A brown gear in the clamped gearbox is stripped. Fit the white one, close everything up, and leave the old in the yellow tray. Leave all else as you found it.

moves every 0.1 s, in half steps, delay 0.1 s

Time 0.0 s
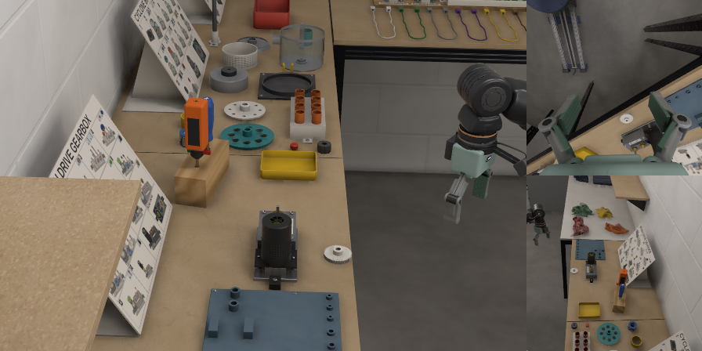C530 R592695561500600500438500421096e615647566

hold
R500496500
R500486500e500486500
R500470500e500470500
R500454500e500454500
R500440500e498440502
R500432500e498434502
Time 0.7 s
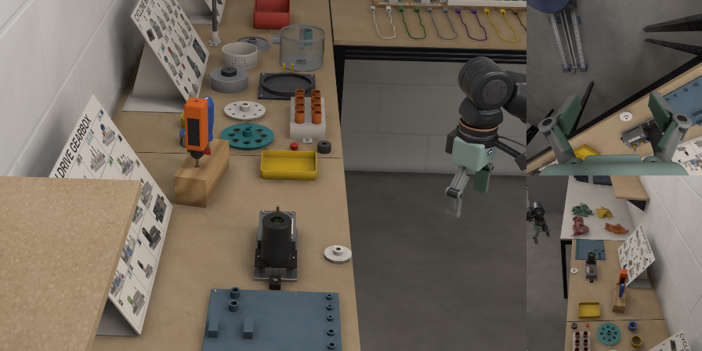C530 R592691561500600500438500421096e615643566

R500436500e500436500
R500438500e500438500
R500442500e500442500
R500442500e500442500
R500444500e500444500
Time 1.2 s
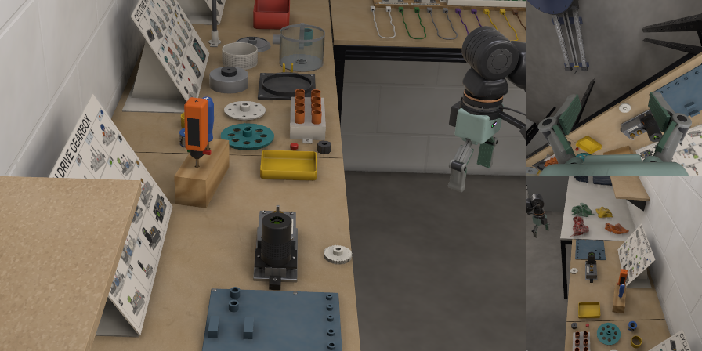C530 R592678561500600500438500421096e615630566

R500444500e500444500
R500444500e500444500
R500444500e500444500
R500446500e500446500
R500456500e500454500
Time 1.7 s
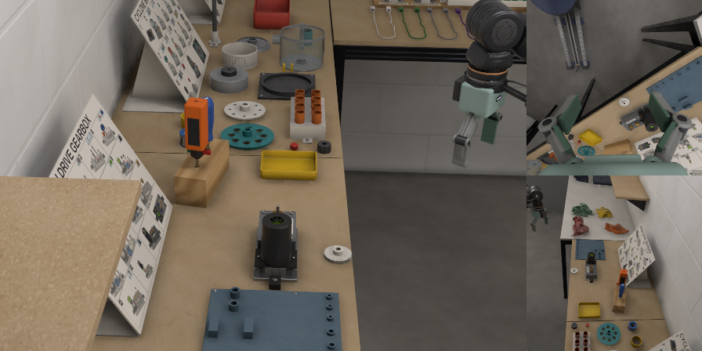C530 R592666561500600500438500421096e615619566

R500470500e500468502
hold
hold
hold
hold
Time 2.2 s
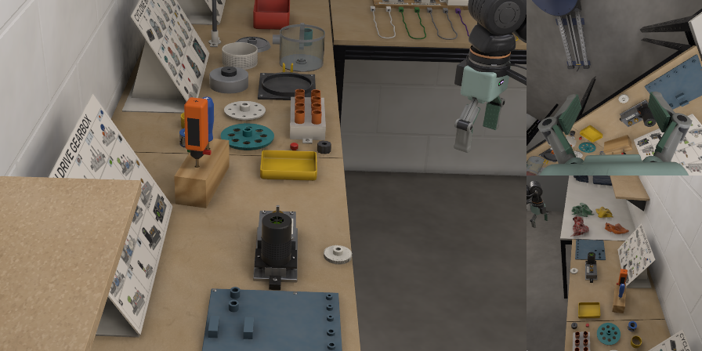C530 R592661561500600500438500421096e615613566

B502500500
R500498500 B507500500
B516500500
B525499500
B534499500
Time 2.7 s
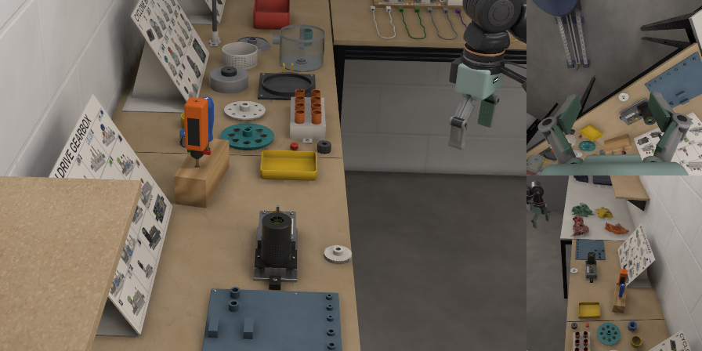C530 R589660564500600500438500421096e613612568

B542500500
B550499500
B557499500
B562499501
B566499501
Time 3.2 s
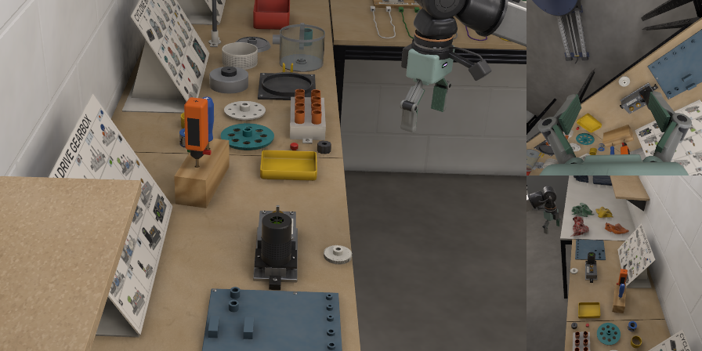C530 R570660580500600500438500421096e595612582

B569499500
B572498500
B573498500
B573499501
B571499500
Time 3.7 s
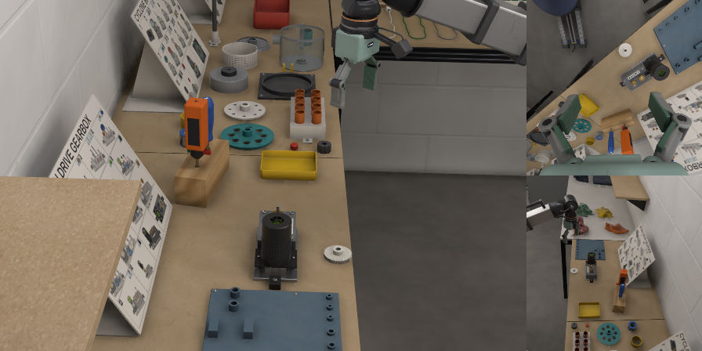C530 R541660603500600500438500421096e567612605

B569499500
B565499500
B561498501
B555498500
B549499500
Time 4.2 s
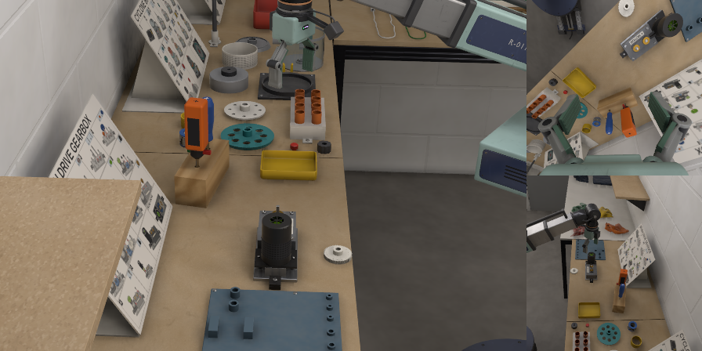C530 R515660625500600500438500421096e540612627

B541500500
B533500501
B524499500
B515499500
hold
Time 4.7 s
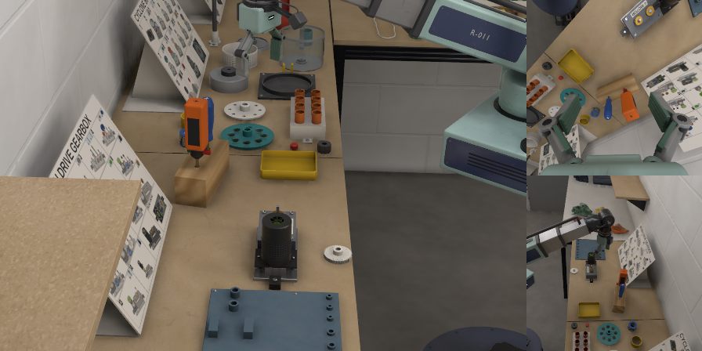C530 R501660636500600500438500421096e524612640

hold
hold
hold
hold
hold
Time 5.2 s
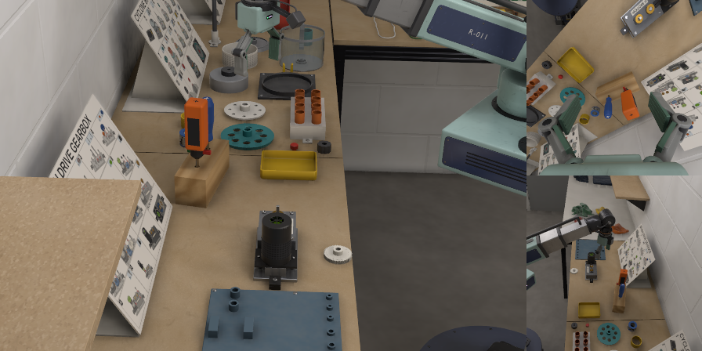C530 R500660636500600500438500421096e523612641

R500502490500488500500
R498504478500476500500
R500512462500456500500
R500520449500438500500
R500534439500424500500
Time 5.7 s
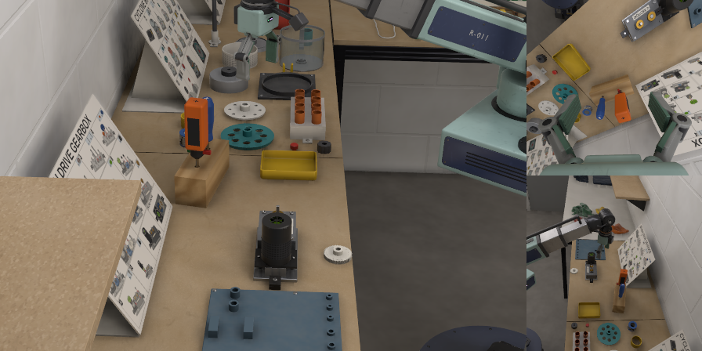C530 R500661633500600500451500413096e523613638

R498544436500414500500
R498552436500408500500
R498556438500406500500
R498558439500406500500
R499562441500406500500
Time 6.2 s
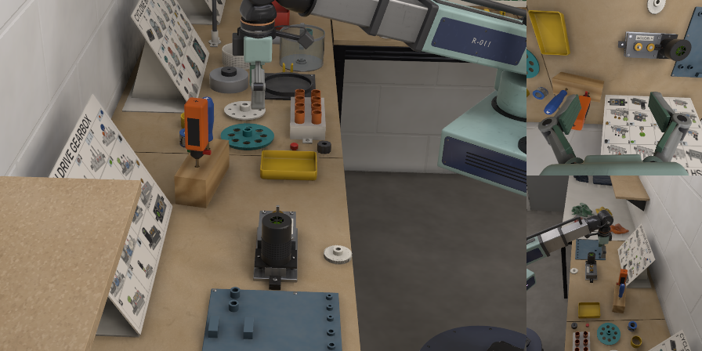C530 R500671620500600500511500401096e523620628

R499562443498406500500
R499562443498406500500
R501560441498406500500
R500558439500408500500
R500554437500408500500
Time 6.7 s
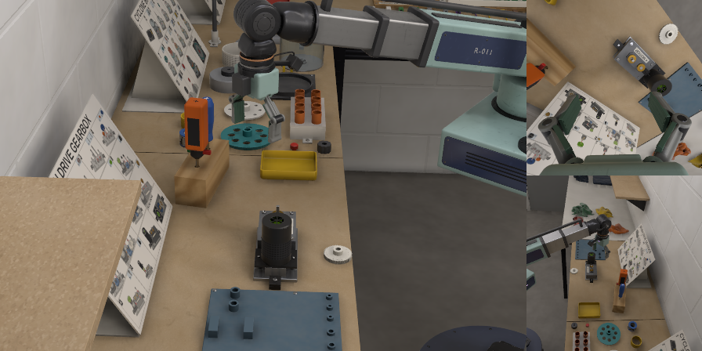C530 R500682609500600500565500424096e522631618

R498548438500412500500
R499538441500420500500
R499526445500432500500
R499514458500450500500
R499508468498464500500
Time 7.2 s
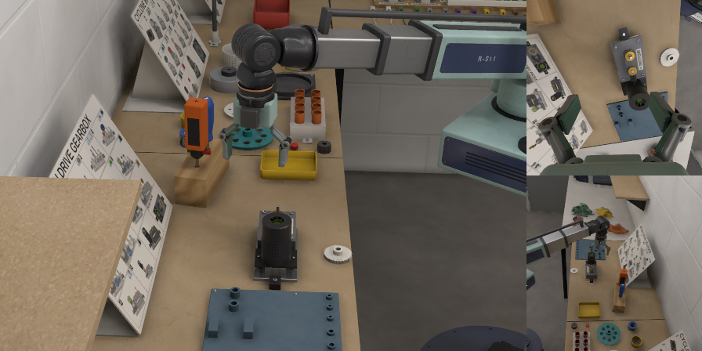C530 R499692596500600500598500478096e522639607

R499504482
hold
R502500498500498500500
hold
hold
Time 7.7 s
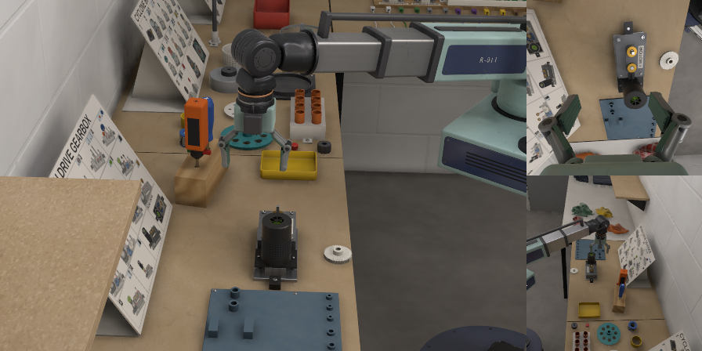C530 R499693593500600500600500490096e521640603

hold
R510510484500498500482
R523524464500496500500
R539540439500494500500
R548552423500492500500
R547560428500492500500
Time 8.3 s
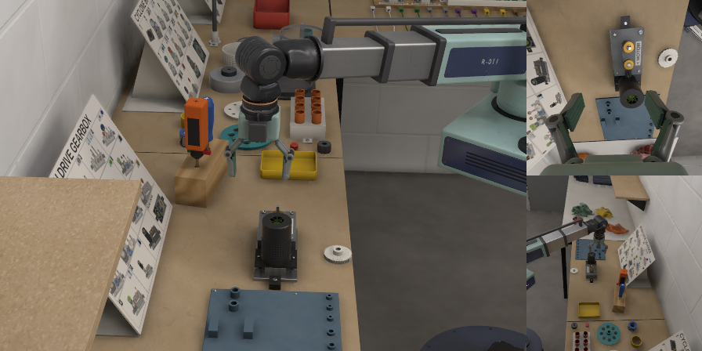C530 R502696588500600500600500492079e524642599

R539566439500492500500
R526568459
R514568475
R508562489
R503554495
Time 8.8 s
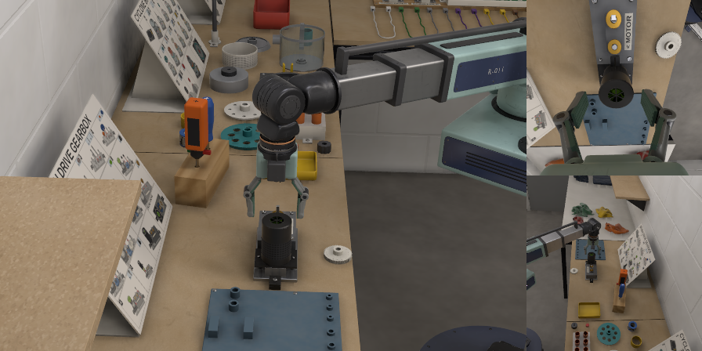C530 R509709576500600501600500496078e530653590

R502536500
hold
hold
hold
hold
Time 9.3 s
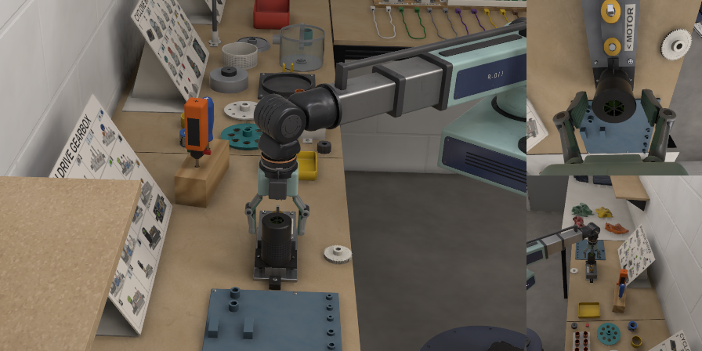C530 R510716576500600500600500496078e531660589

R498500500500500500466
hold
hold
hold
hold
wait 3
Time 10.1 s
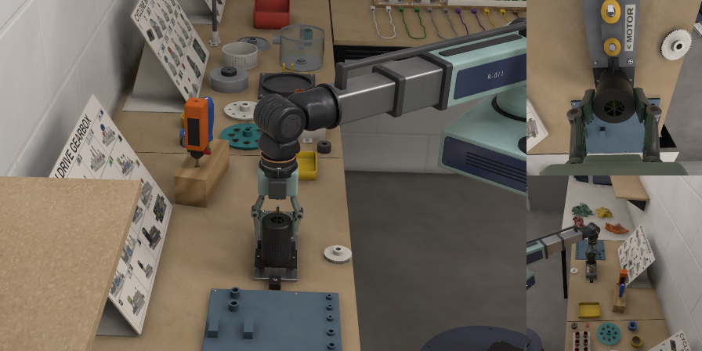C530 R510716576500600500600500496056e531660589

R500500500
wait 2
R500484500
R498464500
R498432500
R500412500
R500398500
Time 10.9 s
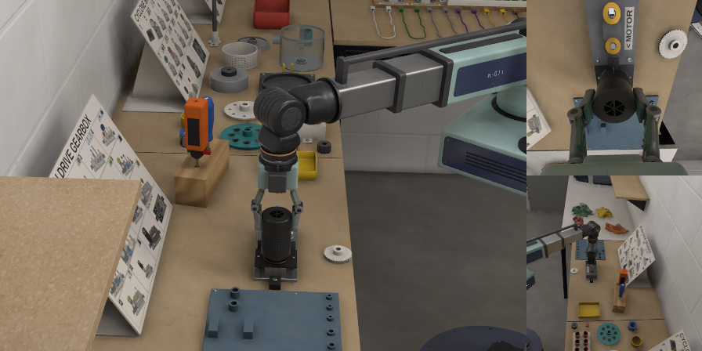C530 R510711576500600500600500496055e531656589

R494394499
R462414500
R425448498
R394498499
R384540497
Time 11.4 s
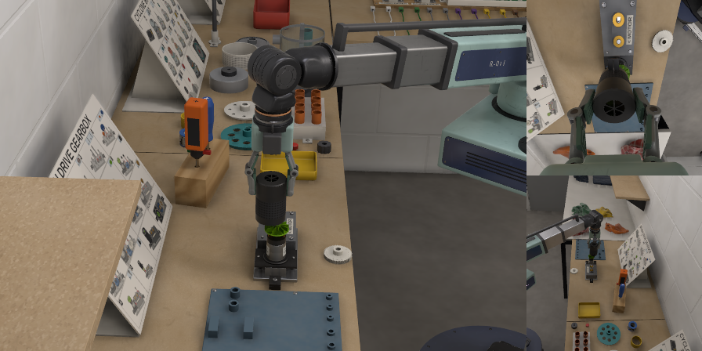C530 R505693576500600500600500496055e526640589

R390576498
R404596497
R429606499
R453606499
R476594500
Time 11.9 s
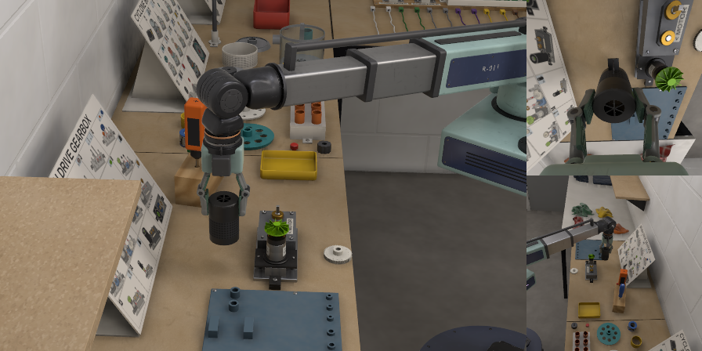C530 R484707575501600500600499496055e506651587

R492580499
R498560500
R500544500
R500526500
hold
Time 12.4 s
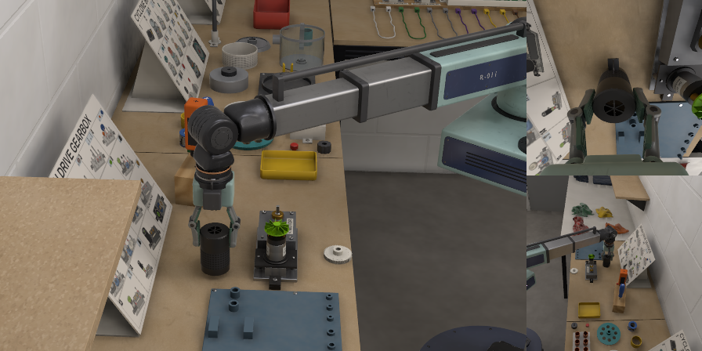C530 R481723576500600500600500496055e503665587

hold
hold
hold
R500500500500500500523
hold
hold
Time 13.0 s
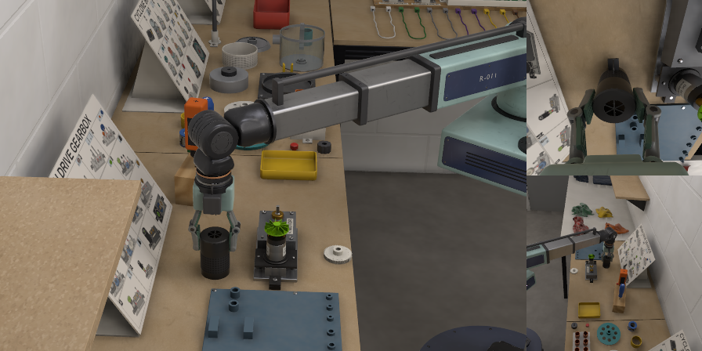C530 R481724576500600500600500496056e503666587

hold
hold
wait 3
R500476502
R503450506
R514426524
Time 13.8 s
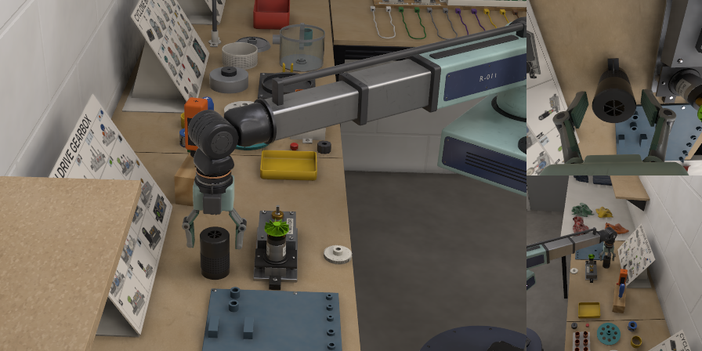C530 R481724576500600500600500496078e503666587

R528420550
R543432578
R552448599
R552462611500502502500
R547468618501504508500
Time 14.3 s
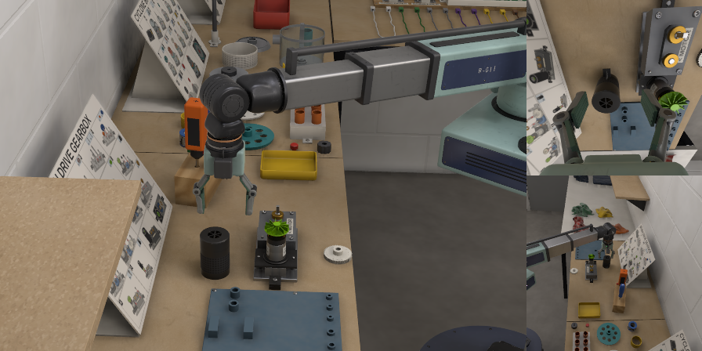C530 R487710586500600500600500496078e509654597

R532474624503508516500
R517476629504512526500
R505478633503514532500
R501478633503516534500
R498480628505514532500
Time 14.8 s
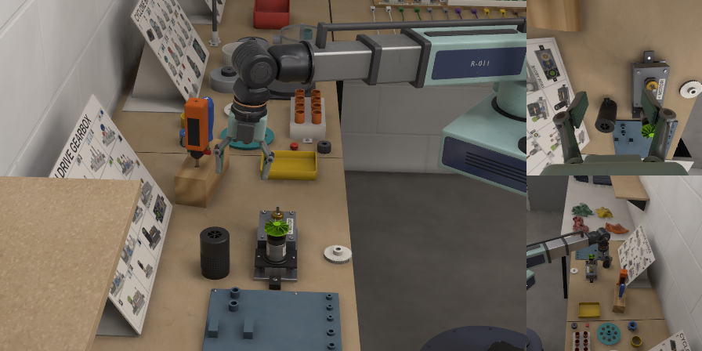C530 R493704611488599501599512491078e523650619

R499480618505514530500
R497484596504512526500
R500488573503508520500
R499492543
R499496520501502506500
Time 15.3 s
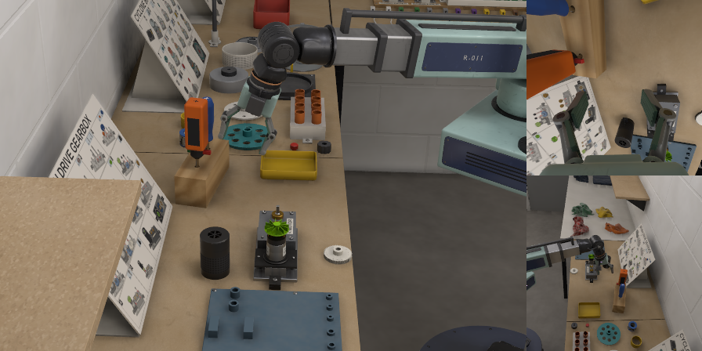C530 R493700634469595506593532482078e535649637

hold
hold
hold
R487520510502502500460
R475538522502504500460
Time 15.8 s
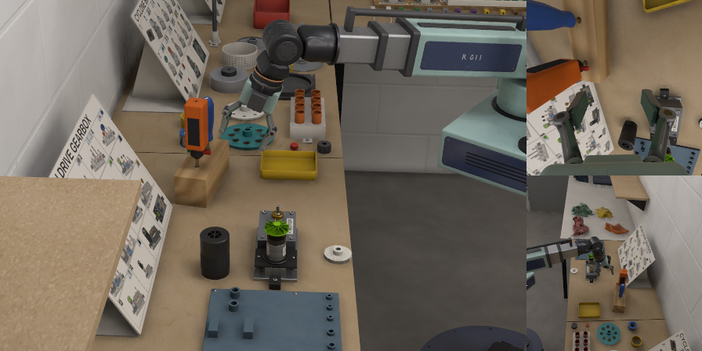C530 R493700637467594506592534482078e536649639

R461556533500506500460
R455562536500506500460
R450554530500506500460
R449542524500504500463
R452524518
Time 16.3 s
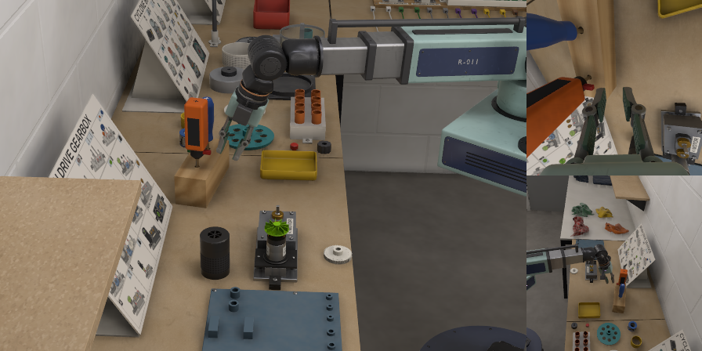C530 R485710643467594508592534478015e529657642

R460512513
R465504510
R469500507
R477500506
R488498502
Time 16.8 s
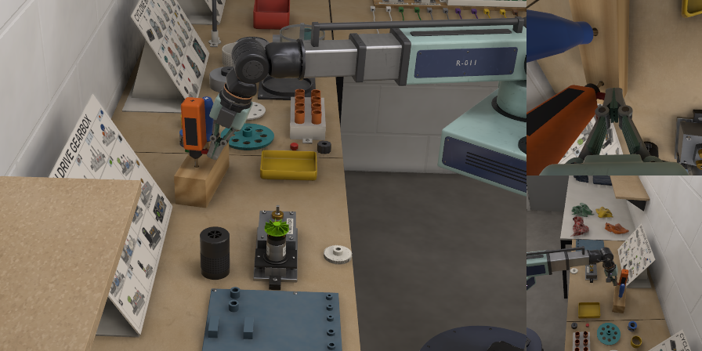C530 R477713645467594508591534478000e521659645

R513494496
R535486492
R543466489498500490500
R539442490495500481500
R525418490493500469500
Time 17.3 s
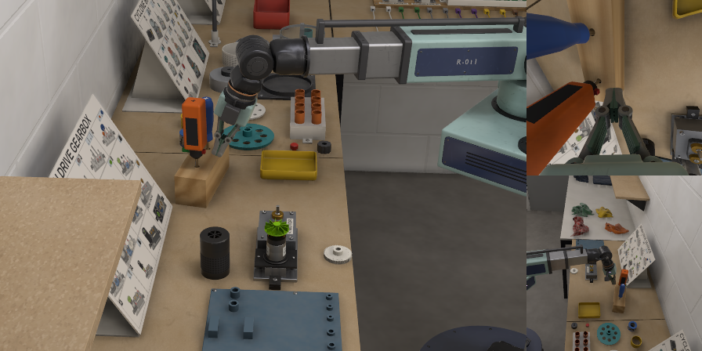C530 R481709644469595508592532477000e523658644

R515400492492500463500
R505386493492500465500
R493380497493500469500
R482380501494500473500
R466388505494500477500
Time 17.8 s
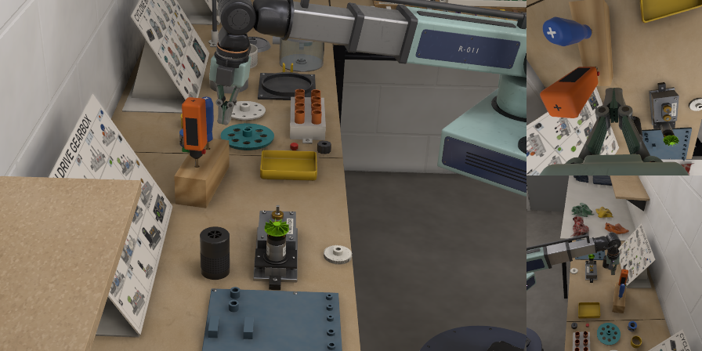C530 R483688643491600502597510476000e514638645

R445418511495500483500
R426452516
R426480516
R437494514
R463498508
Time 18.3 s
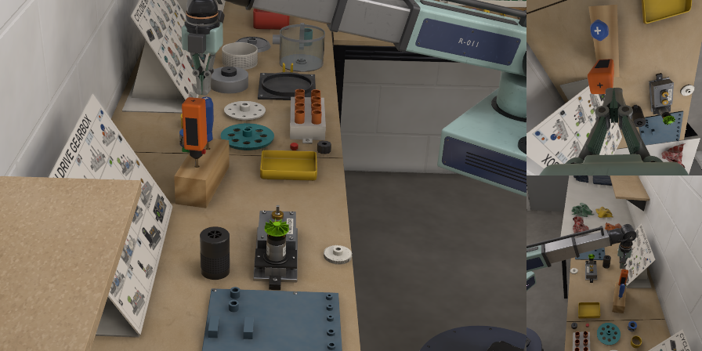C530 R471675645500600500597500476000e497624648

hold
hold
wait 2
R500500500500500500540
R500500500500500500540
R500500500500500500540
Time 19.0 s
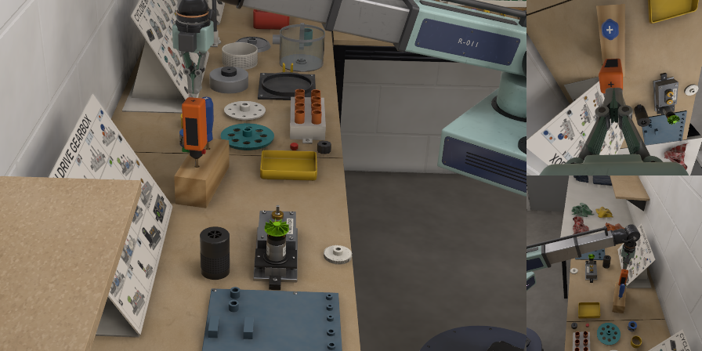C530 R468675646500600500597500476000e492624649

R500500500500500500540
R500500500500500500540
R500500500500500500527
hold
hold
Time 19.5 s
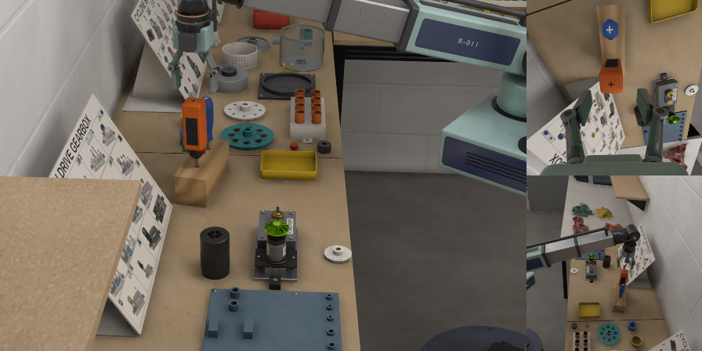C530 R468675646500600500597500476072e492624649

hold
hold
R495520507500500498500
R492542511497500496500
R492566511
R495576509
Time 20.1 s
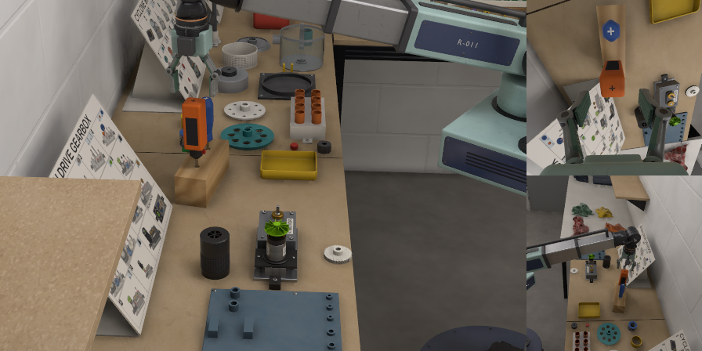C530 R467679647501600499597499476072e491626649

R501578504
R502574502
R502560500
R502546500
R500526498
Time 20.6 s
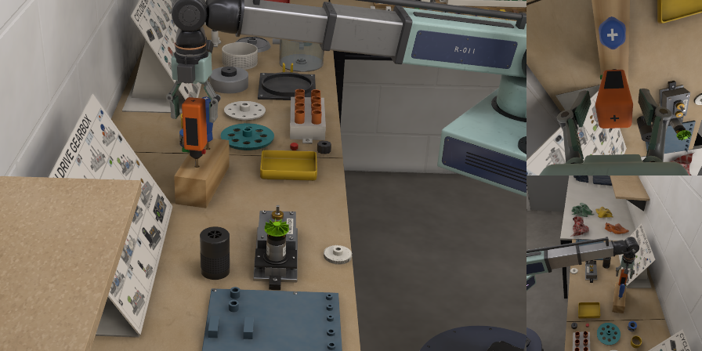C530 R467693648502600499597498476072e491639651

hold
hold
R500502500
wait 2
R500500500500500500460
R500500500500500500460
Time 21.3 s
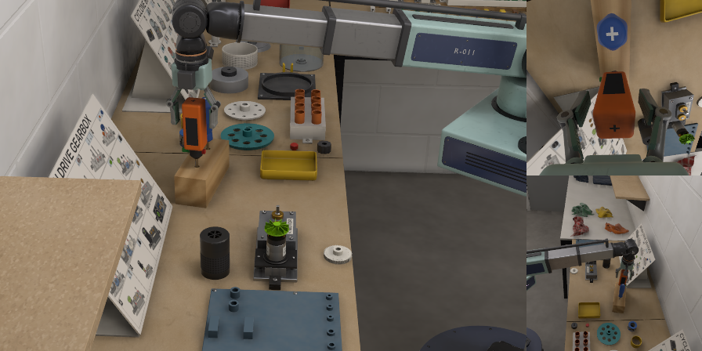C530 R467696648502600499597498476072e491642651

R500500500500500500460
R500500500500500500472
hold
hold
hold
hold
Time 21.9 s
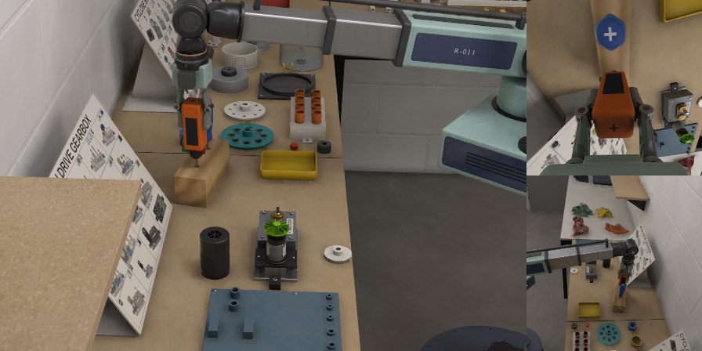C530 R467696648502600499597498476041e491642651

R500482500
R498460500
R498430500
R500410500
R503400495
R514404488
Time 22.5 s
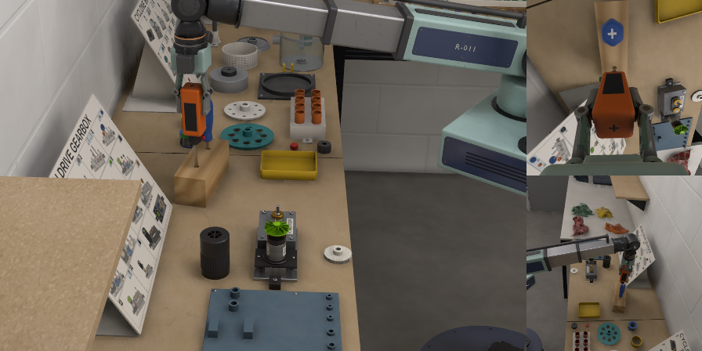C530 R467685648502600499597498476041e490635651

R540430459
R568464430500500500500
R589492409
R599502399502500502500
R601504399
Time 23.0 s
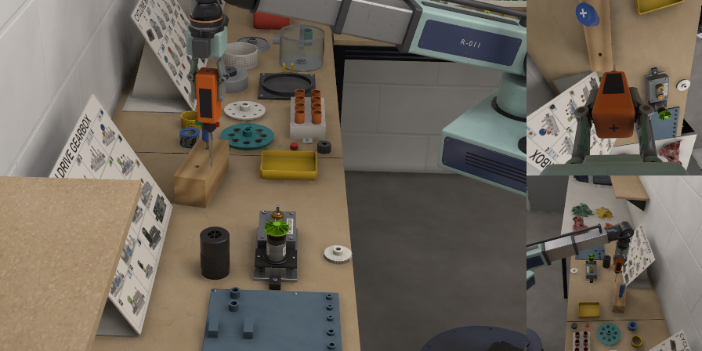C530 R475675638501600499597499476041e499624643

R601504397
R599504397
R595506401498500500500
R580512418
R563518437
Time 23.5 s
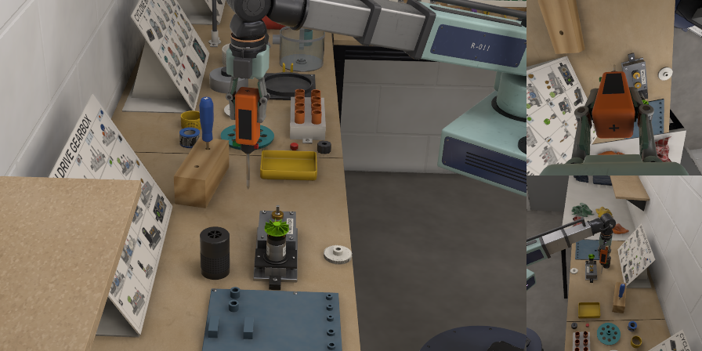C530 R497677616500600500597500476041e518626625

R538528461500500500500
R519532479
R507526493
hold
hold
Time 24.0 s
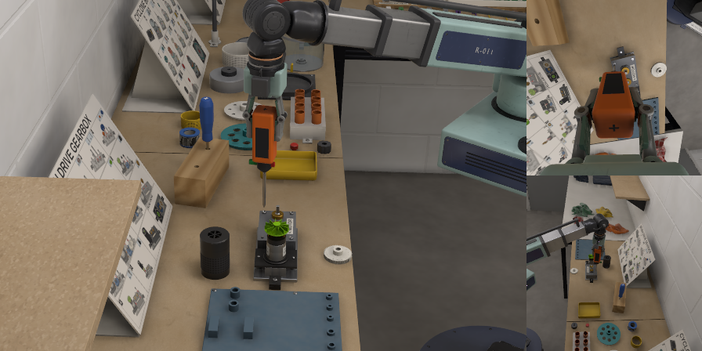C530 R504682609500600500597500476041e527631618

hold
R500502500
R500506498
R500514498
R500520498
R500520500
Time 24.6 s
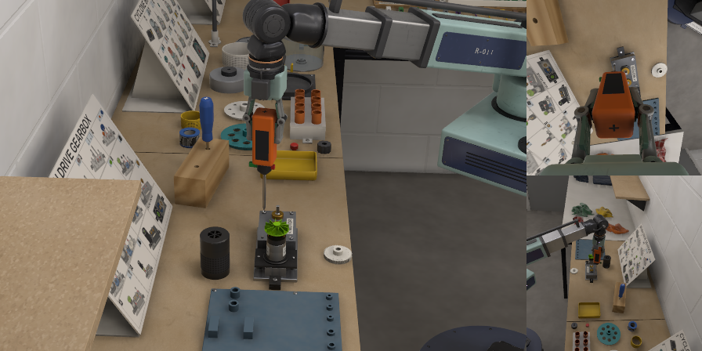C530 R504683609500600500597500476041e527632618

R500518500
hold
R500516500
hold
hold
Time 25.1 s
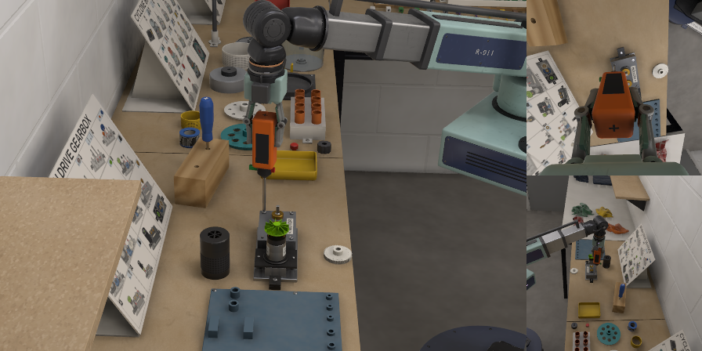C530 R504685609500600500597500476041e526633617

hold
hold
hold
R500514498
hold
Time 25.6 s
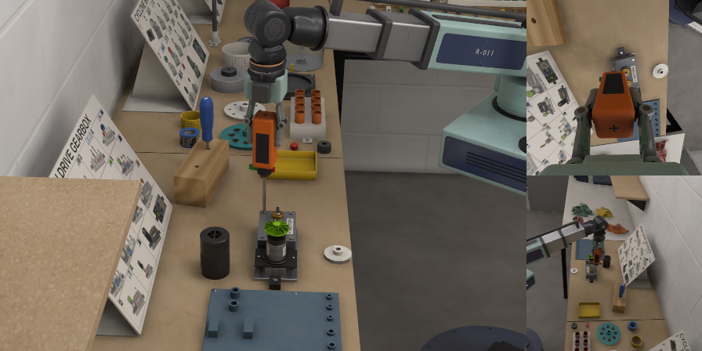C530 R504685609500600500597500476041e527633617

hold
R500514500
R500514500498500500500
hold
hold
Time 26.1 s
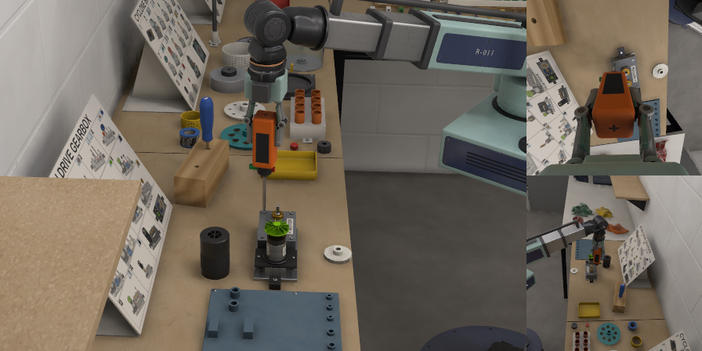C530 R504684609500600500597500476041e527633617

hold
hold
hold
hold
R498514498
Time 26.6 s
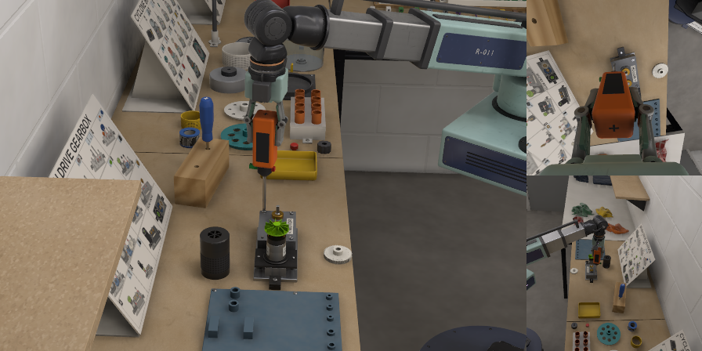C530 R504684609499600500597501476041e527633617

hold
hold
hold
hold
hold
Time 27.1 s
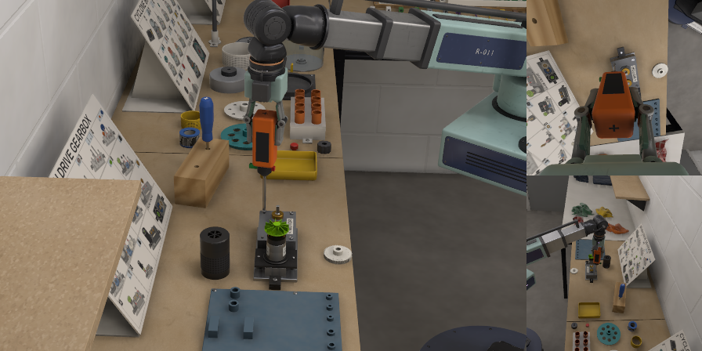C530 R504684609500600500597500476041e527633617

R500516500
hold
R500516500
hold
hold
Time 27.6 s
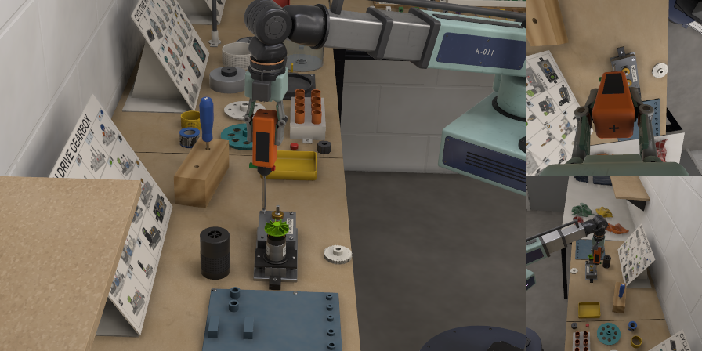C530 R504684609499600500597501476041e527633617

hold
R498514498
hold
hold
R500514500
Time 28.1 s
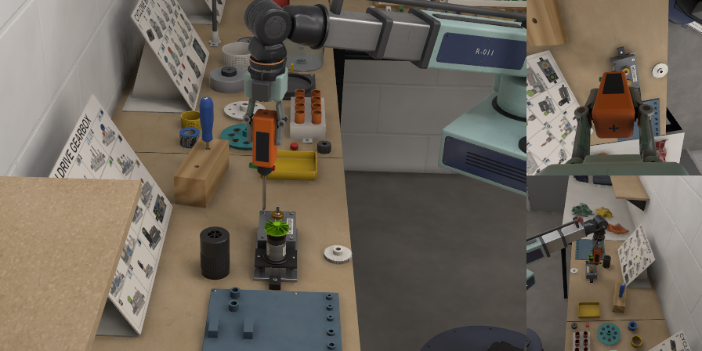C530 R504684609500600500597500476041e527633617

hold
hold
hold
R500502500
R500488500
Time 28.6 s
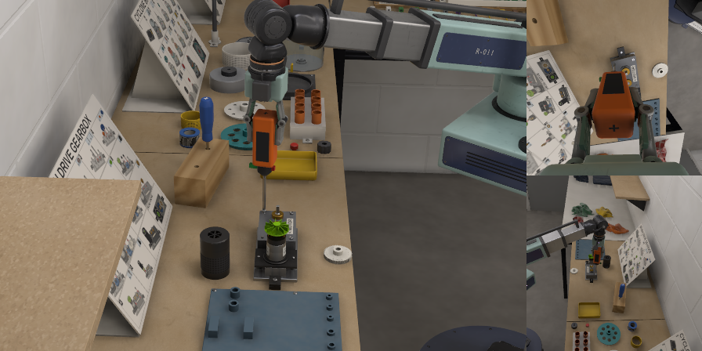C530 R504684609499600500597500476041e527633618

R502474500
R510464500
R532468499
R555482499
R571494499
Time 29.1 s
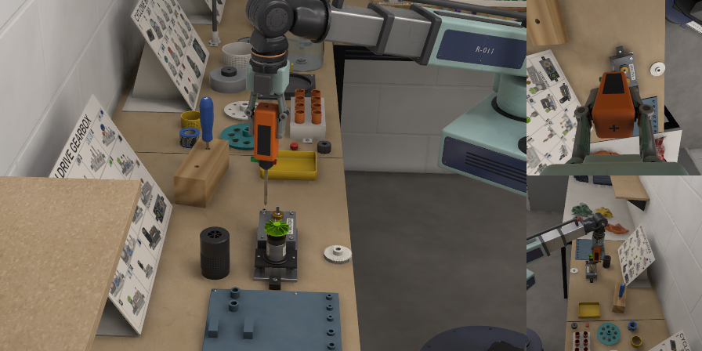C530 R505680609500600500597500476041e528629618

R571502499
R552512498
R532520497
R514518500
hold
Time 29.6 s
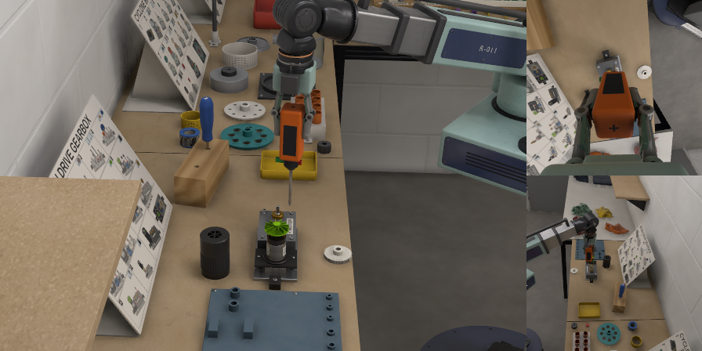C530 R517680608499600500597500476041e540630618

hold
R500500500
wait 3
R500502500
R500506502
R500514502
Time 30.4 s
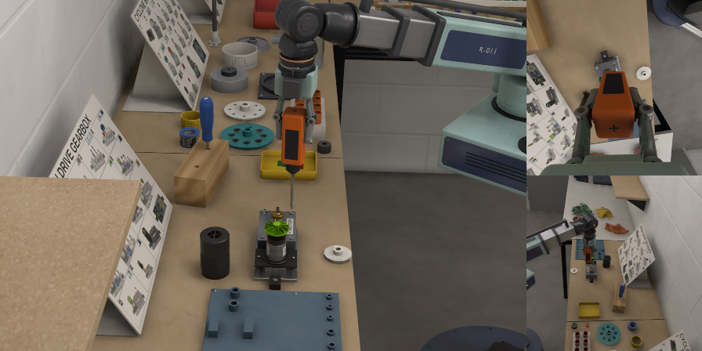C530 R518682608500600500597500476041e541632618

R502520502
R502522500
R500518500
hold
hold
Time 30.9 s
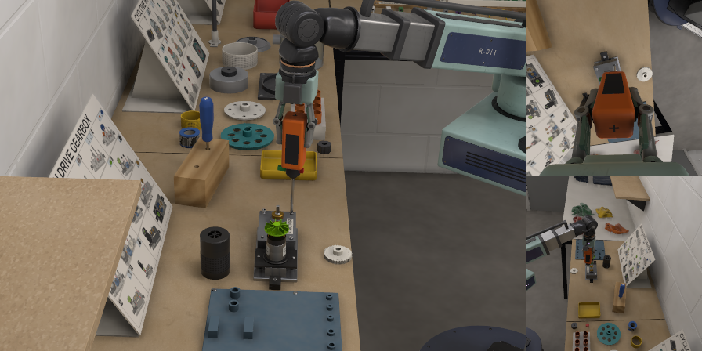C530 R518685608499600500597501476041e541634618

hold
hold
hold
R500514498
hold
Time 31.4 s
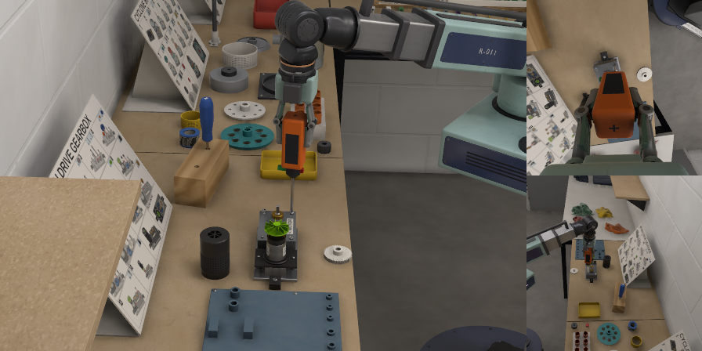C530 R518685608499600500597500476041e541634618

hold
hold
hold
hold
hold
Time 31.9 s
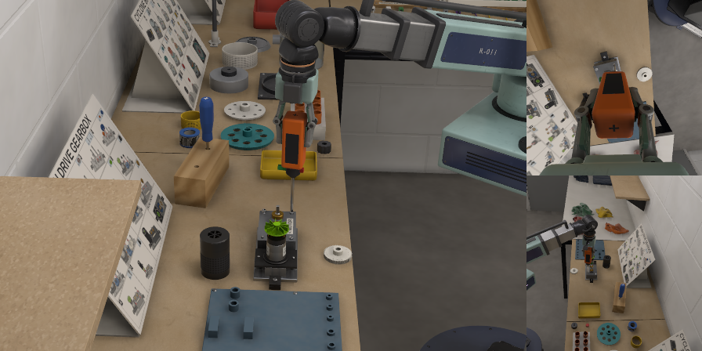C530 R518685608499600500597501476041e541634618

R500514500
hold
hold
hold
hold
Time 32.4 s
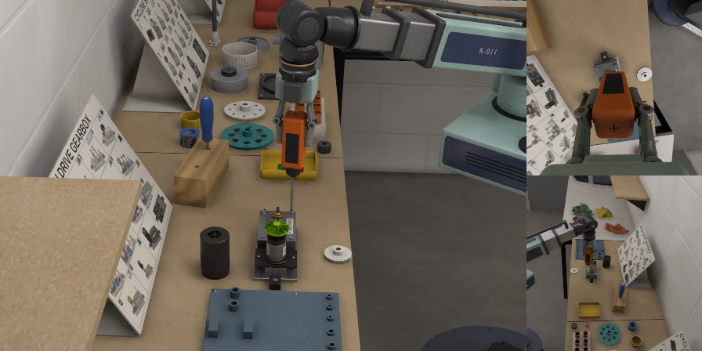C530 R518684608499600500597501476041e541633618

hold
hold
hold
R498516500
hold
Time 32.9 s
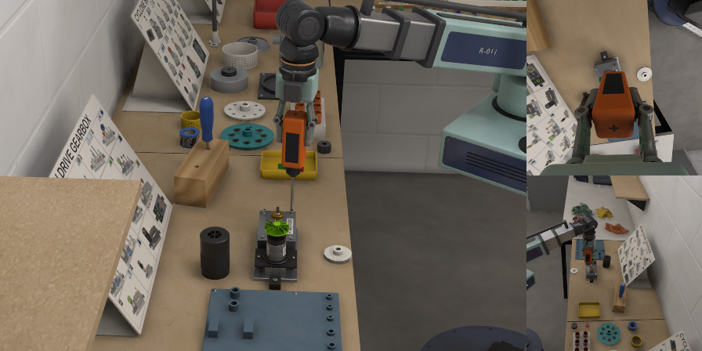C530 R518684608499600500597501476041e541633618

R498516498
hold
R500516498
hold
hold
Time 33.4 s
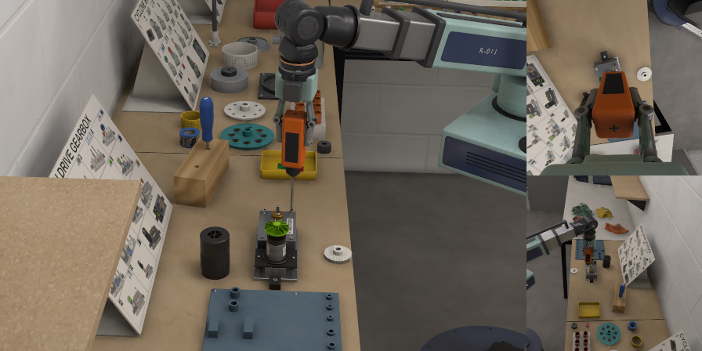C530 R518684608499600500597500476041e540633618

hold
R500514500
hold
hold
hold
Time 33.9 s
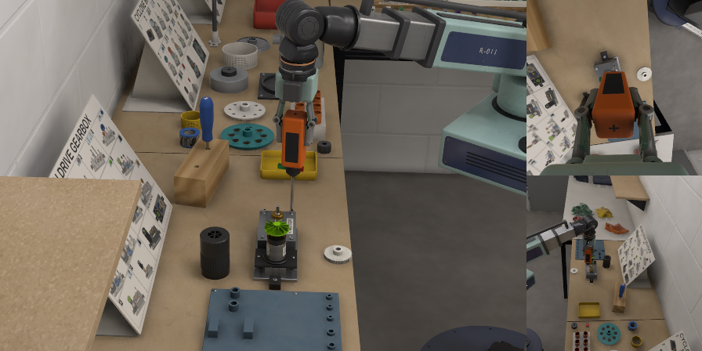C530 R518684608499600500597501476041e541633618

hold
hold
hold
hold
R500498500
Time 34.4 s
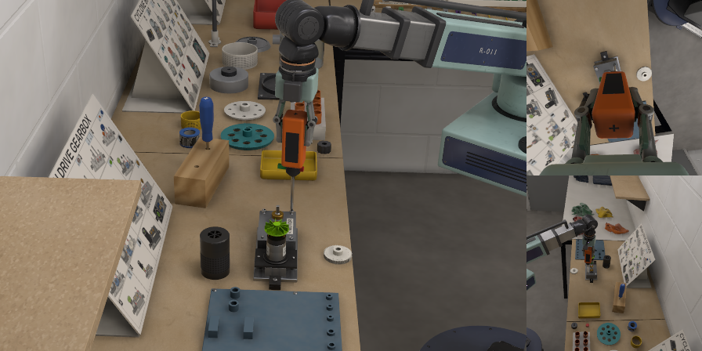C530 R518684608499600500597501476041e541633618

R500484498
R498472488
R500462474
R499472441
R496484414
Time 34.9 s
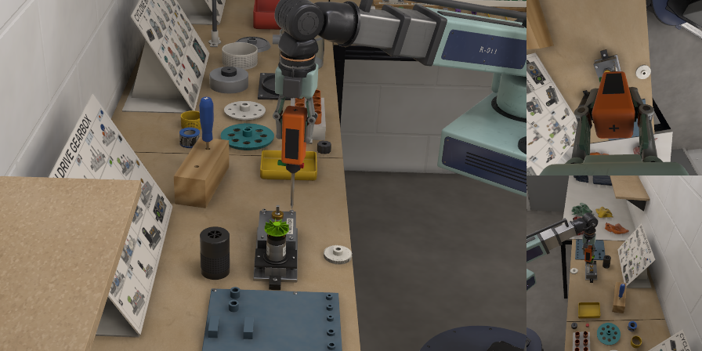C530 R518681607500600500597500476041e540630617

R498494397
R496500397
R497512421
R498522450
R500520478
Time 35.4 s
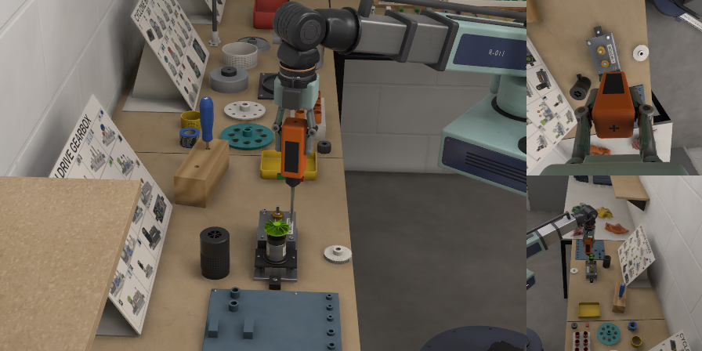C530 R517679589500600500597500476041e538629601

hold
R500502498
hold
hold
R500502500
R500506502
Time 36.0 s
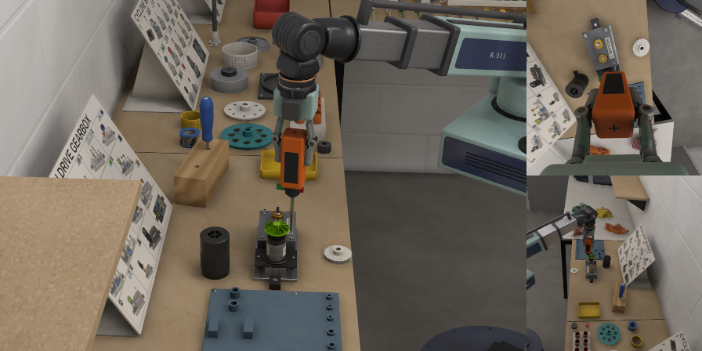C530 R517682586500600500597500476041e538631598

R500514502
R500522500
R500522500
R500520500
hold
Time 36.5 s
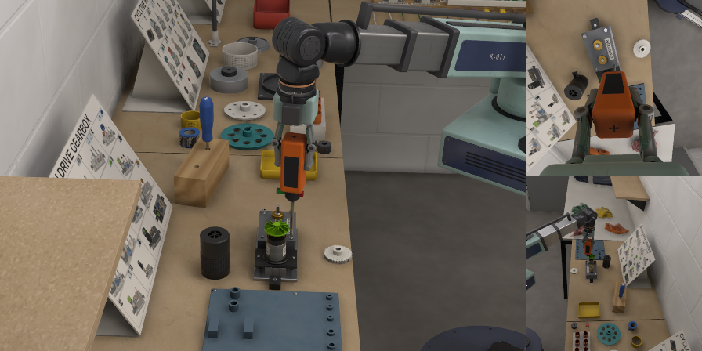C530 R517685586500600500597500476041e538633598

hold
hold
hold
hold
hold
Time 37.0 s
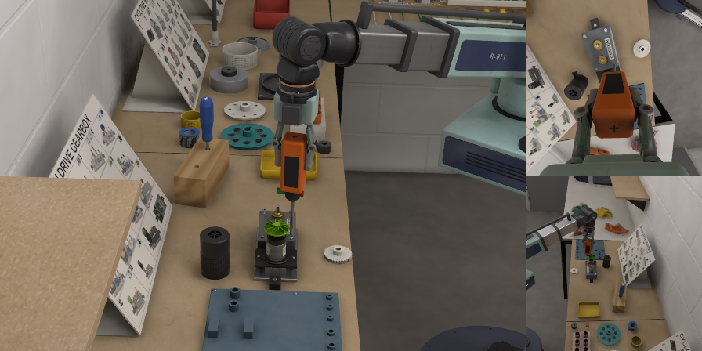C530 R517685586500600500597500476041e538633598

R500516498
hold
hold
hold
hold
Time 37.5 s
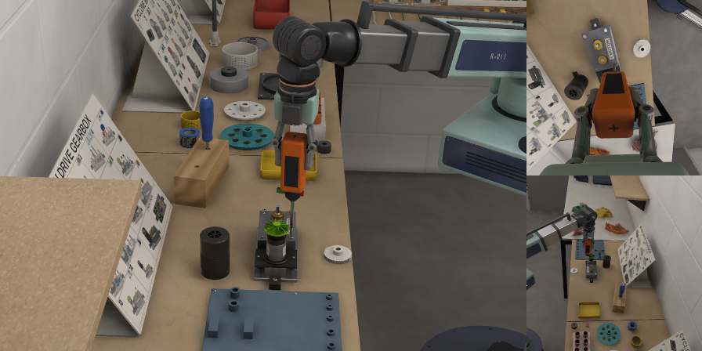C530 R517684586499600500597501476041e538633598

hold
hold
hold
R498518500
hold
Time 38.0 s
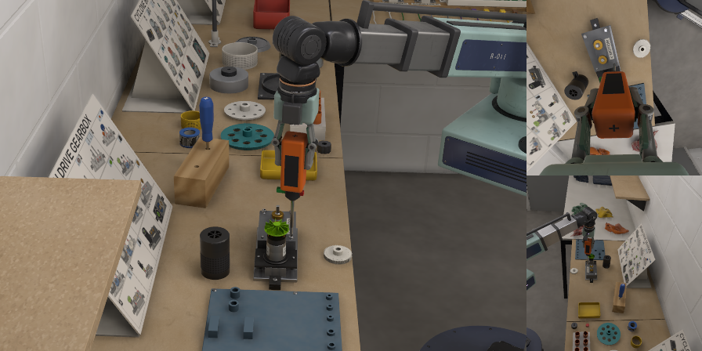C530 R517684586499600500597501476041e538633598

R500518500
hold
R500518498
hold
hold
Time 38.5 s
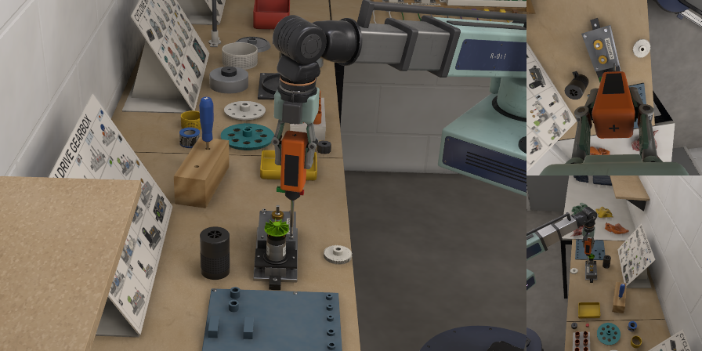C530 R517684586499600500597501476041e538633598

hold
R498518500
hold
hold
R500516500
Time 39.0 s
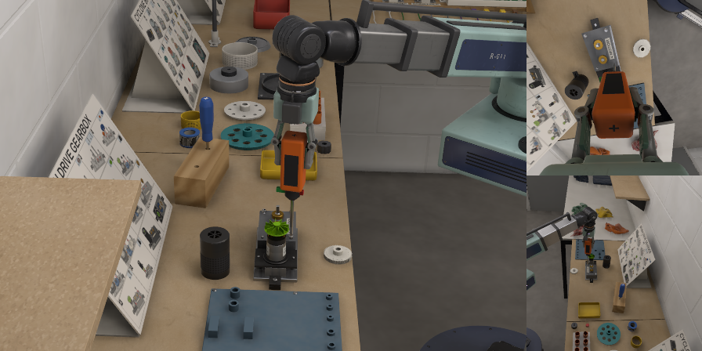C530 R517684586499600500597501476041e538633598

hold
hold
hold
R500514498
hold
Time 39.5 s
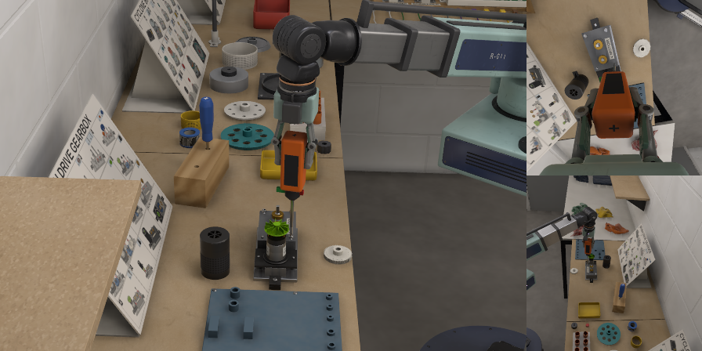C530 R517684586499600500597501476041e538633599

hold
hold
R500514500
hold
hold
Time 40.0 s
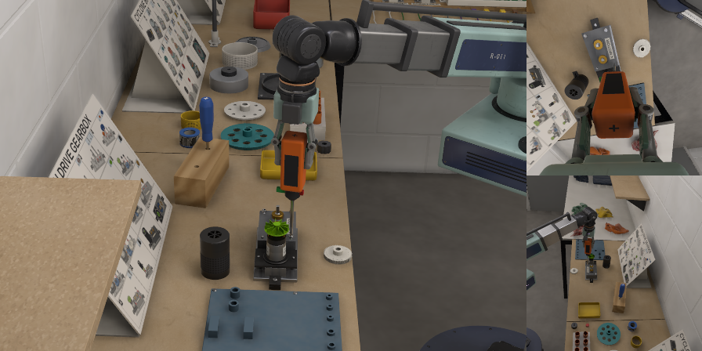C530 R517684586499600500597501476041e538633598

hold
R500498500
R500482500
R500456500
R497432505
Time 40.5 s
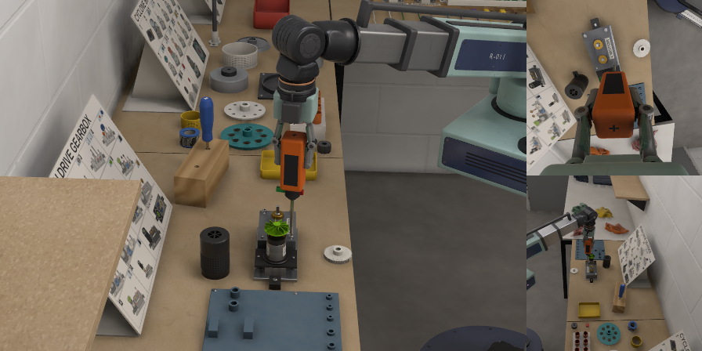C530 R517683586500600500597500476041e538632598

R483424521
R463432545
R439452573
R422474594
R412490607
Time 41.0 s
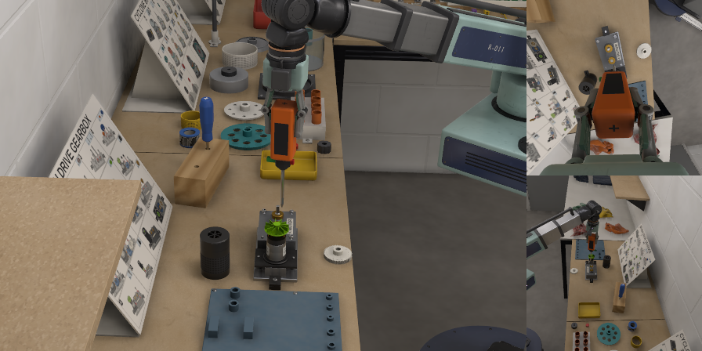C530 R511670593500600499597500476041e534621603

R409498614
R409500614
R407500614
R407498614
R407498614
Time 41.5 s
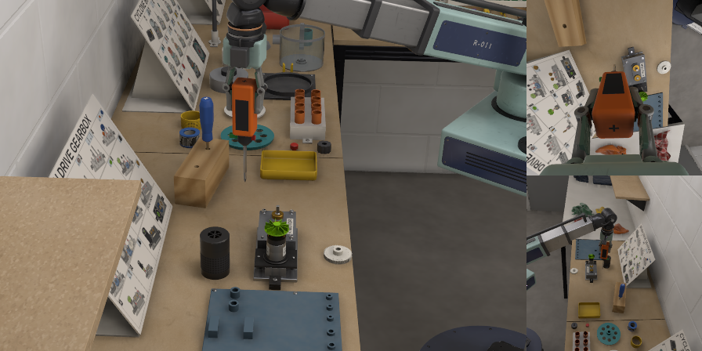C530 R492670616500600499597500476041e517620622

R407498614
R409500612
R412500607
R421504598
R443514574
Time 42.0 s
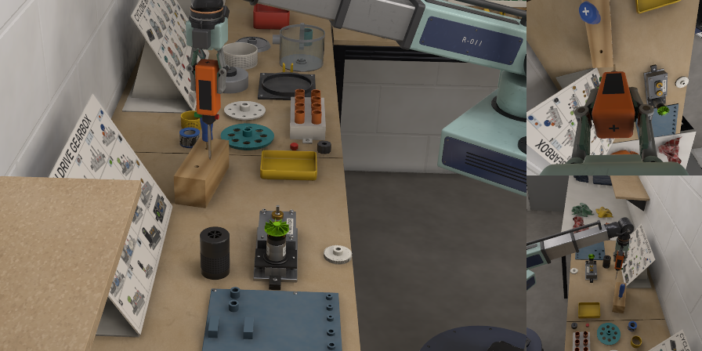C530 R474670639500600499597500476041e499620641

R465526546
R485524521
hold
R498504502
hold
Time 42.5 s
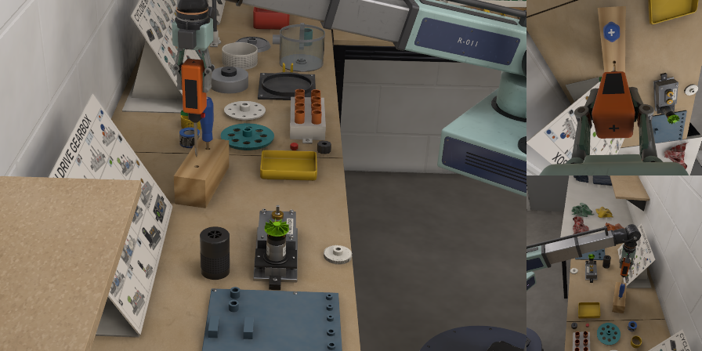C530 R467674647500600500597500476041e492623650

hold
R500514500
R500530500
R500540500
R498538500
R500534500
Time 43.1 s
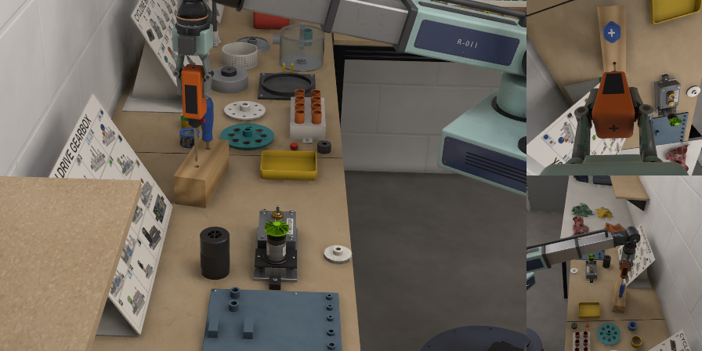C530 R467678647500600500597500476041e492626650

R500532500
R500536500
R500540500
R500550500
R500556500
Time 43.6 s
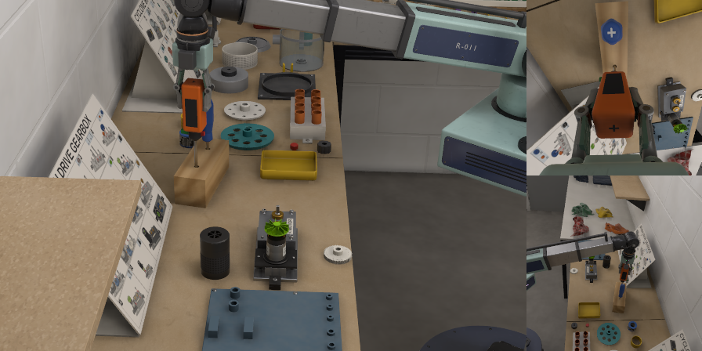C530 R467686647500600500597500476041e492633650

R500550500
R500540500
R500522500
R500510500
hold
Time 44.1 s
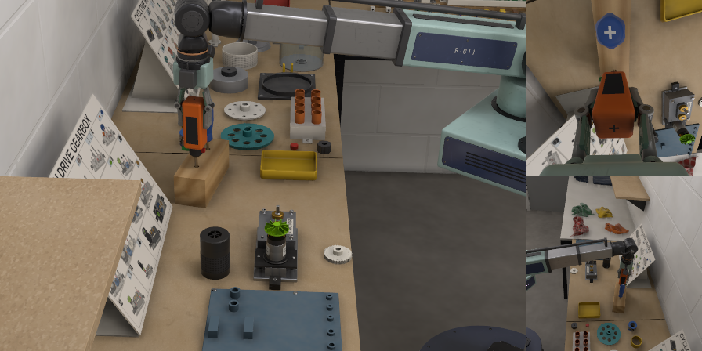C530 R467695647500600500597500476041e492642650

hold
hold
R500500500500500500540
R500500500500500500540
R500500500500500500540
R500500500500500500540
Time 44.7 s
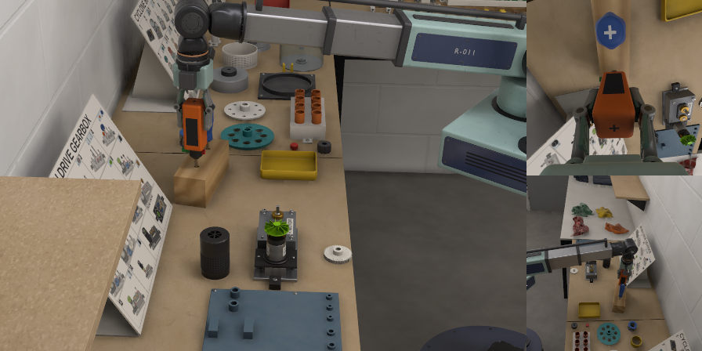C530 R467696647500600500597500476053e492642650

R500500500500500500528
hold
hold
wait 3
R494496473
R491492445500498500500
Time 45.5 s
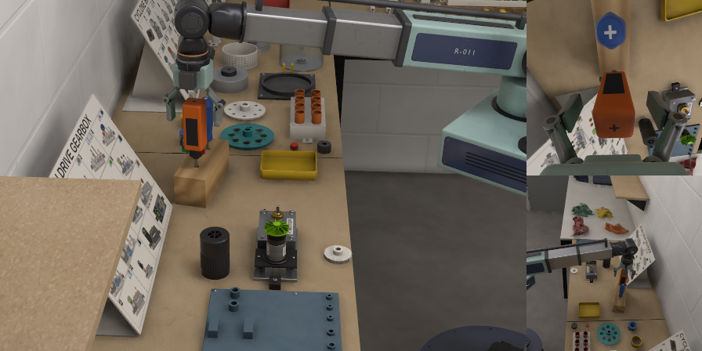C530 R467696647500600500597500476092e492642650

R502490413502496500500
R523492395502494500500
R558500397500490500500
R590508404500486500500
R610516415498484500500
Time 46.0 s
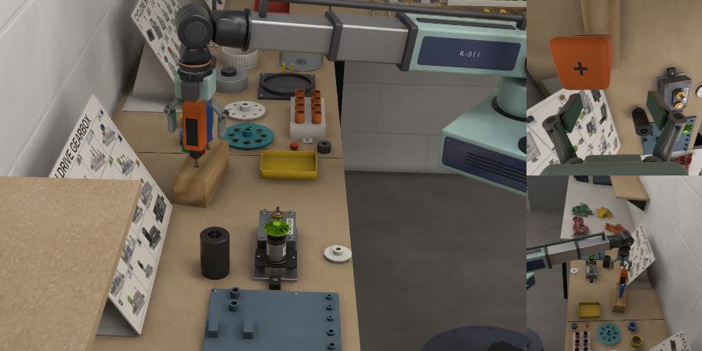C530 R471695629500600500598500480092e494641636

R618518418500484500500
R619518420500484500500
R617520420500484500500
R611534421498484500500
R601554423498486498500
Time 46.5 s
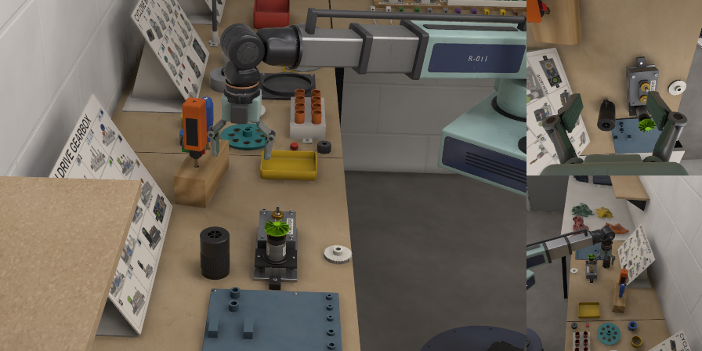C530 R495698612499600501600501491092e516644621

R580582430
R559602440
R541612453
R528610463500500500500
R517600477
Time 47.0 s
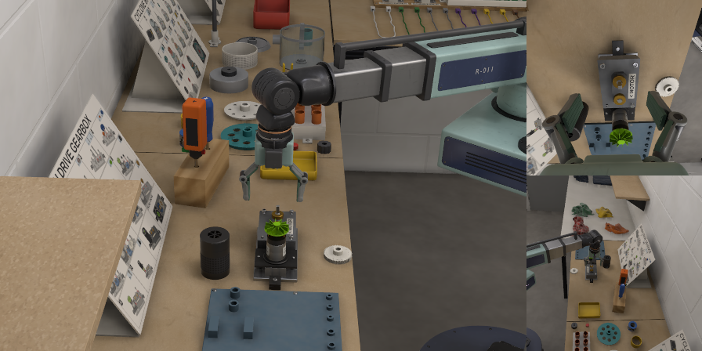C530 R509717600500600500600500496092e531658611

R508586489
R502568498
R502548500
R500528500
R500512500
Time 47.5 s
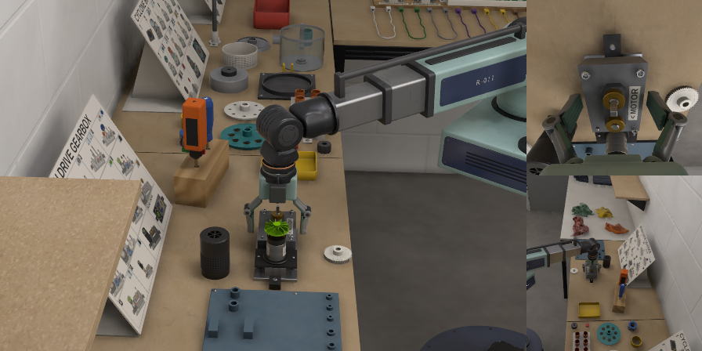C530 R511731597500600500600500496092e533672608

hold
hold
hold
R500500500500500500473
hold
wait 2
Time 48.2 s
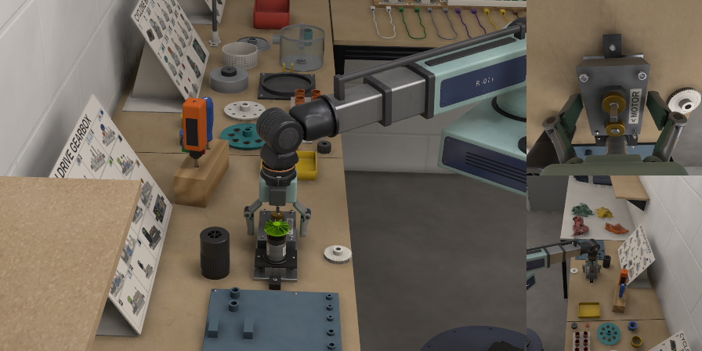C530 R511733597500600500600500496088e533674608

hold
hold
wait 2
R500490500
R500474500
R500452500
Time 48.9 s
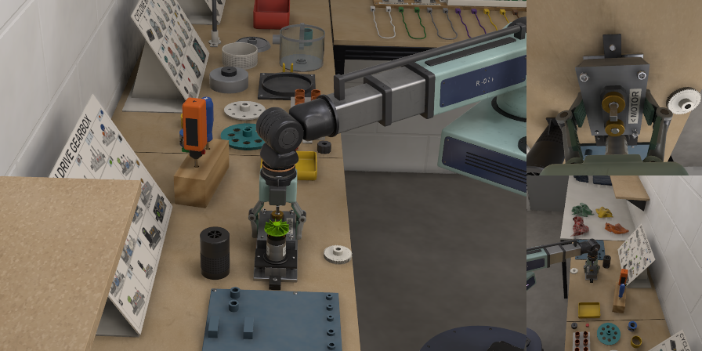C530 R511733597500600500600500496073e533673608

R500432500
R500418500
R498412500
R482418503
R459432507
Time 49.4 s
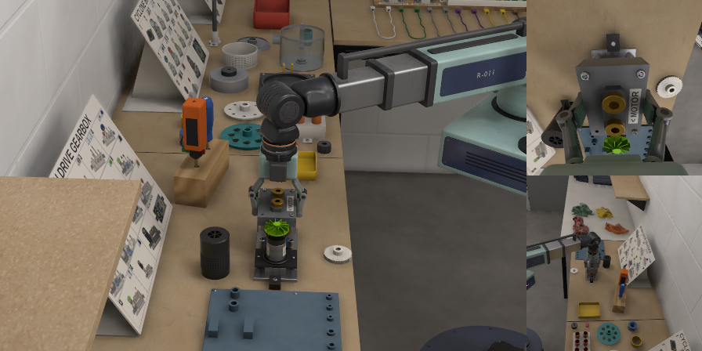C530 R510718597500600500600500496073e533662608

R423466514
R396502521
R382540523
R386566521
R408582517
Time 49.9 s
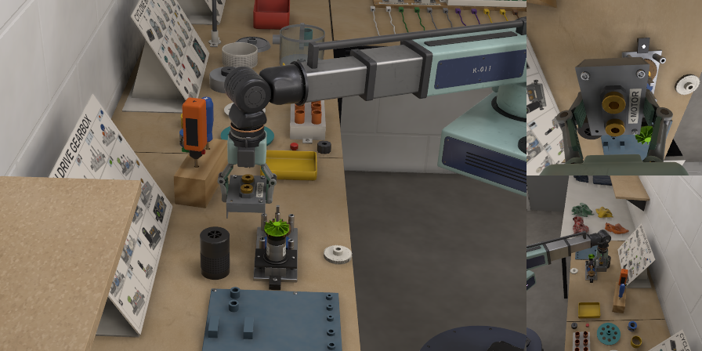C530 R493715601500600500600500496073e519657610

R433586513
R463582508
R483572505
R494558501
R500544500
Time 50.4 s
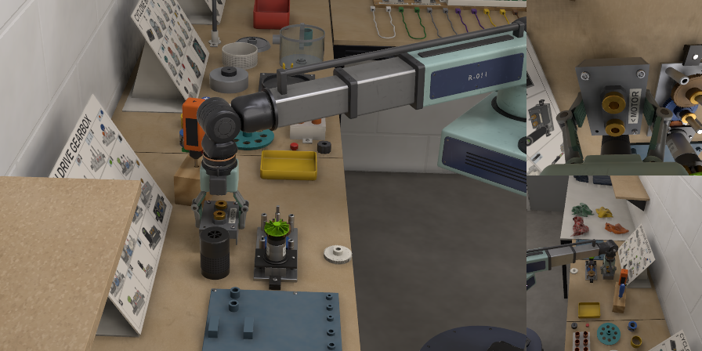C530 R482732603500600500600500496073e506672612

R500526500
hold
hold
hold
R500500500500500500517
hold
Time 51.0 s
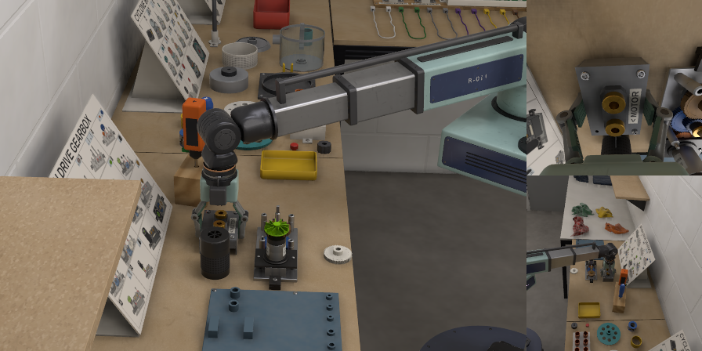C530 R482736603500600500600500496073e505677612

hold
hold
hold
hold
R500474500
R502446500
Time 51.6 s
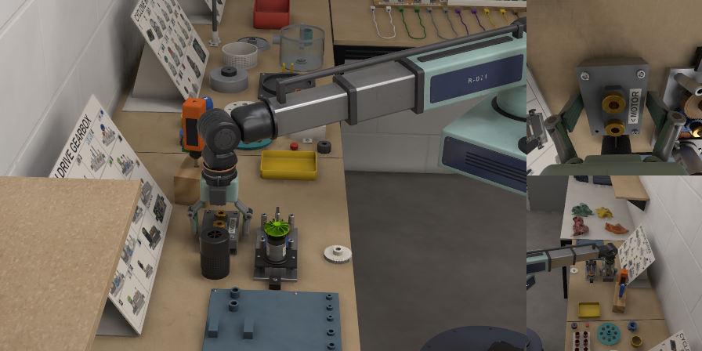C530 R482736603500600500600500496090e505677612

R510410500
R524394500
R557402499
R591422497
R619452495
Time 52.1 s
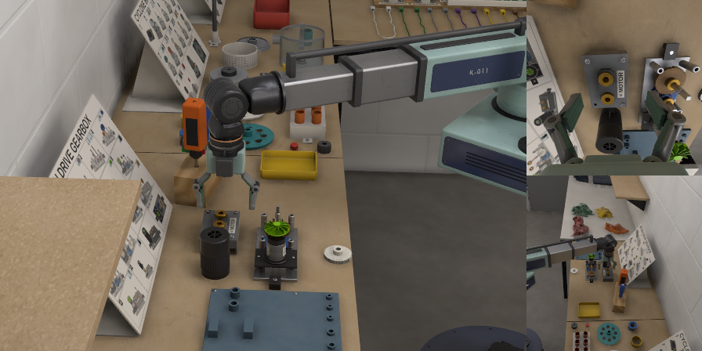C530 R487719603500600500600500496090e509663612

R627480496
R611512496
R585540496
R550560498
R522566500
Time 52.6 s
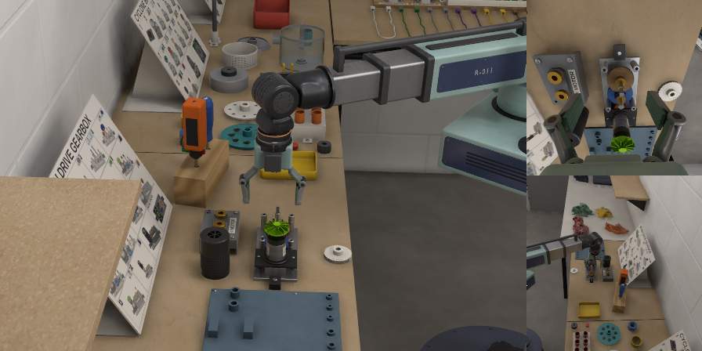C530 R509718602500600500600500496090e531660612

R508560501
R500546500
R500528500
hold
hold
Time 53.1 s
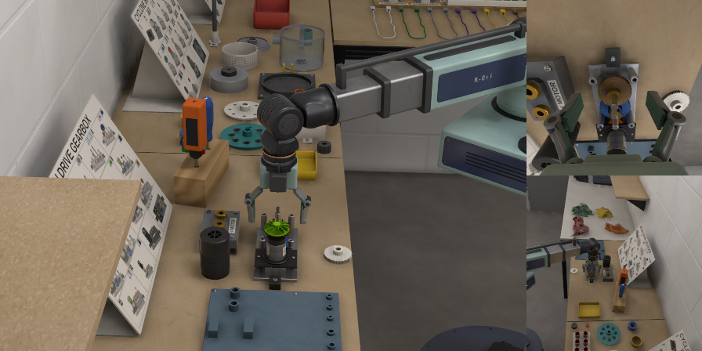C530 R511728602500600500600500496090e534669612

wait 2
R500500500500500500460
R500500500500500500460
R500500500500500500460
R500500500500500500460
R500500500500500500460
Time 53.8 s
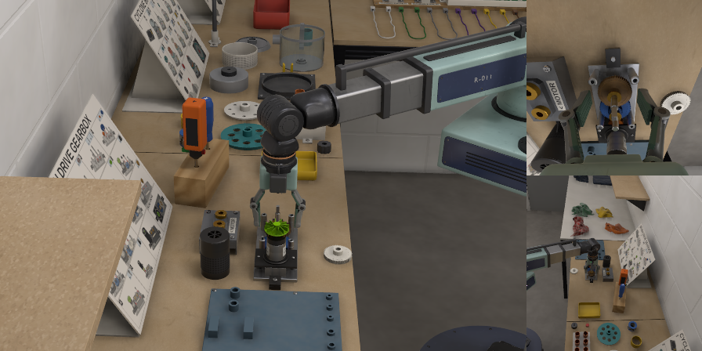C530 R511728602500600500600500496069e534670612

R500500500500500500464
hold
hold
hold
hold
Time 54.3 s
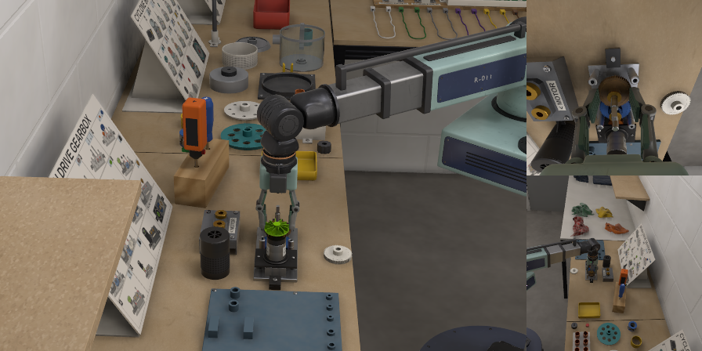C530 R511728602500600500600500496037e534670612

hold
hold
hold
R500500500500500500493
R500500500500500500504
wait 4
R500484500
R500464500
R500438500
R500420502
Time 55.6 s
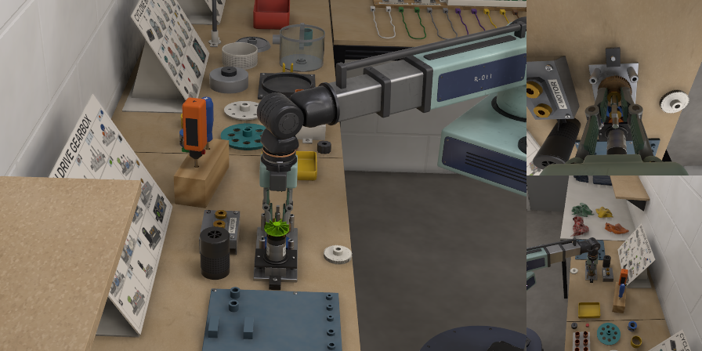C530 R511726602500600500600500496020e534668612

R502412514
R503416532
R506442564
R509474594
R512502612
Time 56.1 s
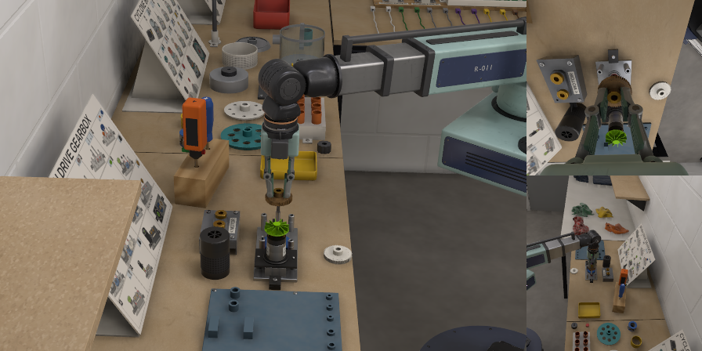C530 R511710606500600500600500496020e534655616

R513516617
R513524615
R512526613
R512526613
R512526613
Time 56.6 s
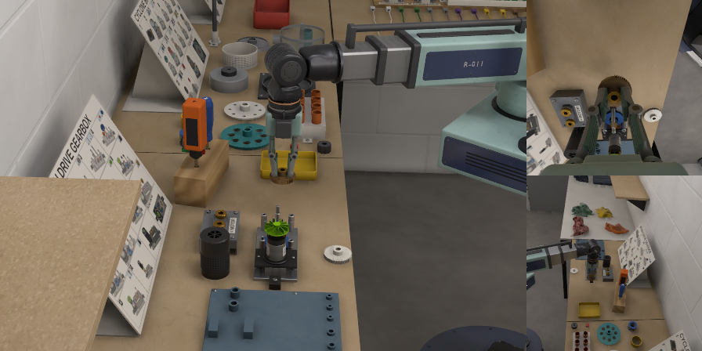C530 R514713629500600500600500496020e538657636

R512526613
R512526613
R512526612
R512526612
R512526612
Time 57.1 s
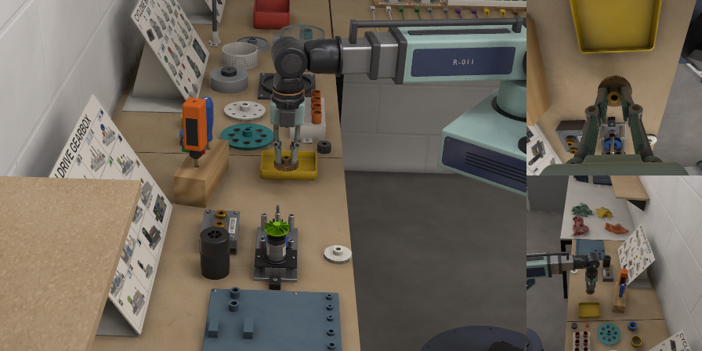C530 R516718652500600500600500496020e541661655

R512524610
R511520593
R508516572
R505510544
hold
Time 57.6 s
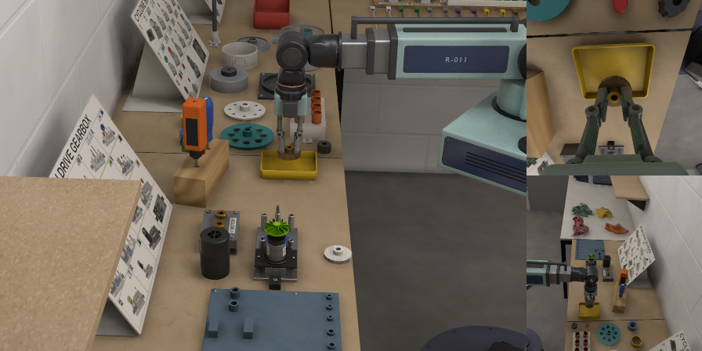C530 R519723673500600500600500496020e544665672

hold
hold
hold
R499516504
R499532506
R499546506
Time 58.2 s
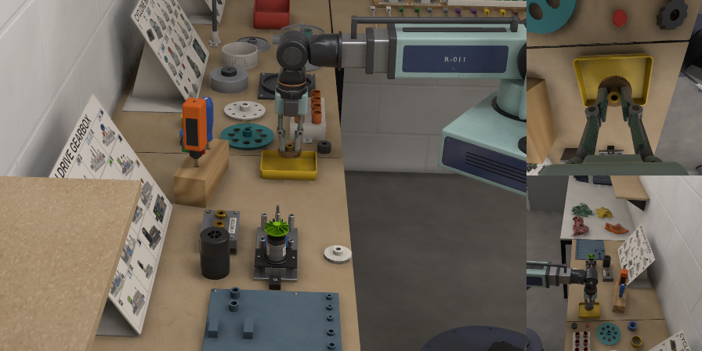C530 R519724676500600500600500496020e544666674

R499546504
R500540502
R500530500
R500518500
hold
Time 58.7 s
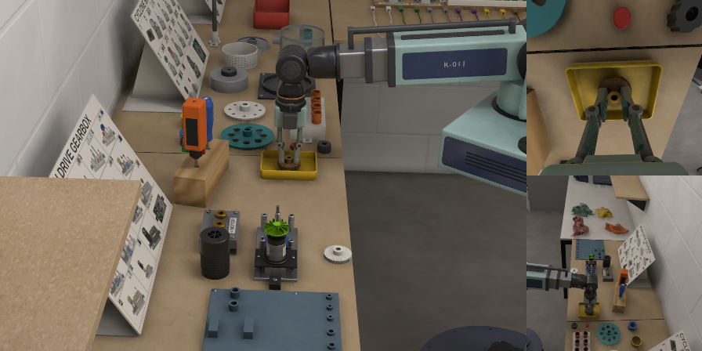C530 R519732677500600500600500496020e544673674

hold
hold
R500500500500500500516
hold
hold
hold
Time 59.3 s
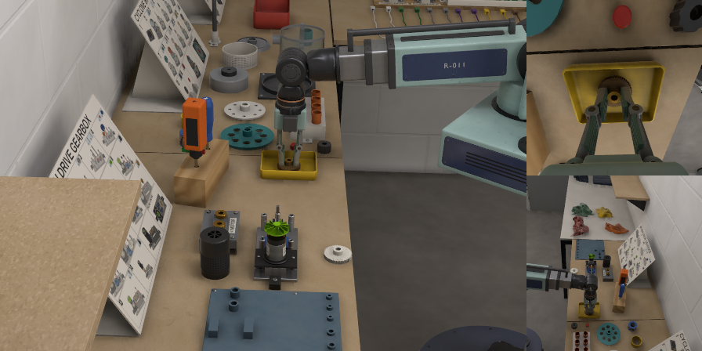C530 R519733677500600500600500496023e544674674

hold
hold
R500472500
R501446494
R507432470
R515440441
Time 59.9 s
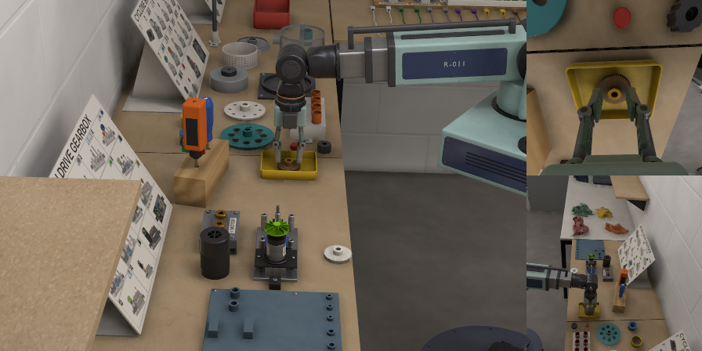C530 R519732677500600500600500496036e544671674

R522462413
R528480396
R530494388
R530500384
R530500384
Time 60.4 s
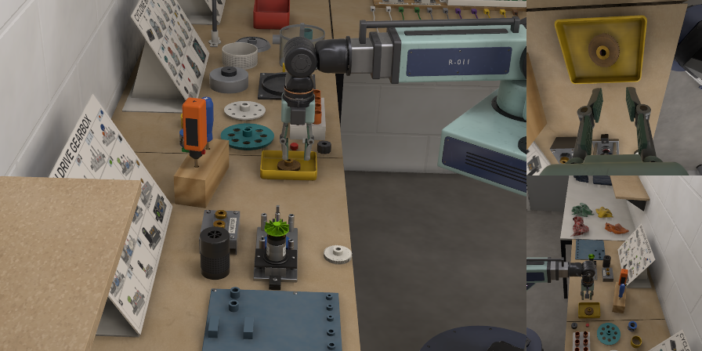C530 R523722660500600501600500496036e548664661

R530500384
R530500386
R530500386
R530502386
R530502384
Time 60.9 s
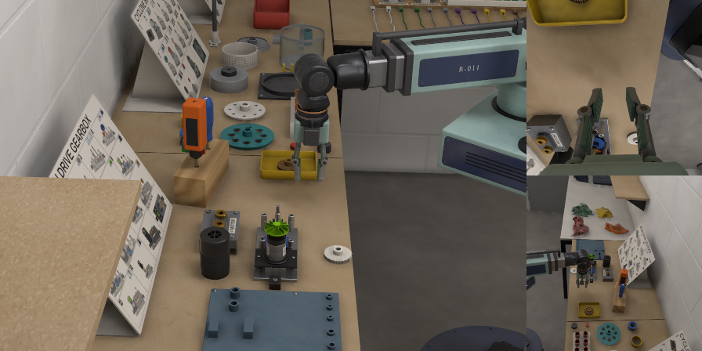C530 R529722636500600501600500496036e553664642

R530502384
R528500384
R528500386
R528500386
R530500386
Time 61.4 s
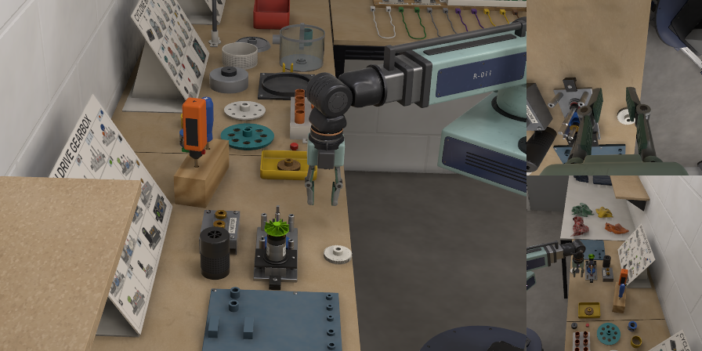C530 R535722613500600501600500496036e557665623

R528500388
R525500405
R520500426
R513500453
hold
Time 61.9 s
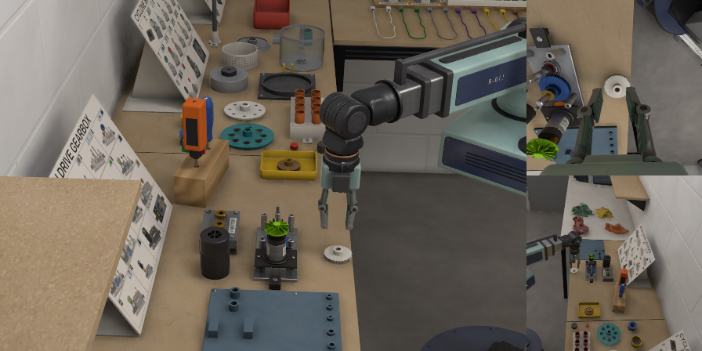C530 R540722592500600501600500496036e561665605

hold
hold
hold
R500520500
R500540500
R500556500
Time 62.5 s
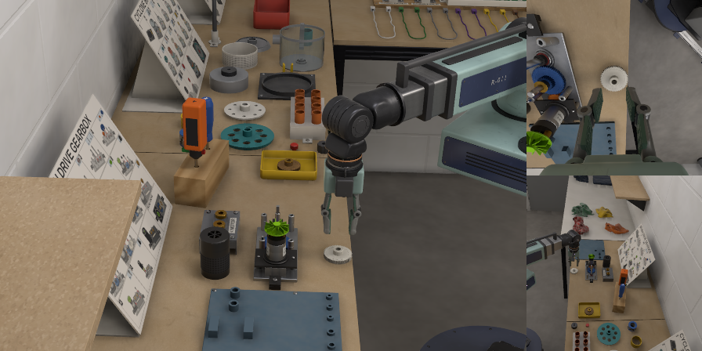C530 R541723589500600500600500496036e561665603

R500556500
R500548500
R500536500
R500524500
hold
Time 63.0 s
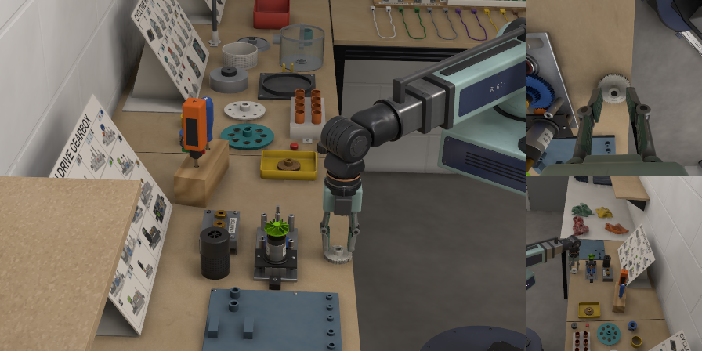C530 R541732589500600500600500496036e561673603

hold
hold
hold
R500500500500500500478
hold
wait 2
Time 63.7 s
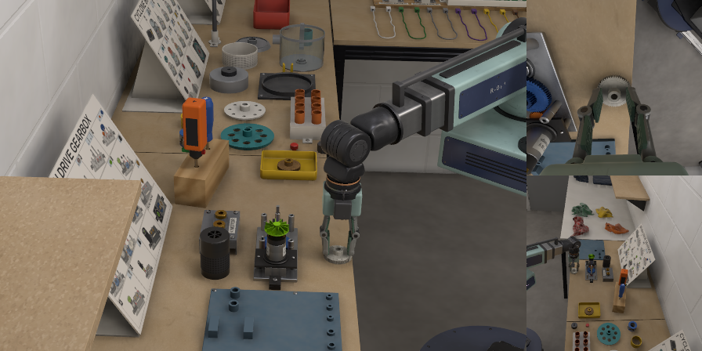C530 R541735589500600500600500496033e561675603

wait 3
R500500500500500500494
hold
hold
R500472500
R498444502
R483416509
R464406516
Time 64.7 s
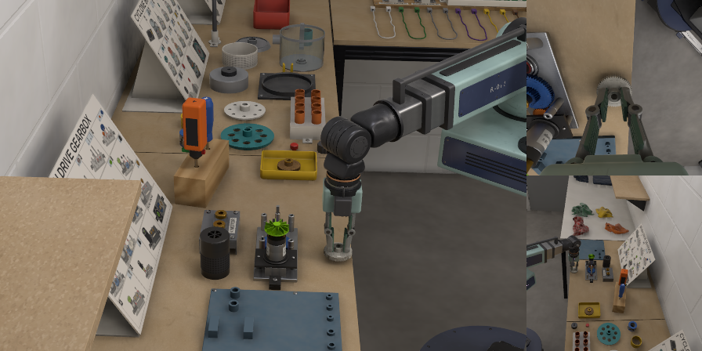C530 R541731589500600500600500496019e561672603

R435408527
R415416536
R403428542
R401442542
R409464539500500500500
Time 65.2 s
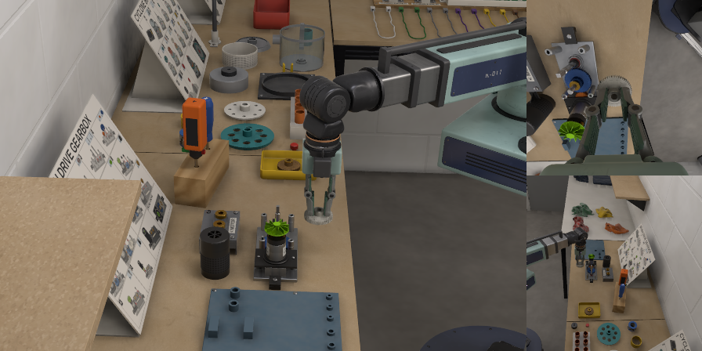C530 R529713594500600500600500496019e550657607

R421482535
R436500529
R451510522
R468516513
R483518507
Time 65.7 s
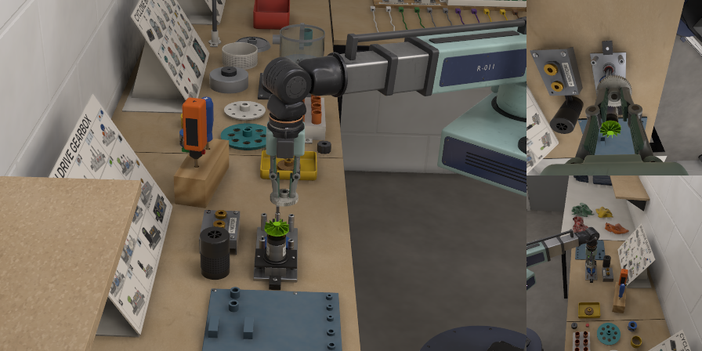C530 R513709601500600500600500496019e535654612

R494514503
hold
hold
hold
R500500498500498500500
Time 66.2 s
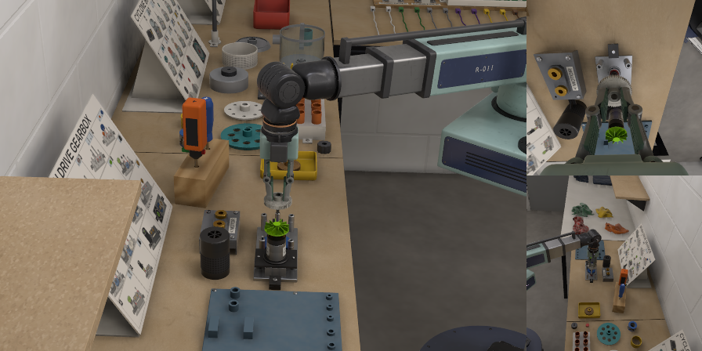C530 R511712602500600500600500496019e533656612

R500502498500496500500
hold
hold
R500502500
hold
hold
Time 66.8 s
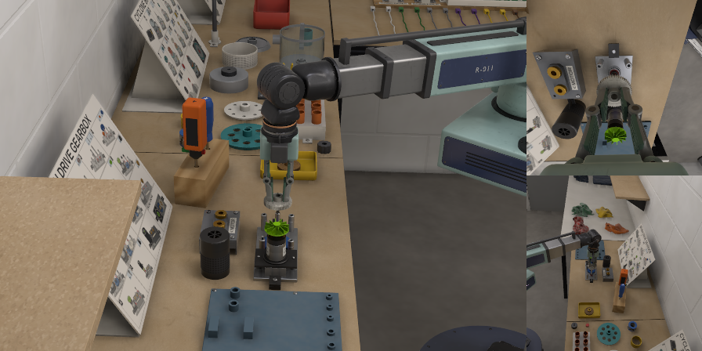C530 R511712602500600500600500498019e533656612

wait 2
R500504500
R500510500
R500514500
R500514500
R500514500
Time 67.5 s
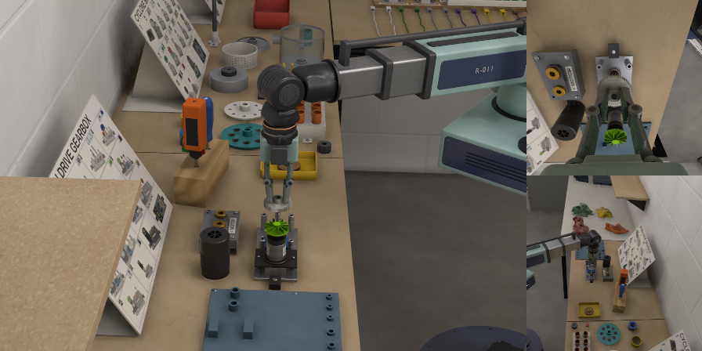C530 R511714602500600500600500498019e533657612

R500514500
R500514500
R500514500
R500514500
R500514500
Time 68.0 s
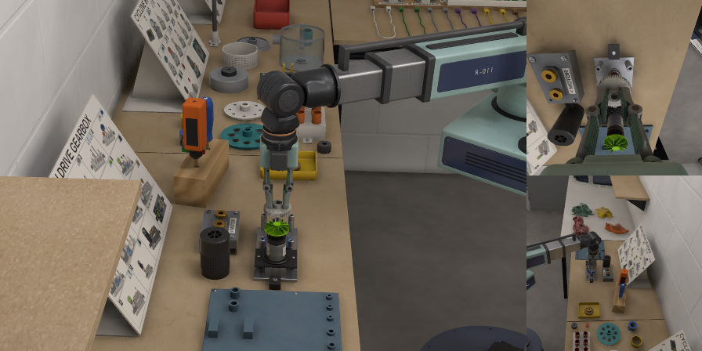C530 R511716602500600500600500498019e533660612

R500514498
R500514500
R500514500
R500514500
R500514500
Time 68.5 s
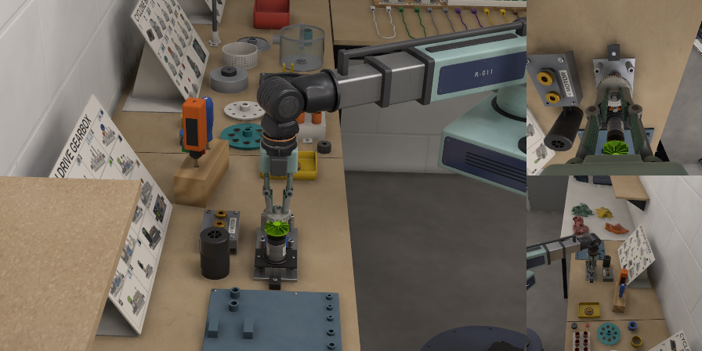C530 R511719602500600500600500498019e533662612

R500514500
R500514500
R500514500
R500514500
R500514500
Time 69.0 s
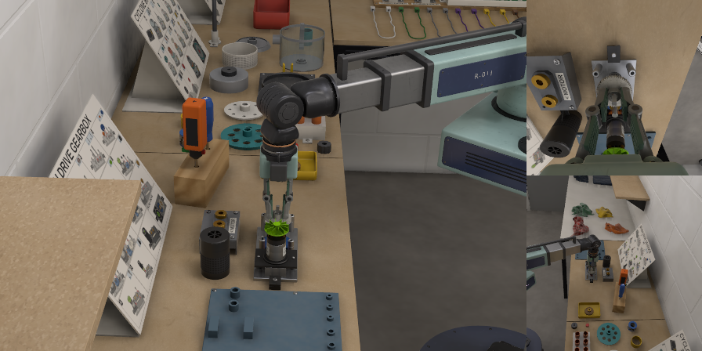C530 R511722602500600500600500498019e533665612

R500514500
R500514500
R500514500
R500514500
R500514500
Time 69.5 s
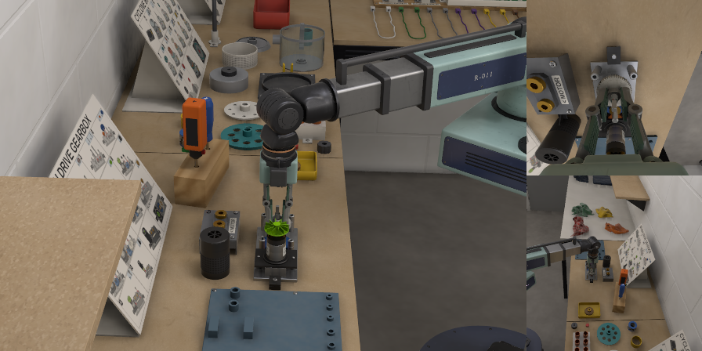C530 R511725602500600500600500498019e533667612

R500514500
R500514500
R500514500
hold
hold
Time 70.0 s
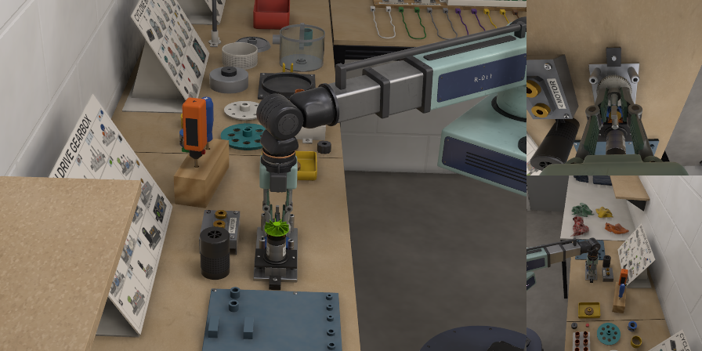C530 R511728602500600500600500498019e533670612

R500500500
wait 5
R502500500500500500515
hold
hold
hold
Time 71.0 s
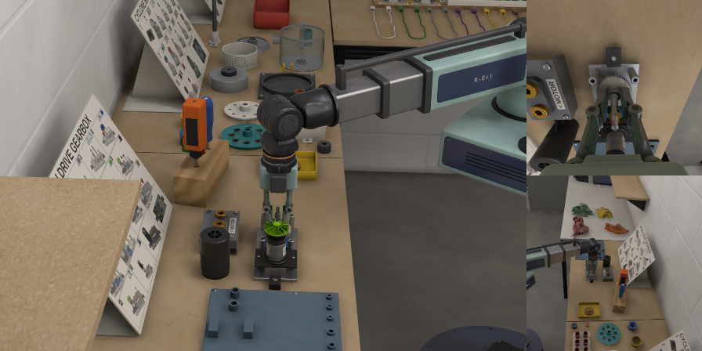C530 R511728602500600500600500498021e534670612

hold
hold
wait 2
R501474506
R501450516
R504446548
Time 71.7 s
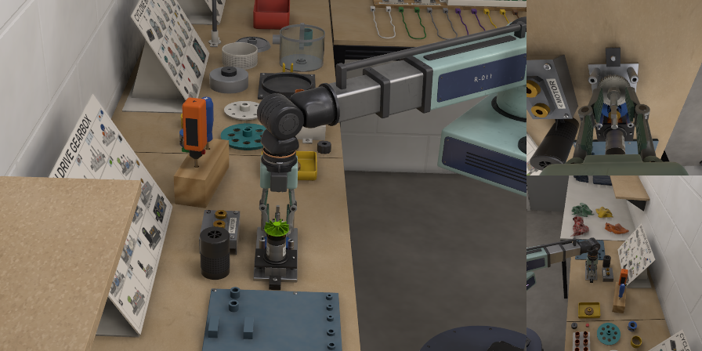C530 R511727602500600500600500498034e534669612

R507462580
R511484606
R513494615
R513500619
R512502622500502500500
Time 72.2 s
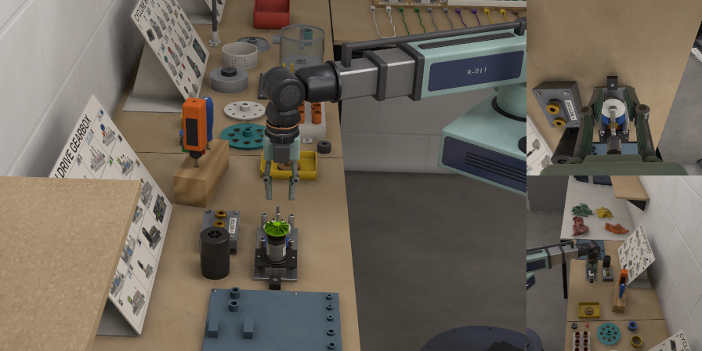C530 R513720619500600499600500498034e536663626

R512504622
R511504620
R513504619
R513502619
R511502620
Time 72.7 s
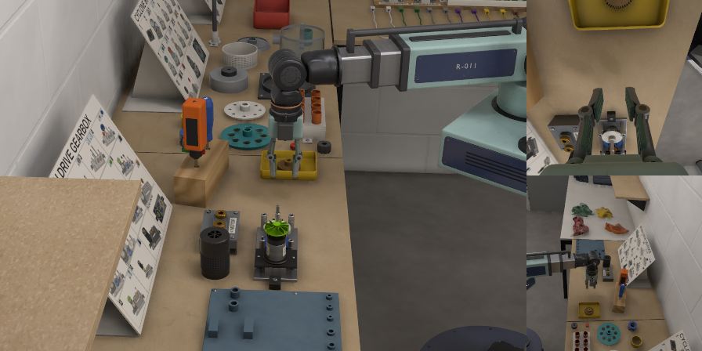C530 R515721644500600499600500497034e540664647

R511502620
R511504620502502500500
R513504615
R510504600
R509502578
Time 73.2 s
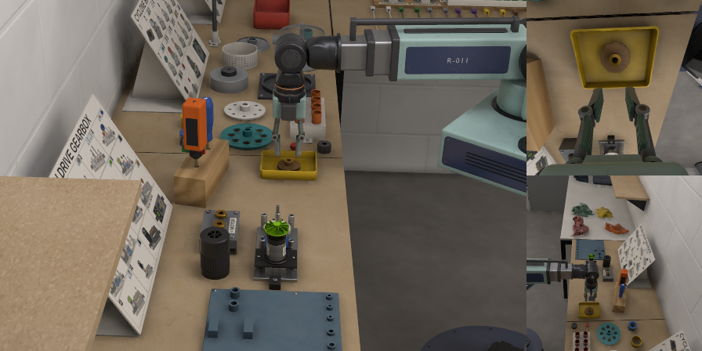C530 R518722668500600499600500496034e542664667

R504502548
R502500524
R501500508
hold
hold
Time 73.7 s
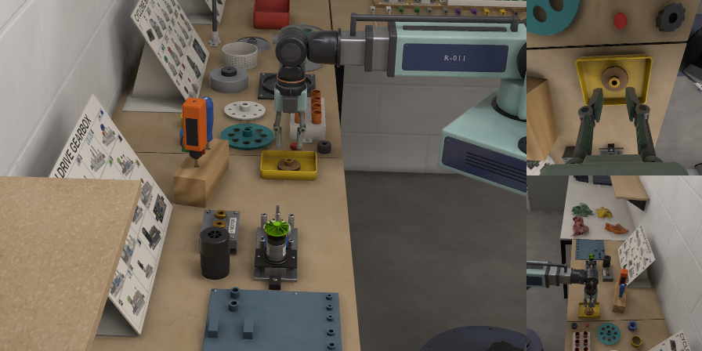C530 R519722677500600500600500496034e543664675

hold
R500516500
R500534500
R498546500
R498548500
R498540500
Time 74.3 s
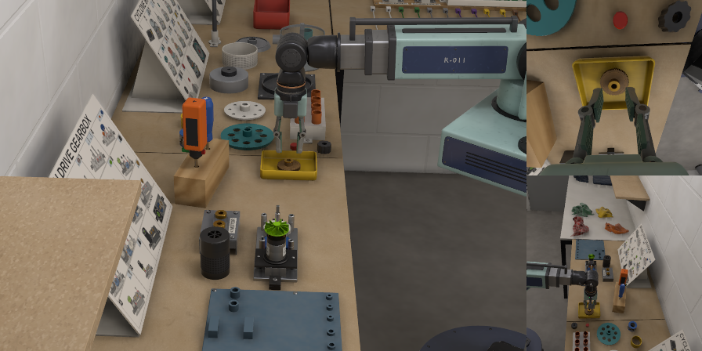C530 R519726677500600500600500496034e543668675

R500530500
R500518500
hold
hold
hold
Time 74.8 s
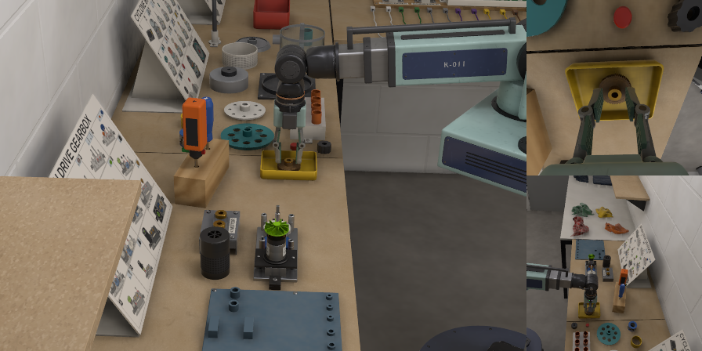C530 R519732677500600500600500496034e543673675

hold
R500500500500500500484
hold
hold
hold
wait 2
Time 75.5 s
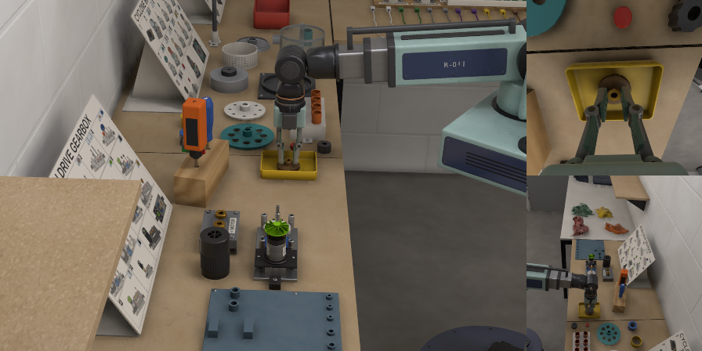C530 R519732677500600500600500496020e543673675

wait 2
R500486500
R500474500
R500468500
R500472500
R500480500
hold
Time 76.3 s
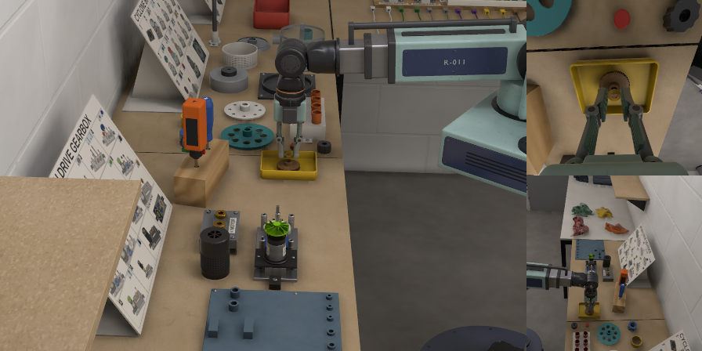C530 R519728677500600500600500496020e543669675

hold
hold
hold
R499480484
R496460464
R492452426
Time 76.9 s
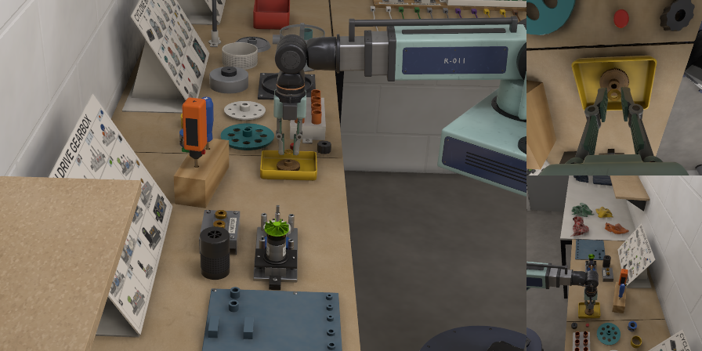C530 R518725676500600500600500496020e543668674

R491460392
R487472368
R487476356
R487476354
R486476352
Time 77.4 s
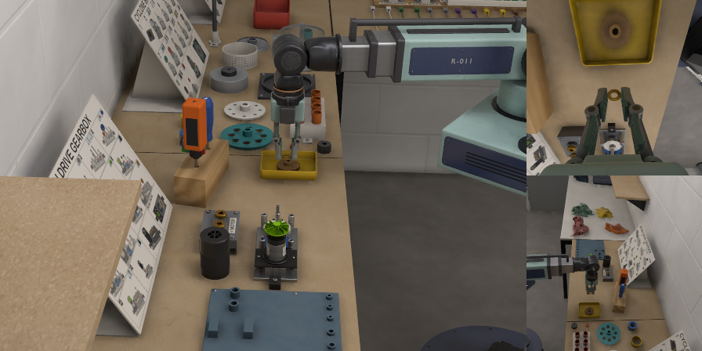C530 R516718653500600500600500496020e541661657

R486476352
R486476352
R487476354
R486478361
R488486374
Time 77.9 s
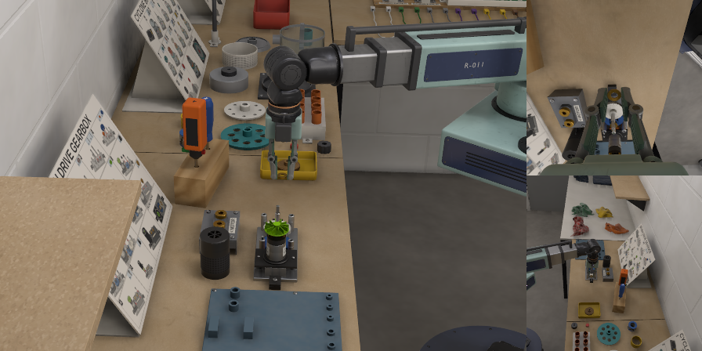C530 R513713623500600500600500496020e537657632

R489496392
R492506416
R494512438
R496516462
R499518480
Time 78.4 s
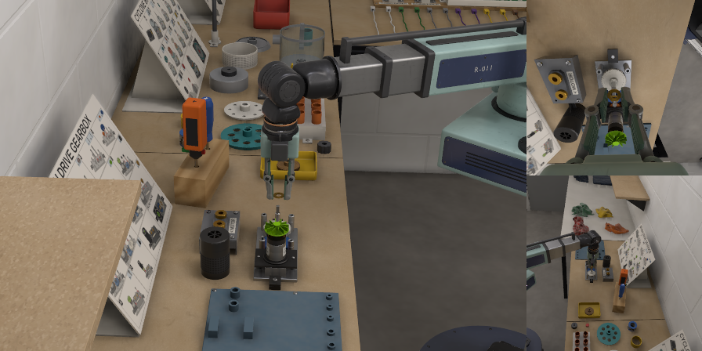C530 R511713603500600500600500496021e534656614

R499516492
hold
R500504500
hold
hold
R500504500
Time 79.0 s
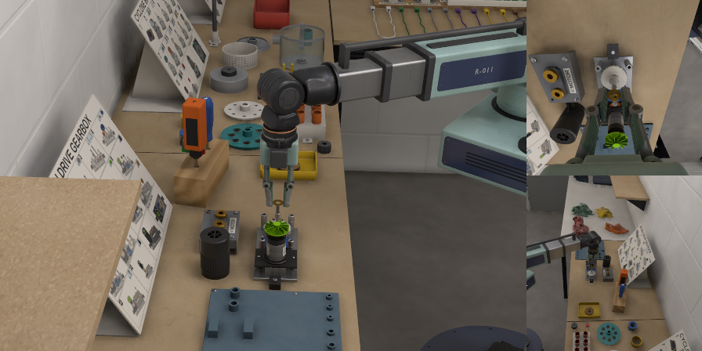C530 R511715602500600500600500496020e534659612

R500510500
R500514500
R500514500
hold
hold
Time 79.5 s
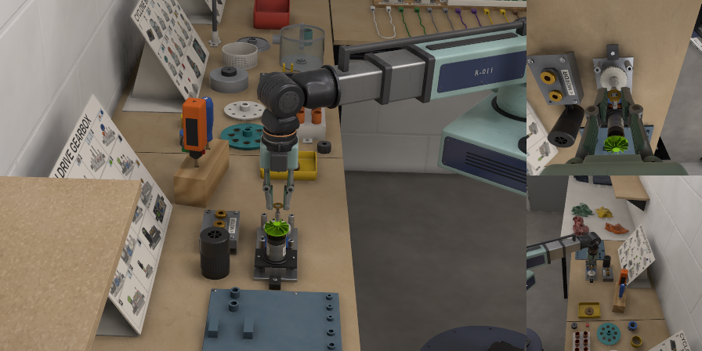C530 R511717602500600500600500496020e534660612

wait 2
R500508500
R500516500
R500522500
R500524500
R500524500
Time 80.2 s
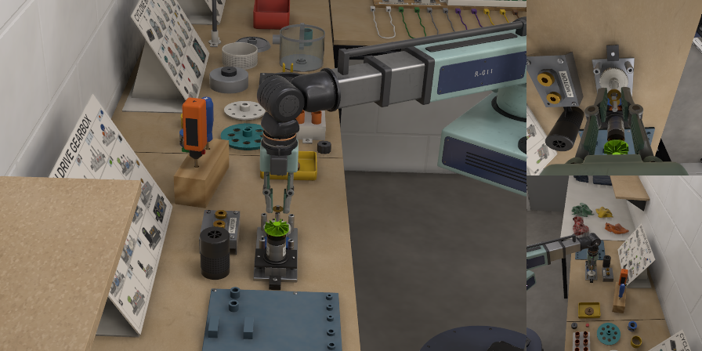C530 R511719602500600500600500496021e534662612

R500524500
R500526500
R500528500
R500526500
R500520500
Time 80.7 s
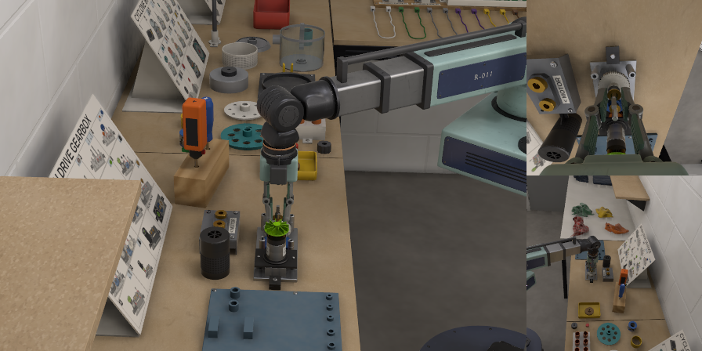C530 R511724602500600500600500496021e533667612

hold
hold
hold
R500502500500500500540
R500502500500500500540
R500502500500500500540
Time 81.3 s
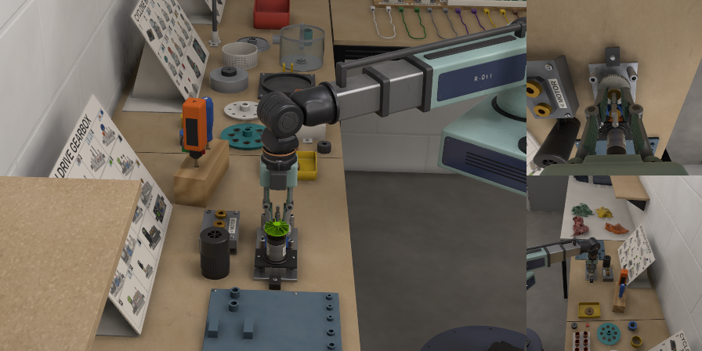C530 R511727602500600500600500496020e533669612

R500502500500500500540
R500500500500500500540
R500498500500500500536
hold
R500500500
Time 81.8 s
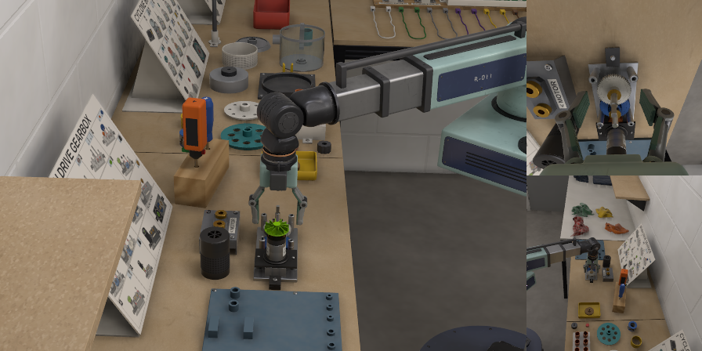C530 R511727602500600500600500496083e533669612

hold
hold
R500474500
R496448501
R476428500
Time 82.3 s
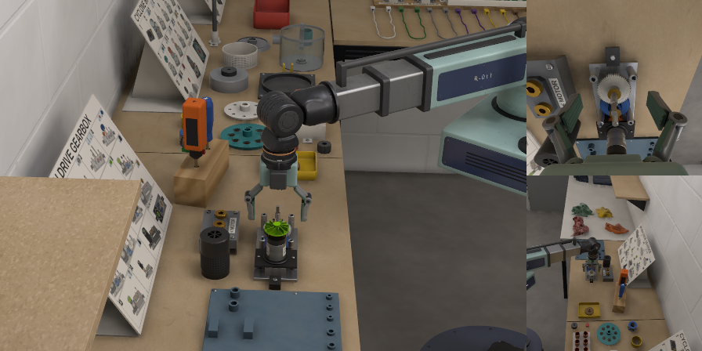C530 R511725602500600500600500496092e533668612

R452430502
R415454502
R389480504
R375498504
R379510503
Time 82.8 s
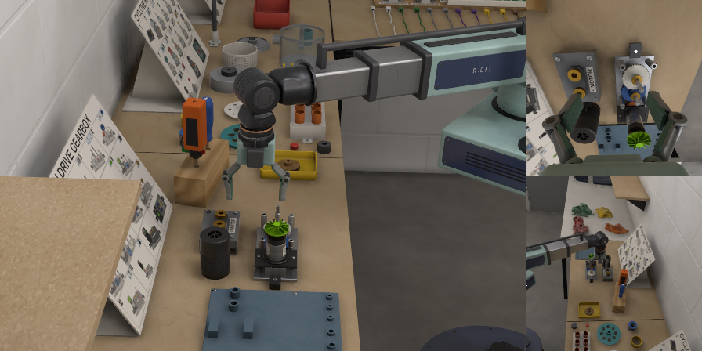C530 R497715602500600500600500496092e523659612

R409522503
R444532503
R476528502500500502500
hold
R498506500
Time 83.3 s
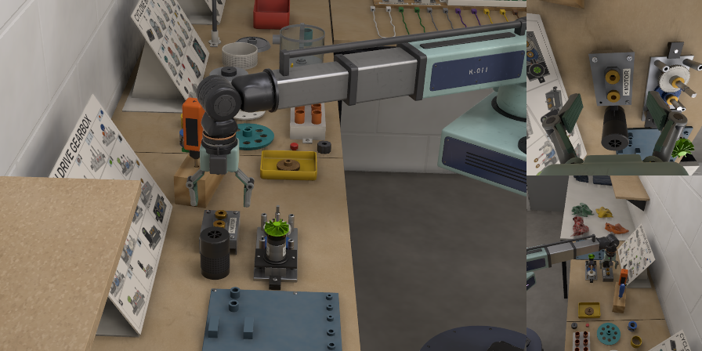C530 R483719603501600500600499496092e506662612

hold
hold
R500518500
R500536500
R500554500
R498560500
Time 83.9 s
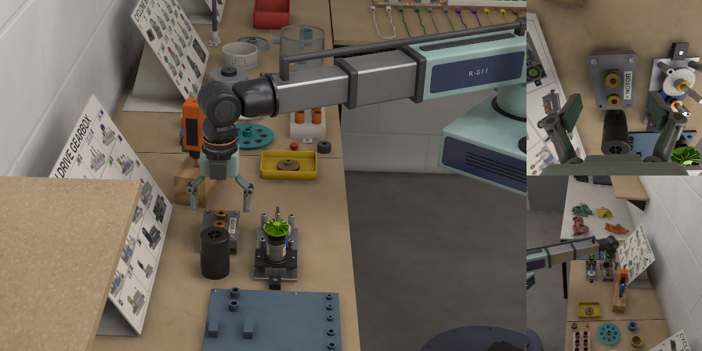C530 R482723603500600500600500496092e506665612

R498560500
R498556500
R500546500
R500536500
hold
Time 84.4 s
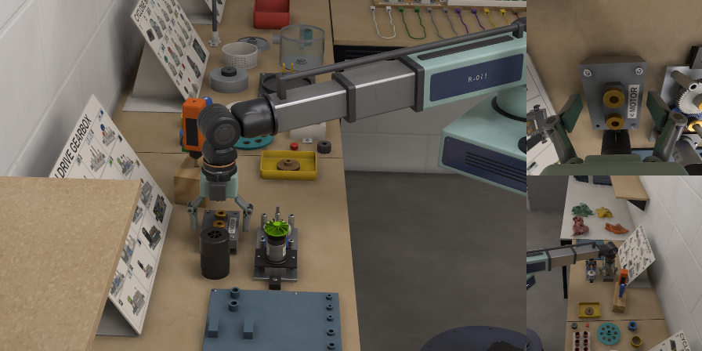C530 R482735603500600500600500496092e505675612

R500510500
hold
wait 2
R500500500500500500472
hold
hold
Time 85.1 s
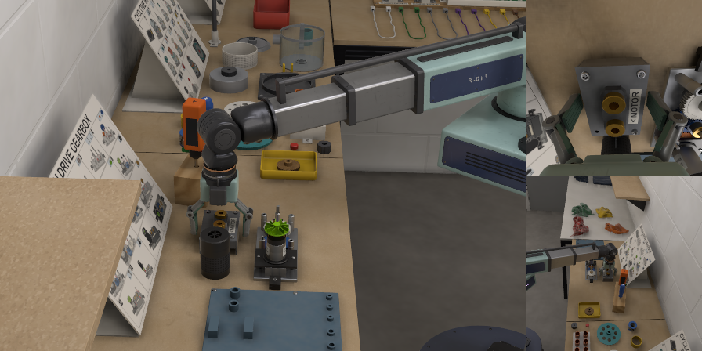C530 R482736603500600500600500496092e505677612

hold
hold
hold
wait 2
R500476500
R502450500
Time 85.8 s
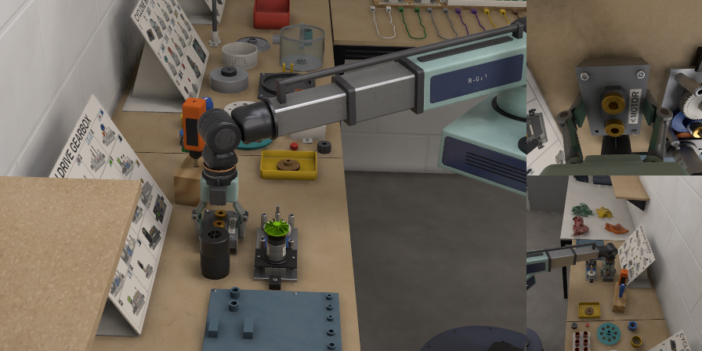C530 R482736603500600500600500496073e506677612

R506422499
R517406495
R541404491
R569410487
R594424483
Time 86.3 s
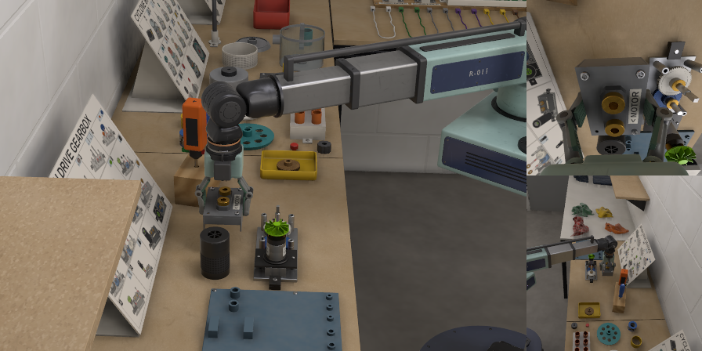C530 R486720602500600500600500496073e508665611

R610440480
R612464480
R604490481
R575522486
R545546491
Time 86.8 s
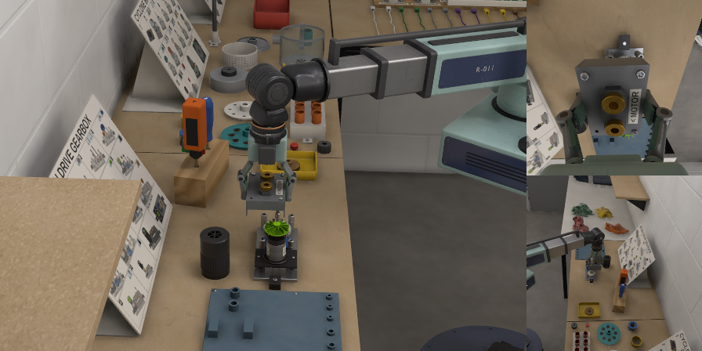C530 R507711598499600500600501496073e528655609

R518556497
R506554499
R502534500
R500518500
hold
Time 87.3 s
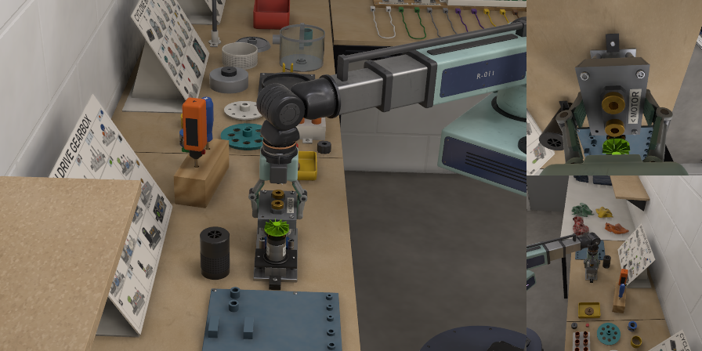C530 R511721597500600500600500496073e533663609

R500500500
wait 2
R500502500
R500506500
R500510500
R500514500
R500514500
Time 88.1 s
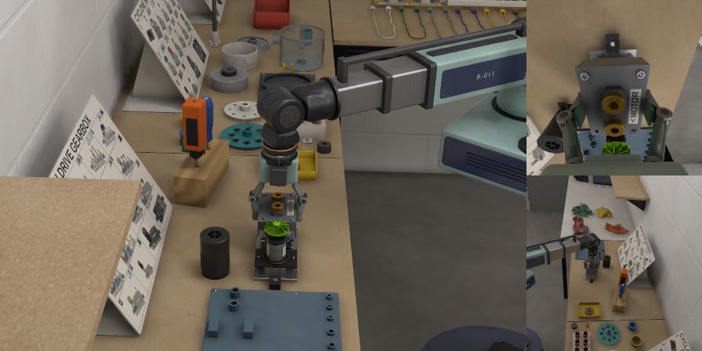C530 R511722597500600500600500496073e533665609

R500514500
R500514500
R500514500
R500514500
R500514500
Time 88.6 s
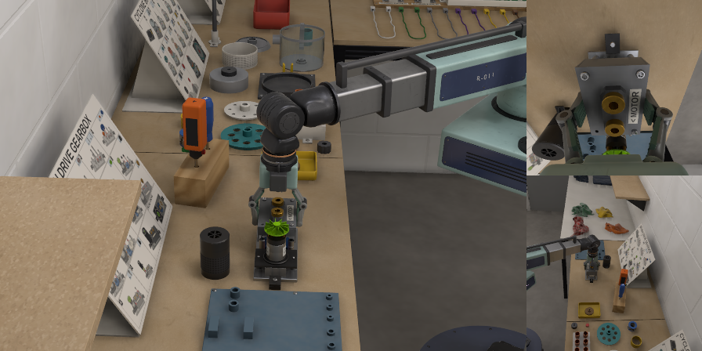C530 R511725597500600500600500496073e533667608

R500514500
R500514500
R500512500
R500512500
R500514500
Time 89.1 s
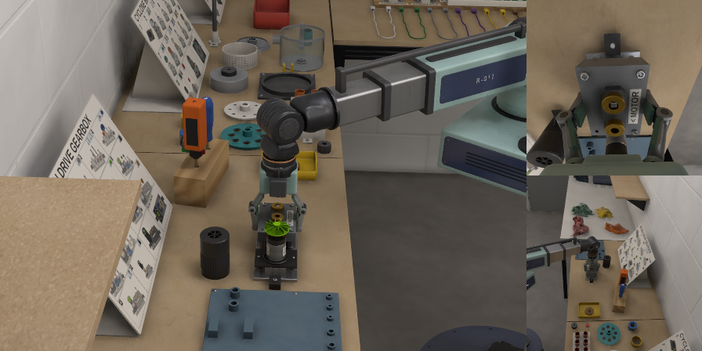C530 R511728597500600500600500496073e533670608

R500514500
R500514500
R500512500
R500514500
R500514500
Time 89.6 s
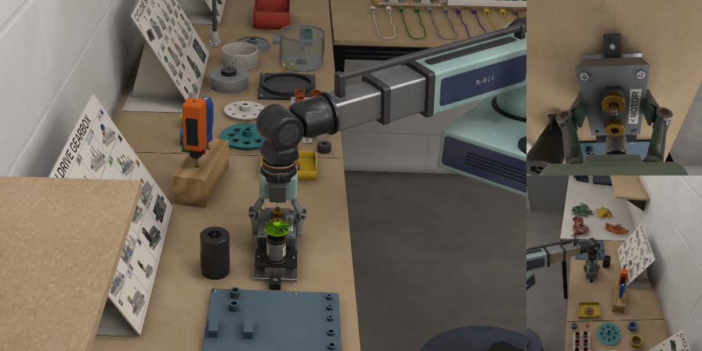C530 R511731597500600500600500496073e533672608

R500512500
hold
hold
R500500500
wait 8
R500500500500500500517
hold
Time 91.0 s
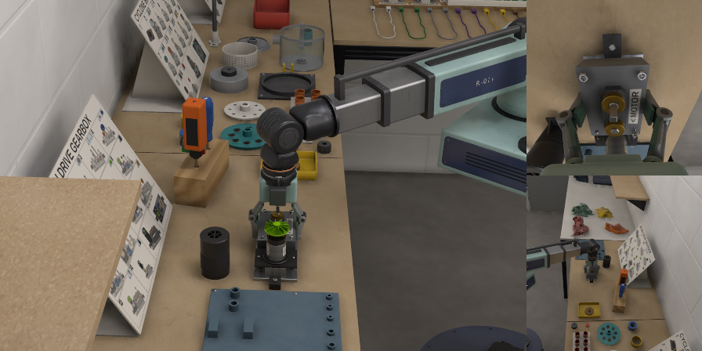C530 R511733597500600500600500496073e533674608

hold
hold
hold
hold
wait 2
R500480500
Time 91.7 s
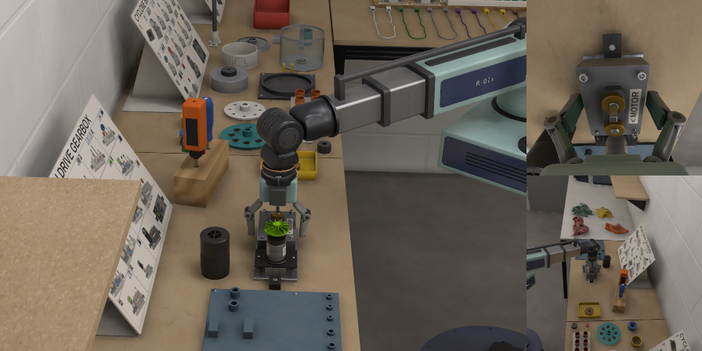C530 R511733597500600500600500496090e533674608

R500458500
R500432500
R500418500
R500424500
R502440500
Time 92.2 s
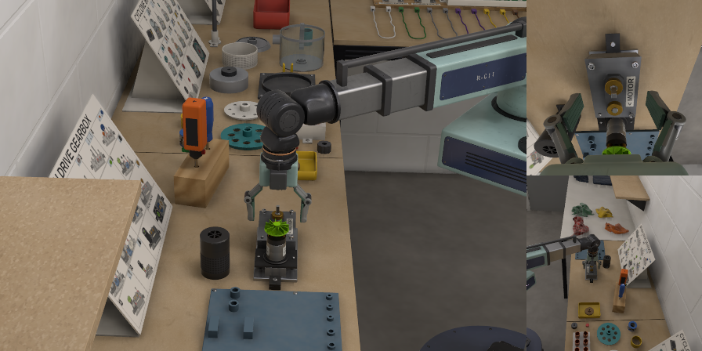C530 R511722597500600500600500496090e533666608

R500464500
hold
hold
hold
hold
R480492513500502498460
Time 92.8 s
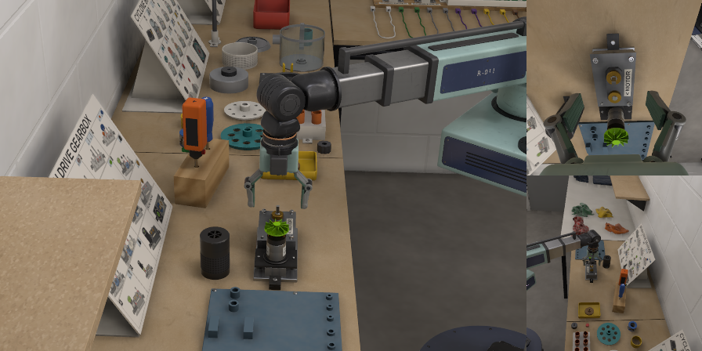C530 R511716597500600500600500496090e533660608

R456482529499506496460
R427472548499510494460
R409466563501512494460
R398462569501512494460
R392458574501514494460
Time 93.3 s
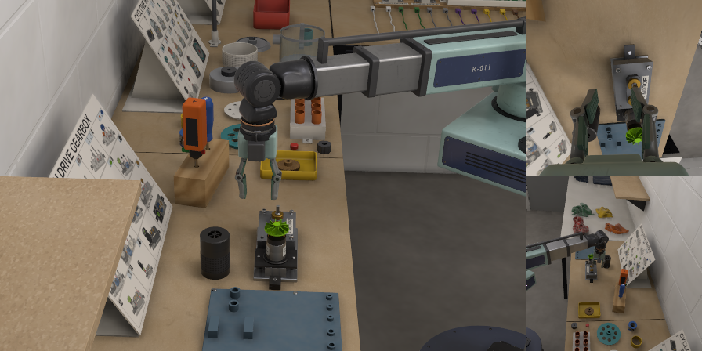C530 R499712605503600499600497491044e523656614

R391458574499514494466
R391458574499514492500
R391460574499514492500
R389460575499514492500
R386466571498512490500
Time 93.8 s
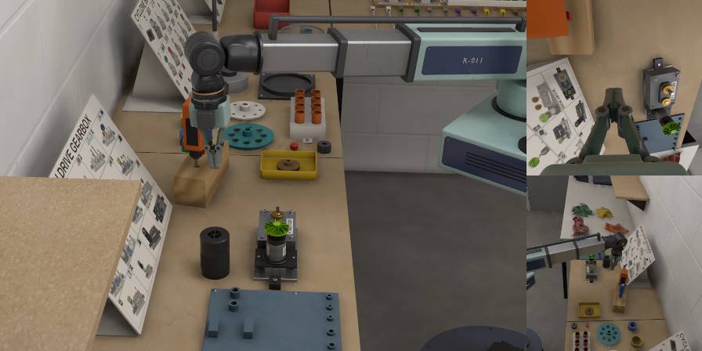C530 R477703620508600498598492481000e499649626

R383476568497508484500
R380490562496506478500
R380500562496502474500
R400508569494500473500
R427514577494500475500
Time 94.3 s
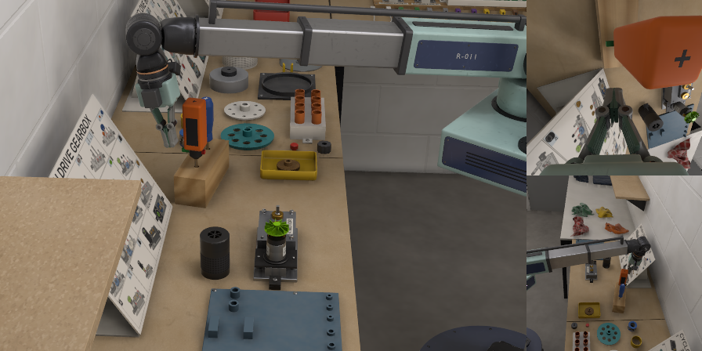C530 R453700634521598495595478477000e469646639

R462514575495500479500
R486514563497500484500
R499510541
hold
hold
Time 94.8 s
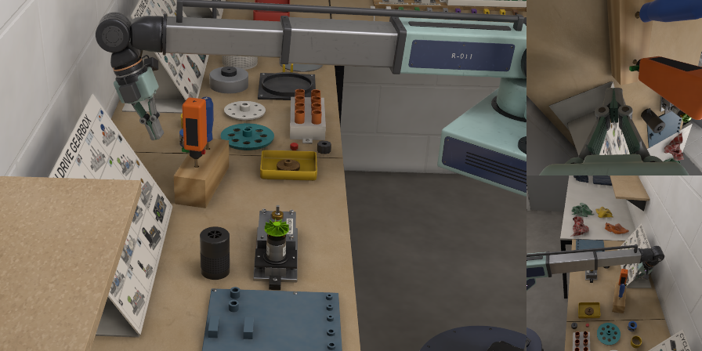C530 R446702646533594492591466478000e453650652

R500500502500500500500
R500500500
hold
R503510504
R508526513
R518544521
R526552524
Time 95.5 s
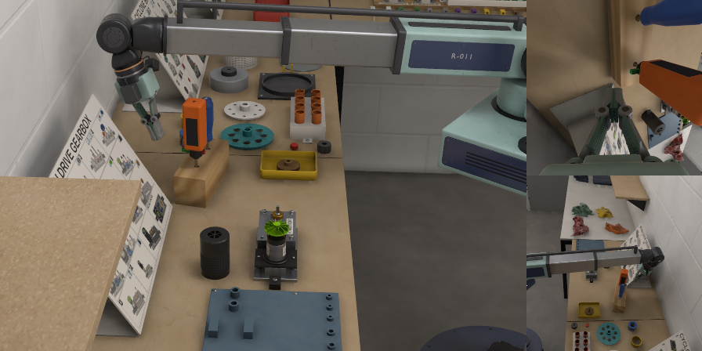C530 R447704648533594492591466478000e453651654

R533546517
R539534506
R540520498
R537510492
R531504493
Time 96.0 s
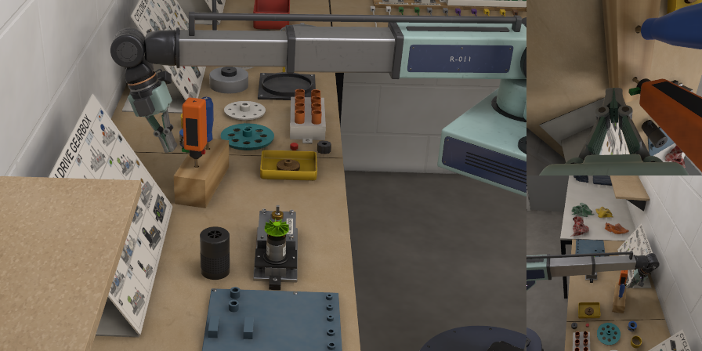C530 R454712651533594492591466478000e460659656

R529502491
R523500494
hold
R498496500
R473492506
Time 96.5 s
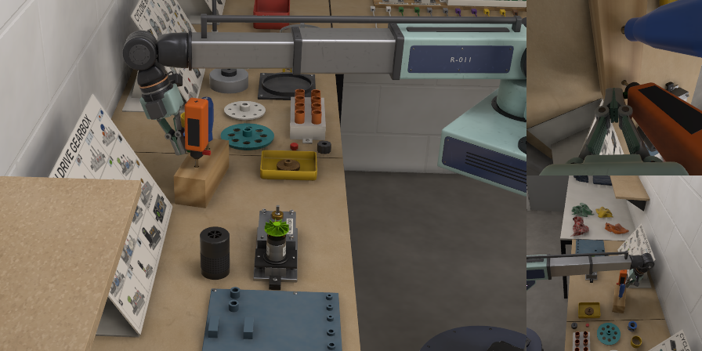C530 R459713649533594492591466478000e465659655

R459476509501500506500
R457454507503500516500
R468428503506500525500
R478408502507500533500
R488394498510500535500
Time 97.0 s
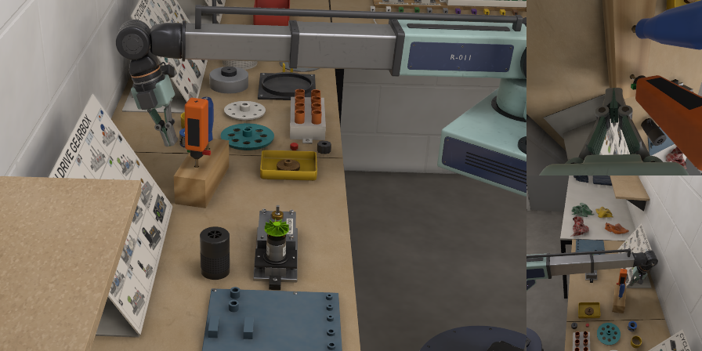C530 R453706650527596493593472477000e462653655

R499384496507500533500
R513380494507500529500
R525382492506500525500
R543402489505500519500
R564436484
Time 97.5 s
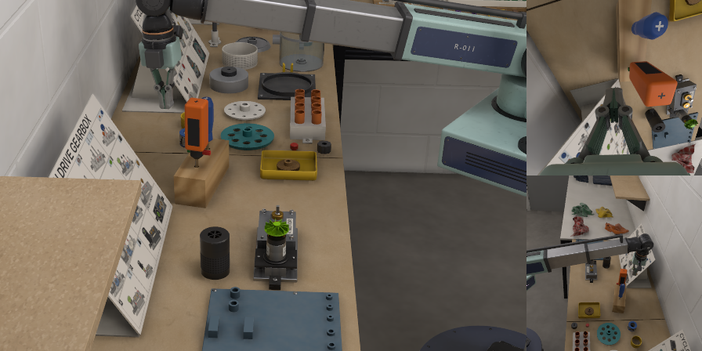C530 R452686650507600498597493476000e475631652

R574468482
R568490483
R549498488
R527500494
hold
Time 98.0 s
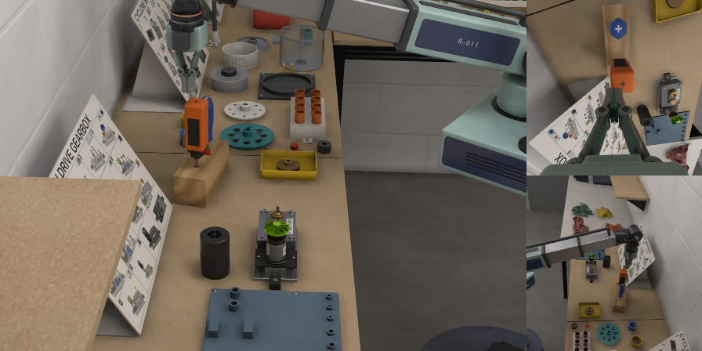C530 R465675646500600500597500476000e490624649

hold
hold
R500500500500500500540
R500500500500500500540
R500500500500500500540
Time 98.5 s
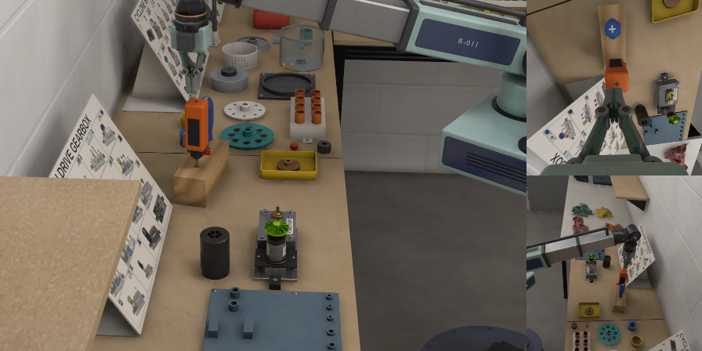C530 R467675646500600500597500476004e491624648

R500500500500500500540
R500500500500500500534
hold
hold
hold
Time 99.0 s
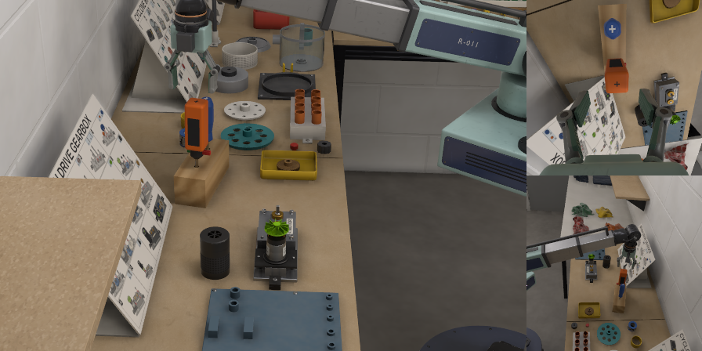C530 R467675646500600500597500476073e491624648

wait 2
R507522503500500502500
R511544506501500504500
R511566506
R507576505
R500578502500500502500
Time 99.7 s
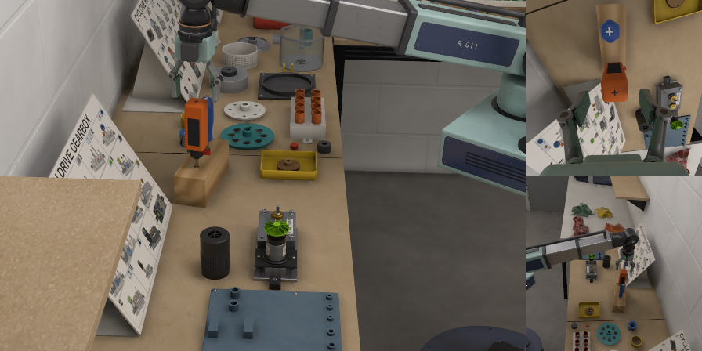C530 R468682647498600500597502476073e493629649

R498574500
R498560500
R500546500
R500528500
hold
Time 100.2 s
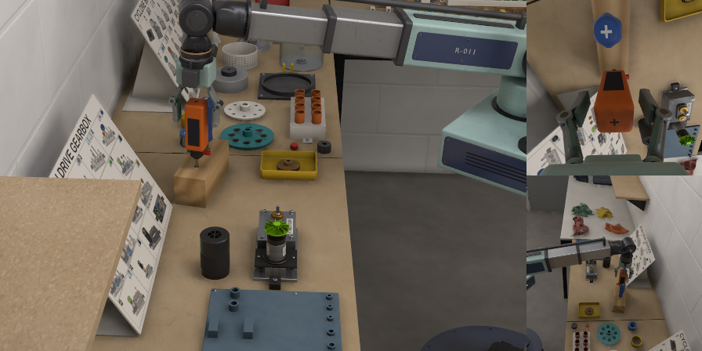C530 R468695647498600501597502476073e494641649

hold
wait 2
R500500500500500500460
R500500500500500500460
R500500500500500500460
R500500500500500500460
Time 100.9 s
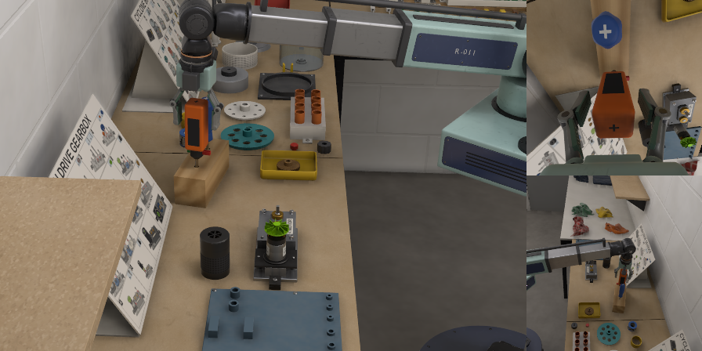C530 R468696647498600501597502476063e494642649

R500500500500500500476
hold
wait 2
R500482500
R500462500
R502434500
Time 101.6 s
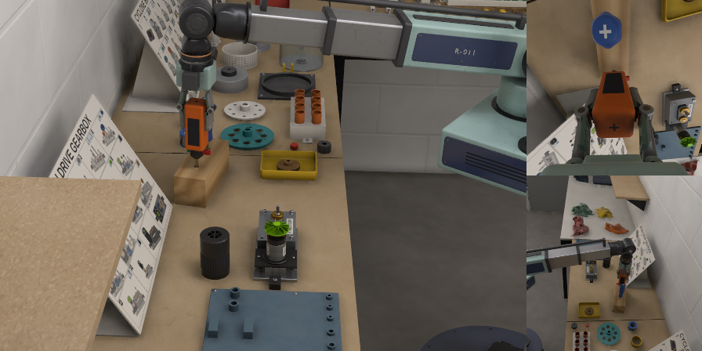C530 R468695647498600501597502476041e494642649

R504414499
R506400497
R514402488
R538428461
R564460433500500498500
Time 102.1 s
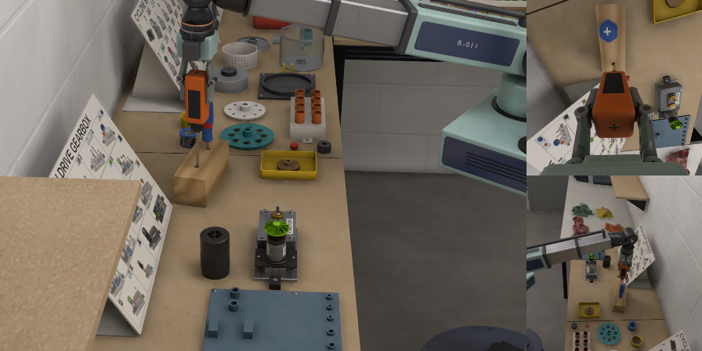C530 R469678646498600501597502476041e495628649

R587488409
R595498399
R597502397500500498500
R597502397
R595502399499500496500
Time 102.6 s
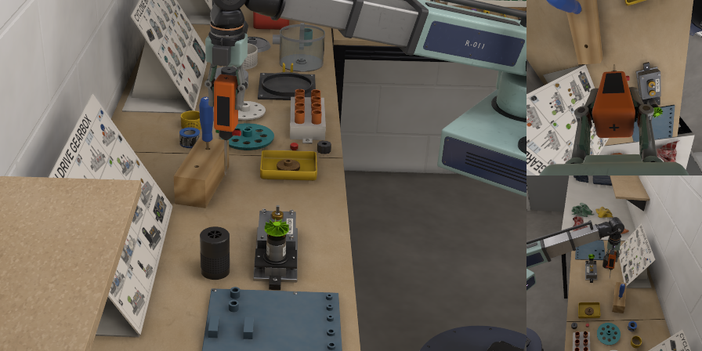C530 R487675627498600501597502476041e509624634

R592502404
R576508419
R559516438498500498500
R536526462
R519532481
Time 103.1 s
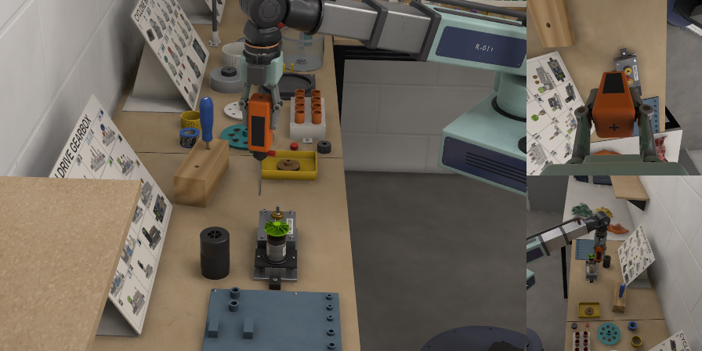C530 R503677610500600501597500476041e525626619

R507526491
hold
hold
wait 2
R500500502
R499506504
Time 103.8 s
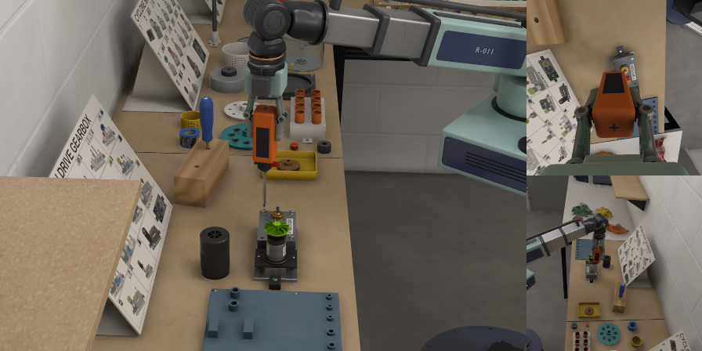C530 R504681608500600500597500476041e527630617

R498514502
R500520502
R500520500
R500518500
hold
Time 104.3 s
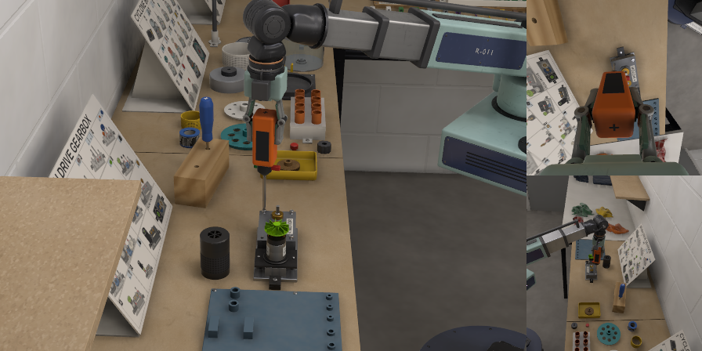C530 R504684609500600500597500476041e527632618

hold
R500518500
hold
hold
hold
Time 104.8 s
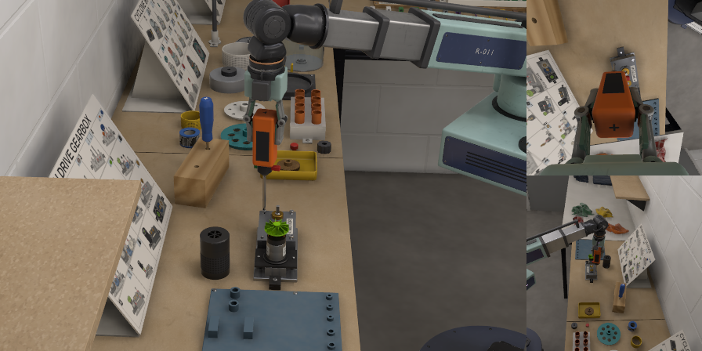C530 R504684609500600500597500476041e526632618

hold
hold
hold
hold
hold
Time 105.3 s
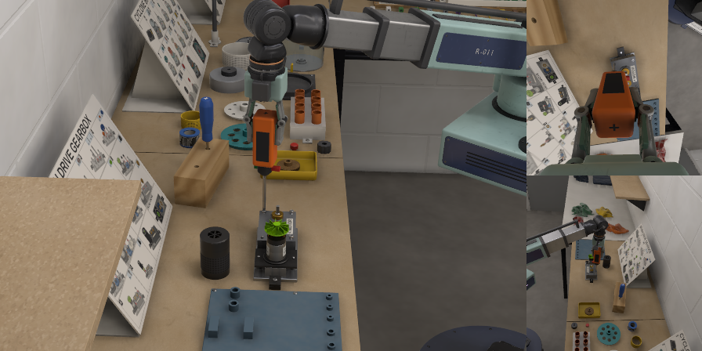C530 R504684609500600500597500476041e527633618

R500516500
hold
R500516500
hold
R498516500
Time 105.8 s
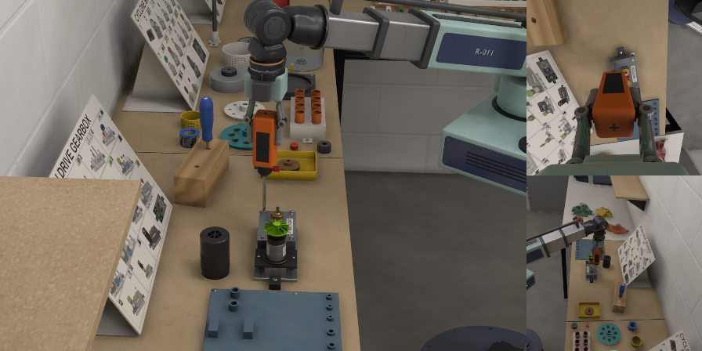C530 R504684609500600500597500476041e527633618

hold
hold
R500516500
hold
R500516498
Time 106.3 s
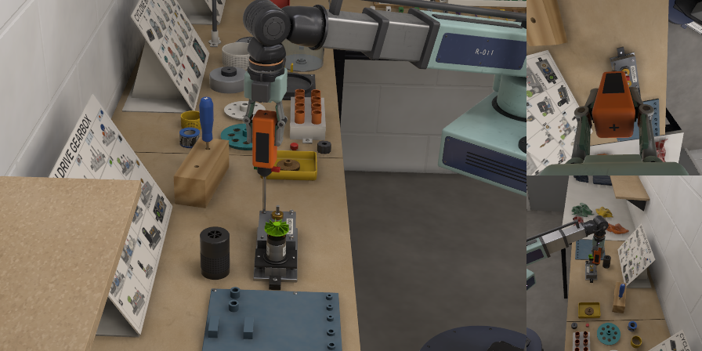C530 R504684609500600500597500476041e526633618

hold
hold
R500516500
hold
R500514500
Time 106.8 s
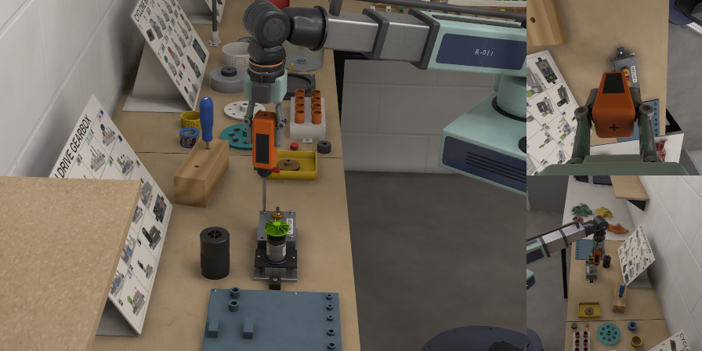C530 R504685609500600500597500477041e526633617

hold
hold
hold
R500516500
hold
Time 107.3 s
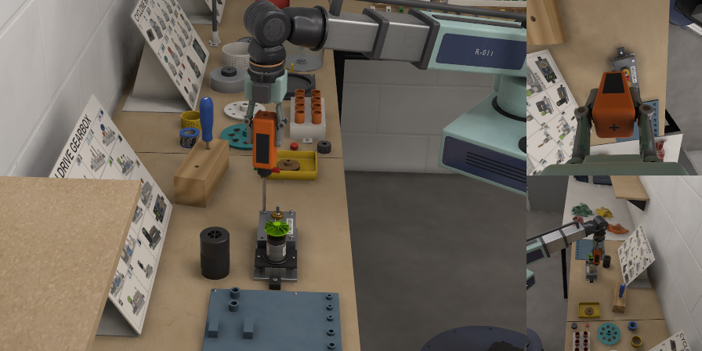C530 R504685609500600500597500478041e527633618

hold
hold
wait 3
R498512500500502500500
R498506500500498500500
R498504500500496500500
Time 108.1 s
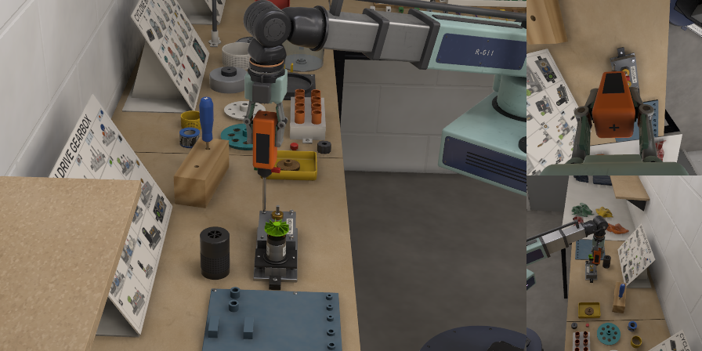C530 R504685609500600500598500478041e527633618

R500502500500494500500
R500500500
hold
R500490500500500500500
R502478500500502500500
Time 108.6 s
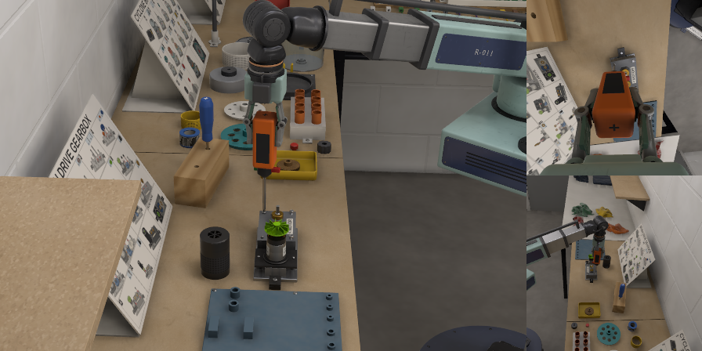C530 R504685609500600500598500481041e527633618

R514468500500506500500
R530464499500510500500
R556472497
R574484496
R570502497
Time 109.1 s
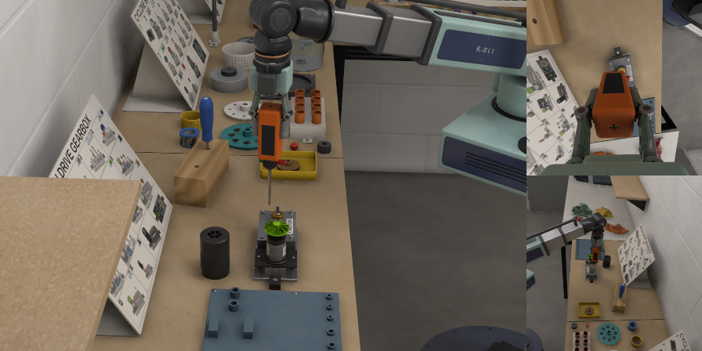C530 R508680609500600500597500477041e530629618

R552514498
R528514499
hold
R504502499
hold
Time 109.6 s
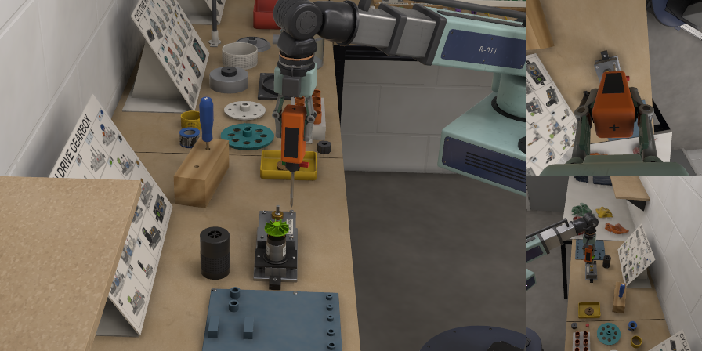C530 R518681608500600500597500476041e540631618

hold
R500502500
R500506500
R500514500
R500520500
R500522502
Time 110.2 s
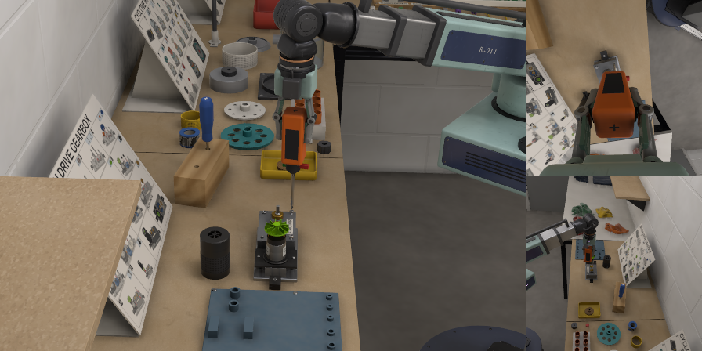C530 R518682608500600500597500476041e540632618

R500518500
R500518500
hold
hold
hold
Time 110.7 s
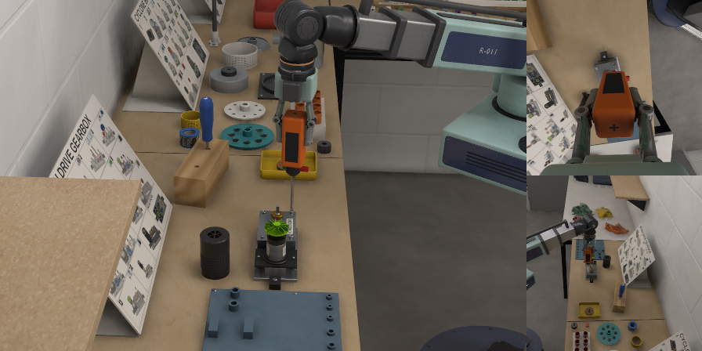C530 R518684608500600500597500476041e540633618

R500520500
hold
hold
hold
hold
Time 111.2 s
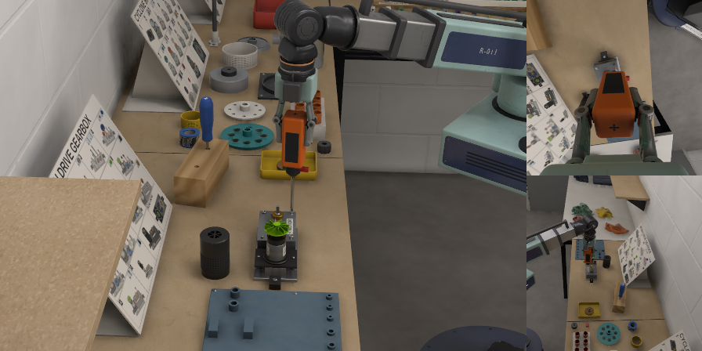C530 R518684608500600500597500476041e540633618

hold
hold
hold
R500518500
hold
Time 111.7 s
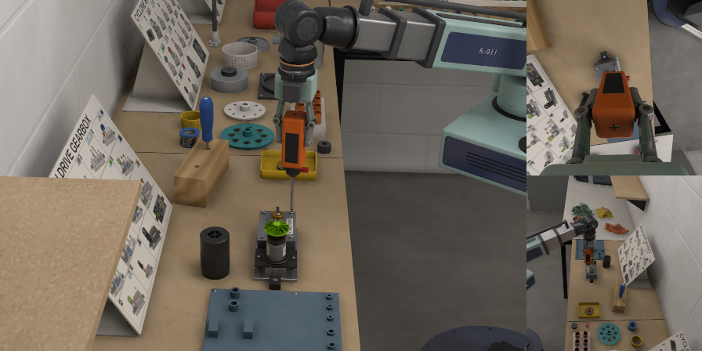C530 R518684608500600500597500476041e540633618

R500518498
hold
R500518500
R500518500
hold
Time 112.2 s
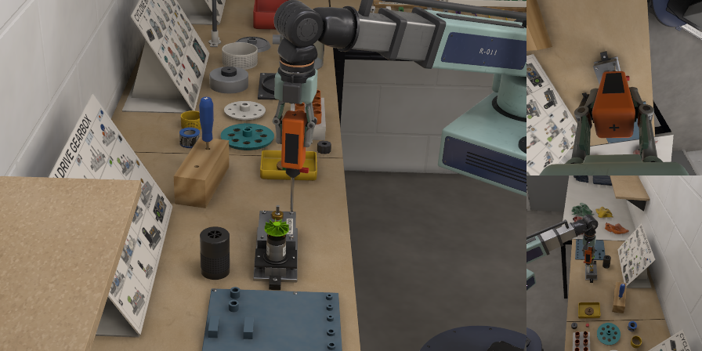C530 R518684608500600500597500476041e540633617

hold
hold
R500518500
hold
hold
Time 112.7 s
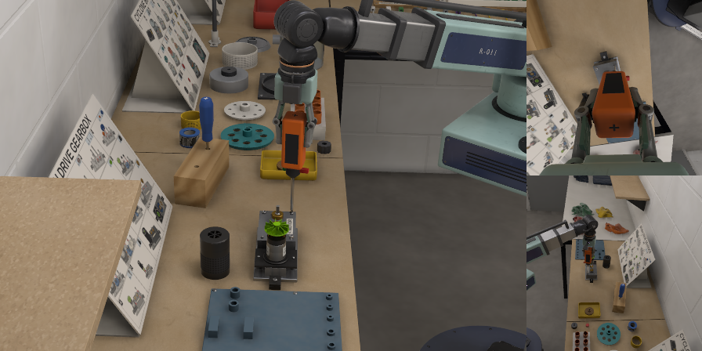C530 R518685608500600500597500476041e540634618

hold
hold
R500516498
hold
hold
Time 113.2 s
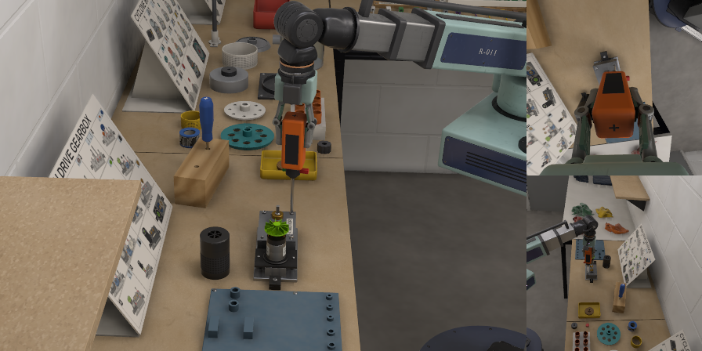C530 R518685608500600500598500478041e540634618

hold
R500518500
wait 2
R500512500500502498500
R500508500500498498500
R500506500500496498500
R500504500500494500500
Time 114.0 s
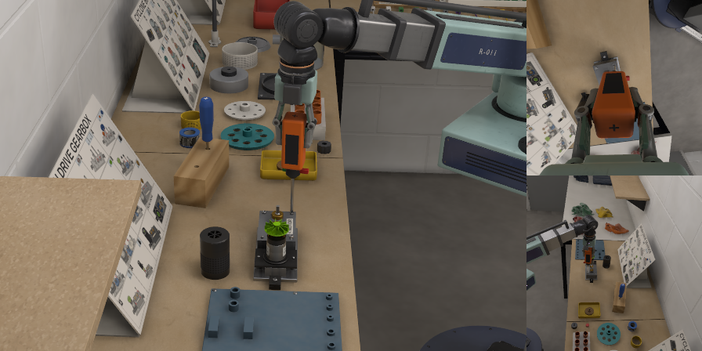C530 R518685608500600500598500479041e540634618

R500502500
R500500500
R500492500
R500480498500502500500
R500468488500506500500
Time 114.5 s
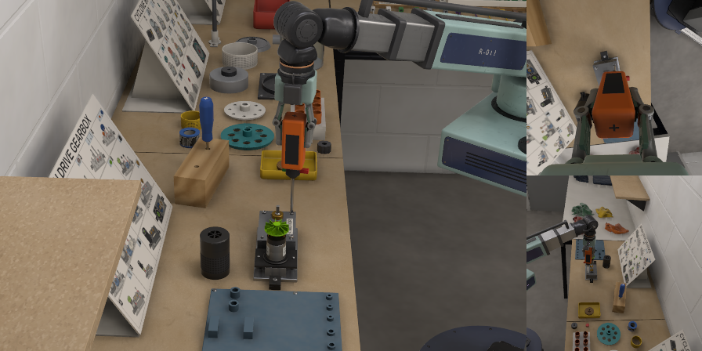C530 R518685608500600500598500481041e540634618

R500462474500510500500
R499472445
R497486419
R496494401
R496500401
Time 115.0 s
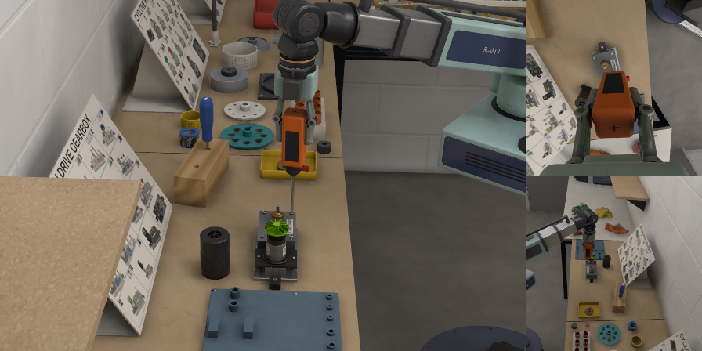C530 R518679599500600501597500476041e540629611

R497506421
R499514445
R499514472
hold
hold
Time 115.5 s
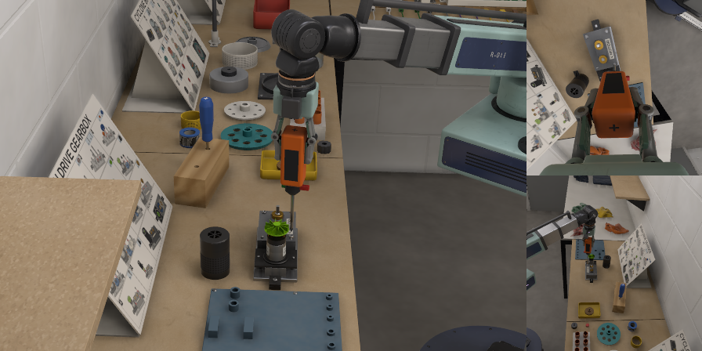C530 R517682586500600501597500476041e538630598

hold
R502502500
R502506498
R502514498
R500518500
R500520500
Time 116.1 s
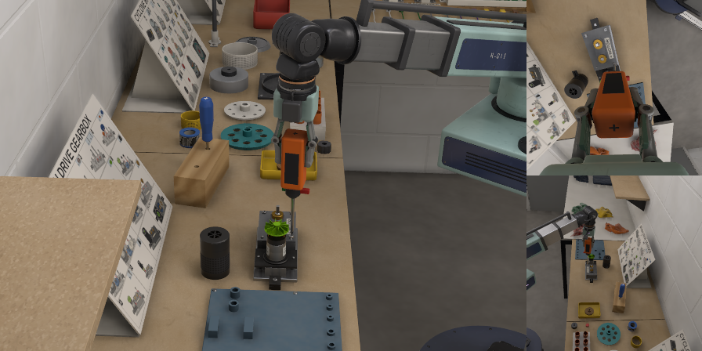C530 R517683585500600500597500476041e538631598

R500518500
hold
hold
R500518500
hold
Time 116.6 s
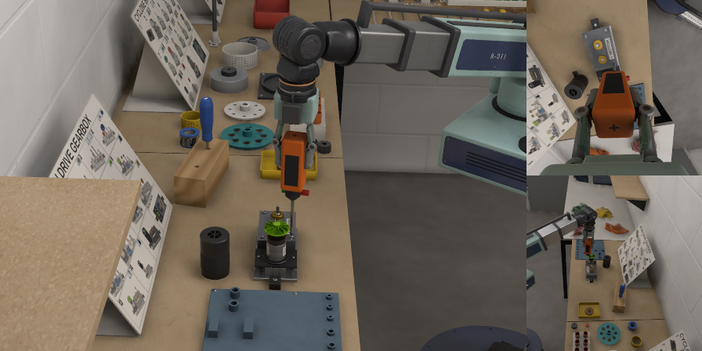C530 R517684585500600501597500476041e538632598

R500518500
hold
hold
hold
R500518498
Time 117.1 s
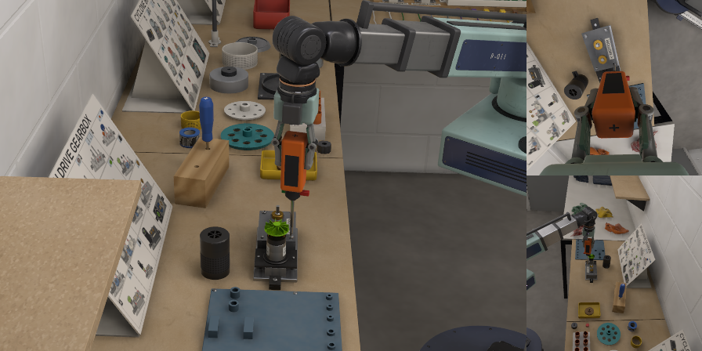C530 R517684585500600501597501476041e538633598

hold
hold
R500518500
R500518500498500498500
hold
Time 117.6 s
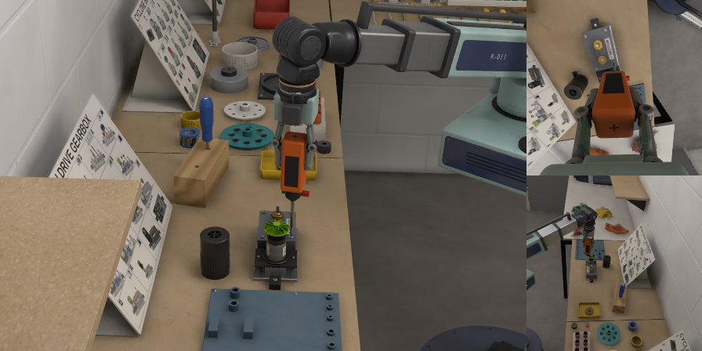C530 R517684585500600501597501476041e538633598

hold
hold
hold
R500518498
hold
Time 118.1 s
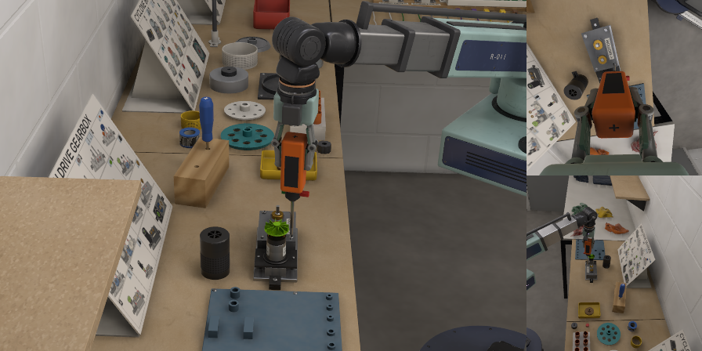C530 R517684586500600500597500476041e538633598

hold
hold
hold
hold
hold
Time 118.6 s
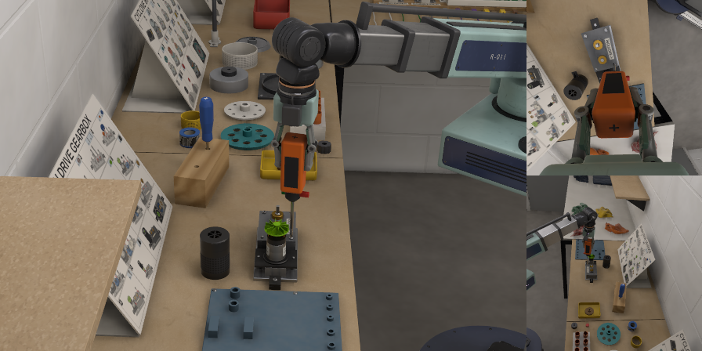C530 R517685585500600501597500476041e538633598

hold
R500516500
hold
hold
hold
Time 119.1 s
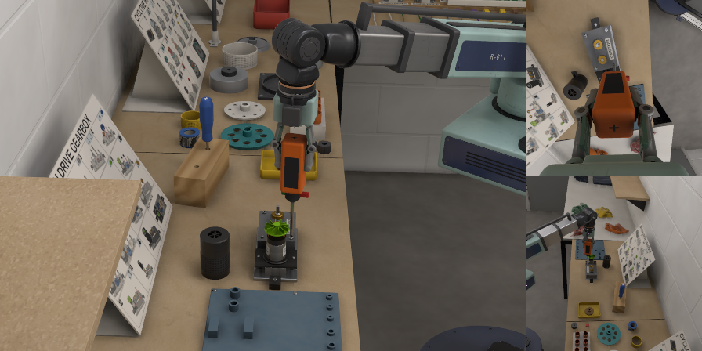C530 R517685585500600500597500478041e538633598

hold
hold
hold
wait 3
R500510498500500498500
R500504498500494498500
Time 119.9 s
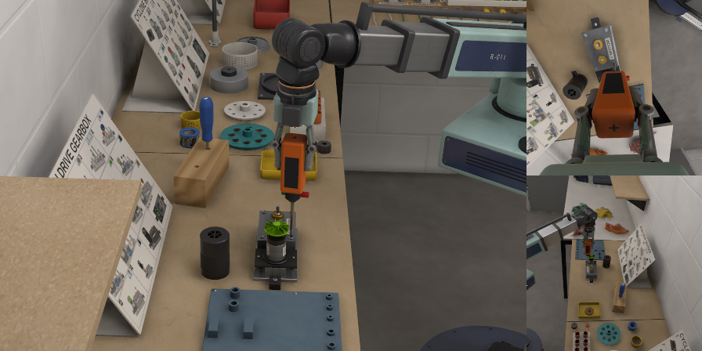C530 R517685586500600500598500478041e538633598

hold
R502502500
R502490500
R502476500
R500448502498504500500
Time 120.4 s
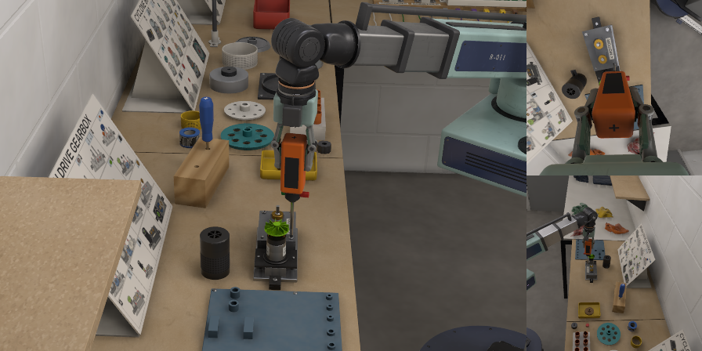C530 R517685585500600501598500481041e538633598

R495428507498508500500
R478426528
R460438551500506500500
R436460579
R420480596
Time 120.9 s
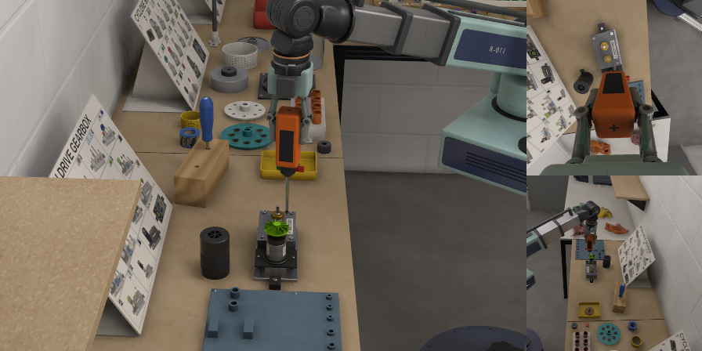C530 R513672590500600499597500477041e535623601

R412492607
R411496612
R409498612
R409498612
R409498612
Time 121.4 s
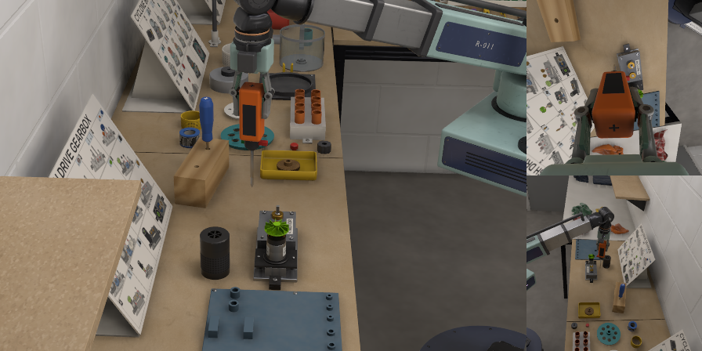C530 R496671612500600499597499477041e520621618

R409498612
R409498612
R409500612
R414500607
R422504596
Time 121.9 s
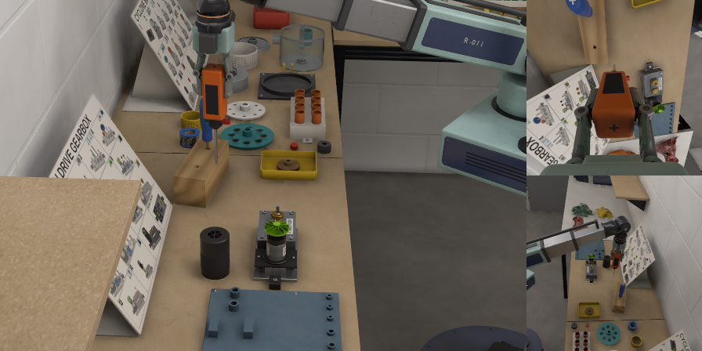C530 R477671635500600499597499477041e502620638

R444516570
R464526542
R485524519
R495514507
hold
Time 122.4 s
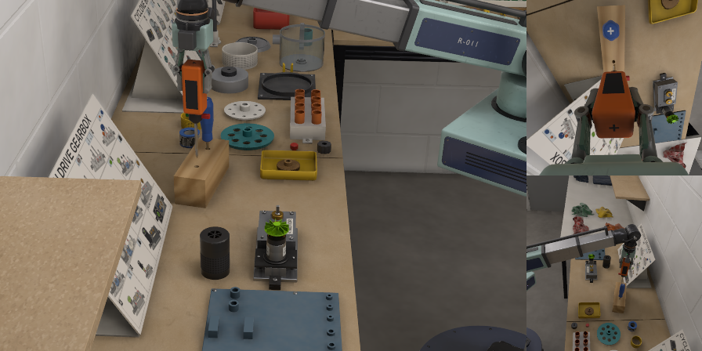C530 R468675647500600500597500477041e492623649

hold
hold
R498514500
R498528502
R498538502
R498536502
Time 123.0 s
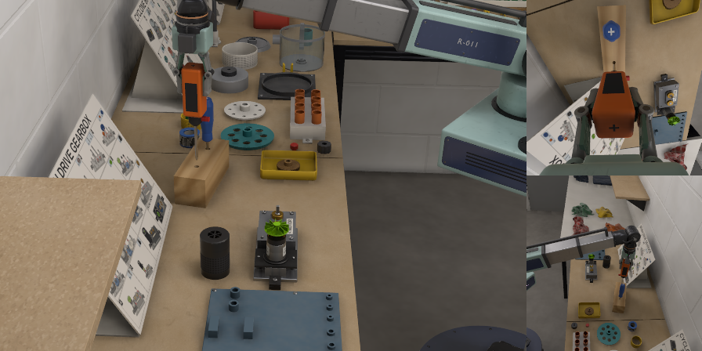C530 R467677647500600500597500477041e492625649

R500532500
R500530500
R500534500
R500540500
R500550500
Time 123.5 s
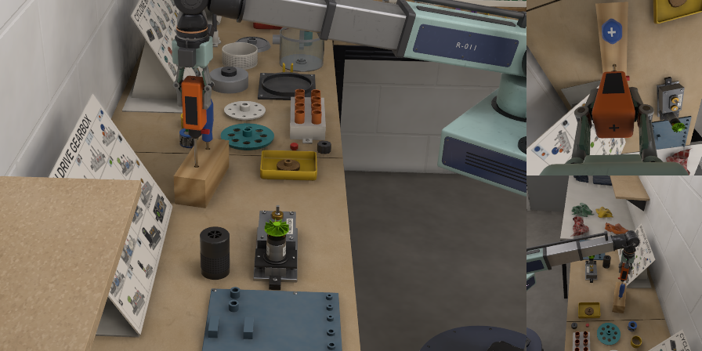C530 R467684647500600500597500477041e492632650

R500554500
R500548500
R500538500
R500522500
hold
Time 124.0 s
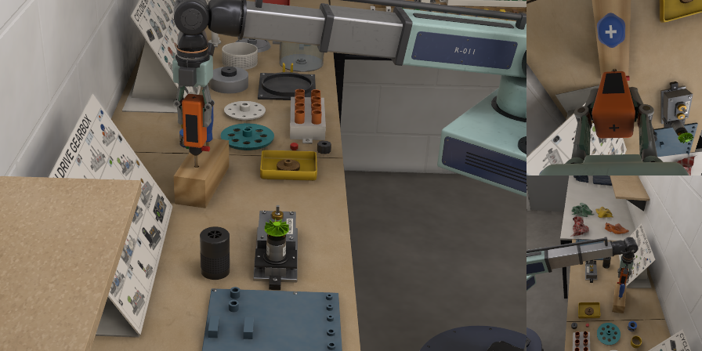C530 R467694647500600500597500477041e492641650

hold
hold
hold
R500500500500500500536
hold
hold
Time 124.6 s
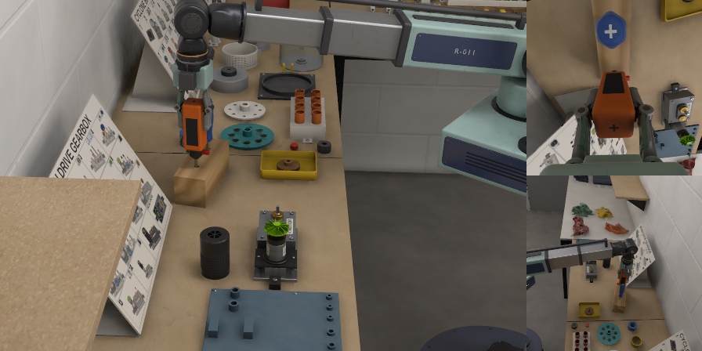C530 R467696647500600500597500477042e492642650

hold
hold
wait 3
R496496472
R489492443
R491490406500498500500
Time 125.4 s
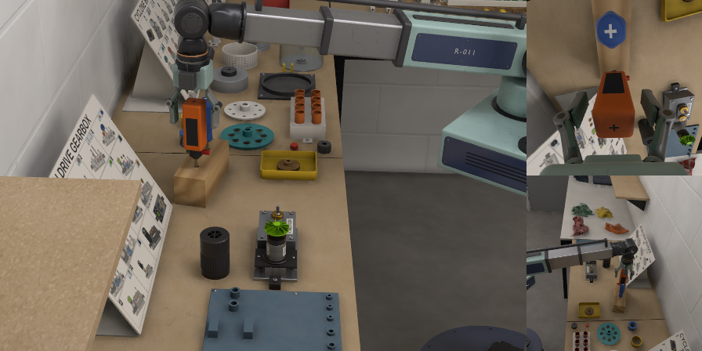C530 R467696647500600500597500476078e492642649

R499490383500496500500
R519494369500490500500
R537498364500486500500
R549502364500484500500
R555504365500482500500
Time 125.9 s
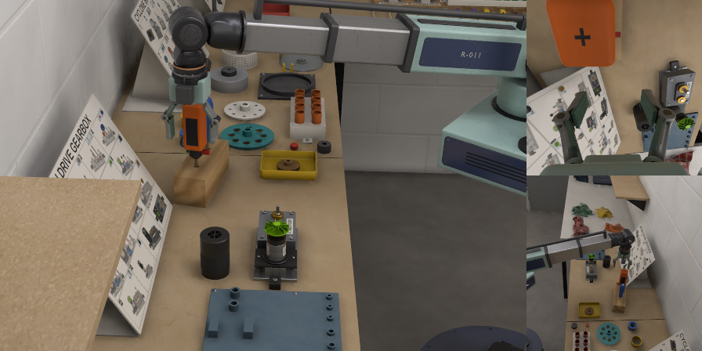C530 R468694624500600500598500481078e492641629

R556504367500482500500
R554506368500482500500
R544518373498484500500
R535532379498488500500
R521548391
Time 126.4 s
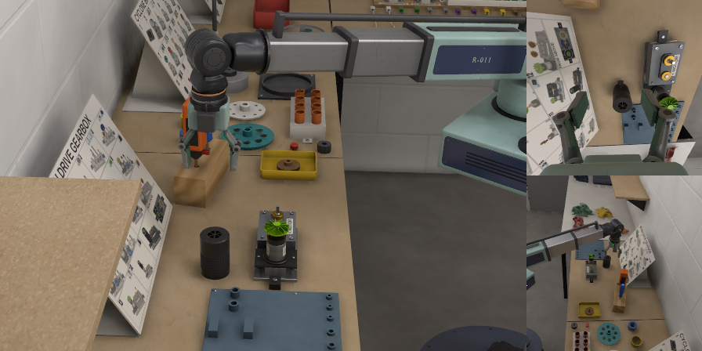C530 R479695597500600501600500493078e502642606

R509558403
R502556423
R499548441
R500530464
hold
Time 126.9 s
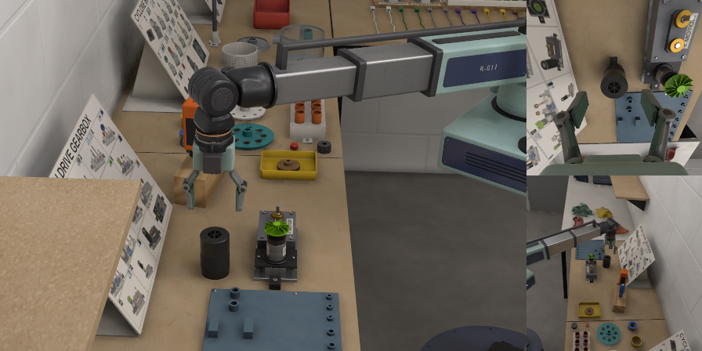C530 R481706578500600500600500496078e503651589

hold
hold
hold
R500518500
R498536500
R498554500
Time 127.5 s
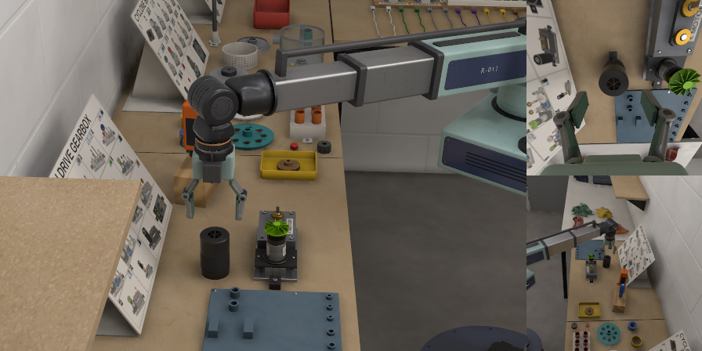C530 R481708575500600500600500496078e503653587

R498560500
R500560500
R500556500
R500546498
R500536500
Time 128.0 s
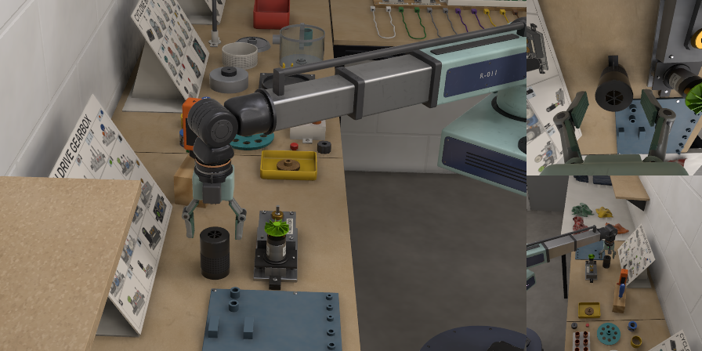C530 R481719576500600500600500496078e503663587

R500522500
R500510500
hold
hold
R500500500500500500466
hold
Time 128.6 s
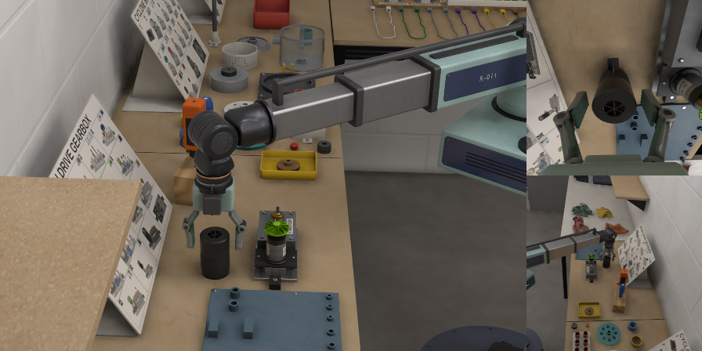C530 R481724575500600500600500496078e503667587

hold
hold
hold
hold
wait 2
R500472500
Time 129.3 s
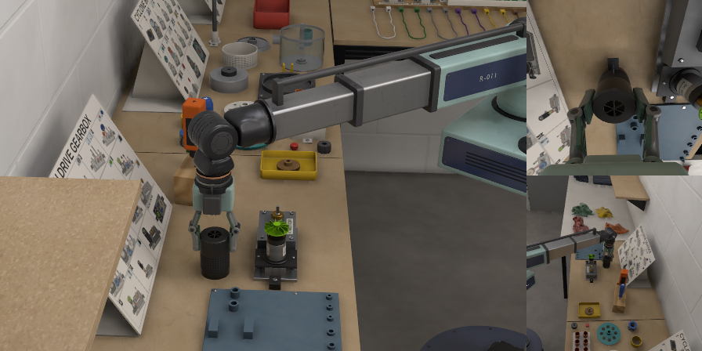C530 R481724575500600500600500496055e503667587

R500442500
R506406499
R516386499
R538380500
R563382502
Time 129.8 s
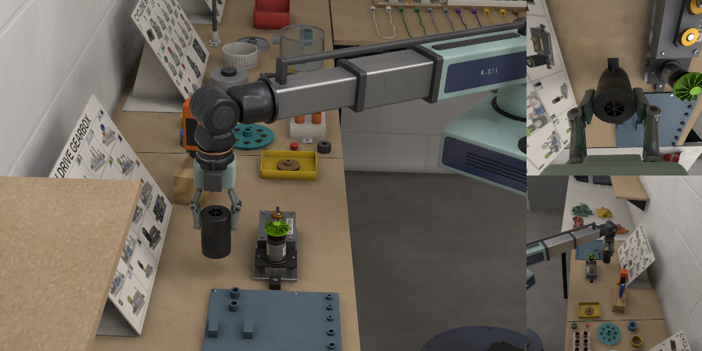C530 R482710575500600500600500496055e504656587

R592400503
R610420502
R616452503
R610480502
R579508501
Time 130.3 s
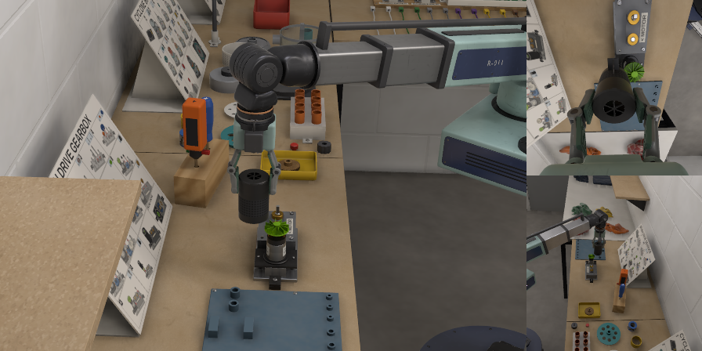C530 R501692576499600500600501496055e521639588

R549526500
R520526501
hold
hold
R500500500
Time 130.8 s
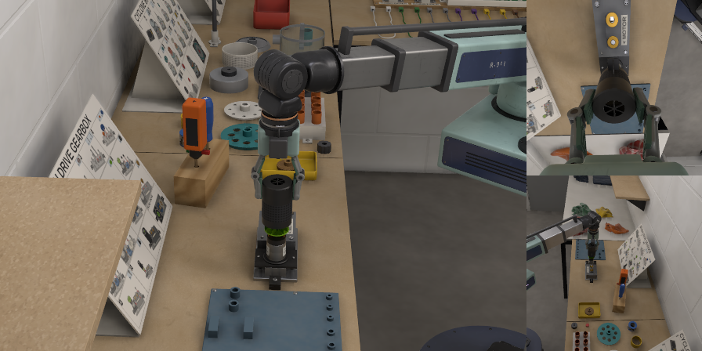C530 R510696576500600500600500496055e531642589

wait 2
R500514500
R500528500
R500548500
R502560500
R502570500
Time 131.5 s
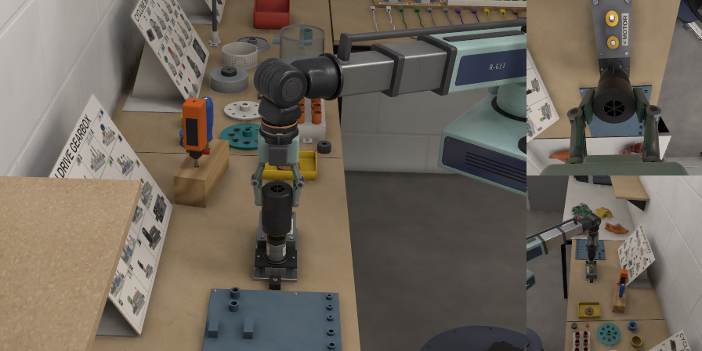C530 R510701576500600500600500496055e531645589

R500574500
R500566500
R500556500
R500542500
R500532500
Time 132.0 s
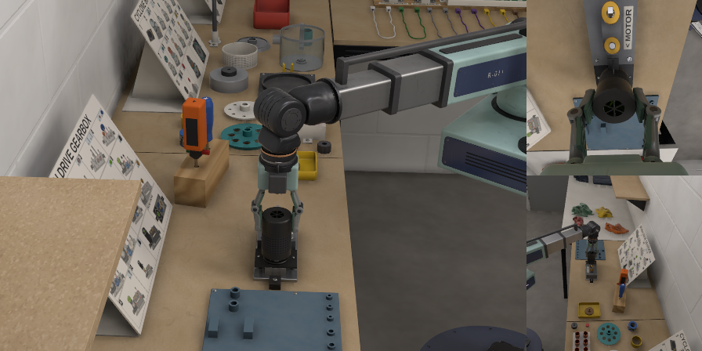C530 R510714576500600500600500496055e531657589

R500526500
R500524500
hold
R500524500
hold
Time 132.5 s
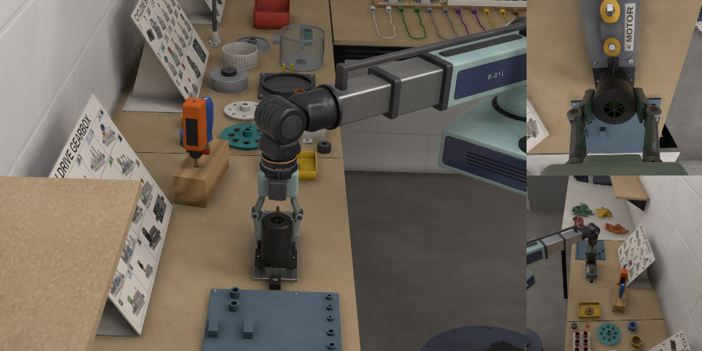C530 R510717576500600500600500496055e531660589

hold
hold
hold
R500506500
R500498500
R500496500
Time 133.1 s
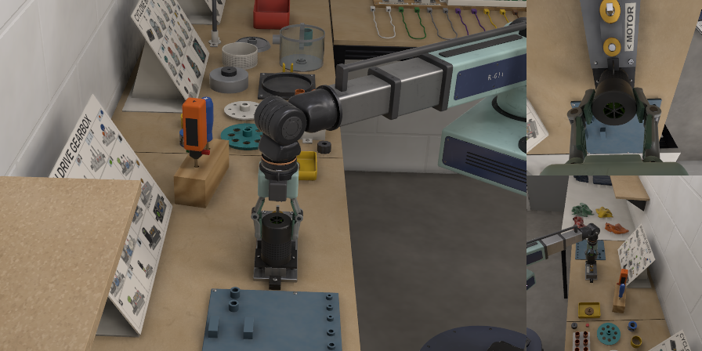C530 R510717576499600500600500496055e531661589

hold
hold
R500496500502500498523
hold
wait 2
R500500500500500500500
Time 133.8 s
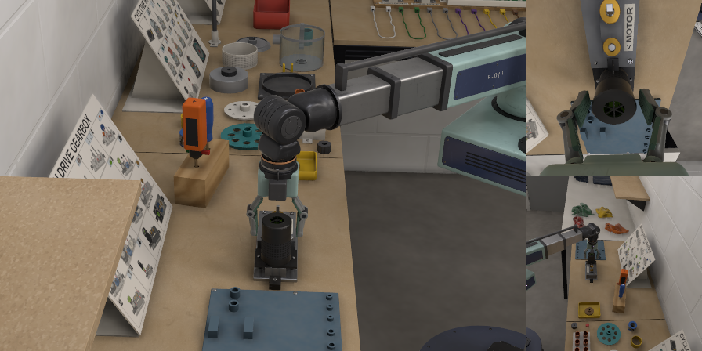C530 R510717576500600500600500496079e531660589

hold
hold
R500474500
R500442500
R504404499
R512382500
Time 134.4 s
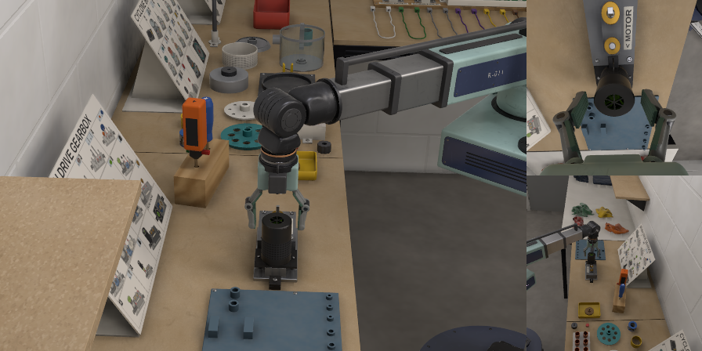C530 R510711576500600500600500496078e531657589

R526374498
R536378498
R538400500
R532424499
R522456498
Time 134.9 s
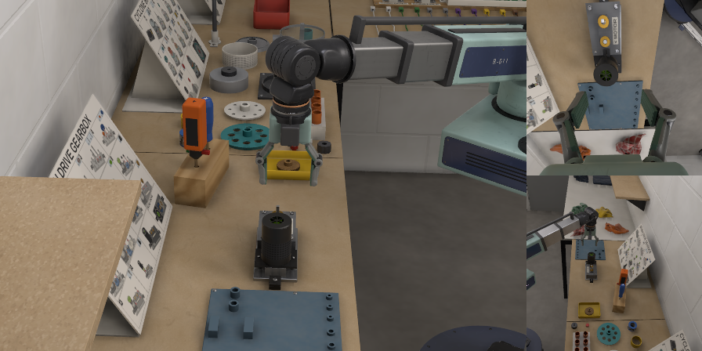C530 R515688576500600500600500496078e535637589

hold
hold
hold
hold
hold
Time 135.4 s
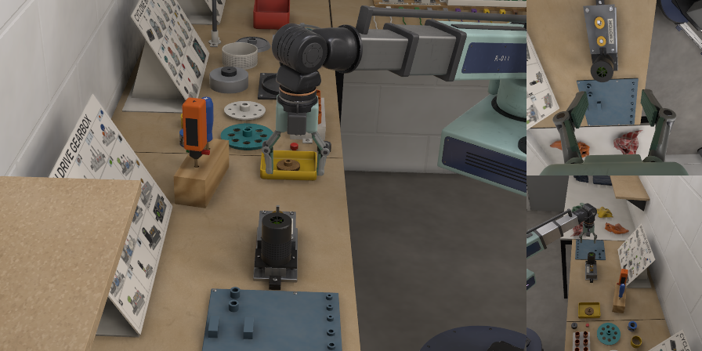C530 R517684575500600500600500496078e538632589

hold
hold
hold
hold
hold
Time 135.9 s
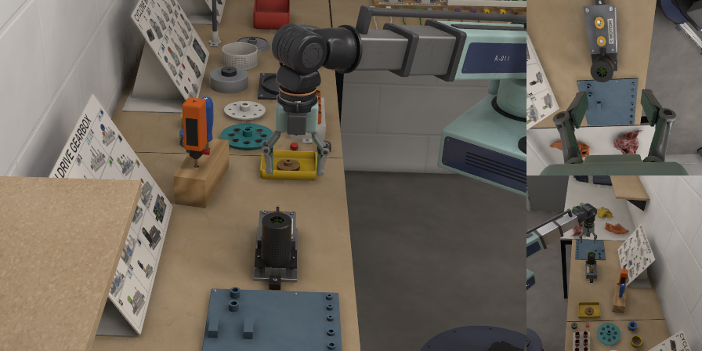C530 R517684575500600500600500496078e537632589

done
